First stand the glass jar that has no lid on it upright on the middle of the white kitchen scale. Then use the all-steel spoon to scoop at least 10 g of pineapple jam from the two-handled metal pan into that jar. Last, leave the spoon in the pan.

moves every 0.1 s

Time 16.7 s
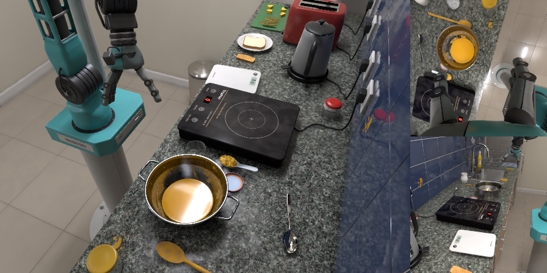C547 R457615390507589456401511507106t500436622i519562623m500562623r481562623

hold
R503503501t500503500i500496500m500496500r500496500
R508508503t500505500i500495500m500495500r500495500
R516516507501501501500
R524524510502502502500t500503501i500499500m500499500r500499500
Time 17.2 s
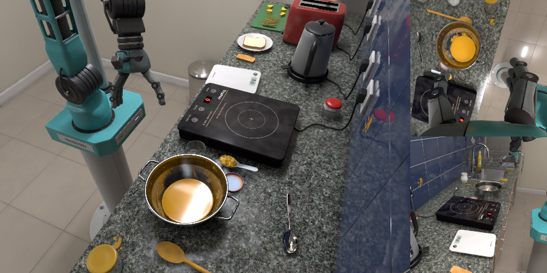C547 R462619392506590456401510508102t500441622i519557623m500557623r481557623

R532532513503502502500t500512503i500494502m500494502r500494502
R536536515504502502500t500501500i500501500m500501500r500501500
R538538516504502503500t500506502i500497501m500497501r500497501
R539539516504503503500t500512502i500493501m500493501r500493501
R538539515504503503500t500498499i500501499m500501499r500501499
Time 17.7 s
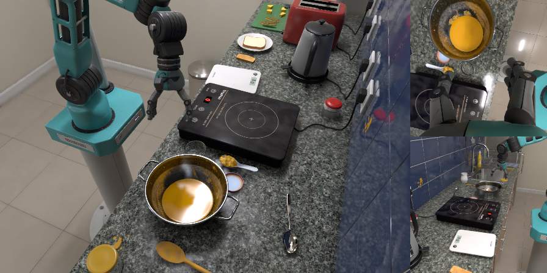C547 R481638401499592462401505513087t500450625i519552625m500552625r481552625

R537540514504503503500t500504500i500499500m500499500r500499500
R533538511503502502500t500491497i500505498m500505498r500505498
R528537509502501502500i500503499m500503499r500503499
R519530505502501501500
R512521503
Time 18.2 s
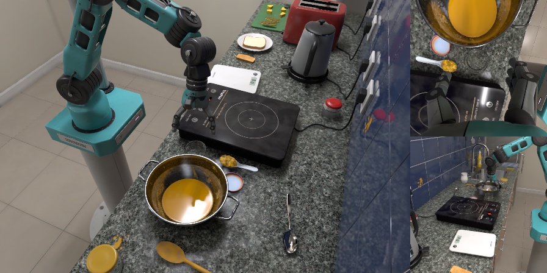C547 R494657406494594466401500516098t500443622i519556623m500556623r481556623

R505510500
R502504500
hold
hold
R500506500
R500513499
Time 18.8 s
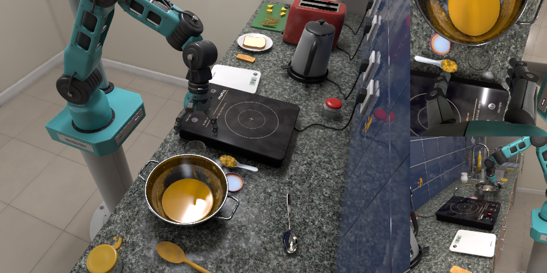C547 R495659406495594466401500516100t500442622i519556623m500556623r481556623

R501523498
R500530497
R500533495
R499531494
R499527493
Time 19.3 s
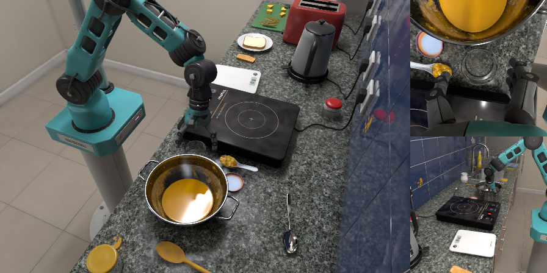C547 R496674404495594466401500516100t500442622i519556623m500556623r481556623

R499522493
R499515495
R499509497
hold
hold
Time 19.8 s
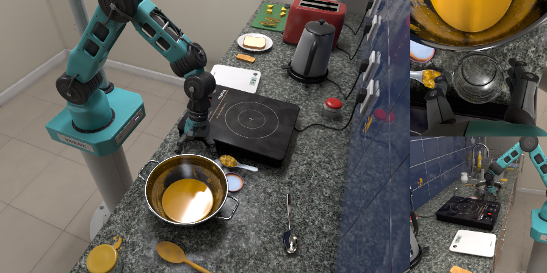C547 R495681401495594466401500516100t500442622i519556623m500556623r481556623

R500500500
hold
Rt500502500i500499500m500499500r500499500
Rt500505500i500496500m500496500r500496500
hold
Rt500504500i500496500m500496500r500496500
Ri500496500m500496500r500496500
Rt500502500i500496500m500496500r500496500
Rt500502500i500496500m500496500r500496500
Rt500503500i500496500m500496500r500496500
Ri500496500m500496500r500496500
Rt500503500i500496500m500496500r500496500
Rt500503500i500496500m500496500r500496500
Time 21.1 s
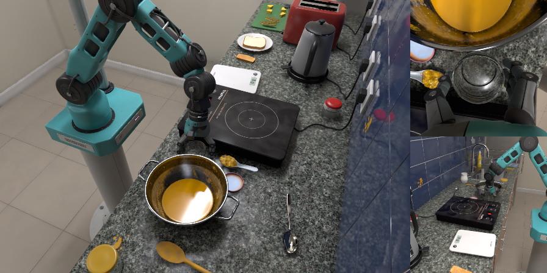C547 R495681401495594466401500516081t500450622i519546623m500546623r481546623

Rt500504500i500496500m500496500r500496500
Ri500496500m500496500r500496500
Rt500504500i500496500m500496500r500496500
Rt500504500i500496500m500501500r500496500
Rt500504500i500495500r500495500
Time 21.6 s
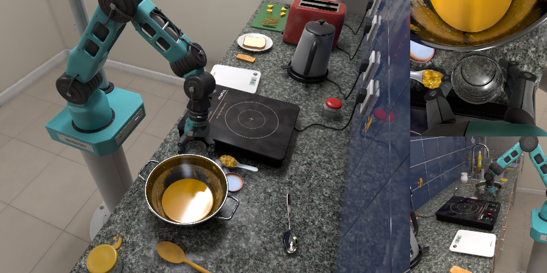C547 R495681401495594466401500516073t500455622i519539623m500542623r481539623

Rt500499500i500495500r500495500
Ri500500499r500495500
Rt500503500i500499500m500499500r500499500
Rt500510500i500498500m500496500r500499500
Rt500515499i500495500m500494500r500497499
Ri500494500m500494500r500495499
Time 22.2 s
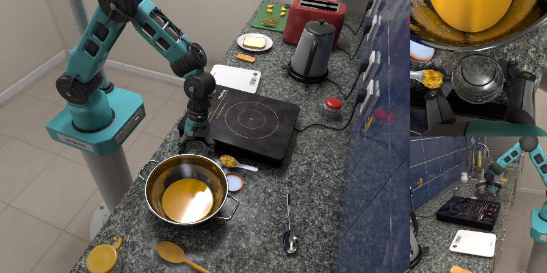C547 R495681401495594466401500516070t500457622i519538623m500542623r481538623

Rt500513499i500492499m500493500r500492499
R500498501i500491500
R501495503r500492500
R501487506
R501478507501499500500
R502464507501497500500
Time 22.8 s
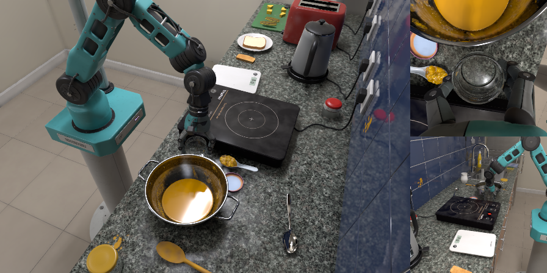C547 R495677403495594466401500516070t500457622i519537623m500541623r481537623

R502453506502494501500
R503448509502489501500
R505450515503486502500
R509458527504483502500
R512468538504481502500
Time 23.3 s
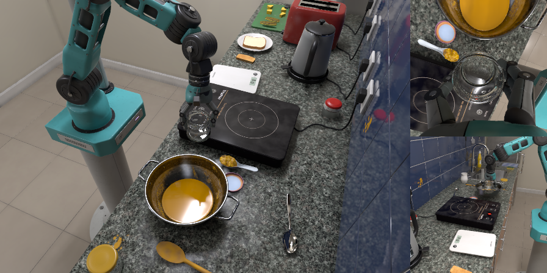C547 R498652411499595470400497495070t500457622i519537623m500541623r481537623

R515480547504480501500
R517489553504478501500
R517495555504477501500
R517498555504476500500
R517499555504475500500
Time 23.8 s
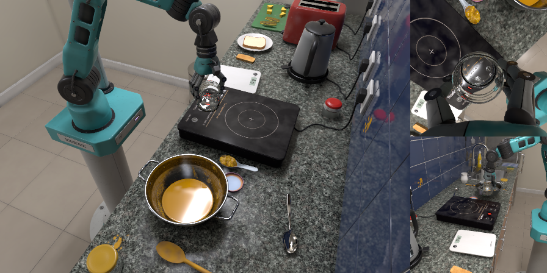C547 R505646438508597478410497457070t500457622i519537623m500541623r481537623

R517499555504475499500
R518500556503474499500
R518500555502474498500
R518500555501474498500
R517499555501475497500
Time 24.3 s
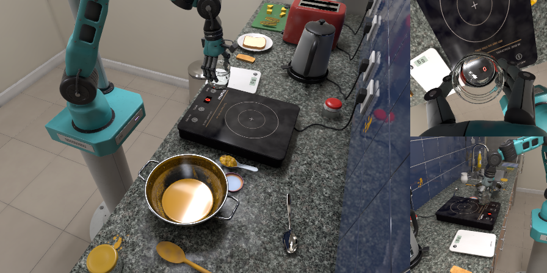C547 R514646467517598487439501421070t500457622i519537623m500541623r481537623

R517501555501475497500
R517501555501476497500
R518503555500476496500
R517507554499477496500
R516513552499479496500
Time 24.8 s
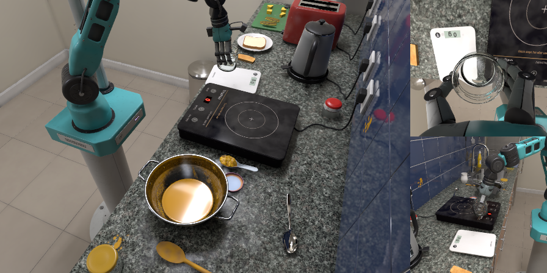C547 R522648496527596497478503402070t500457622i519537623m500541623r481537623

R515520549499481496500
R513529541499483496500
R510536531499485496500
R506539520499488497500
R503536512500491498500
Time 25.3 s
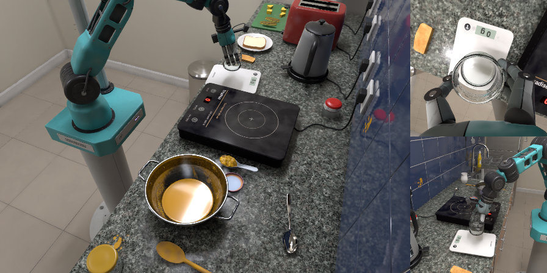C547 R528663516533594503508500400070t500457622i519537623m500541623r481537623

R502526506500495498500
R501515503500497499500
R500506502
hold
hold
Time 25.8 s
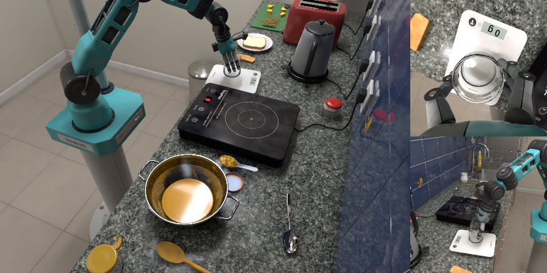C547 R529671518534594505513500401070t500457622i519537623m500541623r481537623

hold
R500504498
R501508497
R501511496
R501510497
R501508498
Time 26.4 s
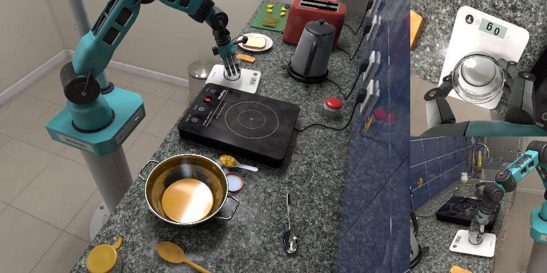C547 R529675517534594505513500401070t500457622i519537623m500541623r481537623

R500505499
hold
hold
hold
R500501500t500507500i500496500m500497500r500497500
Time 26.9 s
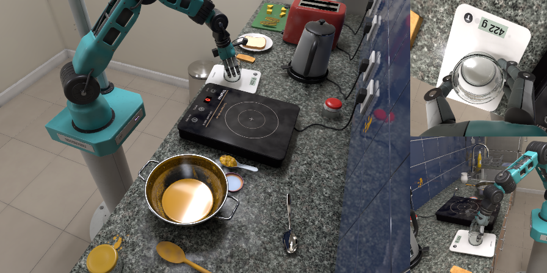C547 R529676516534594505513500401070t500457622i519537623m500541623r481537623

Rt500501500i500500501m500500501r500500501
Rt500499500i500501500m500501500r500501500
Rm500501500
Rt500499500i500501500m500501500r500501500
Rt500499500m500501500
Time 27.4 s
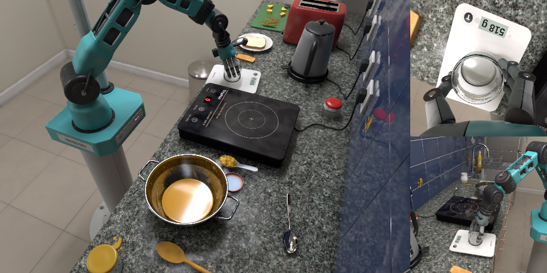C547 R529676516534594505513500401073t500455622i519539624m500543623r481538623

Rt500495500i500505500m500505500r500505500
Rt500492500i500509500m500508500r500510500
Rt500491500i500512500m500511500r500513500
Rt500491500i500512500m500510500r500512500
Rt500495500i500508499m500506499
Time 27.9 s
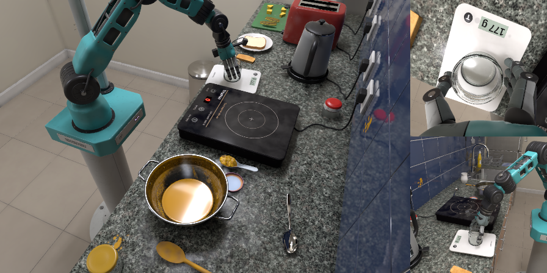C547 R529676516534594505513500401090t500448622i519549624m500552624r481549624

Rt500497500m500501499
Rt500499500
hold
hold
hold
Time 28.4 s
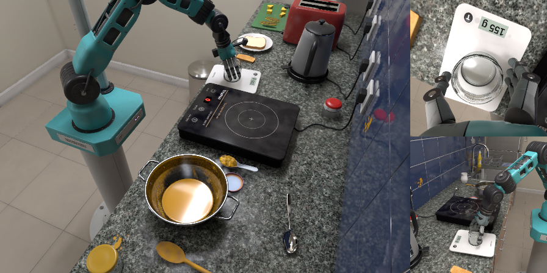C547 R529676516534594505513500401096t500444622i519555623m500555623r481554624

R499497500
R498492500
R496484500
R494476499
R491468499
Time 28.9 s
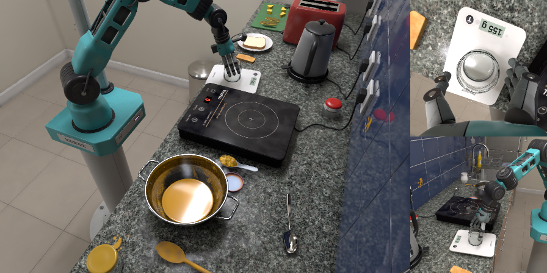C547 R527670516534594505513500401097t500443622i519555623m500555623r481554624

R490462499
R491464499
R493471499
R495482500
hold
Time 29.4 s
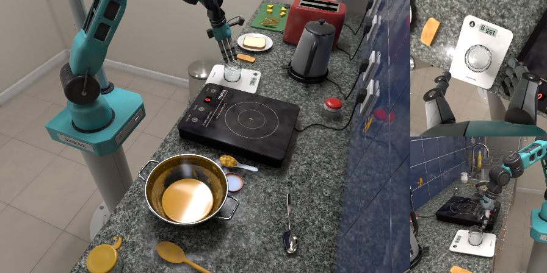C547 R523655515534594505513500401097t500443622i519555623m500555623r481554624

hold
hold
R502494496t500504500i500496500m500496500r500498499
R504487490500501500500t500508500i500493500m500492500r500494499
R507482477499502499500t500511500i500490500m500489500r500491499
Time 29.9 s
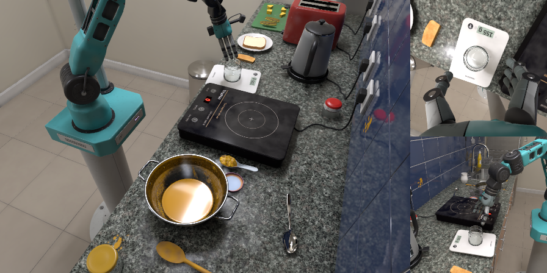C547 R524652514534594505513500401090t500447622i519551623m500551623r481552623

R510481465499503499500t500510500i500489500m500489500r500490500
R514486453499505499500t500508500i500488500m500489500r500490500
R516494446499505498500t500506500i500488500m500488500r500489500
R517500443499506498500t500506500i500488500m500488500r500488500
R517503442499506498500t500507500i500488500m500488500r500488500
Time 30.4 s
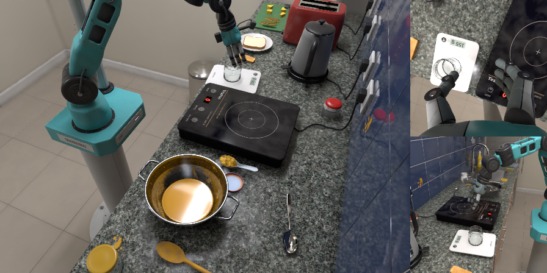C547 R532646487537593500504498400060t500458622i519533623m500532623r481534623

R518504442499506498500t500508500i500490500m500494500r500488500
R517504442499507498500t500509500i500495500m500495500r500495500
R517504442499507497500t500509500i500496500m500496500r500495500
R517504442499507497500t500510500
R517505442499508497500t500503500m500499500r500498500
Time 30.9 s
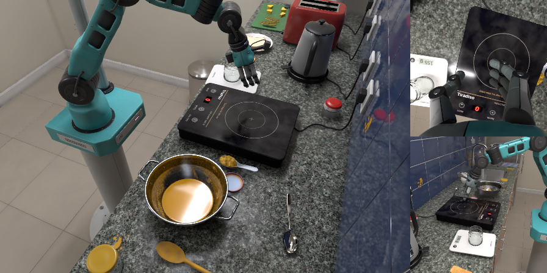C547 R541648460540592495493497400043t500468622i519525623m500526623r481526623

R518504443499508497500t500512498i500493499m500493499r500492499
R518504442499508497500t500502500i500499500m500499500r500499500
R517504442498508496500t500503499i500499500m500499500r500499500
R517505442499508496500t500500501i500503500m500502500r500503500
R517504443499507496500t500501500
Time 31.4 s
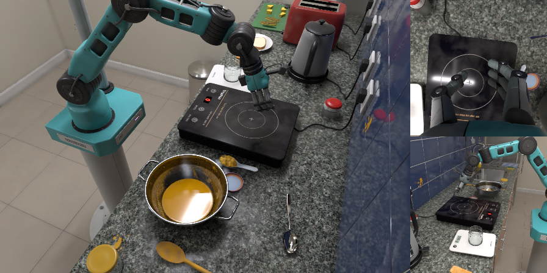C547 R552651427544589487477497403035t500474622i519523623m500524623r481523623

R518505442499507497500i500502500m500501500
R518504443499507496500
R517506442499507496500
R517506442499507496500
R517509442499507496500
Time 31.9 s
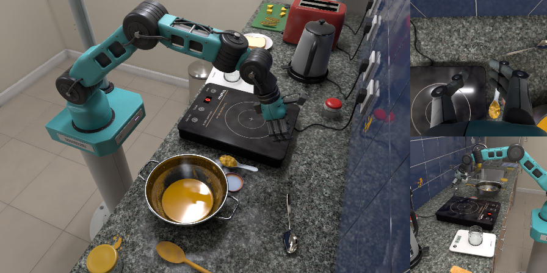C547 R562653397547586480465497406035t500474622i519524623m500524623r481524623

R517512443500506496500
R516518447500505497500
R515526451499505497500
R514533459499505497500
R512538468500504497500
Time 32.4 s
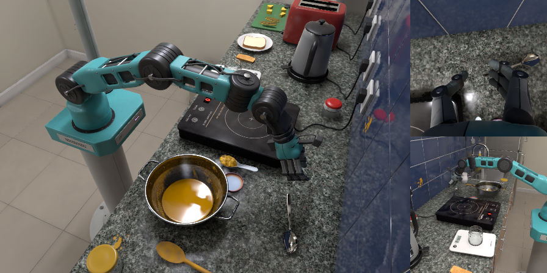C547 R570666372550583475456499410035t500474622i519524623m500524623r481524623

R510538479500503498500
R508533486499502498500
R506523493
R504514496
R502507498
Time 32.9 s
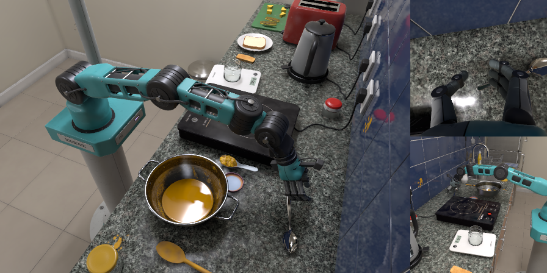C547 R574679367551582474454500411035t500474622i519524623m500524623r481524623

hold
R500499500
hold
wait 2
R502505500
R504511499500500499500
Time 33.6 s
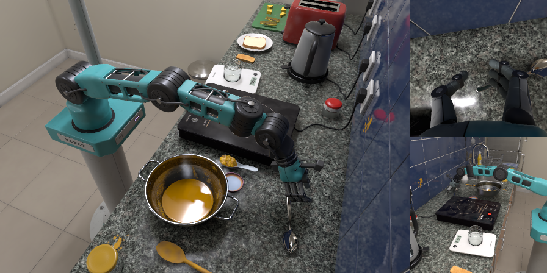C547 R574680366551582474454500411035t500474622i519524623m500524623r481524623

R506517498
R505517497
R502514499
R498508500501500501500
R494503501502500503500
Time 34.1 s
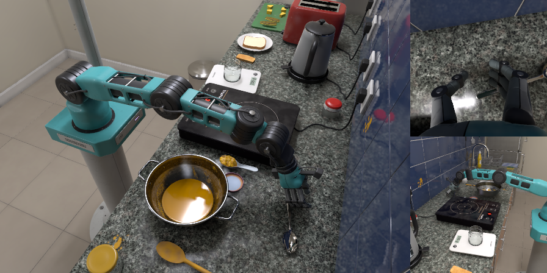C547 R575687366551582474454500411035t500474622i519524623m500524623r481524623

R491502501502500505500
R488501502502500505500
R485501502503500505500
R483500502503501505500
R483500501503501505500r500500501
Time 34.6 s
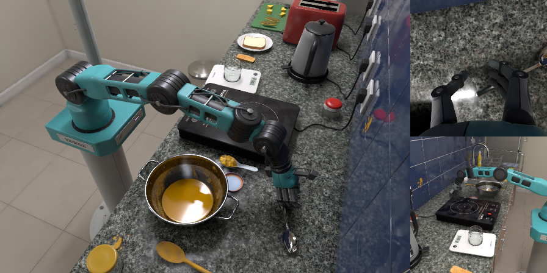C547 R568687367543587478454500411035t500474622i519524623m500524623r481524622

R484500500503500505500
R484501498503500505500
R484501498503500505500
R484501497503500505500r500501500
R485501496502500505500
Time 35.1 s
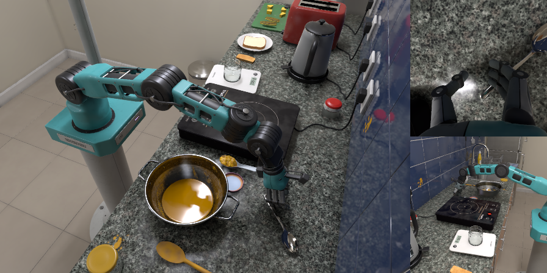C547 R560688366535592482454500411035t500474622i519524623m500524623r481523623

R486501495502500504500
R489500495502500504500
R492499496502500503500
R498496500
R502490501
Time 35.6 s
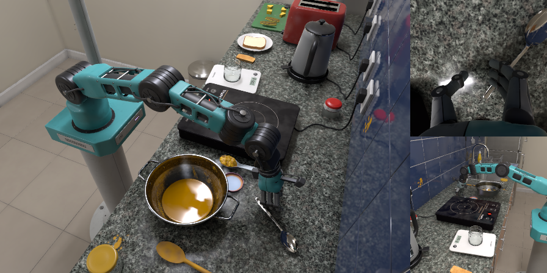C547 R556687364530594484454500411035t500474622i519524623m500524623r481524623

R501483499500500501500
R496477495501500502500
R491478490502500503500
R489484489502500504500
R492492492
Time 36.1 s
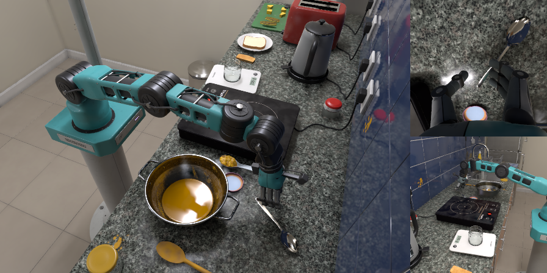C547 R553677361526596486454500411035t500474622i519524623m500524623r481524623

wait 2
R500500500
Rt500499500
Rt500494502i500510502m500506502r500509502
Rt500482504i500529502m500518504r500529502
Rt500470502i500545495m500530502r500544496
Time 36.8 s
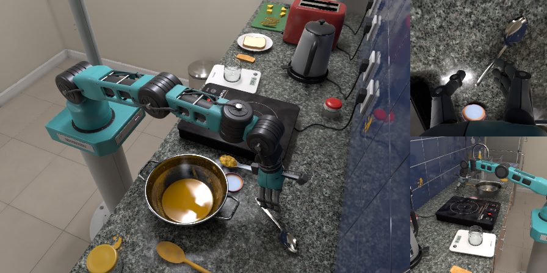C547 R552677360526596486454500411055t500465624i519542626m500535626r481541626

Rt500468499i500549486m500532499r500546488
Ri500531487m500522497r500535484
Rt500486497i500519488
Ri500508493m500504498r500511492
Rt500496498i500507494
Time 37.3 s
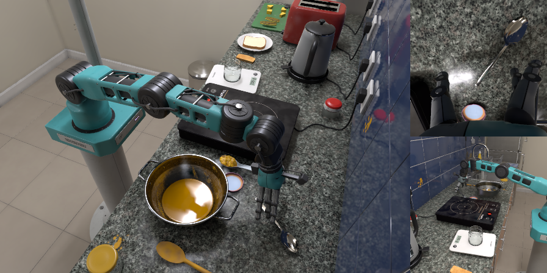C547 R552677360526596486454500411106t500438623i519582612m500562624r481584611

R500500500500499500500t500500499i500504496m500499499
R500500500499496501500t500504499m500495500
R500500499498492501500t500507500m500492500
R499500500496485502500t500510500m500491500
R498500499494479504500t500510500m500490500
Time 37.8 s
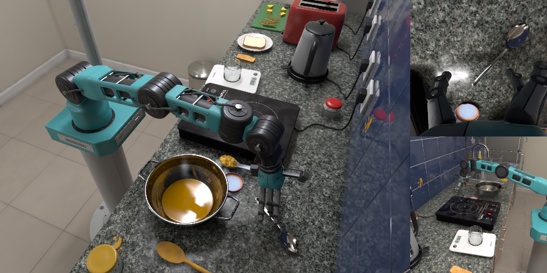C547 R552677360526596486465496407096t500444622i519586609m500554624r481586608

R498500499493476505500t500509499m500490499
R498501499493474505500t500507499m500489496
R498499499493474504500t500506500m500489493
R498500499493473504500t500506498m500489490
R498500499493473505500t500507495m500490489
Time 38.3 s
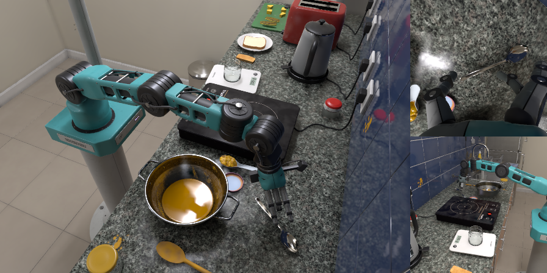C547 R551677359525596485515481403064t500455622i519586608m500534615r481586608

R498500499493473505500t500508492m500490492
R498500499494474505500t500509490m500490496
R497500499494474505500t500510489m500490499
R498501499493473505500t500510492m500495500
R498501499493473505500t500508496m500495500
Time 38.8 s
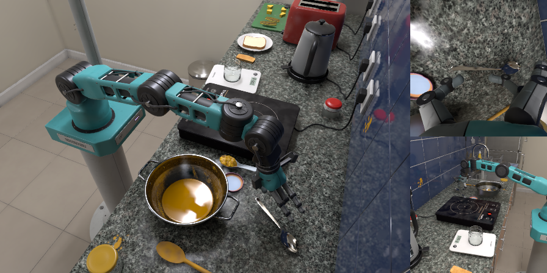C547 R550677359523596485555474421039t500469609i519586608m500522609r481586608

R498503499493473505500t500506499m500496500
R498504499494473505500t500505500
R498504499494473505500t500507501
R498506499494474505500t500506500
R498506499493474505500
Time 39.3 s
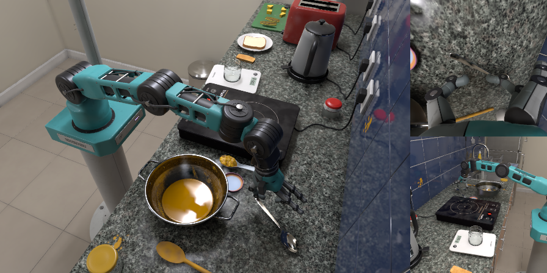C547 R549679358522596484589474463026t500478608i519586608m500518609r481586608

R498505499493473505500t500504500
R497505499494473505500t500501499i500499501m500495498r500499501
R497505499494473505500t500499500i500501500m500499500r500499500
R498505499494473505500t500500499m500499500r500499500
R498505499494473505500t500501500m500502501r500501499
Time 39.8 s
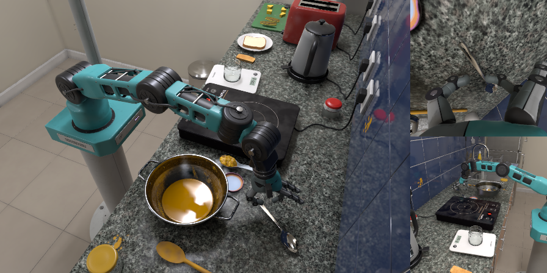C547 R548682358521596483597481513022t500479608i519587608m500516609r481585609

R498506499495475505500
R498505499495477505500
R499504499496482504500
R499502500497487503500
hold
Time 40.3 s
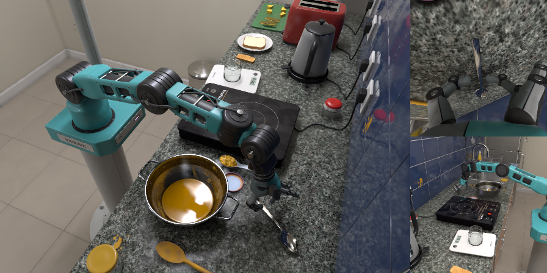C547 R547684357520597483589490545023t500480608i519587608m500518609r481587608

hold
hold
R501505499500500500500
R502510498499499501500
R503514498499499502500
R504515498499499502500
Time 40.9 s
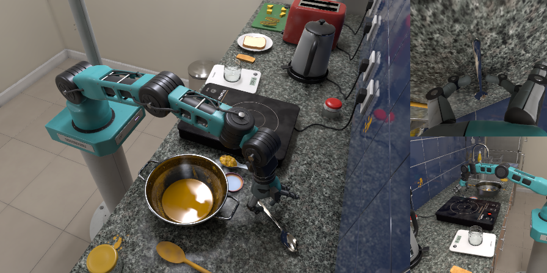C547 R548687357519597482589491546023t500480608i519587608m500518609r481587608

R503514498
R502512498499500501500
R502509498
R502508499
R501504499
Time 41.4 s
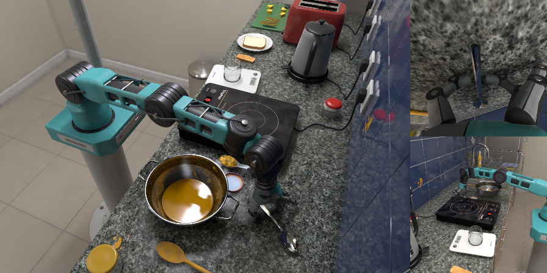C547 R549693356517597481588493546022t500481607i519587608m500518609r481587608

hold
hold
hold
Rt500503501m500496500
Rt500505501m500495500
Rm500495500
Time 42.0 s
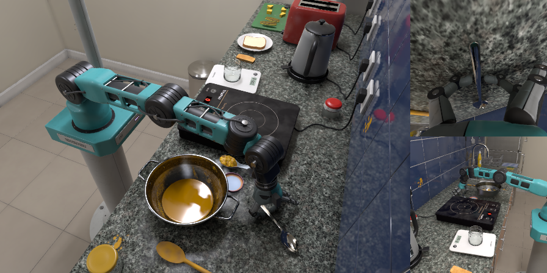C547 R549693356517597481588493546016t500483607i519587608m500514609r481587608

Rm500495500
Rt500503501m500495500
Rt500503500m500495499
Rt500503500m500495500
Rt500501500m500497500
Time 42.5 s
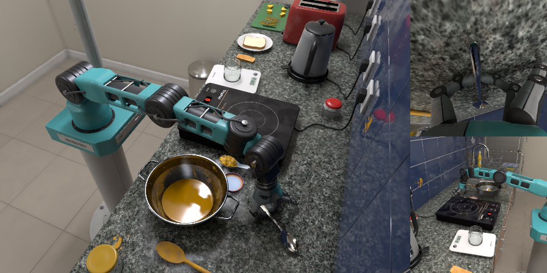C547 R549693356517597481588493546007t500487608i519587608m500509610r481587608

Rt500500499i500498501m500497498r500498501
Rt500502498i500495504m500495496r500495504
R500500500i500495504r500495504
R499498500t500503499i500495504m500495498r500495504
R498494501i500495504m500496499r500495504
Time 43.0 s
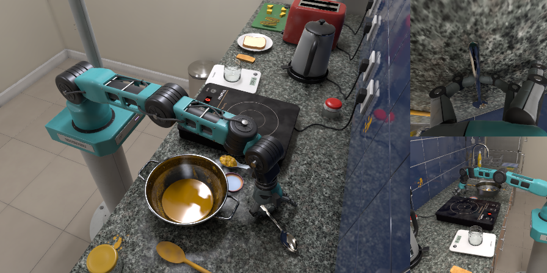C547 R549693356517597481588493546005t500487607i519581612m500507608r481581613

R497488503t500502500i500495504m500497499r500495504
R497483505i500495503r500496503
R496479508i500496503m500498499r500496503
R495479508t500502499i500498501r500498501
R496483507
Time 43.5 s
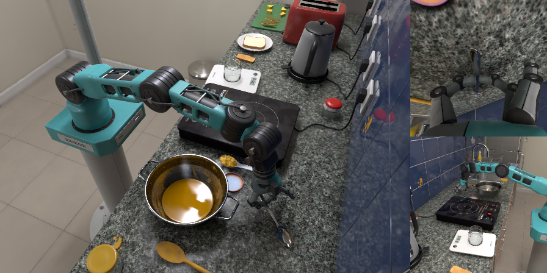C547 R547684359517597481588493546005t500487608i519575616m500507609r481575617

R498490504
hold
hold
hold
R501503501499500498500
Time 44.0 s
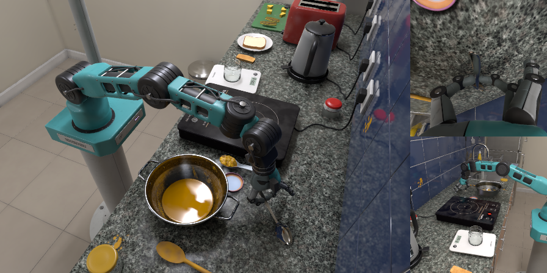C547 R546682360517597481588493546005t500487608i519575616m500507609r481575616

R501507502496500496500
R501512503493501493500
R502515504492501491500
R501515503493501491500
R501513502495501494500
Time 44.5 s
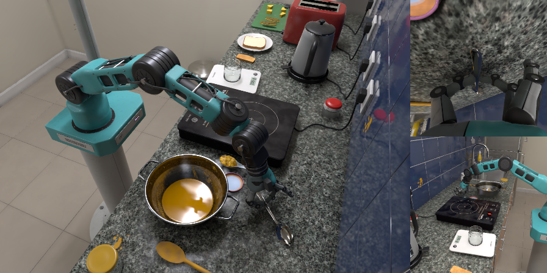C547 R547688361528591471588487546005t500487608i519575616m500507609r481575616

R500511501497501497500
R500509501
R500507500
R500505500
hold
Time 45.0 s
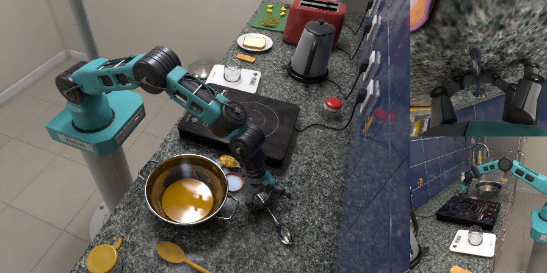C547 R547692361531590468588486546005t500488607i519575616m500507609r481575616

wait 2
Rt500501500m500498500
Rt500499500m500499500
Rm500501500
hold
Rt500498500m500502500
Rt500498500m500502500
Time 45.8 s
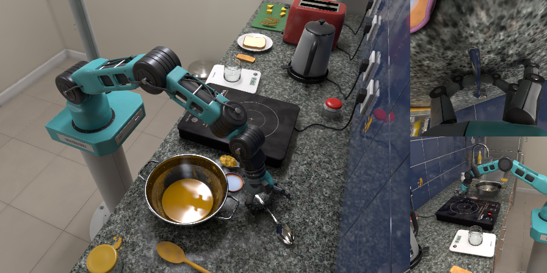C547 R547692361530590469588486546007t500487607i519575616m500509609r481575616

Rt500495500i500501500m500506500r500501500
Rt500495500i500505496m500508500r500505496
Rt500497500i500507495r500507495
Ri500508494r500508494
hold
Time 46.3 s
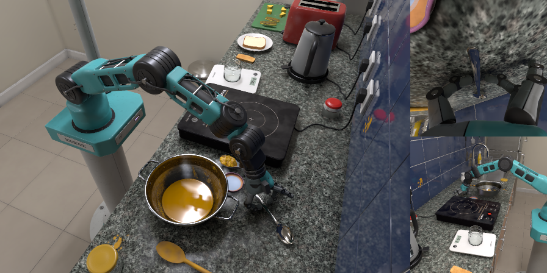C547 R547692361530590469588486546019t500482607i519582612m500516609r481582612

Ri500504497r500504497
Rt500500501
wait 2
R500500500502499499500
R500500500505499499500
R499499499509498499500
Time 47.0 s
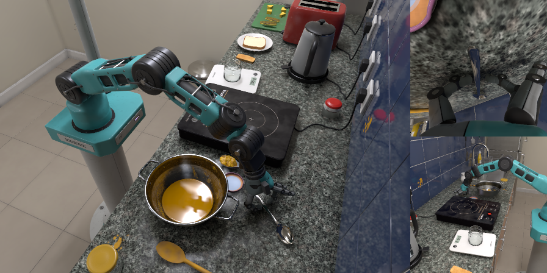C547 R547692361531591472587484546020t500482608i519586609m500517609r481586609

R500500500511498499500
R500499499512498499500
R501500500511498499500
R499500499510498499500
R500500500508498499500
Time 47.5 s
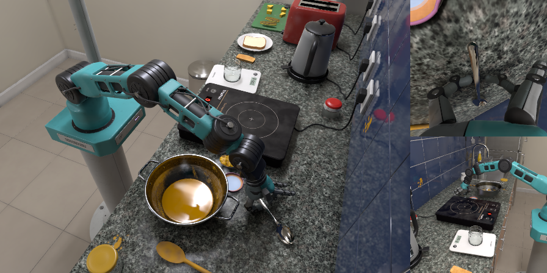C547 R547692361533594490585475545020t500482608i519586609m500517609r481586609

hold
R500500501
hold
Rt500499500
Rt500502500m500498500
Rt500505500m500495500
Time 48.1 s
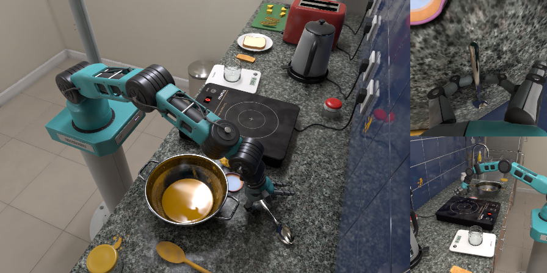C547 R547692361533594494585473545019t500483608i519586609m500516609r481586609

hold
Rt500504500m500495500
Rt500503500m500495500
Rt500503500m500495500
Rt500503500m500495500
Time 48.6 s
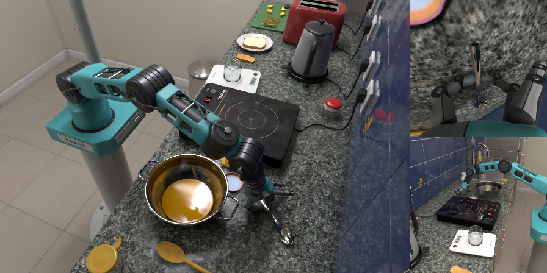C547 R547692361533594494585473545006t500488608i519586609m500509609r481586609

Rt500504500m500495500
Rt500500499m500499499
Rt500501498i500499501m500495497r500499501
Rt500502497i500496504m500494495r500496504
Rt500503498i500494505m500493496r500494505
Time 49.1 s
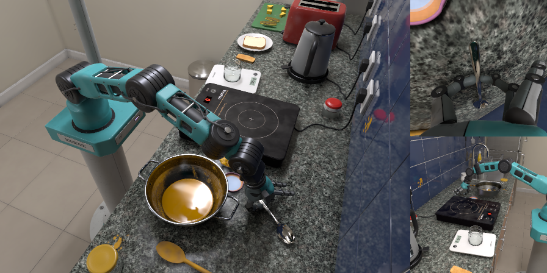C547 R547692361533594494585473545005t500488608i519584611m500508609r481584611

Ri500494505r500494505
Ri500495504m500494497r500495504
Ri500496503r500496503
Rt500504498m500493496
Rt500506497m500490494
Ri500498502m500489493r500498502
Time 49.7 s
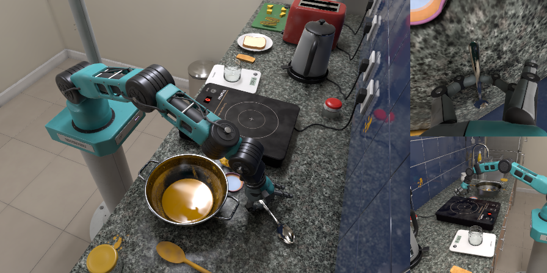C547 R547692361533594494585473545005t500488608i519577616m500508609r481577616

R500499500t500507497i500497502r500497502
R500497500i500498501r500498501
R500494500
R500490500
R500486501499500502500
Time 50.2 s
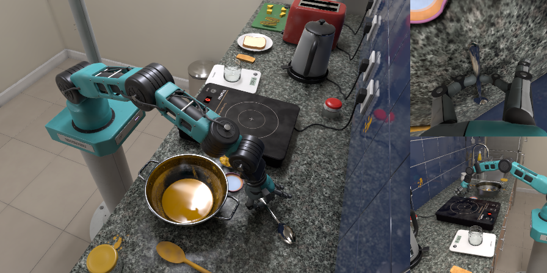C547 R547689361533594494585473545004t500489608i519571620m500508610r481571620

R501482502498500505500
R501479504496500507500
R501479505496500507500
R501482504497499506500
R500488503498500505500
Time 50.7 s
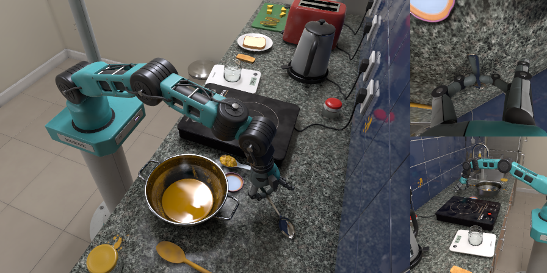C547 R547679363523597489587484547005t500488609i519571620m500508609r481571620

hold
R500498501499500501500
hold
hold
R499501500501500500500
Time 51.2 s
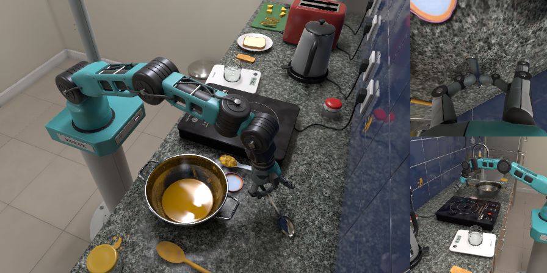C547 R547678363522597488587486547005t500488609i519571620m500507609r481571620

R498503501502499500500
R497506502503499501500t500508494i500503498r500503498
R496509504504498502500
R495510504504498502500
R495510504505498502500
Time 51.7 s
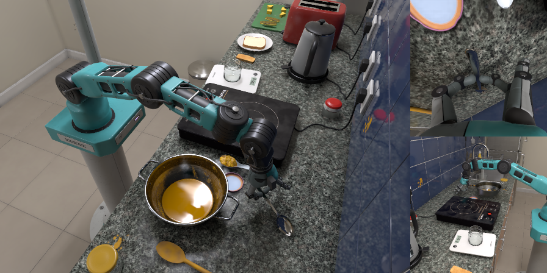C547 R545682365519598494586486548005t500488609i519571620m500507609r481571620

R496510504505498502500
R496511504505498502500
R495510504505498501500
R495510503504498501500
R496508503503499501500
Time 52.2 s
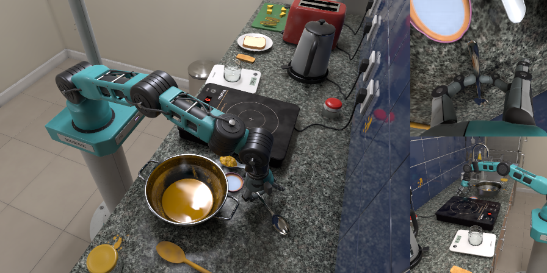C547 R543687367517599503585484550005t500488609i519571620m500507609r481571620

R498505503503499501500
R498502501m500490495
hold
hold
hold
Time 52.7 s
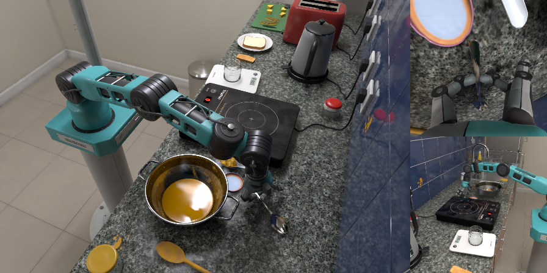C547 R542688368516599505585484550005t500488609i519571620m500508610r481571620

hold
hold
Ri500497502r500497502
Ri500493504r500493504
hold
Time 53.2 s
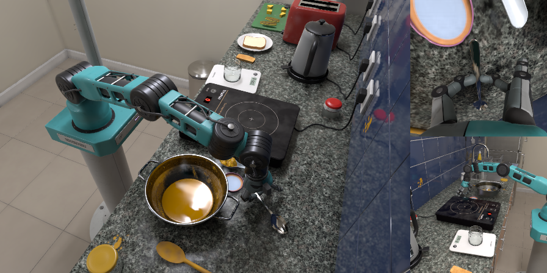C547 R542688368516599505585484550005t500488609i519567622m500508610r481567622

Ri500493503m500489493r500493503
Ri500493503r500493503
Ri500493503r500493503
Ri500493503r500493503
Ri500493503r500493503
hold
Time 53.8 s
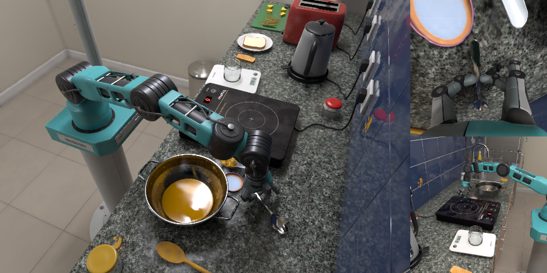C547 R542688368516599505585484550005t500488609i519556627m500508610r481556627

hold
hold
hold
hold
hold
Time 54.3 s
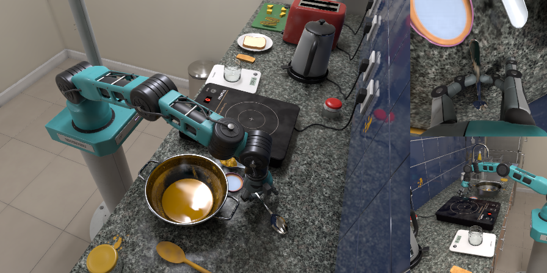C547 R542688368516599505585484550004t500489609i519553628m500508610r481553628

hold
hold
hold
hold
hold
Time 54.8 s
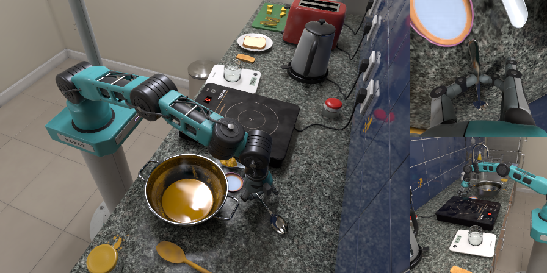C547 R542688368516599505585484550003t500490608i519553628m500507609r481553628

hold
hold
hold
hold
hold
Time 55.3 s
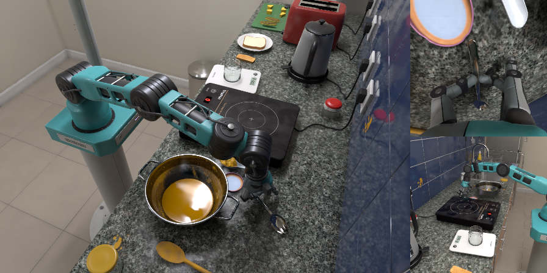C547 R542688368516599505585484550002t500490608i519553628m500506609r481553628

hold
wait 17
R501500501498500499500
R500500501497501498500
R500499501494501497500
R500499500492501496500
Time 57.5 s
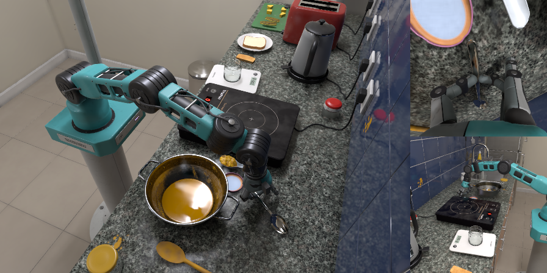C547 R542688367519598500585484550002t500490608i519553628m500506609r481553628

R500498501491501496500
R499499500492502496500
R499499501493502497500
R499498500495501497500
hold
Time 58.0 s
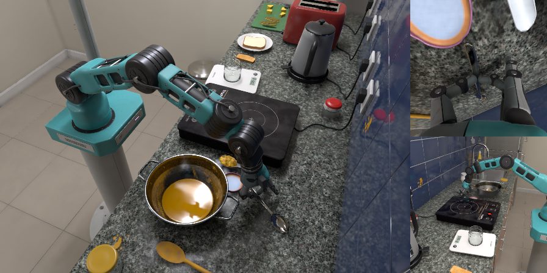C547 R542687367525596487585484550001t500489608i519553628m500505608r481553628

R500500500
hold
hold
Ri500503499r500503499
hold
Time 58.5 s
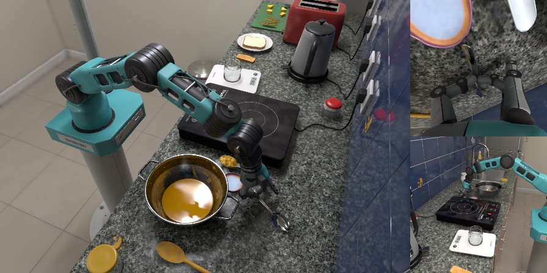C547 R542687367526596487585484550001t500489608i519553628m500505607r481553628

hold
Ri500503499r500503499
hold
hold
Rm500493497
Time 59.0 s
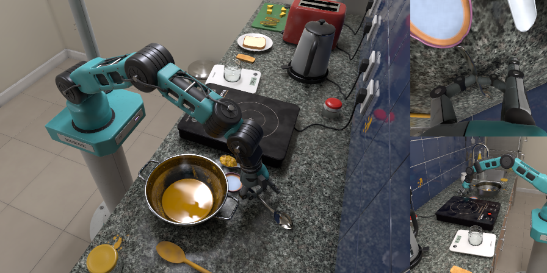C547 R542688367526596487585484550002t500488609i519557627m500504606r481557627

Rm500495499
Rm500495498
hold
hold
hold
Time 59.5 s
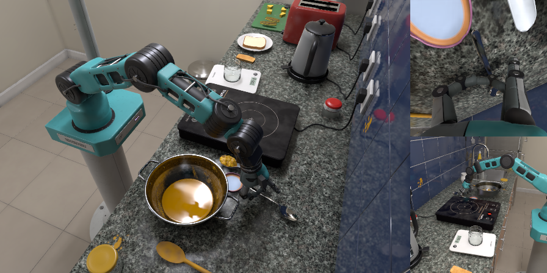C547 R542687367526596487585484550000t500491607i519557627m500502605r481557627

hold
R500497500t500501500i500525486m500509504r500525486
R500495501500499501500t500494501m500512504
R501492502499496502500t500491502m500514504
R503492502499493504500t500491501
R505493502499491505500
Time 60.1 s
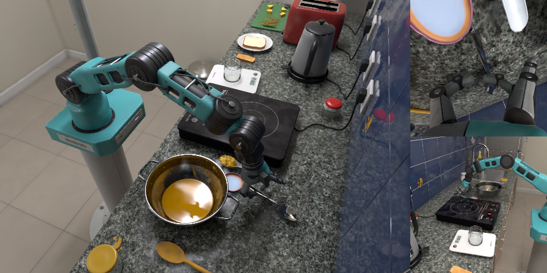C547 R542685368524596487583486554013t500486608i519578615m500513609r481578615

R505497502499489506500
R505498502499489505500t500499500i500503497r500503497
R505499502499490505500i500503497r500503497
R505499501499492504500i500504497r500504497
R503499501500494503500
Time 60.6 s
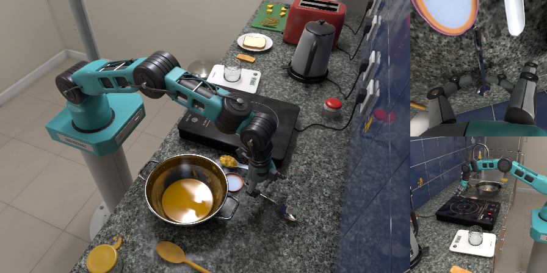C547 R545683369517598489572495569020t500482608i519580614m500516610r481580614

R501499500500497502500i500503497r500503497
Ri500503497r500503497
Ri500503497r500503497
R500501500i500505496r500505496
hold
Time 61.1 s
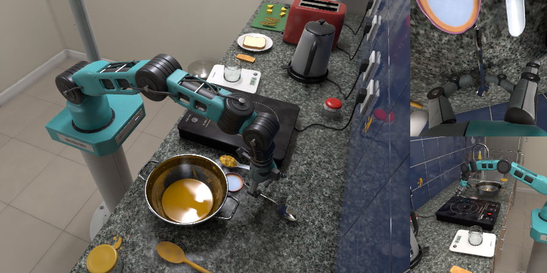C547 R545683369515598490571497571020t500482608i519581613m500516610r481581613

hold
Rt500498502i500501499m500502502r500501499
Rt500489510i500495504m500511509r500495504
Rt500473516i500486510m500528515r500486510
Rt500462513i500484510m500536512r500484510
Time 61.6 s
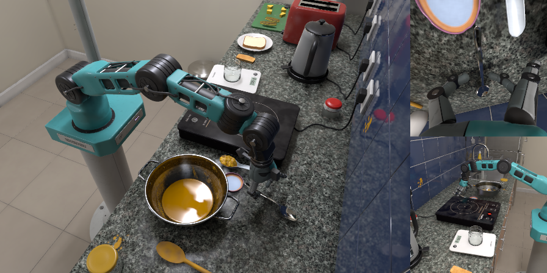C547 R545683369515598489571497571041t500472617i519578615m500528619r481578615

Rt500466506i500488507m500531505r500488507
Rt500476498
Rm500511498
Rt500494498
hold
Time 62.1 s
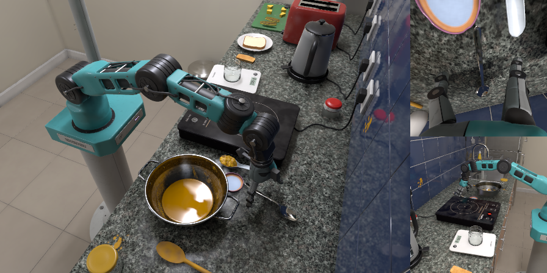C547 R545683369515598489571497571106t500438622i519562625m500561624r481562625

R499500500t500503500i500497499m500497500r500497499
R498500500t500507500i500494499m500493500r500494499
R495501499499499500500t500510500i500490499m500490500r500490499
R493502499498499500500t500510499i500493498m500490499r500493498
R492502499t500509499i500492498m500490499r500492498
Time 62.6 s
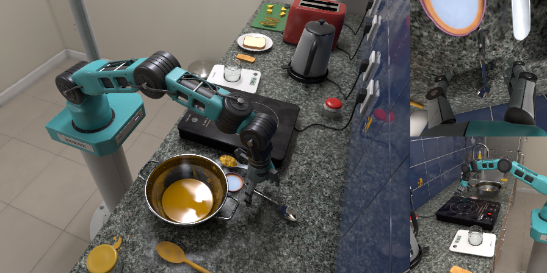C547 R544684369515598488570498571091t500446622i519552624m500551624r481552624

R494502500499499500500t500508499i500492499m500490499r500492499
R496501500t500506500i500490500m500490500r500490500
Rt500506500i500490500m500489500r500490500
Rt500507500i500489500m500488500r500489500
Rt500508500i500488500m500488500r500488500
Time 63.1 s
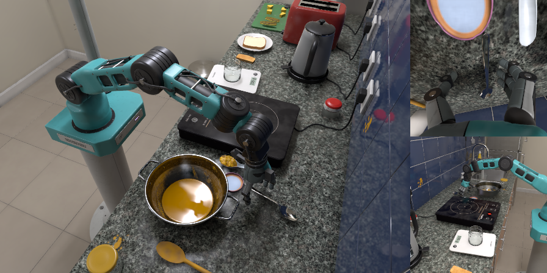C547 R542684369516598487569498572069t500454622i519540623m500537623r481540623

Rt500508500i500488500m500488500r500488500
Rt500509500i500488500m500488500r500488500
Rt500509500i500488500m500488500r500488500
Rt500509500i500488500m500495500r500488500
Rt500510500i500495500m500495500r500495500
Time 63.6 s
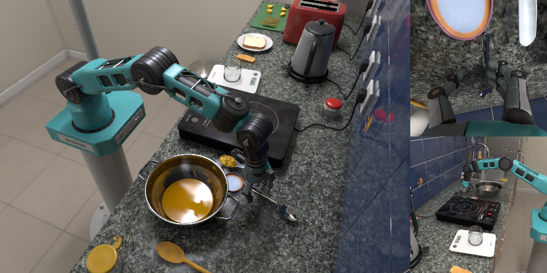C547 R542684369515598488570498572039t500466622i519521623m500520623r481521623

Rt500511500i500495500m500496500r500495500
Rt500512500i500497500r500497500
Rt500507500i500499500m500499500r500499500
Rt500508498i500494499m500495499r500494499
Rt500502500i500499500m500499500r500499500
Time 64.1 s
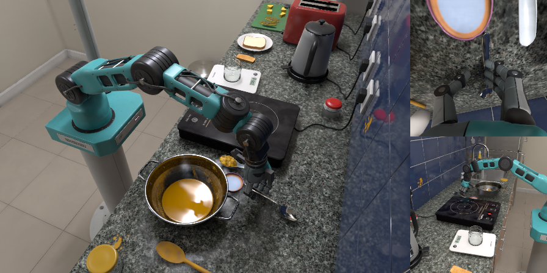C547 R542684369515598488570498572022t500479622i519516623m500516623r481516623

Rt500504500
Rt500509498i500497499m500497499r500497499
R500501500t500501500i500501500m500501500r500501500
R500504500t500501500
R500507500
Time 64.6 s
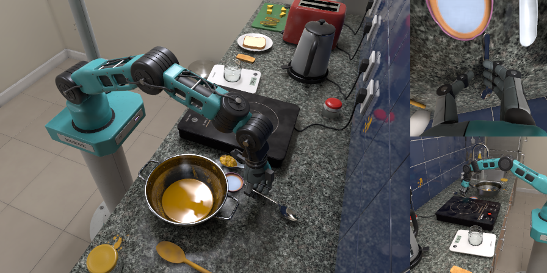C547 R542685369515598488570498572016t500484621i519515623m500514623r481515623

R500508500
R500506500
R500504500
hold
R500498500
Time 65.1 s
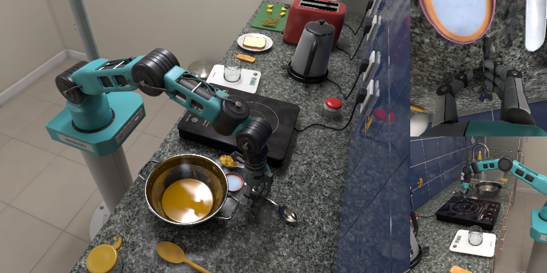C547 R542688369515598488570498572017t500483622i519515623m500515623r481516623

R502496500
R506493500501500500500
R509494501
R510497502502500500500
R508500503
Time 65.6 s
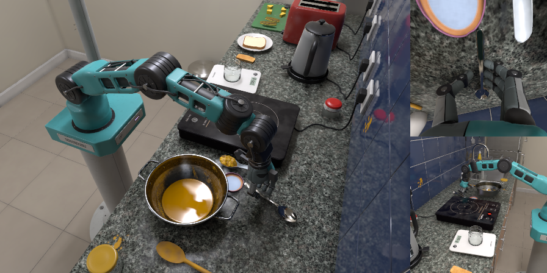C547 R545685370515598489569497572017t500483622i519516623m500515623r481516623

R504501501501500500500
hold
R500500499
hold
hold
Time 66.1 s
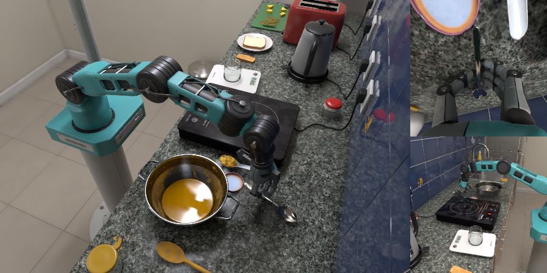C547 R546685370515598490570496572017t500483622i519516623m500515623r481516623

R501501499
R502503498
R503505497500501500500
R504506496
R504507496501501500500
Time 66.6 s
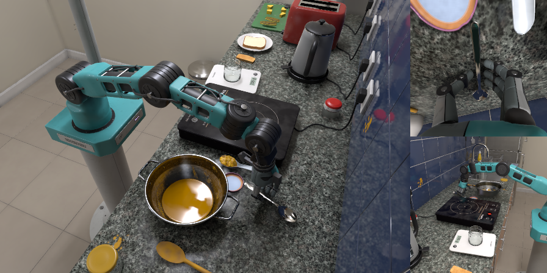C547 R547687369515598490570496571017t500483622i519516623m500515623r481516623

R503506496
R502505498
hold
R501501500
hold
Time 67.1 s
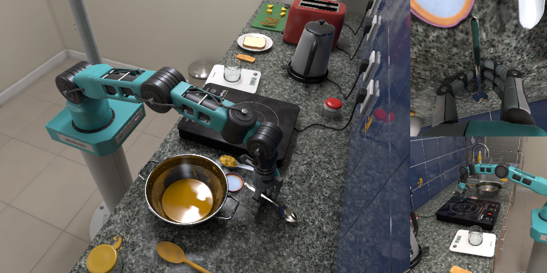C547 R548689368515598491570496571017t500483622i519516623m500515623r481516623

hold
hold
R501501498t500503500i500497500m500497500r500497500
R502501497501500501500t500504500i500496500m500496500r500495500
Rt500505500i500496500m500496500
Rt500504500i500496500m500496500r500495500
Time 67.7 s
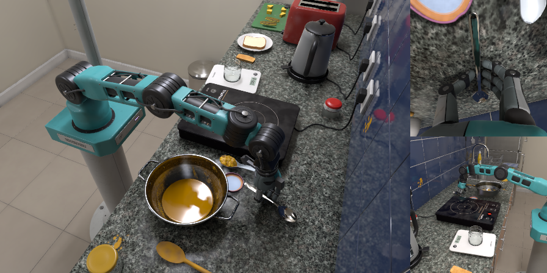C547 R549689367514599492570496571010t500487622i519513623m500512623r481512623

Rt500504500i500496500m500496500r500495500
Rt500504500i500496500m500496500r500495500
Rt500505500i500495500m500495500r500495500
Rt500499500m500501500r500499500
Rt500502499i500499499m500499499r500499499
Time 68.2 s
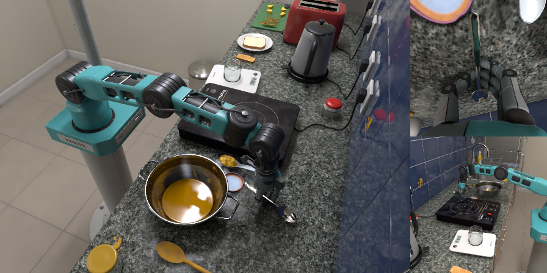C547 R549689367514599492571495571006t500488622i519510623m500509623r481508624

Rt500505498i500498499m500498499r500497499
Rt500509496i500497498m500495498r500495498
Rt500509496
Ri500496499
hold
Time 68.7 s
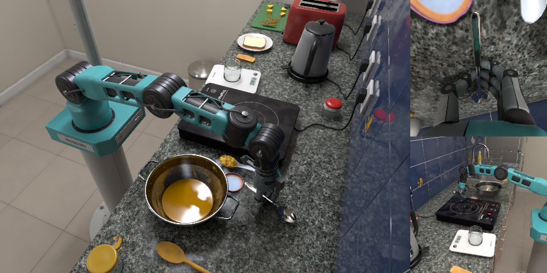C547 R549689367514599492571496571004t500490621i519510623m500509623r481507623

hold
R499499501
R498497501
R496491502
R495486503
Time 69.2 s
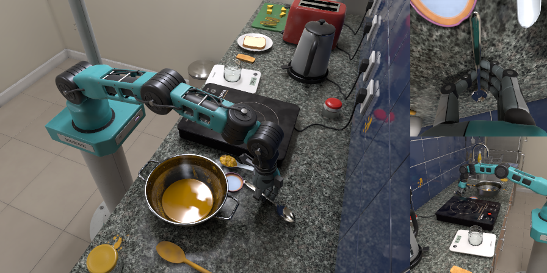C547 R548688368514599492570496571004t500490621i519510623m500509623r481507623

R492480505
R491480506
R492481505
R495487504
R497493502
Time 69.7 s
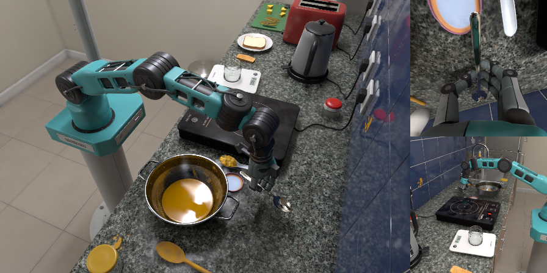C547 R544679370514599492570496571004t500490621i519510623m500509623r481507623

hold
hold
hold
R500492502501503499500
R500483506502507497500
R498472512505513494500
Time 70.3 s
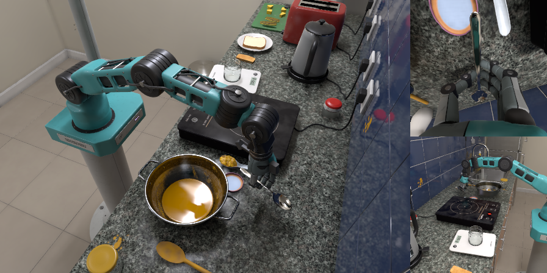C547 R544675371516598492573493568004t500490621i519510623m500509623r481507623

R494465517508519492500
R490464520510524490500
R487468522511525490500
R485473521513526490500
R485477518514526491500
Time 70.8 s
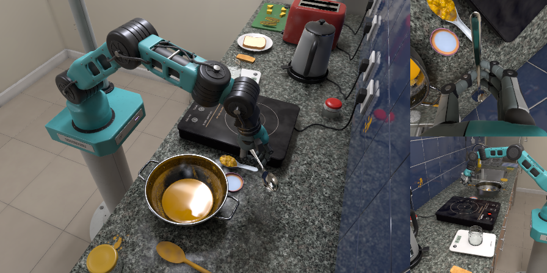C547 R539658381530595500591471531004t500490621i519510623m500509623r481507623

R486479515515525492500
R486479513516525492500
R485479509516524492500
R484479507517524493500
R482479503518524493500
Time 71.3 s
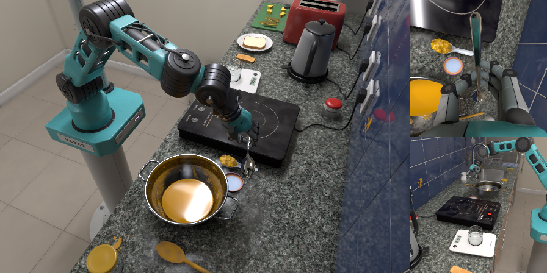C547 R531648387545589510588457480004t500490621i519510623m500509623r481507623

R481480501519523494500
R478480499520522494500
R476480497520522494500
R471482495521521495500
R468486495521520496500
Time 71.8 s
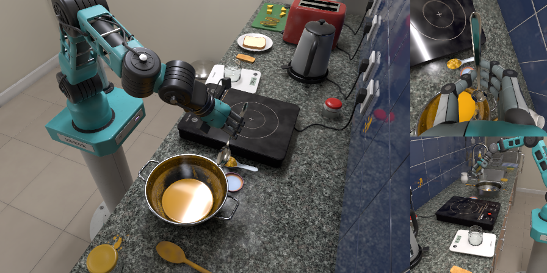C547 R521638386559579517569463438004t500490621i519510623m500509623r481507623

R468497493520518496500
R473507494518516497500
R482513494513511498500
R490513496508506499500t500507498i500495498
R496509498
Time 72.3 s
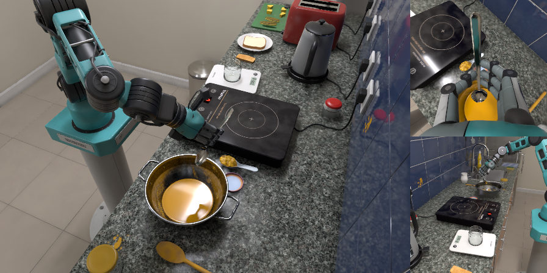C547 R508640383568570523546484413004t500490621i519510623m500509623r481507623

hold
hold
hold
R500506499500500499500
R499512498501500498500
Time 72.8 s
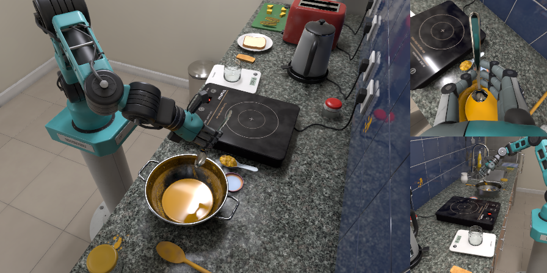C547 R507642383568569524546484413004t500490622i519510623m500509623r481507623

R497520498502500498500
R497524498502500497500
R497527497502500497500
R496528497503500497500
R496527497502500497500
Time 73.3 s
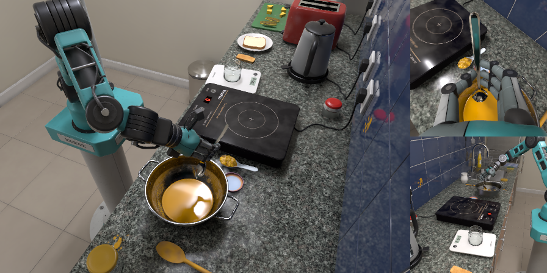C547 R506654381571565526546486412004t500490622i519510623m500509623r481507623

R497526497502501497500
R497522498
R498517499500500501500
R498513499498500503500
R498512499497500504500
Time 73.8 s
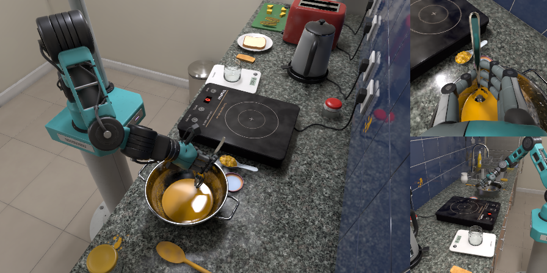C547 R505665380572564527545486412004t500490622i519510623m500509623r481507623

R498510498495500507500
R498509498493500509500
R497508498492500510500
R495508497493500510500
R494507496493500510500
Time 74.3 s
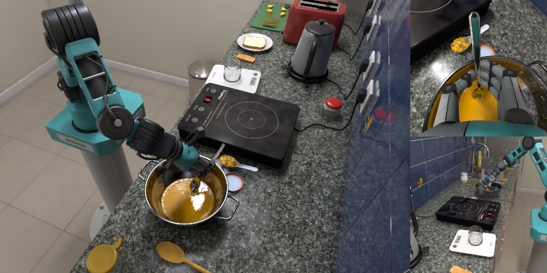C547 R503670379562576519547483414004t500490622i519509623m500509623r481507623

R493506495494500509500
R492506494495500507500
R491505494496500506500
R490505494496500505500
R490504493496500505500
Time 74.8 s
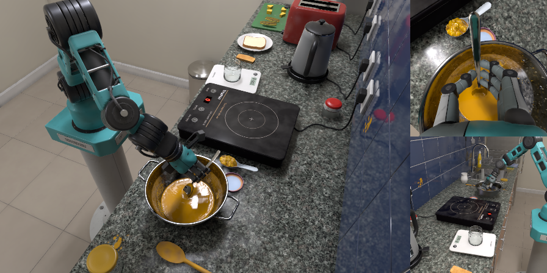C547 R499673376552584511549481415004t500490622i519509623m500509623r481507623

R490504492496500505500t500508497i500497499
R491503493496499506500
R491502493496499507500
R492501493496499507500
R494500494496499509500
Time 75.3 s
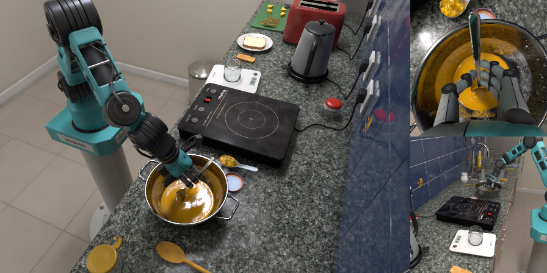C547 R494674372543590505552480417004t500490622i519509623m500509623r481507623

R496500495496499510500
R497498495496498511500t500507497i500496499m500496499r500496499
R497498495497498512500
R499499495496498513500t500504498
R500500496495498514500t500504498i500499500m500496499r500499500
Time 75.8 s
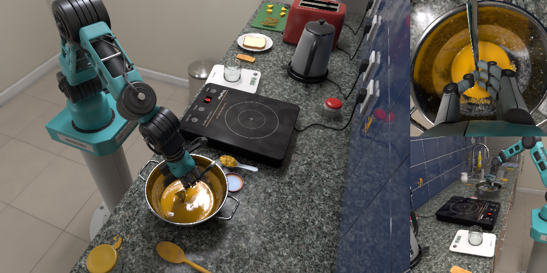C547 R492674369524597500558485420000t500495620i519505622m500507623r481502622

R501499496495498515500i500499500
R501497497496499515500r500499500
R502492498496499514500t500502499i500501500m500497499r500501500
R504485499497499511500t500500501i500502501m500498500r500502501
R505475501498499506500
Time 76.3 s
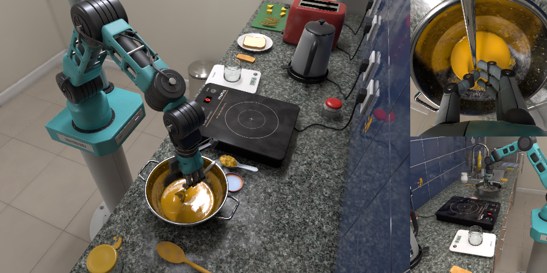C547 R492670368501600493563494422000t500495620i519506622m500507623r481502622

R506468503499500502500
R505469503t500503499i500499500m500497499r500499500
R504477503t500507497i500497499m500495498r500497499
R502488501
Rt500501499i500499500m500497499r500499500
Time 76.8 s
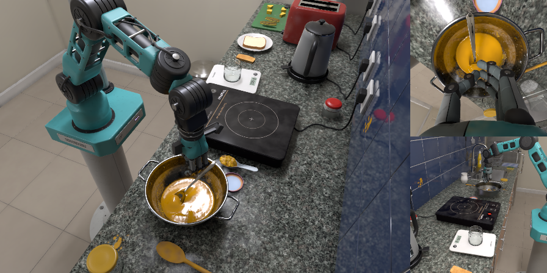C547 R494657369499600492563494422000t500496621i519504622m500507623r481501622

hold
R500500500
R500501501500500498500t500500499i500502500m500498499r500502500
R500502502500501494500t500495501i500506501m500503500r500507501
R500503504499502489500t500490501i500510501m500508500r500512501
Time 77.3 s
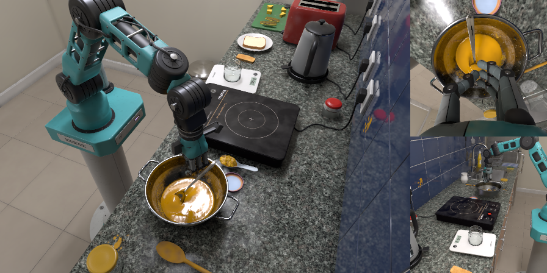C547 R495658369503600492562492422000t500493621i519506622m500507623r481503622

R500505507499502485500t500489501i500509501m500509500r500512501
R500505509499502482500r500509500
R500506509499503481500
R500506509499503481500t500498500
R500506508499503481500i500501500
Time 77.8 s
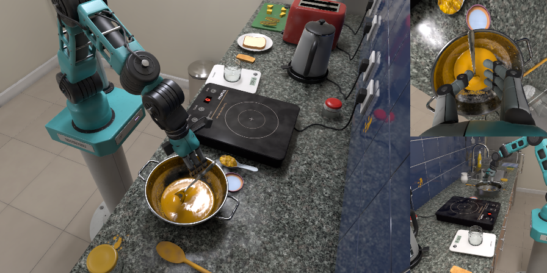C547 R495661373532594489553473420018t500483622i519515623m500516623r481515623

R500507508499503481500
R501510507499503482500
R501511506499502486500
R500510503499501492500
R500507502
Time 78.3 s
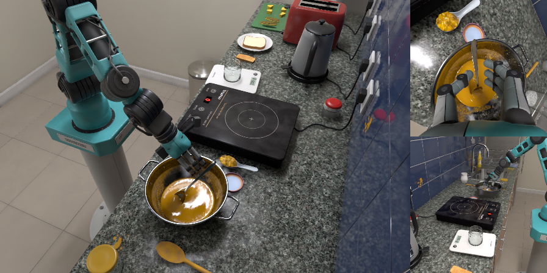C547 R496665376554583487542460418018t500483622i519516623m500516623r481516623

R500503500500500499500
hold
hold
hold
R502503500501500500500
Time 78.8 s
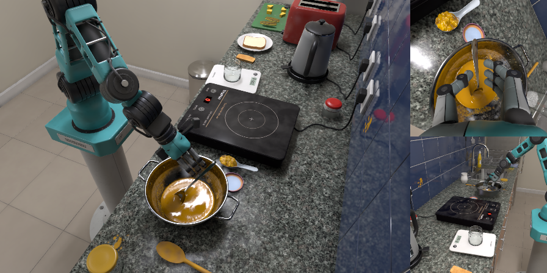C547 R496666376556582487541459419018t500483622i519516623m500516623r481516623

R503507499501499501500
R505511498502499501500
R506513498502499501500
R507512497501502500500
R507508496499505500500
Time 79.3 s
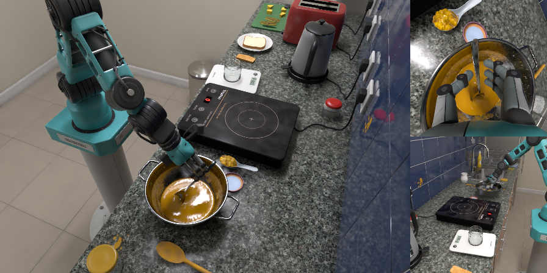C547 R498671376555583489542462418018t500483622i519516623m500516623r481516623

R505504495497508499500
R504501495496509497500
R503500495495510497500
R503500494495510498500
R503500495495510498500
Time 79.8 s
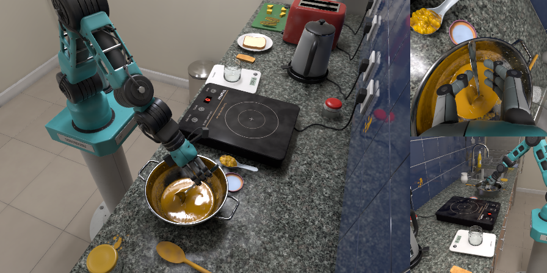C547 R501672373555580475527455415018t500483622i519516623m500516623r481516623

R503500495495510498500
R503500496495510498500
R502500496495510498500
R501501497496508498500
R501502499496505498500
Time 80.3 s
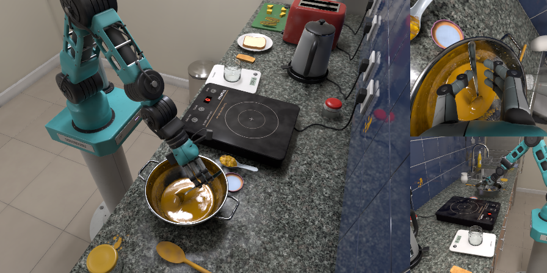C547 R502672370553575459510447416018t500483622i519516623m500516623r481516623

R501504501495504498500
R502505502493504498500
R502506502493503498500
R501505502495502498500
R501502501497501499500
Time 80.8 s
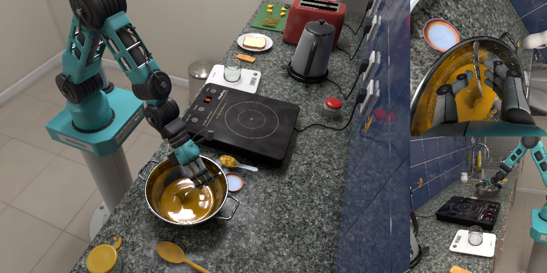C547 R503674371553568449503439421018t500483622i519516623m500516623r481516623

hold
hold
hold
R500502500t500504500i500496500m500496500r500497500
R501503499t500505500i500494500m500495500r500495500
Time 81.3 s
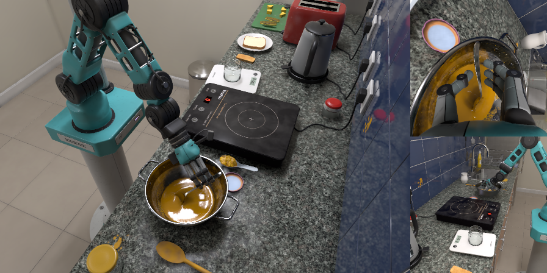C547 R503674371553567448503438422017t500484622i519515623m500515623r481515623

Rt500505500m500495500
Rt500505500i500494500m500495500r500495500
Rt500505500i500494500m500495500r500495500
Rt500505500i500494500m500495500r500495500
Rt500505500i500499499m500494500r500495500
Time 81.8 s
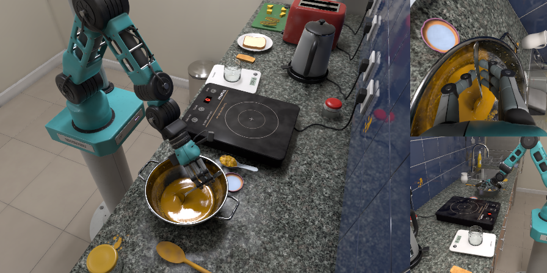C547 R503675371553567448503438422003t500490622i519507624m500508624r481509623

Rt500501499i500498499m500499499r500499499
Rt500506497i500496498m500497498r500497498
Rt500510494i500493497m500495497r500495497
Rt500513493i500492497m500493497r500493497
Rt500512494
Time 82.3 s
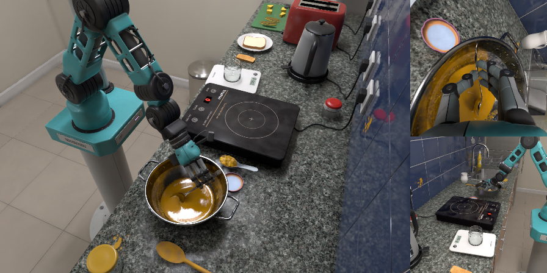C547 R503675371553567448503438422000t500493621i519505623m500506623r481508623

Rt500511495i500494498
hold
hold
hold
hold
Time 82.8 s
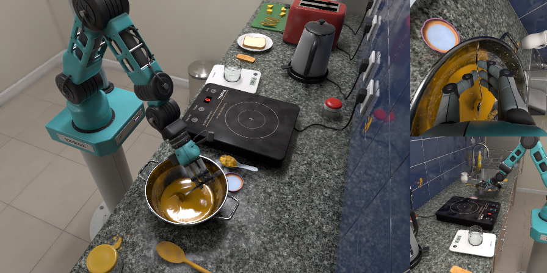C547 R503675371553567448503438422000t500493621i519505623m500506623r481507622

hold
hold
hold
hold
hold
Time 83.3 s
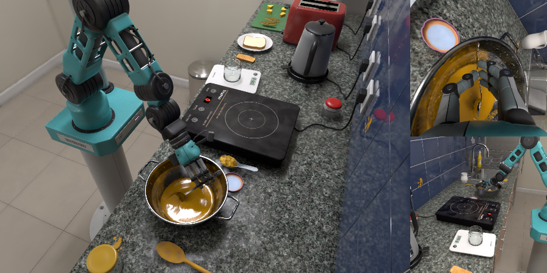C547 R503675371553567448503438422000t500493621i519505623m500506623r481507622

hold
hold
hold
hold
hold
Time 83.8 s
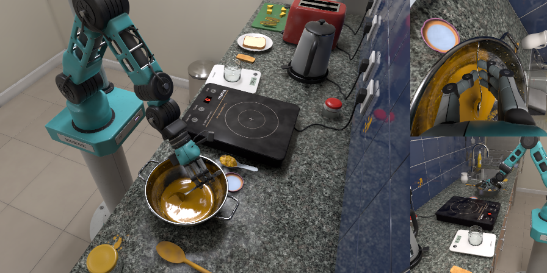C547 R503675371553567448503438422000t500493621i519505623m500506623r481507622

hold
hold
hold
hold
hold
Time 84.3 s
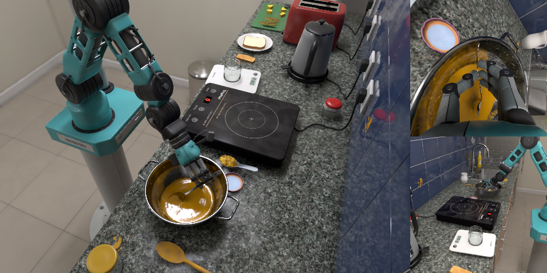C547 R503675371553567448503438422000t500493621i519505623m500506623r481507622

hold
hold
hold
hold
Rt500510495i500493496
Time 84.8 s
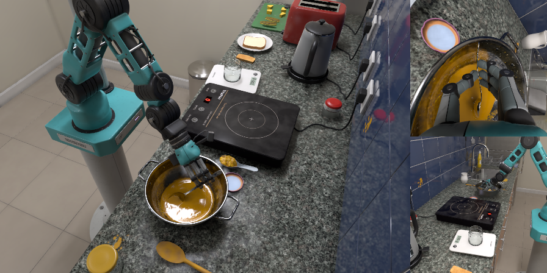C547 R503675371553567448503438422000t500493621i519505623m500506623r481507622

hold
hold
hold
hold
hold
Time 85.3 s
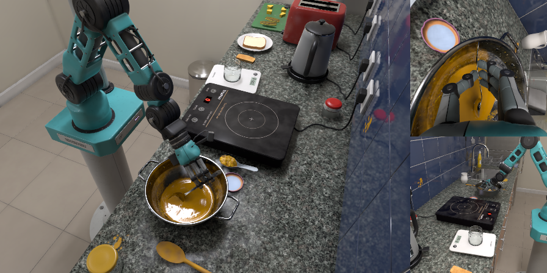C547 R503675371553567448503438422000t500493621i519505622m500506623r481507622

hold
hold
hold
hold
Rt500505498i500496499m500496499r500496499
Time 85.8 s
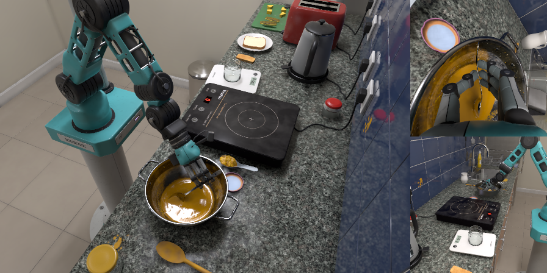C547 R503675371553567448503438422000t500493621i519505622m500506623r481507622

Rt500501500i500499500m500499500r500499500
Rt500499500i500501500m500501500r500501500
hold
Rt500499499i500501499m500501499r500501499
Ri500501500m500501500r500501500
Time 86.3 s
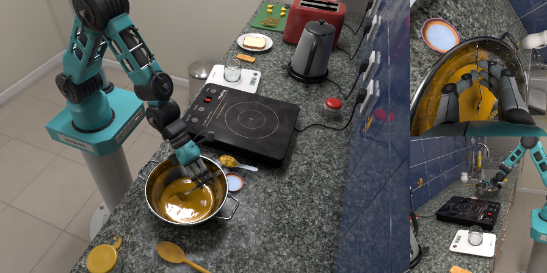C547 R503675371553567448503438422002t500491621i519507623m500508623r481509623

Rt500496500i500504500m500504500r500504500
Rt500496500i500503500r500503500
Rt500497500r500502500
Rt500499500
R500499501
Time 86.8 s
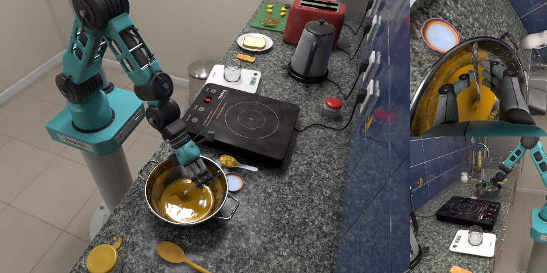C547 R503675371553567448503438422009t500488621i519510623m500511623r481511623

R499498502
R498498502
hold
hold
Ri500502500m500501500r500501500
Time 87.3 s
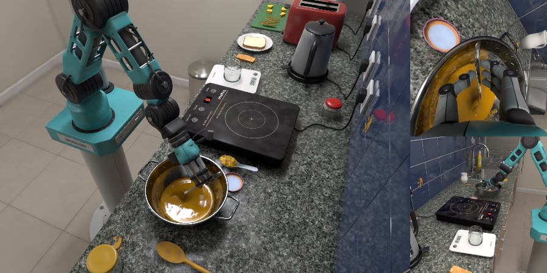C547 R503674371553567448503438422009t500488621i519510623m500512623r481511623

Rt500499500
Ri500502500
hold
Rt500502501i500498501m500497501r500498501
R499499501t500503501i500496501m500496501r500496501
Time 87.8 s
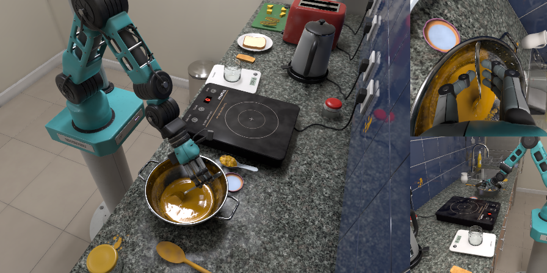C547 R503674371553567448503438422010t500487621i519512623m500512623r481512623

Rt500504500m500495500
R499499501t500505500i500494499m500494499r500494499
Rt500505500i500494499m500494499r500494499
Rt500505500i500495500m500495500r500494500
Rt500505498i500498499m500497499r500498499
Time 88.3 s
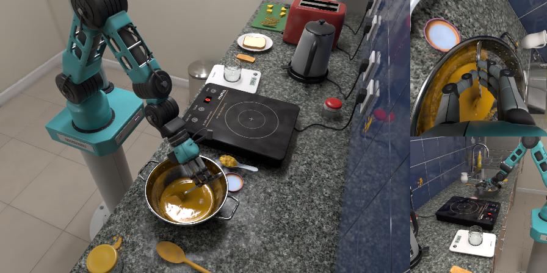C547 R502674371553567448503438422000t500491622i519506624m500506624r481506624

Rt500505497
Rm500498498r500498498
Rt500506497i500496499m500496498r500496498
R501500500m500495498
Rt500504499r500496499
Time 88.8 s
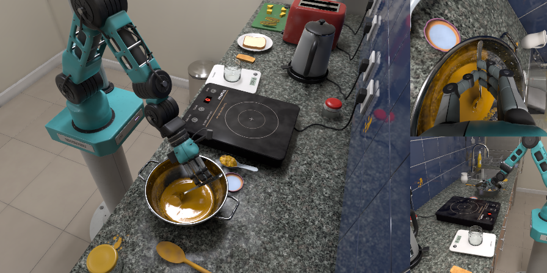C547 R502674372553567448503438422000t500495620i519504623m500505623r481505622

Rm500497499
hold
hold
hold
hold
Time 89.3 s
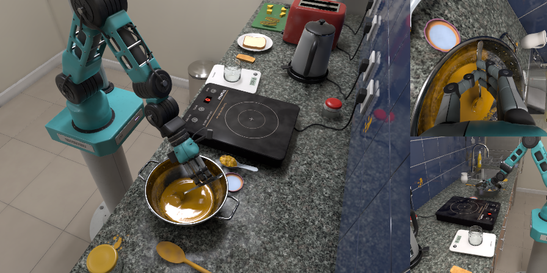C547 R502673372553567448503438422000t500496620i519504623m500505623r481505623

Rt500501499i500499499m500498499r500498499
Rt500496500i500504500m500502500r500503500
Rt500490501i500509500m500508500r500508500
Rt500488501i500511500m500510500r500510500
Rt500491501
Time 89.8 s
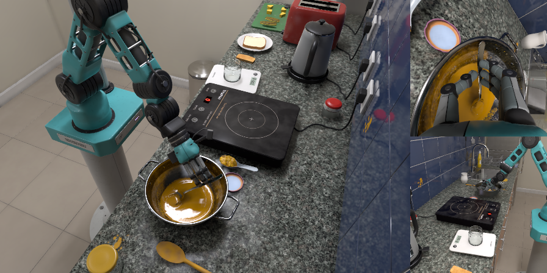C547 R502674372553567448503438422003t500491621i519508623m500509623r481509623

hold
hold
hold
R500501500500501500500
R502501499502503501500
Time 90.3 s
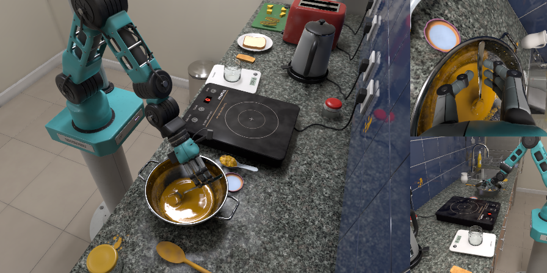C547 R502674372553567448503438422017t500484621i519515623m500515623r481515623

R504502498503504503500
R504502497503504504500
R503502498502503503500
hold
R501500500
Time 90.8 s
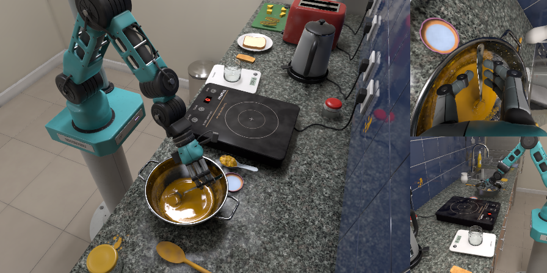C547 R504675371547572448501441419017t500484621i519515623m500515623r481515623

hold
hold
hold
R500500499t500502500i500498500m500497500r500498500
Rt500504500i500496500m500495500r500496500
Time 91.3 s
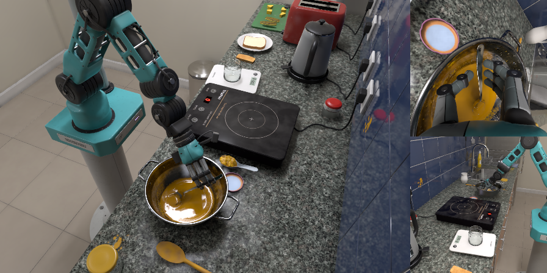C547 R504675371547572448501441419016t500484621i519515623m500515623r481515623

R500500499
Rt500504500i500496500m500495500r500496500
Rt500504500i500496500r500496500
Rt500503499i500499500m500498499r500499500
Rt500507497i500497499m500496498r500497499
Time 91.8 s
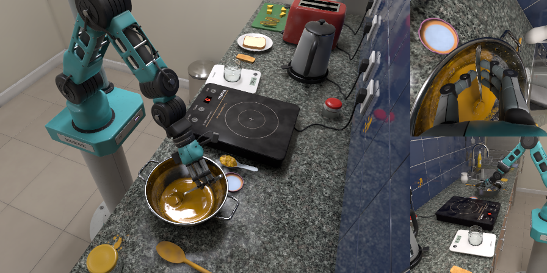C547 R504675370547572448501441419006t500489621i519510623m500510623r481510623

Rt500511495i500495498m500494497r500495498
Rm500494498
Ri500496498m500494498r500495498
Rt500507497i500496499m500493498r500494498
hold
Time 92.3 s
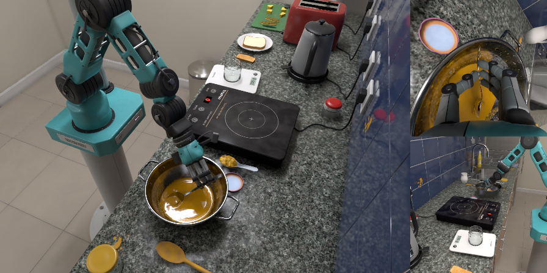C547 R504675370547572448501441419000t500494619i519507622m500507622r481508622

hold
hold
Rt500506498m500494498r500495498
Rt500505498m500495498r500496499
Ri500497499
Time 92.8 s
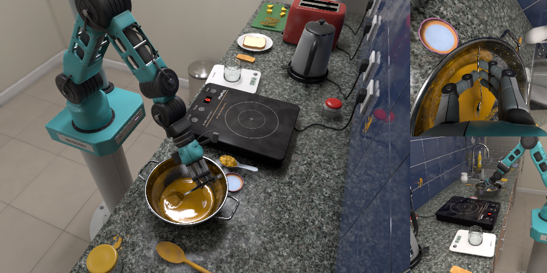C547 R504674370547572448501441419000t500493620i519507622m500507623r481508622

Rt500504499i500498499m500496498r500497499
Rt500503499
Rm500497499
Rt500502499i500499499r500498499
Rt500506498i500497499m500495498r500496498
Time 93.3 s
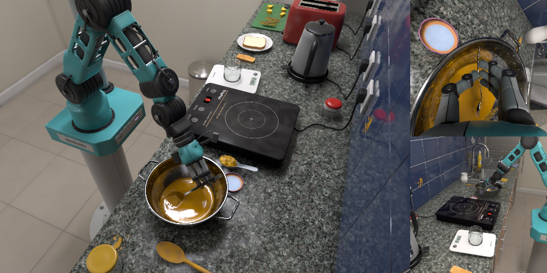C547 R504674370547572448501441419000t500493620i519507622m500507623r481508623

Rt500511495i500493498m500492497r500493497
R500499500t500512494i500493497m500491496r500492496
R500497500500501499500t500512494i500492497m500490496
R501494500499501498500r500492496
R501491501499501496500r500492497
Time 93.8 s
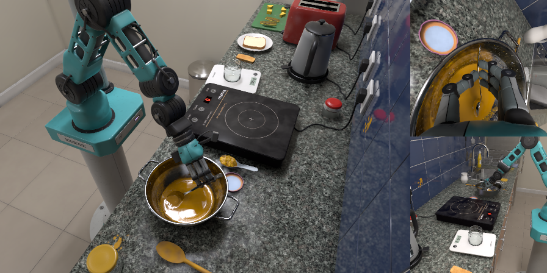C547 R504673370547571447499441420000t500494620i519506622m500506622r481507622

R501487501498501495500m500491496
R502484502498501494500
R503482503498501493500
R503482503498502492500
R503481504497502491500
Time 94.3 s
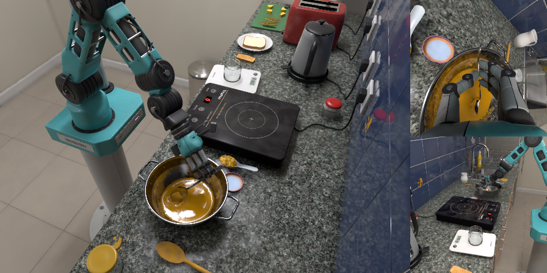C547 R505665372554563444490439421000t500494620i519506622m500506623r481506622

R504482505496502490500
R505483506496503489500
R507486508496503488500
R507489508496503487500
R507492509496503486500
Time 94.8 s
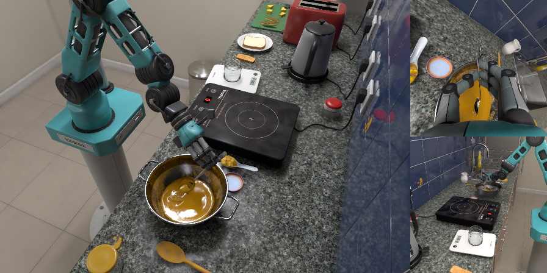C547 R508657375563547438474438426000t500494620i519506622m500506623r481506622

R507494510495503486500
R507495511495504486500
R507496510496503488500
R505496507497502490500
R503498504498501494500
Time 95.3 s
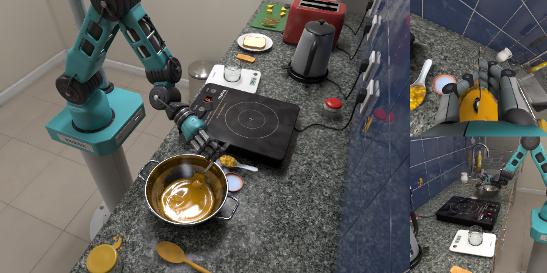C547 R511654380568528433457441432000t500494620i519506622m500506623r481506622

R502500502499501497500i500492496r500494497
hold
R500500500
hold
hold
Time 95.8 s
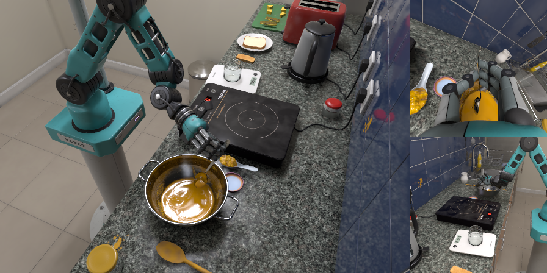C547 R512654381569526432455442432000t500494620i519506622m500506623r481507622

hold
hold
hold
R500504499500501501500
R500508499501501502500
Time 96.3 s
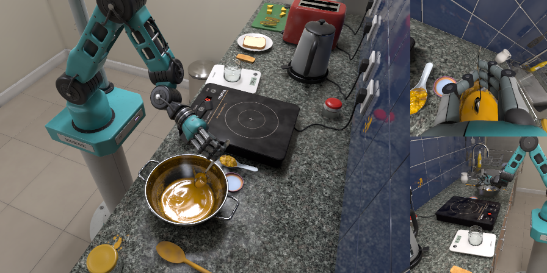C547 R512654380568526432455442433000t500494620i519506622m500506623r481507622

R500512499502501502500
R499513498502502502500
R499513498
R498510497
R497507495500500501500
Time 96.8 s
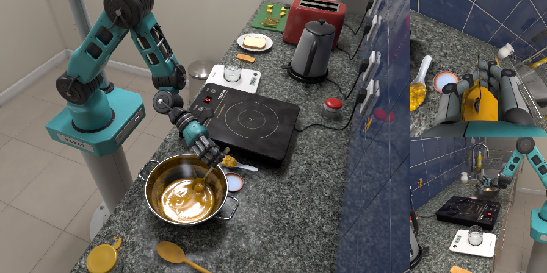C547 R512660379566529431455442432000t500494620i519506622m500506623r481507622

R496505493500500502500
R496503492500501502500
R495502491499501502500
R495502491499501502500t500511495i500491496
R495502490499500503500
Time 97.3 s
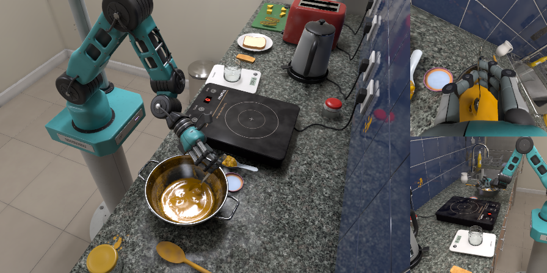C547 R509662375564531430456440433000t500494620i519507622m500506623r481506622

R496502491499500503500
R496501491499501502500
R496502492499501502500
R496502492498501503500
R497503492497501504500
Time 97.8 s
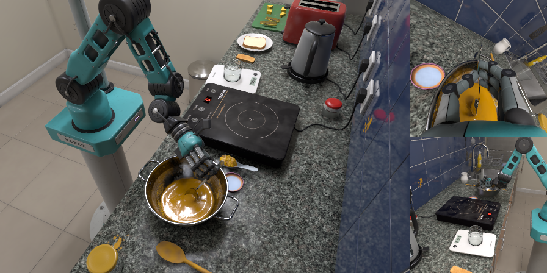C547 R507663371562532428458437435000t500493620i519507622m500506622r481506622

R497504492497501504500
R497504492496501504500
R498504493496501505500i500490495r500495498
R499504494496501505500
R499505493496502505500
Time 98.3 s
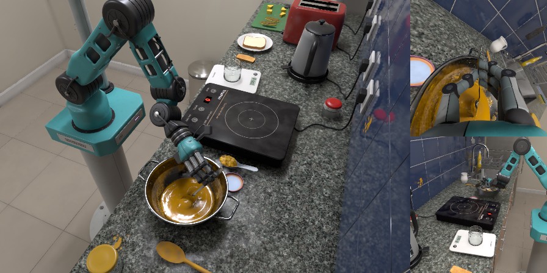C547 R506665367558532425461430440000t500493620i519507622m500506622r481506622

R499505493495502506500
R499504493495502506500
R499503493495503506500
R500502493494504506500
R501502493494504507500
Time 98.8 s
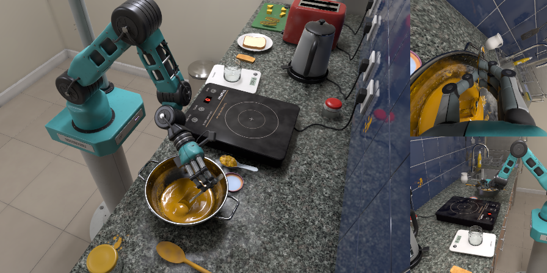C547 R506667363551530419466421449000t500493620i519506622m500506622r481506622

R501502492495504507500
R501501492495505507500
R502501492494506508500
R503501491494507509500
R503501491495507509500
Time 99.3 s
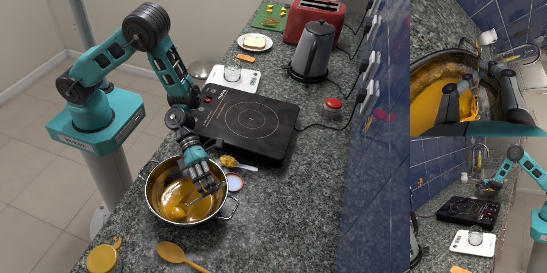C547 R506668358539528412473412460000t500493621i519506622m500506622r481506622

R503500490495508508500t500512494r500496499
R503499489496509508500
R504498488497510508500
R503498488497510508500
R503496490495509508500
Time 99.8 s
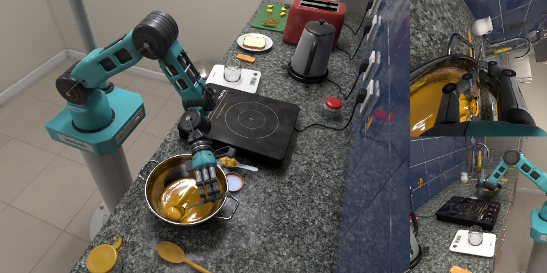C547 R508667353520526405480407470000t500493621i519506622m500506622r481506622

R503493494494507509500
R504490499493503509500
R504487503493500508500
R505483506492499508500
R505482507493499509500
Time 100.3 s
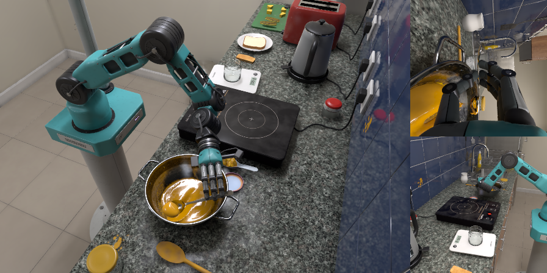C547 R509661353511516402492402483000t500493621i519506622m500506622r481506622

R504485506494499508500
R502488504496500506500
R502494502498500503500
R501498501499500501500
hold
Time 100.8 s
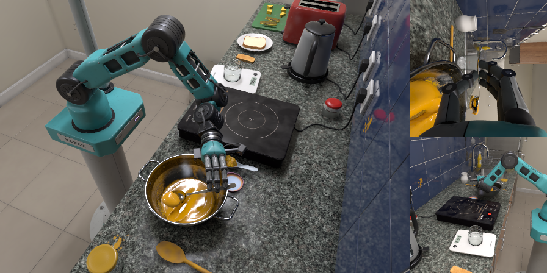C547 R511656354510511401501401489000t500493621i519506622m500506622r481506622

hold
hold
hold
hold
hold
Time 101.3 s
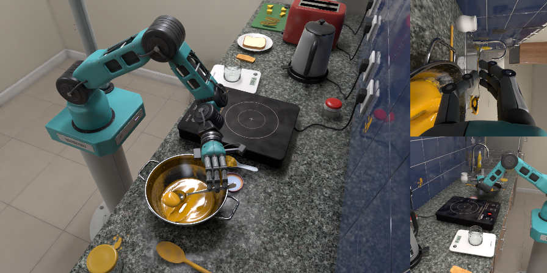C547 R511656355510511401501401489000t500493621i519506622m500506622r481506622

hold
hold
hold
hold
R502498505500499502500
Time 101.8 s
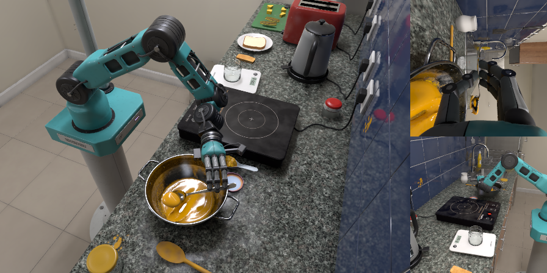C547 R511656355510511401501401489000t500493621i519506622m500506622r481506622

R505497511499497504500
R509494521498495506500
R512493529498493508500
R515491538498491510500
R516491541497491510500
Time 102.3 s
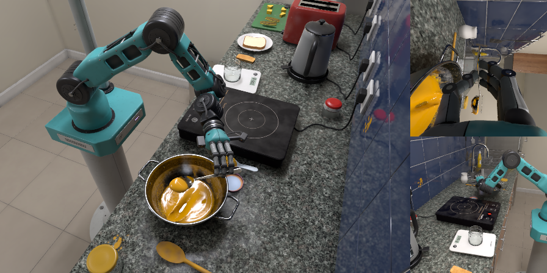C547 R515654364517510402511401492000t500493621i519506622m500506622r481506622

R517491546497490509500
R517493549498489507500
R517494552499488505500
R517496552499488503500
R516497553499488502500
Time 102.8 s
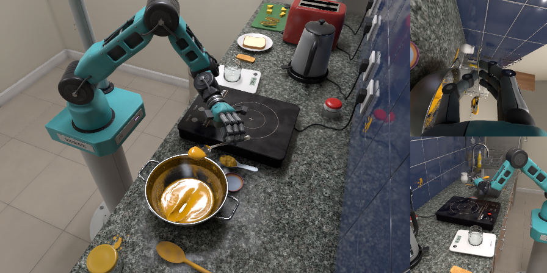C547 R523650390535509407525403500000t500493621i519506622m500506622r481506622

R516497554500489501500
R515498554500489500500
R514499554500488500500
R513500554500488500500
R512499555500489500500
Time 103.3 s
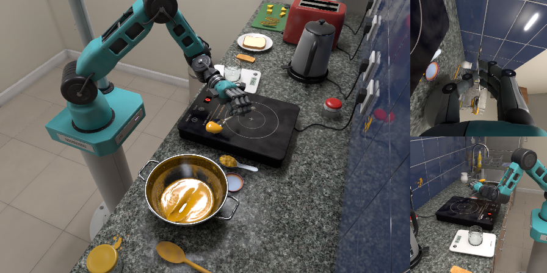C547 R531649421555509417525403506000t500493621i519506622m500506622r481506622

R511500555500489500500
R509500555500489500500
R508500555500489500500r500495497
R507500556500488500500
R506500556500488500500
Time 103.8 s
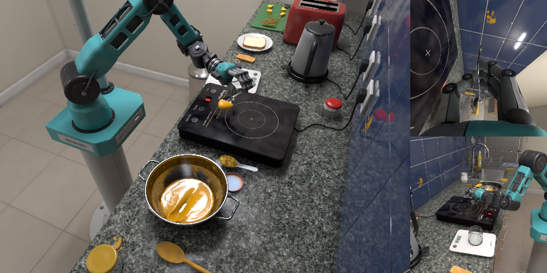C547 R535649450571509430523403511000t500493621i519506622m500506622r481506622

R504500556500488500500
R502500555500489500500
R501500555500489500500
R500501556500488500500
R498501556500487500500
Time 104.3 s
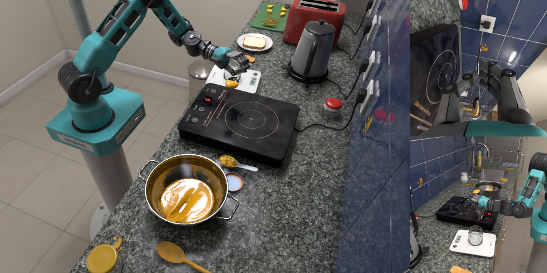C547 R536649480584509446520403515000t500493621i519506622m500506622r481506622

R497501556500487500500
R496502555500488500500
R494504555500488500500
R492506555500487500500
R491508554500486500500
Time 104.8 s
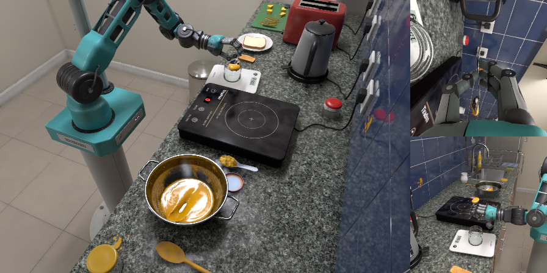C547 R532651509594509466516403519000t500493621i519506622m500506622r481506622

R491509553500487500500
R490510551501487500500
R490511548502487500500
R490512543502488499500
R491510539503489499500
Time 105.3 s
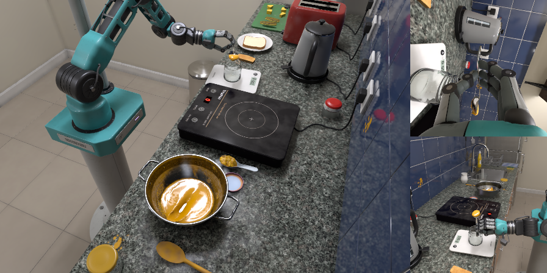C547 R527656535599509488511403520000t500493621i519506622m500506622r481506622

R493505533507492499500
R496499525512495499500
R500490515518499500500
R503483505522502501500
R505479498524504501500
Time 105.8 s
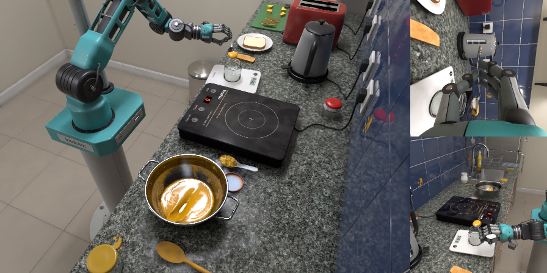C547 R525655546600509497509400500000t500493621i519506622m500506622r481506622

R506479494525505501500
R505479491525505501500
R505480488525505501500
R505480485525505501500
R505481483525505501500
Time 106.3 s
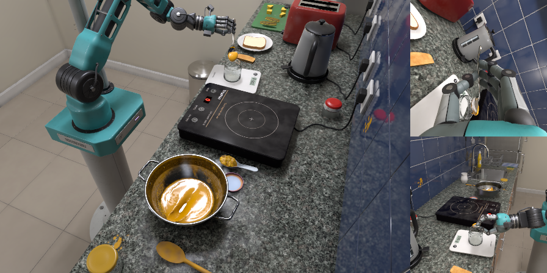C547 R528644541599515494510413452000t500493621i519506622m500506622r481506622

R504483480525505502500
R504485478524505502500
R503487477524505501500
R503490479522505501500
R502493483517503501500
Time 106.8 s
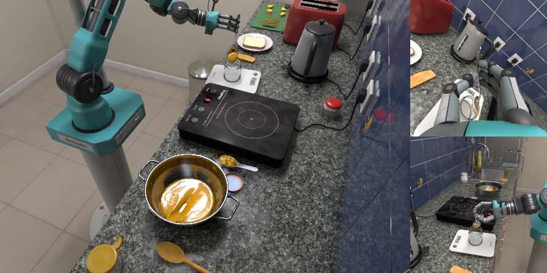C547 R530637530598521493507442419000t500493621i519506622m500506622r481506622

R501496488511502501500
R501499494505501500500
hold
hold
hold
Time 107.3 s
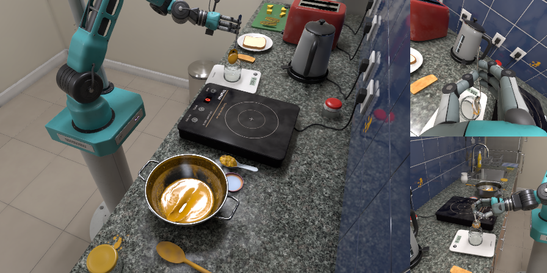C547 R531636527597522494506450413000t500493621i519506622m500506622r481506622

hold
hold
hold
hold
hold
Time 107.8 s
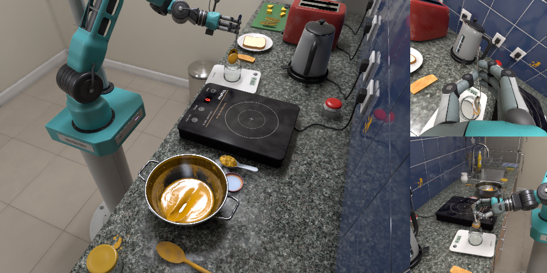C547 R531636527597522494506450414000t500493621i519506622m500506622r481506622

hold
hold
hold
hold
hold
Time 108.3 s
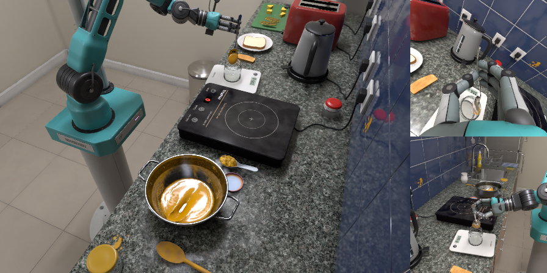C547 R531636527597522494506450414000t500493621i519506622m500506622r481506622

hold
R500506500501501500500
R500513501
R501521501501502501500
R501526500501502501500
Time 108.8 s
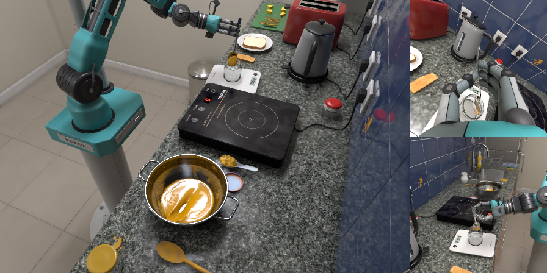C547 R531640527597522493505451413000t500493621i519506621m500506622r481506622

R501528499
R501527497501501500500
R501522494
R501516491
R501509489
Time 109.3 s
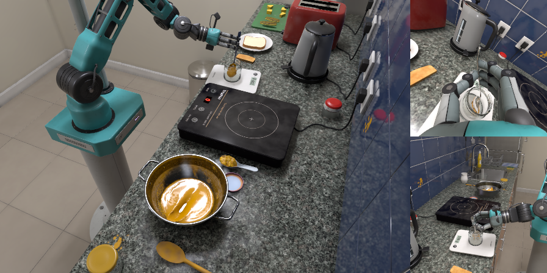C547 R531653525597523492504453412000t500493621i519506621m500506622r481506622

R501504488
R501498490
R501494493
R501492496r500496499
R501491498
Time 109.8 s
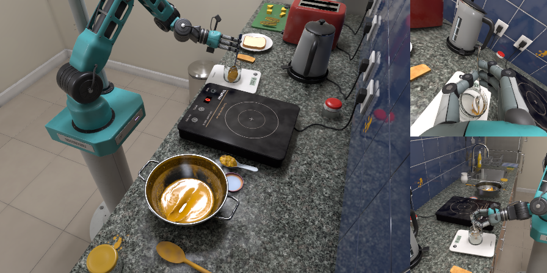C547 R532652521597523492504453412000t500493621i519506622m500506622r481506622

R501490499
R500489500
R500489500
R500489501
R500489501
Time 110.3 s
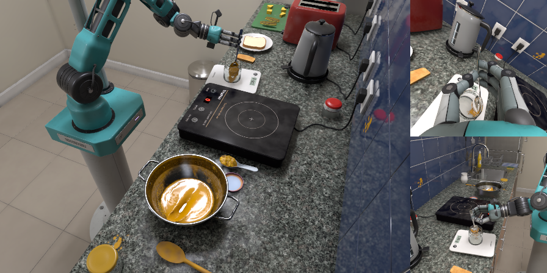C547 R532646521597523491504453412000t500493621i519506622m500506622r481506622

R500489501
R500490501
R500490501
R500490502
R500490505
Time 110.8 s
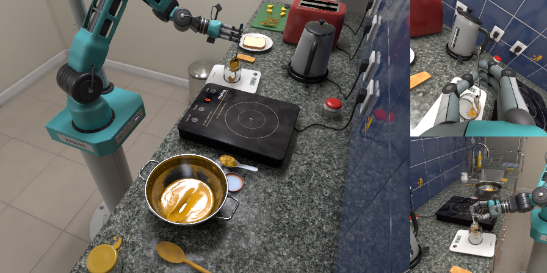C547 R532641521597523491504453412000t500493621i519506621m500506622r481506622

R499492510499500500500
R498492515498499500500r500495497
R498486518495499499500
R498480519491498499500
R498481518491498499500
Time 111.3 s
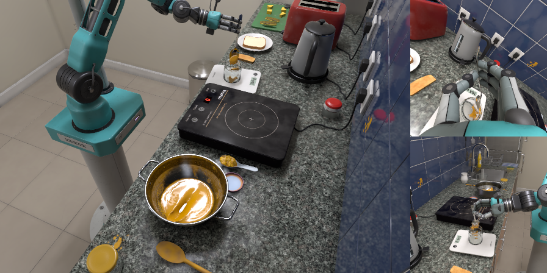C547 R531635529597522491504446416000t500493621i519505621m500506622r481507622

R499485513493499500500
R500491507495499500500
hold
hold
hold
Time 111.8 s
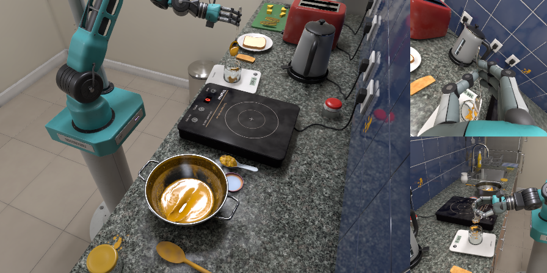C547 R531630532597521491505440420000t500493621i519505621m500506622r481507622

hold
hold
hold
hold
hold
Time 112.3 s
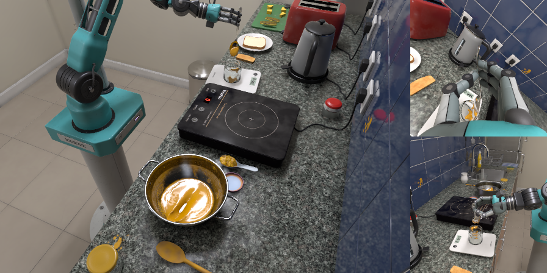C547 R531630532597521491505440420000t500493621i519505621m500506622r481507622

hold
hold
hold
R499503496504502500500
R499506491509503499500
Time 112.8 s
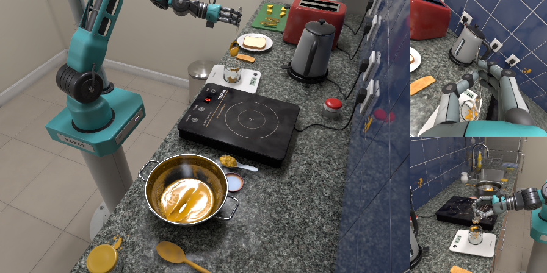C547 R531631532597521491505442419000t500493621i519505621m500506622r481507622

R498509484515504499500
R498511479520505499500
R497511477522506499500
R498509476523505499500
R498507476523504499500
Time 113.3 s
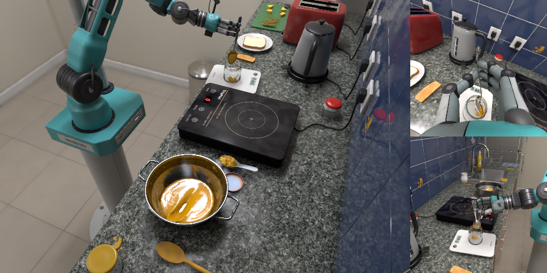C547 R530636522597523490497473404000t500493621i519505621m500506622r481507622

R499507476524503499500
R499507477524502500500
R499507477523502500500
R499508477523503500500
R499509478523503500500
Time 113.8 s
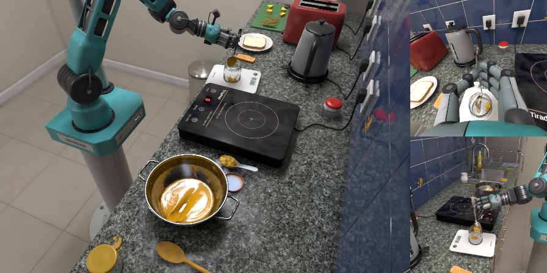C547 R530640510597526496492514401000t500493621i519505621m500506622r481507622

R499510478524502500500
R499511480523501500500i500493497m500491496r500493498
R499511484518501501500
R499508489512501501500
R500504495507501500500
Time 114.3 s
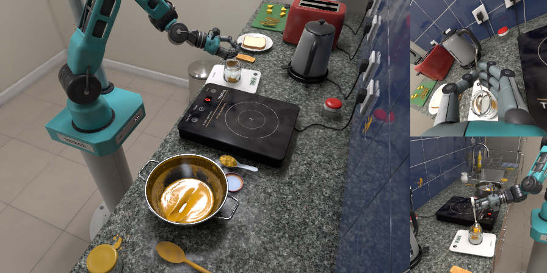C547 R530645501596527503490547412000t500493621i519504621m500506622r481508623

hold
Ri500494497r500492496
R500500500
hold
hold
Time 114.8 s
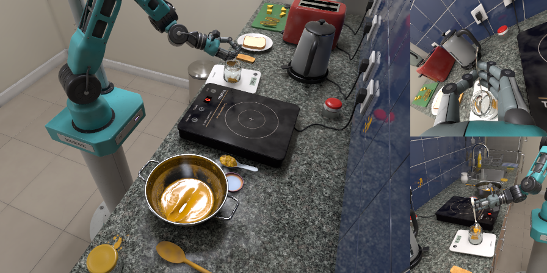C547 R530645500596527503489549414000t500493621i519504621m500506622r481507622

hold
hold
hold
hold
hold
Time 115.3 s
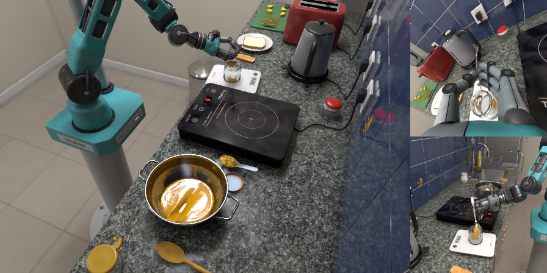C547 R530645500596527503489549414000t500493621i519505621m500506622r481507622

hold
hold
R500496503497500500500
R500491506492499500500
R501484512485498500500
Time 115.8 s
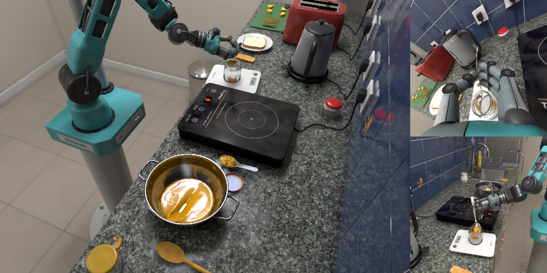C547 R530644501596527502490545411000t500493621i519505621m500506622r481507622

R501478517480498500500
R502475522477498501500
R502474522475498501500
R502474517475498502500
R501476509477498503500
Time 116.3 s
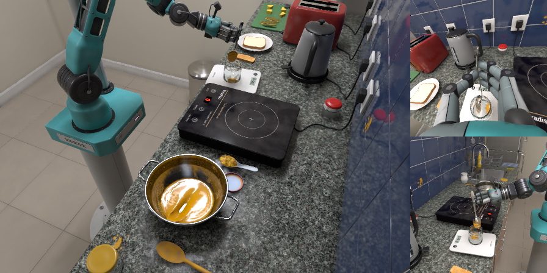C547 R530633510596527496493510401000t500493621i519505621m500506622r481507622

R498480491483500504500
R495485474489502505500
R493490459493504505500
R492495452496506506500
R492499449497508506500
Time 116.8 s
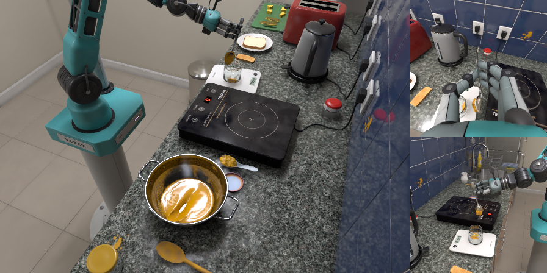C547 R529625499594532486490485402000t500493621i519505621m500506622r481507622

R492500449497508506500
R492500448497509507500
R492500447496510507500
R493501448496510507500
R493502449495510507500
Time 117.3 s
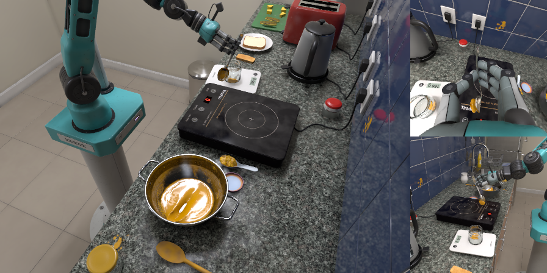C547 R525625469585542468476477406000t500493621i519505621m500506622r481507622

R493502448495511507500
R493502448495511506500
R492501448495511505500
R492501448494511505500
R491501449493512506500
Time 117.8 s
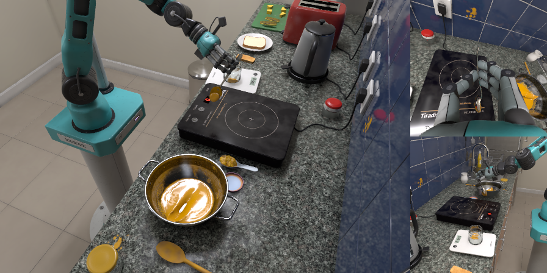C547 R521626442572546448461465415000t500493621i519505621m500506622r481507622

R491502448493512505500
R491502448493511504500
R490503448493511504500
R489502448493511504500
R489503448493510503500
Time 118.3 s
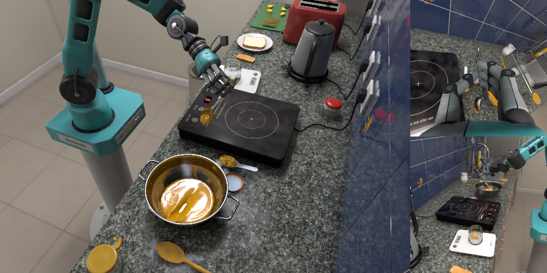C547 R517627417558544431450453428000t500493621i519505621m500506622r481507622

R489505449493509502500
R489510450493509502500
R489518452494508502500
R489525456494508502500
R490533465495506502500
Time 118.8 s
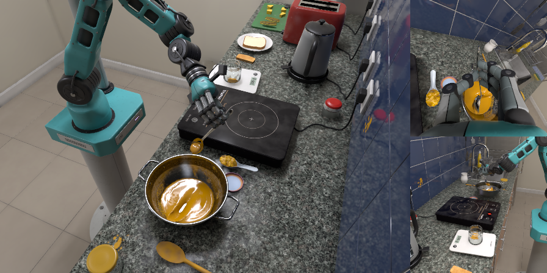C547 R511634388543536417441442444000t500493621i519505621m500506622r481507622

R493540473495505501500
R495540483497504501500
R498536491498502500500
R499526497499501500500
R500516499
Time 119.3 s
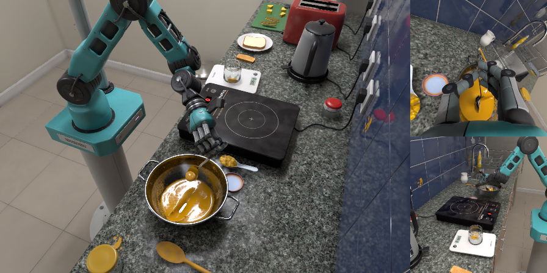C547 R509652379538532413438439450000t500493621i519505621m500506622r481507622

R500507500
hold
hold
hold
hold
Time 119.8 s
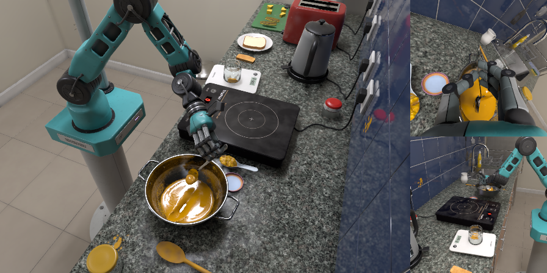C547 R509654379538532413438439451000t500493621i519505621m500506622r481507622

hold
hold
hold
hold
hold
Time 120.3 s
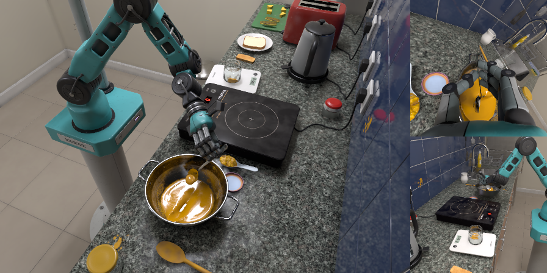C547 R509654379538532413438439450000t500493621i519505621m500506622r481507622

hold
R499504500500498499500
R497509500501496498500
R496513499501496497500
R496513498501497498500
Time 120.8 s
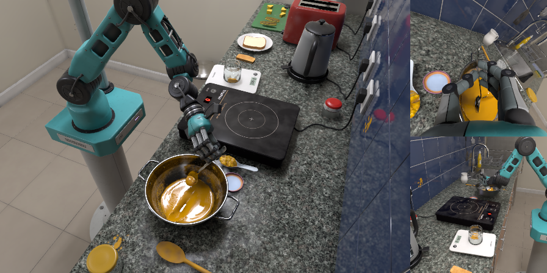C547 R509657379542532415439441448000t500493621i519505621m500506622r481507622

R495512497501497499500
R494510496501498500500
R493507494501497502500
R492504493501497503500
R491502493501496504500
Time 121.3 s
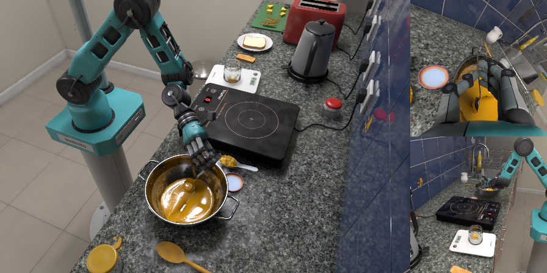C547 R506661377546534418442441444000t500493621i519506622m500506622r481506622

R493503493501496505500
R494503493501496505500
R494503493500496505500
R495504493499496506500
R497505492499497507500
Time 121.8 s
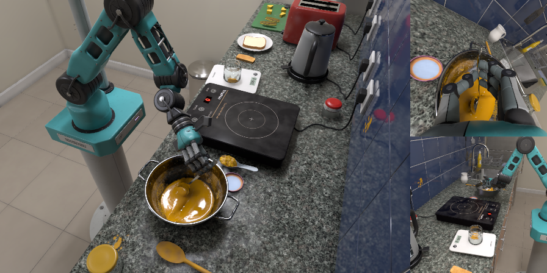C547 R502663373548538421452436440000t500493621i519506622m500506622r481505622

R499506492498498509500r500495498
R500507491498498510500
R500508491497499510500
R501508490497501509500
R501508490496502510500
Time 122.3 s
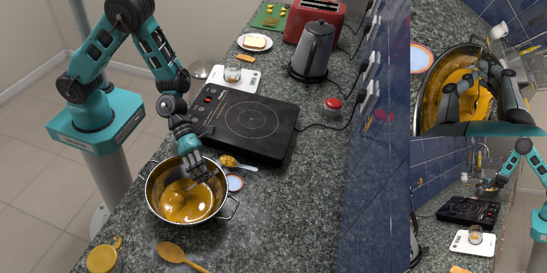C547 R502667368543542420464427442000t500493621i519507622m500506622r481505622

R502507488496504510500
R502506487495505510500
R502505486495506509500
R501503485494508509500
R501502485493509509500
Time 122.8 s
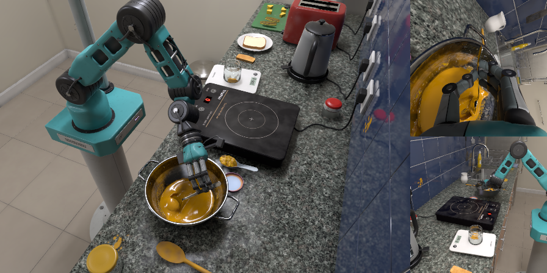C547 R503670361527541413472417452000t500493621i519507622m500506622r481505622

R501500485493510508500
R500499485493510507500r500497498
R499497487492509507500
R499496489492508507500i500490495r500497499
R499494491492507506500
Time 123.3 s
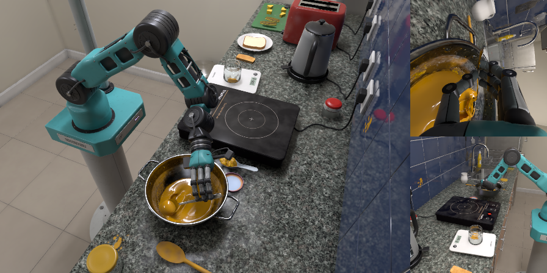C547 R503669354507531405476408468000t500493621i519508622m500506622r481505621

R500492493492507507500
R503486496490506510500
R507480499488504514500
R509476503490501518500
R508476506494499521500
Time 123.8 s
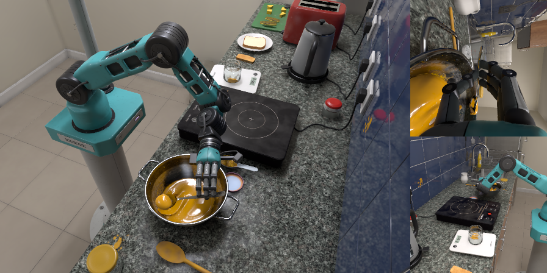C547 R505661353494514401494401486000t500493621i519507622m500506622r481505622

R506479506497497520500
R504484505499497516500
R502491503500498510500
hold
hold
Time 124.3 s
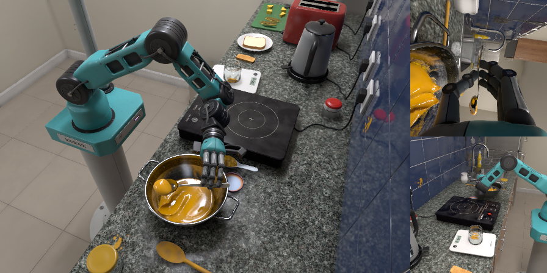C547 R506654355495510401517402489000t500493621i519507622m500506622r481505622

hold
hold
hold
hold
hold
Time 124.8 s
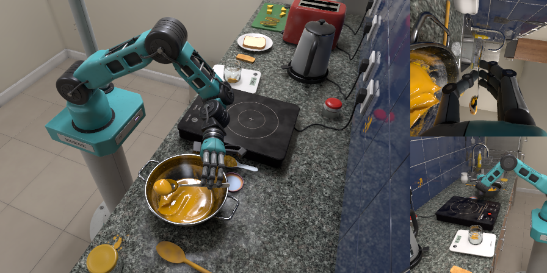C547 R506654355495510401517402489000t500493621i519507622m500506622r481505622

hold
hold
hold
hold
hold
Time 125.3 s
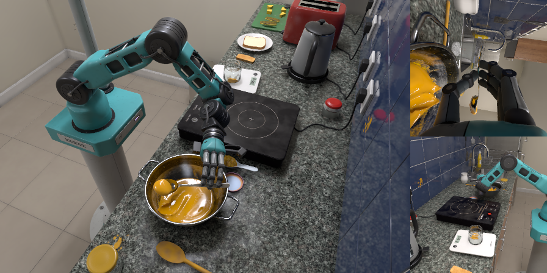C547 R506654355495510401517402489000t500493621i519507622m500506622r481505622

hold
R502499506500499501500
R506498514500496502500
R511495527500492503500
R515494537500489505500
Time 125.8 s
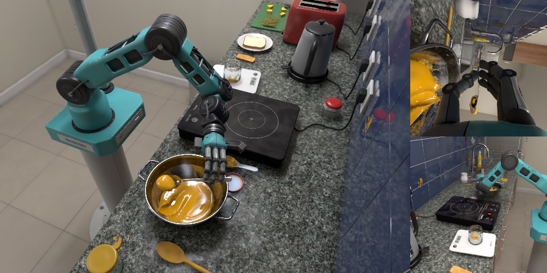C547 R509653361500510401520402490000t500493621i519507622m500506622r481505622

R517493546499487505500
R518493549499486505500
R519493551499486504500
R519495552500486503500
R518496552500486502500
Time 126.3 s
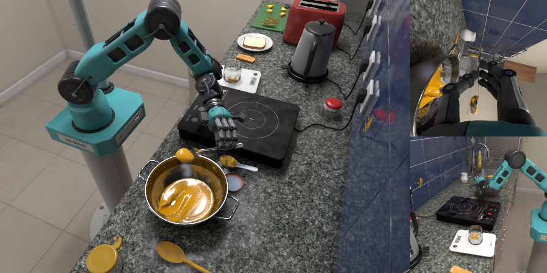C547 R517650384521509403528404497000t500493621i519507622m500506622r481505622

R518496552500487501500
R517497552500487501500
R516498553500487500500
R515499553500487500500
R515499553500487500500
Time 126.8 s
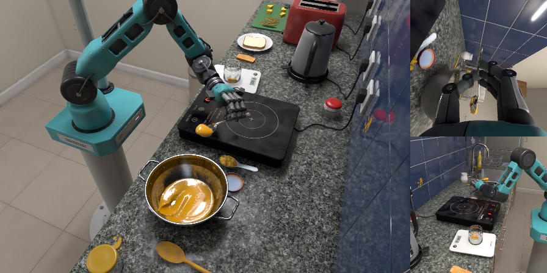C547 R526648414546510412529404505000t500493621i519507622m500506622r481505622

R513499553500487500500
R512500554500488500500
R511500554500488500500
R510500554500488500500
R508499554499488500500
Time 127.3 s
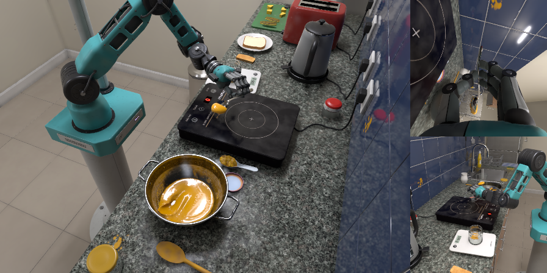C547 R532648443564510424527404511000t500493621i519507622m500506622r481505622

R507500555499488500500
R506500555500488500500
R505500554500488500500
R503500555500488500500
R501501555500488500500
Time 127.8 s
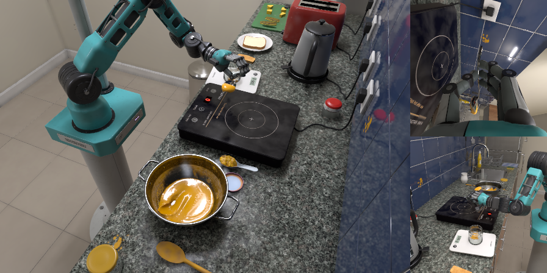C547 R534648469577509437524404516000t500493621i519507622m500506622r481505622

R500501555500488500500
R499501555500488501500m500490495r500497499
R498502555500487501500
R496503555500487500500
R495505554500487500500
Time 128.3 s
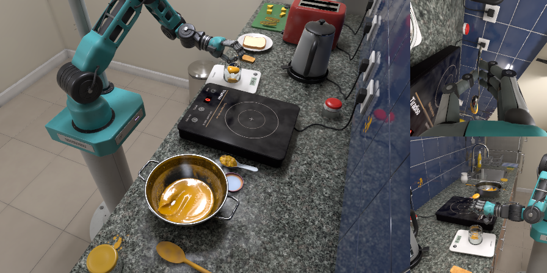C547 R533649501590510458520405522000t500493621i519506621m500506622r481506622

R493506554500488500500
R492508553500488500500
R492510552501487499500
R492512548501487499500
R491512546502488498500
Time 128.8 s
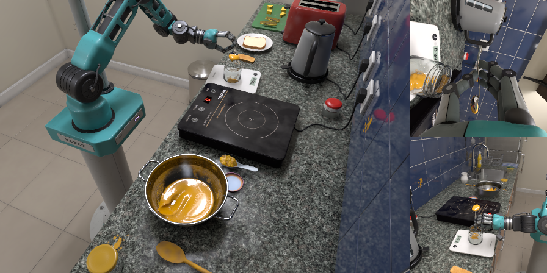C547 R528653528597509479514404525000t500493621i519506621m500506622r481506622

R492512541503489498500
R493510536505491498500
R496504528509494498500
R499496520513498499500
R502490510516501499500
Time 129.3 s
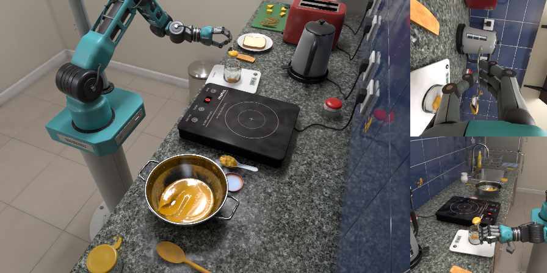C547 R525657545599508493508401513000t500493621i519506621m500506622r481506622

R503486503518503500500
R504484498519504500500
R504483496519504500500
R504485495519504500500
R503485494519504500500
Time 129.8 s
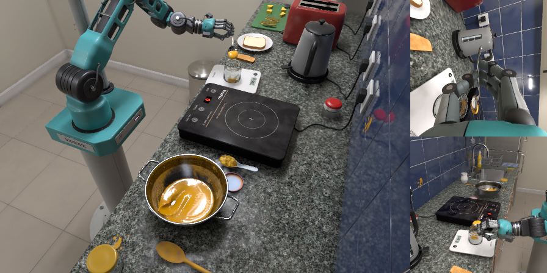C547 R527649545599511490509403479000t500493621i519506621m500506622r481506622

R503486492519504500500
R503486490519504500500
R503485488519504500500r500496498
R503486487519504500500
R503486486519504500500
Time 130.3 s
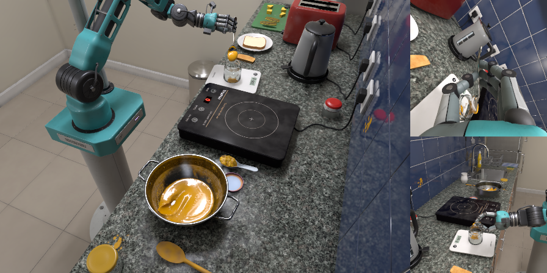C547 R528642539598516487507416447000t500493621i519506621m500506622r481506622

R503487485519504500500
R502487482519504500500
R502489482519504500500
R502491482519504500500
R502494484517504500500
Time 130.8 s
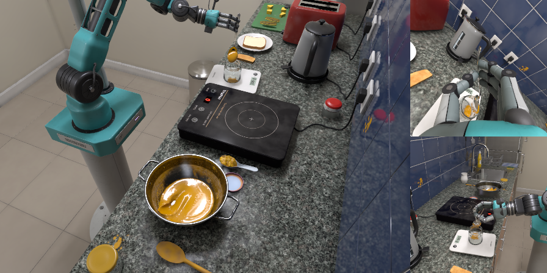C547 R530636531597521487503439421000t500493621i519506621m500506622r481506622

R501495487513503500500
R500497491508502500500i500493497r500495498
R500498495504501500500
R500500499
hold
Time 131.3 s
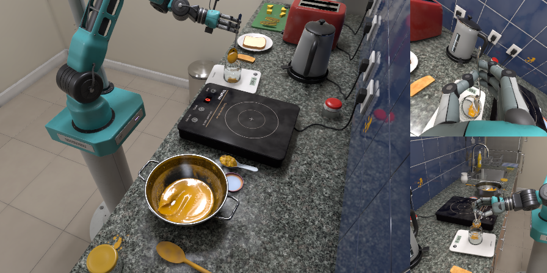C547 R530634526596523487500451413000t500493621i519506621m500506622r481506622

hold
hold
hold
hold
hold
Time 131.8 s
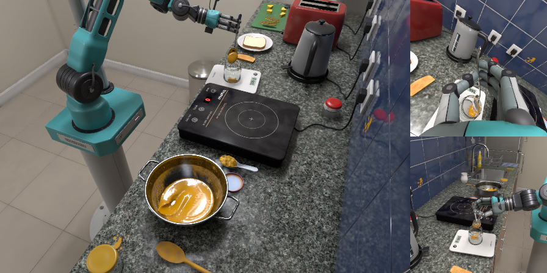C547 R530635527596523487500451413000t500493621i519506621m500506622r481506622

hold
hold
R500506500
R500513500
R500522500
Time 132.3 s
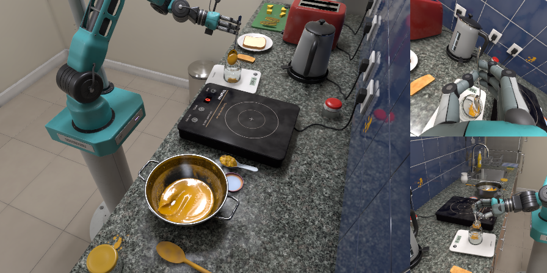C547 R530637527596523487500450413000t500493621i519506621m500506622r481506622

R501527499
R501528498
R501526496
R500523494
R501519492
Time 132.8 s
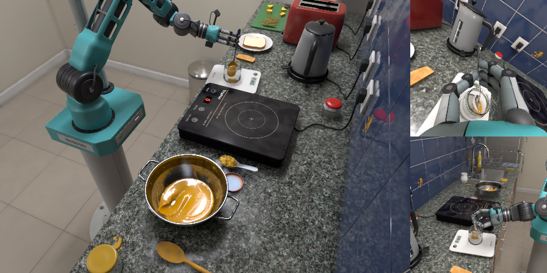C547 R531650525597523487500451413000t500493621i519506621m500506622r481506622

R501511490
R501504489
R500499490
R501496493
R501492496
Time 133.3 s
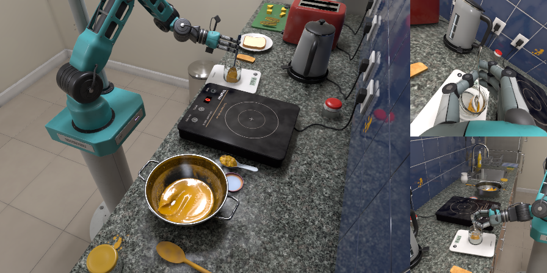C547 R531653521597523487500450413000t500493621i519506621m500506622r481506622

R501490497
R500490499
R500490500
R500489501
R500489500
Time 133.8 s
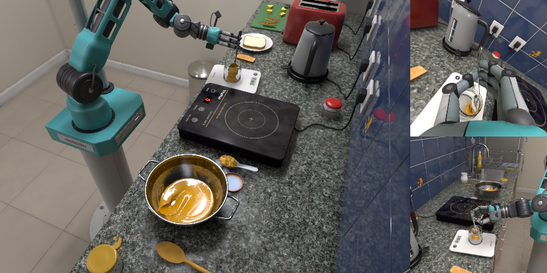C547 R531647520597523487500451413000t500493621i519506622m500506622r481506622

R500490501
R500490502
R500490502
R500490502
R500490502
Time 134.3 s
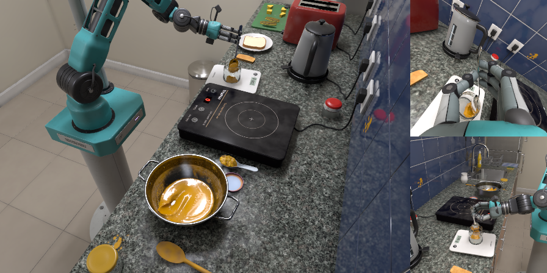C547 R531642521597523487500451413000t500493621i519506622m500506622r481506622

R500490504
R500490508
R499490513498499500500
R499486517495499500500
R499480520491498500500
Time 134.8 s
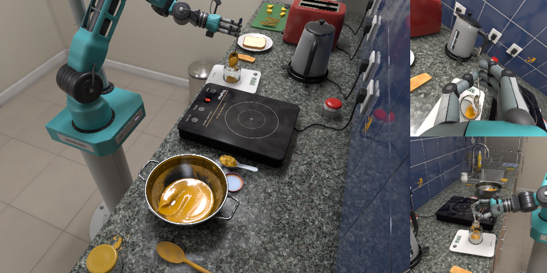C547 R531637526597522487501448415000t500493621i519506621m500506622r481506622

R499481517491498500500
R499485512493498499500
R500492506496499499500
R500497502498500500500
hold
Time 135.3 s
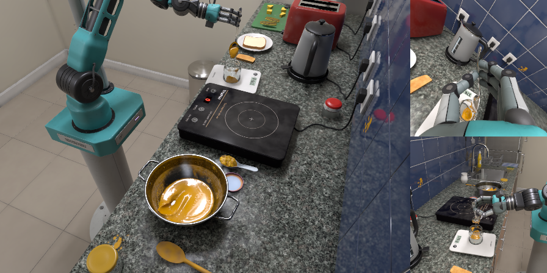C547 R531630531597520487502439421000t500493621i519506621m500506622r481506622

hold
hold
hold
hold
hold
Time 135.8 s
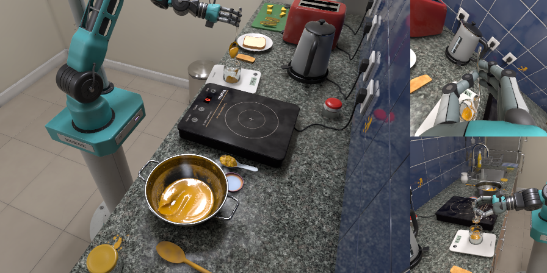C547 R531630531597521487502439421000t500493621i519506622m500506622r481506622

hold
hold
R498498491500501501500
R496496479500501502500
R493494462500502503500
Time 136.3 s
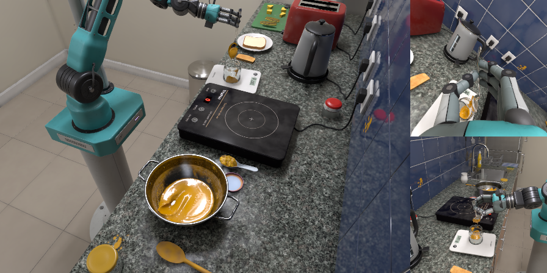C547 R530630527597522486502439421000t500493621i519506622m500506622r481506622

R491495451499504504500
R490498444499505506500
R491501442499506507500
R492503440499507507500
R493504440498507508500
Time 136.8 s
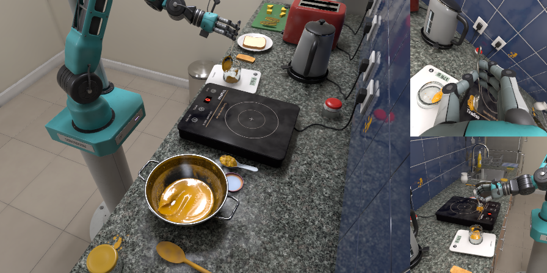C547 R526629499592531477501438421000t500493621i519506621m500506622r481506622

R493504440498507508500
R493505440498508508500
R494506441498509508500
R494507440498510509500
R494506440497509509500
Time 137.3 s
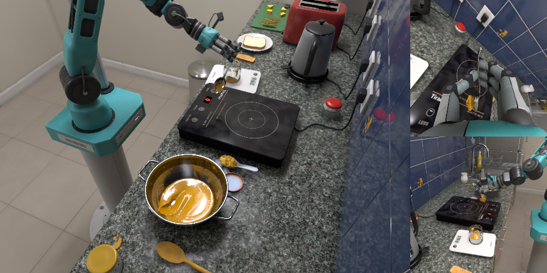C547 R524632467583542463499435424000t500493621i519506621m500506622r481506622

R494507440497509508500
R494507439497510507500
R493508440496510507500
R493508440496510508500
R493508441496510507500
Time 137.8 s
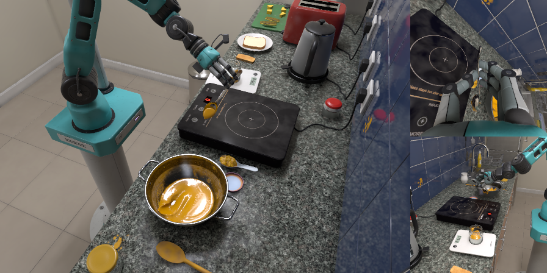C547 R521636438570549449496431428000t500493621i519506621m500506622r481506622

R492508440496510506500
R491508441495510506500
R491509440495509506500
R490508440495509505500
R489508440496509505500
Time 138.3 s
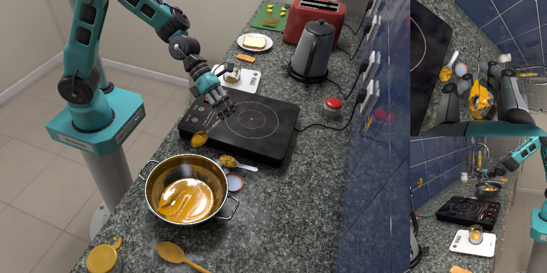C547 R517641404553551433492424436000t500493621i519506621m500506622r481506622

R489508441496508504500
R488511441495507504500
R488514443495507504500
R488522446496507503500r500494497
R489528451496506503500
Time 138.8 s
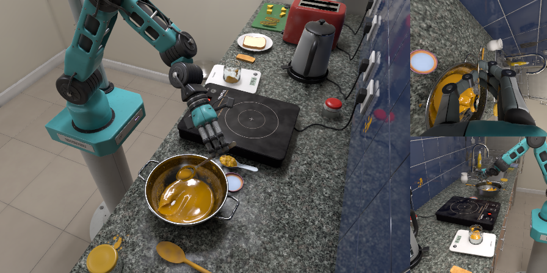C547 R511648373540549422489419443000t500493621i519506621m500506622r481506622

R491535462497504502500
R494539474498503502500
R496538486
R497533494499501500500
R497525499
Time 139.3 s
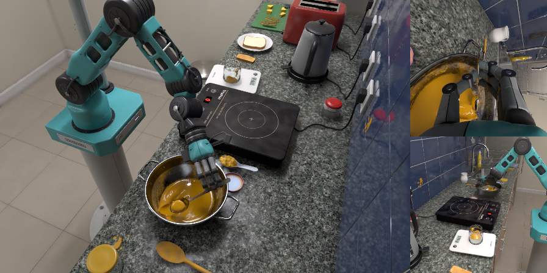C547 R508666360535547419488416446000t500493621i519506622m500506622r481505622

R498519500
R499512500
R500506500
hold
R500501501
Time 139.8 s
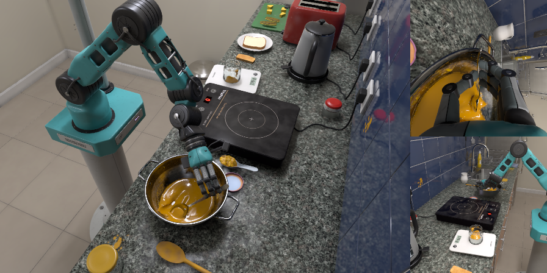C547 R508672360535547419488416447000t500493621i519506622m500506622r481506622

hold
hold
hold
hold
hold
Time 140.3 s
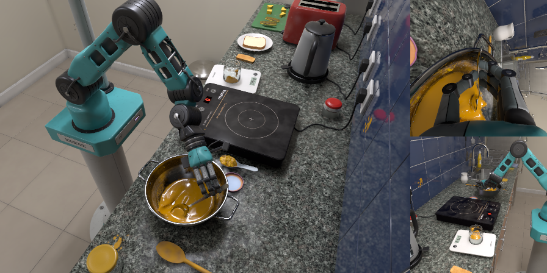C547 R508672361535547419488416447000t500493621i519506622m500506622r481506622

hold
hold
hold
hold
hold
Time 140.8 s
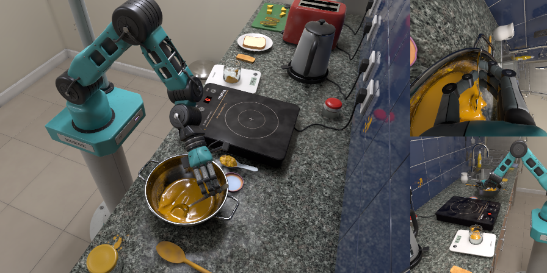C547 R508672361535547419488416447000t500493621i519506622m500506622r481505622

Rt500507497i500496498m500494497r500497499
Rt500501500i500499500m500499500r500499500
Rt500499500i500501500m500501500r500501500
hold
Rt500499500i500501500m500501500r500501500
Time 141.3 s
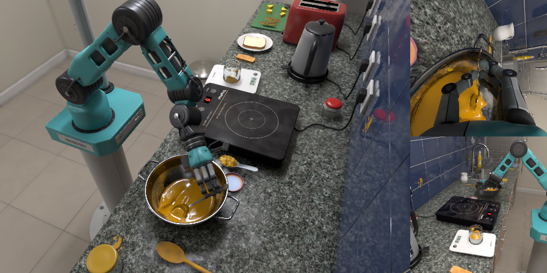C547 R508672361535547419488416447001t500491621i519508622m500507623r481506622

Rm500501500r500502500
Rt500496500i500504500m500504500r500504500
Rt500491500i500510500m500509500r500509500
Rt500490500i500510501m500509500r500509501
Rt500493500i500506501
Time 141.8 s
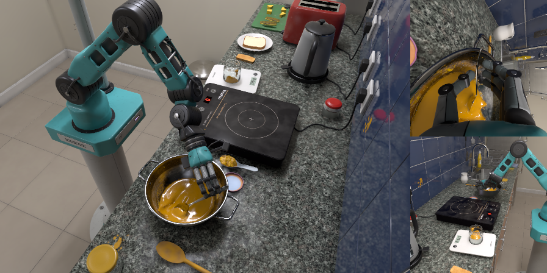C547 R508672361535547419488416447011t500486621i519514622m500512623r481512622

Rr500504501
hold
hold
R499498503
R497496507
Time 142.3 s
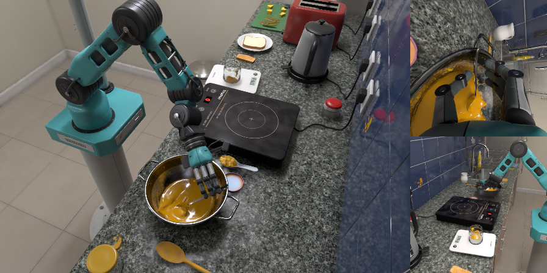C547 R508672361535547419488416447021t500481621i519518623m500517623r481517623

R495493512
R494489515
R494482518
R494478517
R495478514
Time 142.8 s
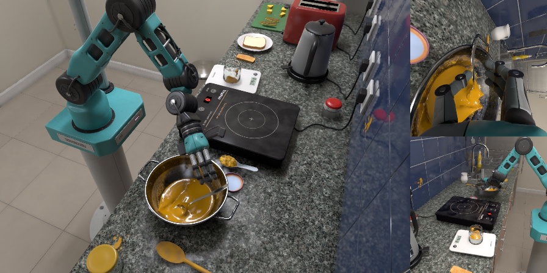C547 R505665369535547419488416447021t500481621i519518623m500517623r481517623

R496484509
R498492504
hold
hold
hold
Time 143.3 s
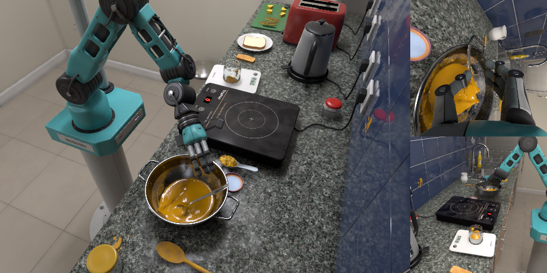C547 R504660371535547419488416447021t500481621i519518623m500517623r481517623

R500494501502500501500t500497500i500503500m500504500r500504500
R499487503505500503500t500493500i500507500m500507500r500507500
R497476505510500504500t500490500i500510500m500510500r500510500
R496470507514500505500t500488500i500511500m500511500r500511500
R494466508516500506500t500488500i500512500m500512500r500512500
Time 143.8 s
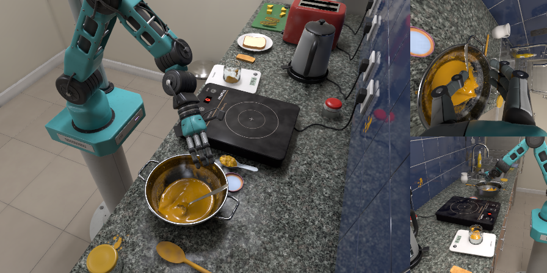C547 R502652373532558425492423437039t500473622i519526623m500526623r481526623

R494468509517500507500t500487500i500512500m500512500r500512500
R492469508517500507500t500487500i500512500m500512500r500512500
R491471508517500507500t500487500i500512500m500512500r500512500
R490473508516500507500t500487500i500512500m500512500r500512500
R490476508515500506500t500487500i500512500m500512500r500512500
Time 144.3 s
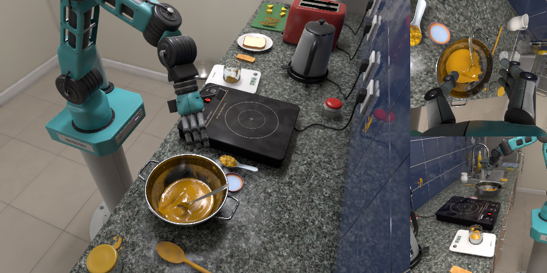C547 R498637377523581446501444417073t500456622i519544623m500544623r481544624

R492481506512500505500t500489500i500512500m500512500r500512500
R495487504508500504500t500489501i500511500m500512500r500512500
R498495502504500502500t500487500i500508501m500511500r500511500
Ri500507500
hold
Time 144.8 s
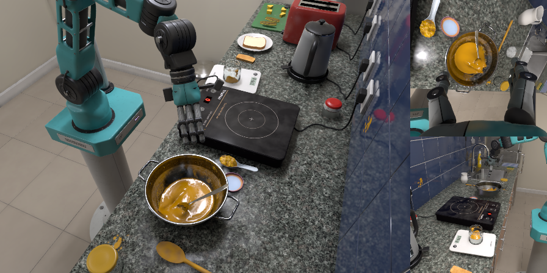C547 R495631380518588457504455411106t500440623i519559624m500561623r481561624

R500500500m500501500
hold
hold
hold
hold
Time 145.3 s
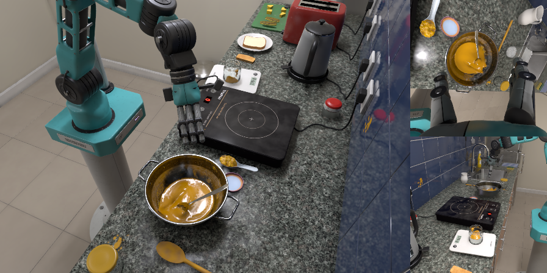C547 R495631380518588456504455411106t500436622i519562623m500563623r481562624

hold
hold
hold
hold
hold
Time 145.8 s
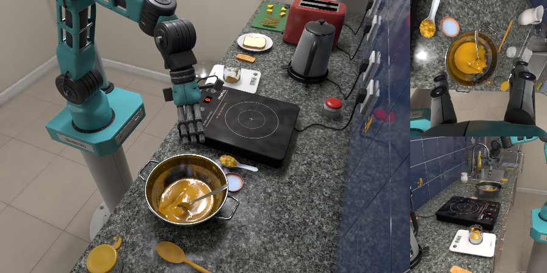C547 R495631380518588456504455411106t500436622i519562623m500563623r481562624

hold
hold
hold
hold
hold
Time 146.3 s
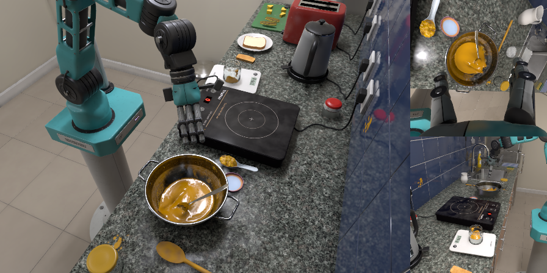C547 R495631380518588456504455411106t500436622i519562623m500563623r481562624

done
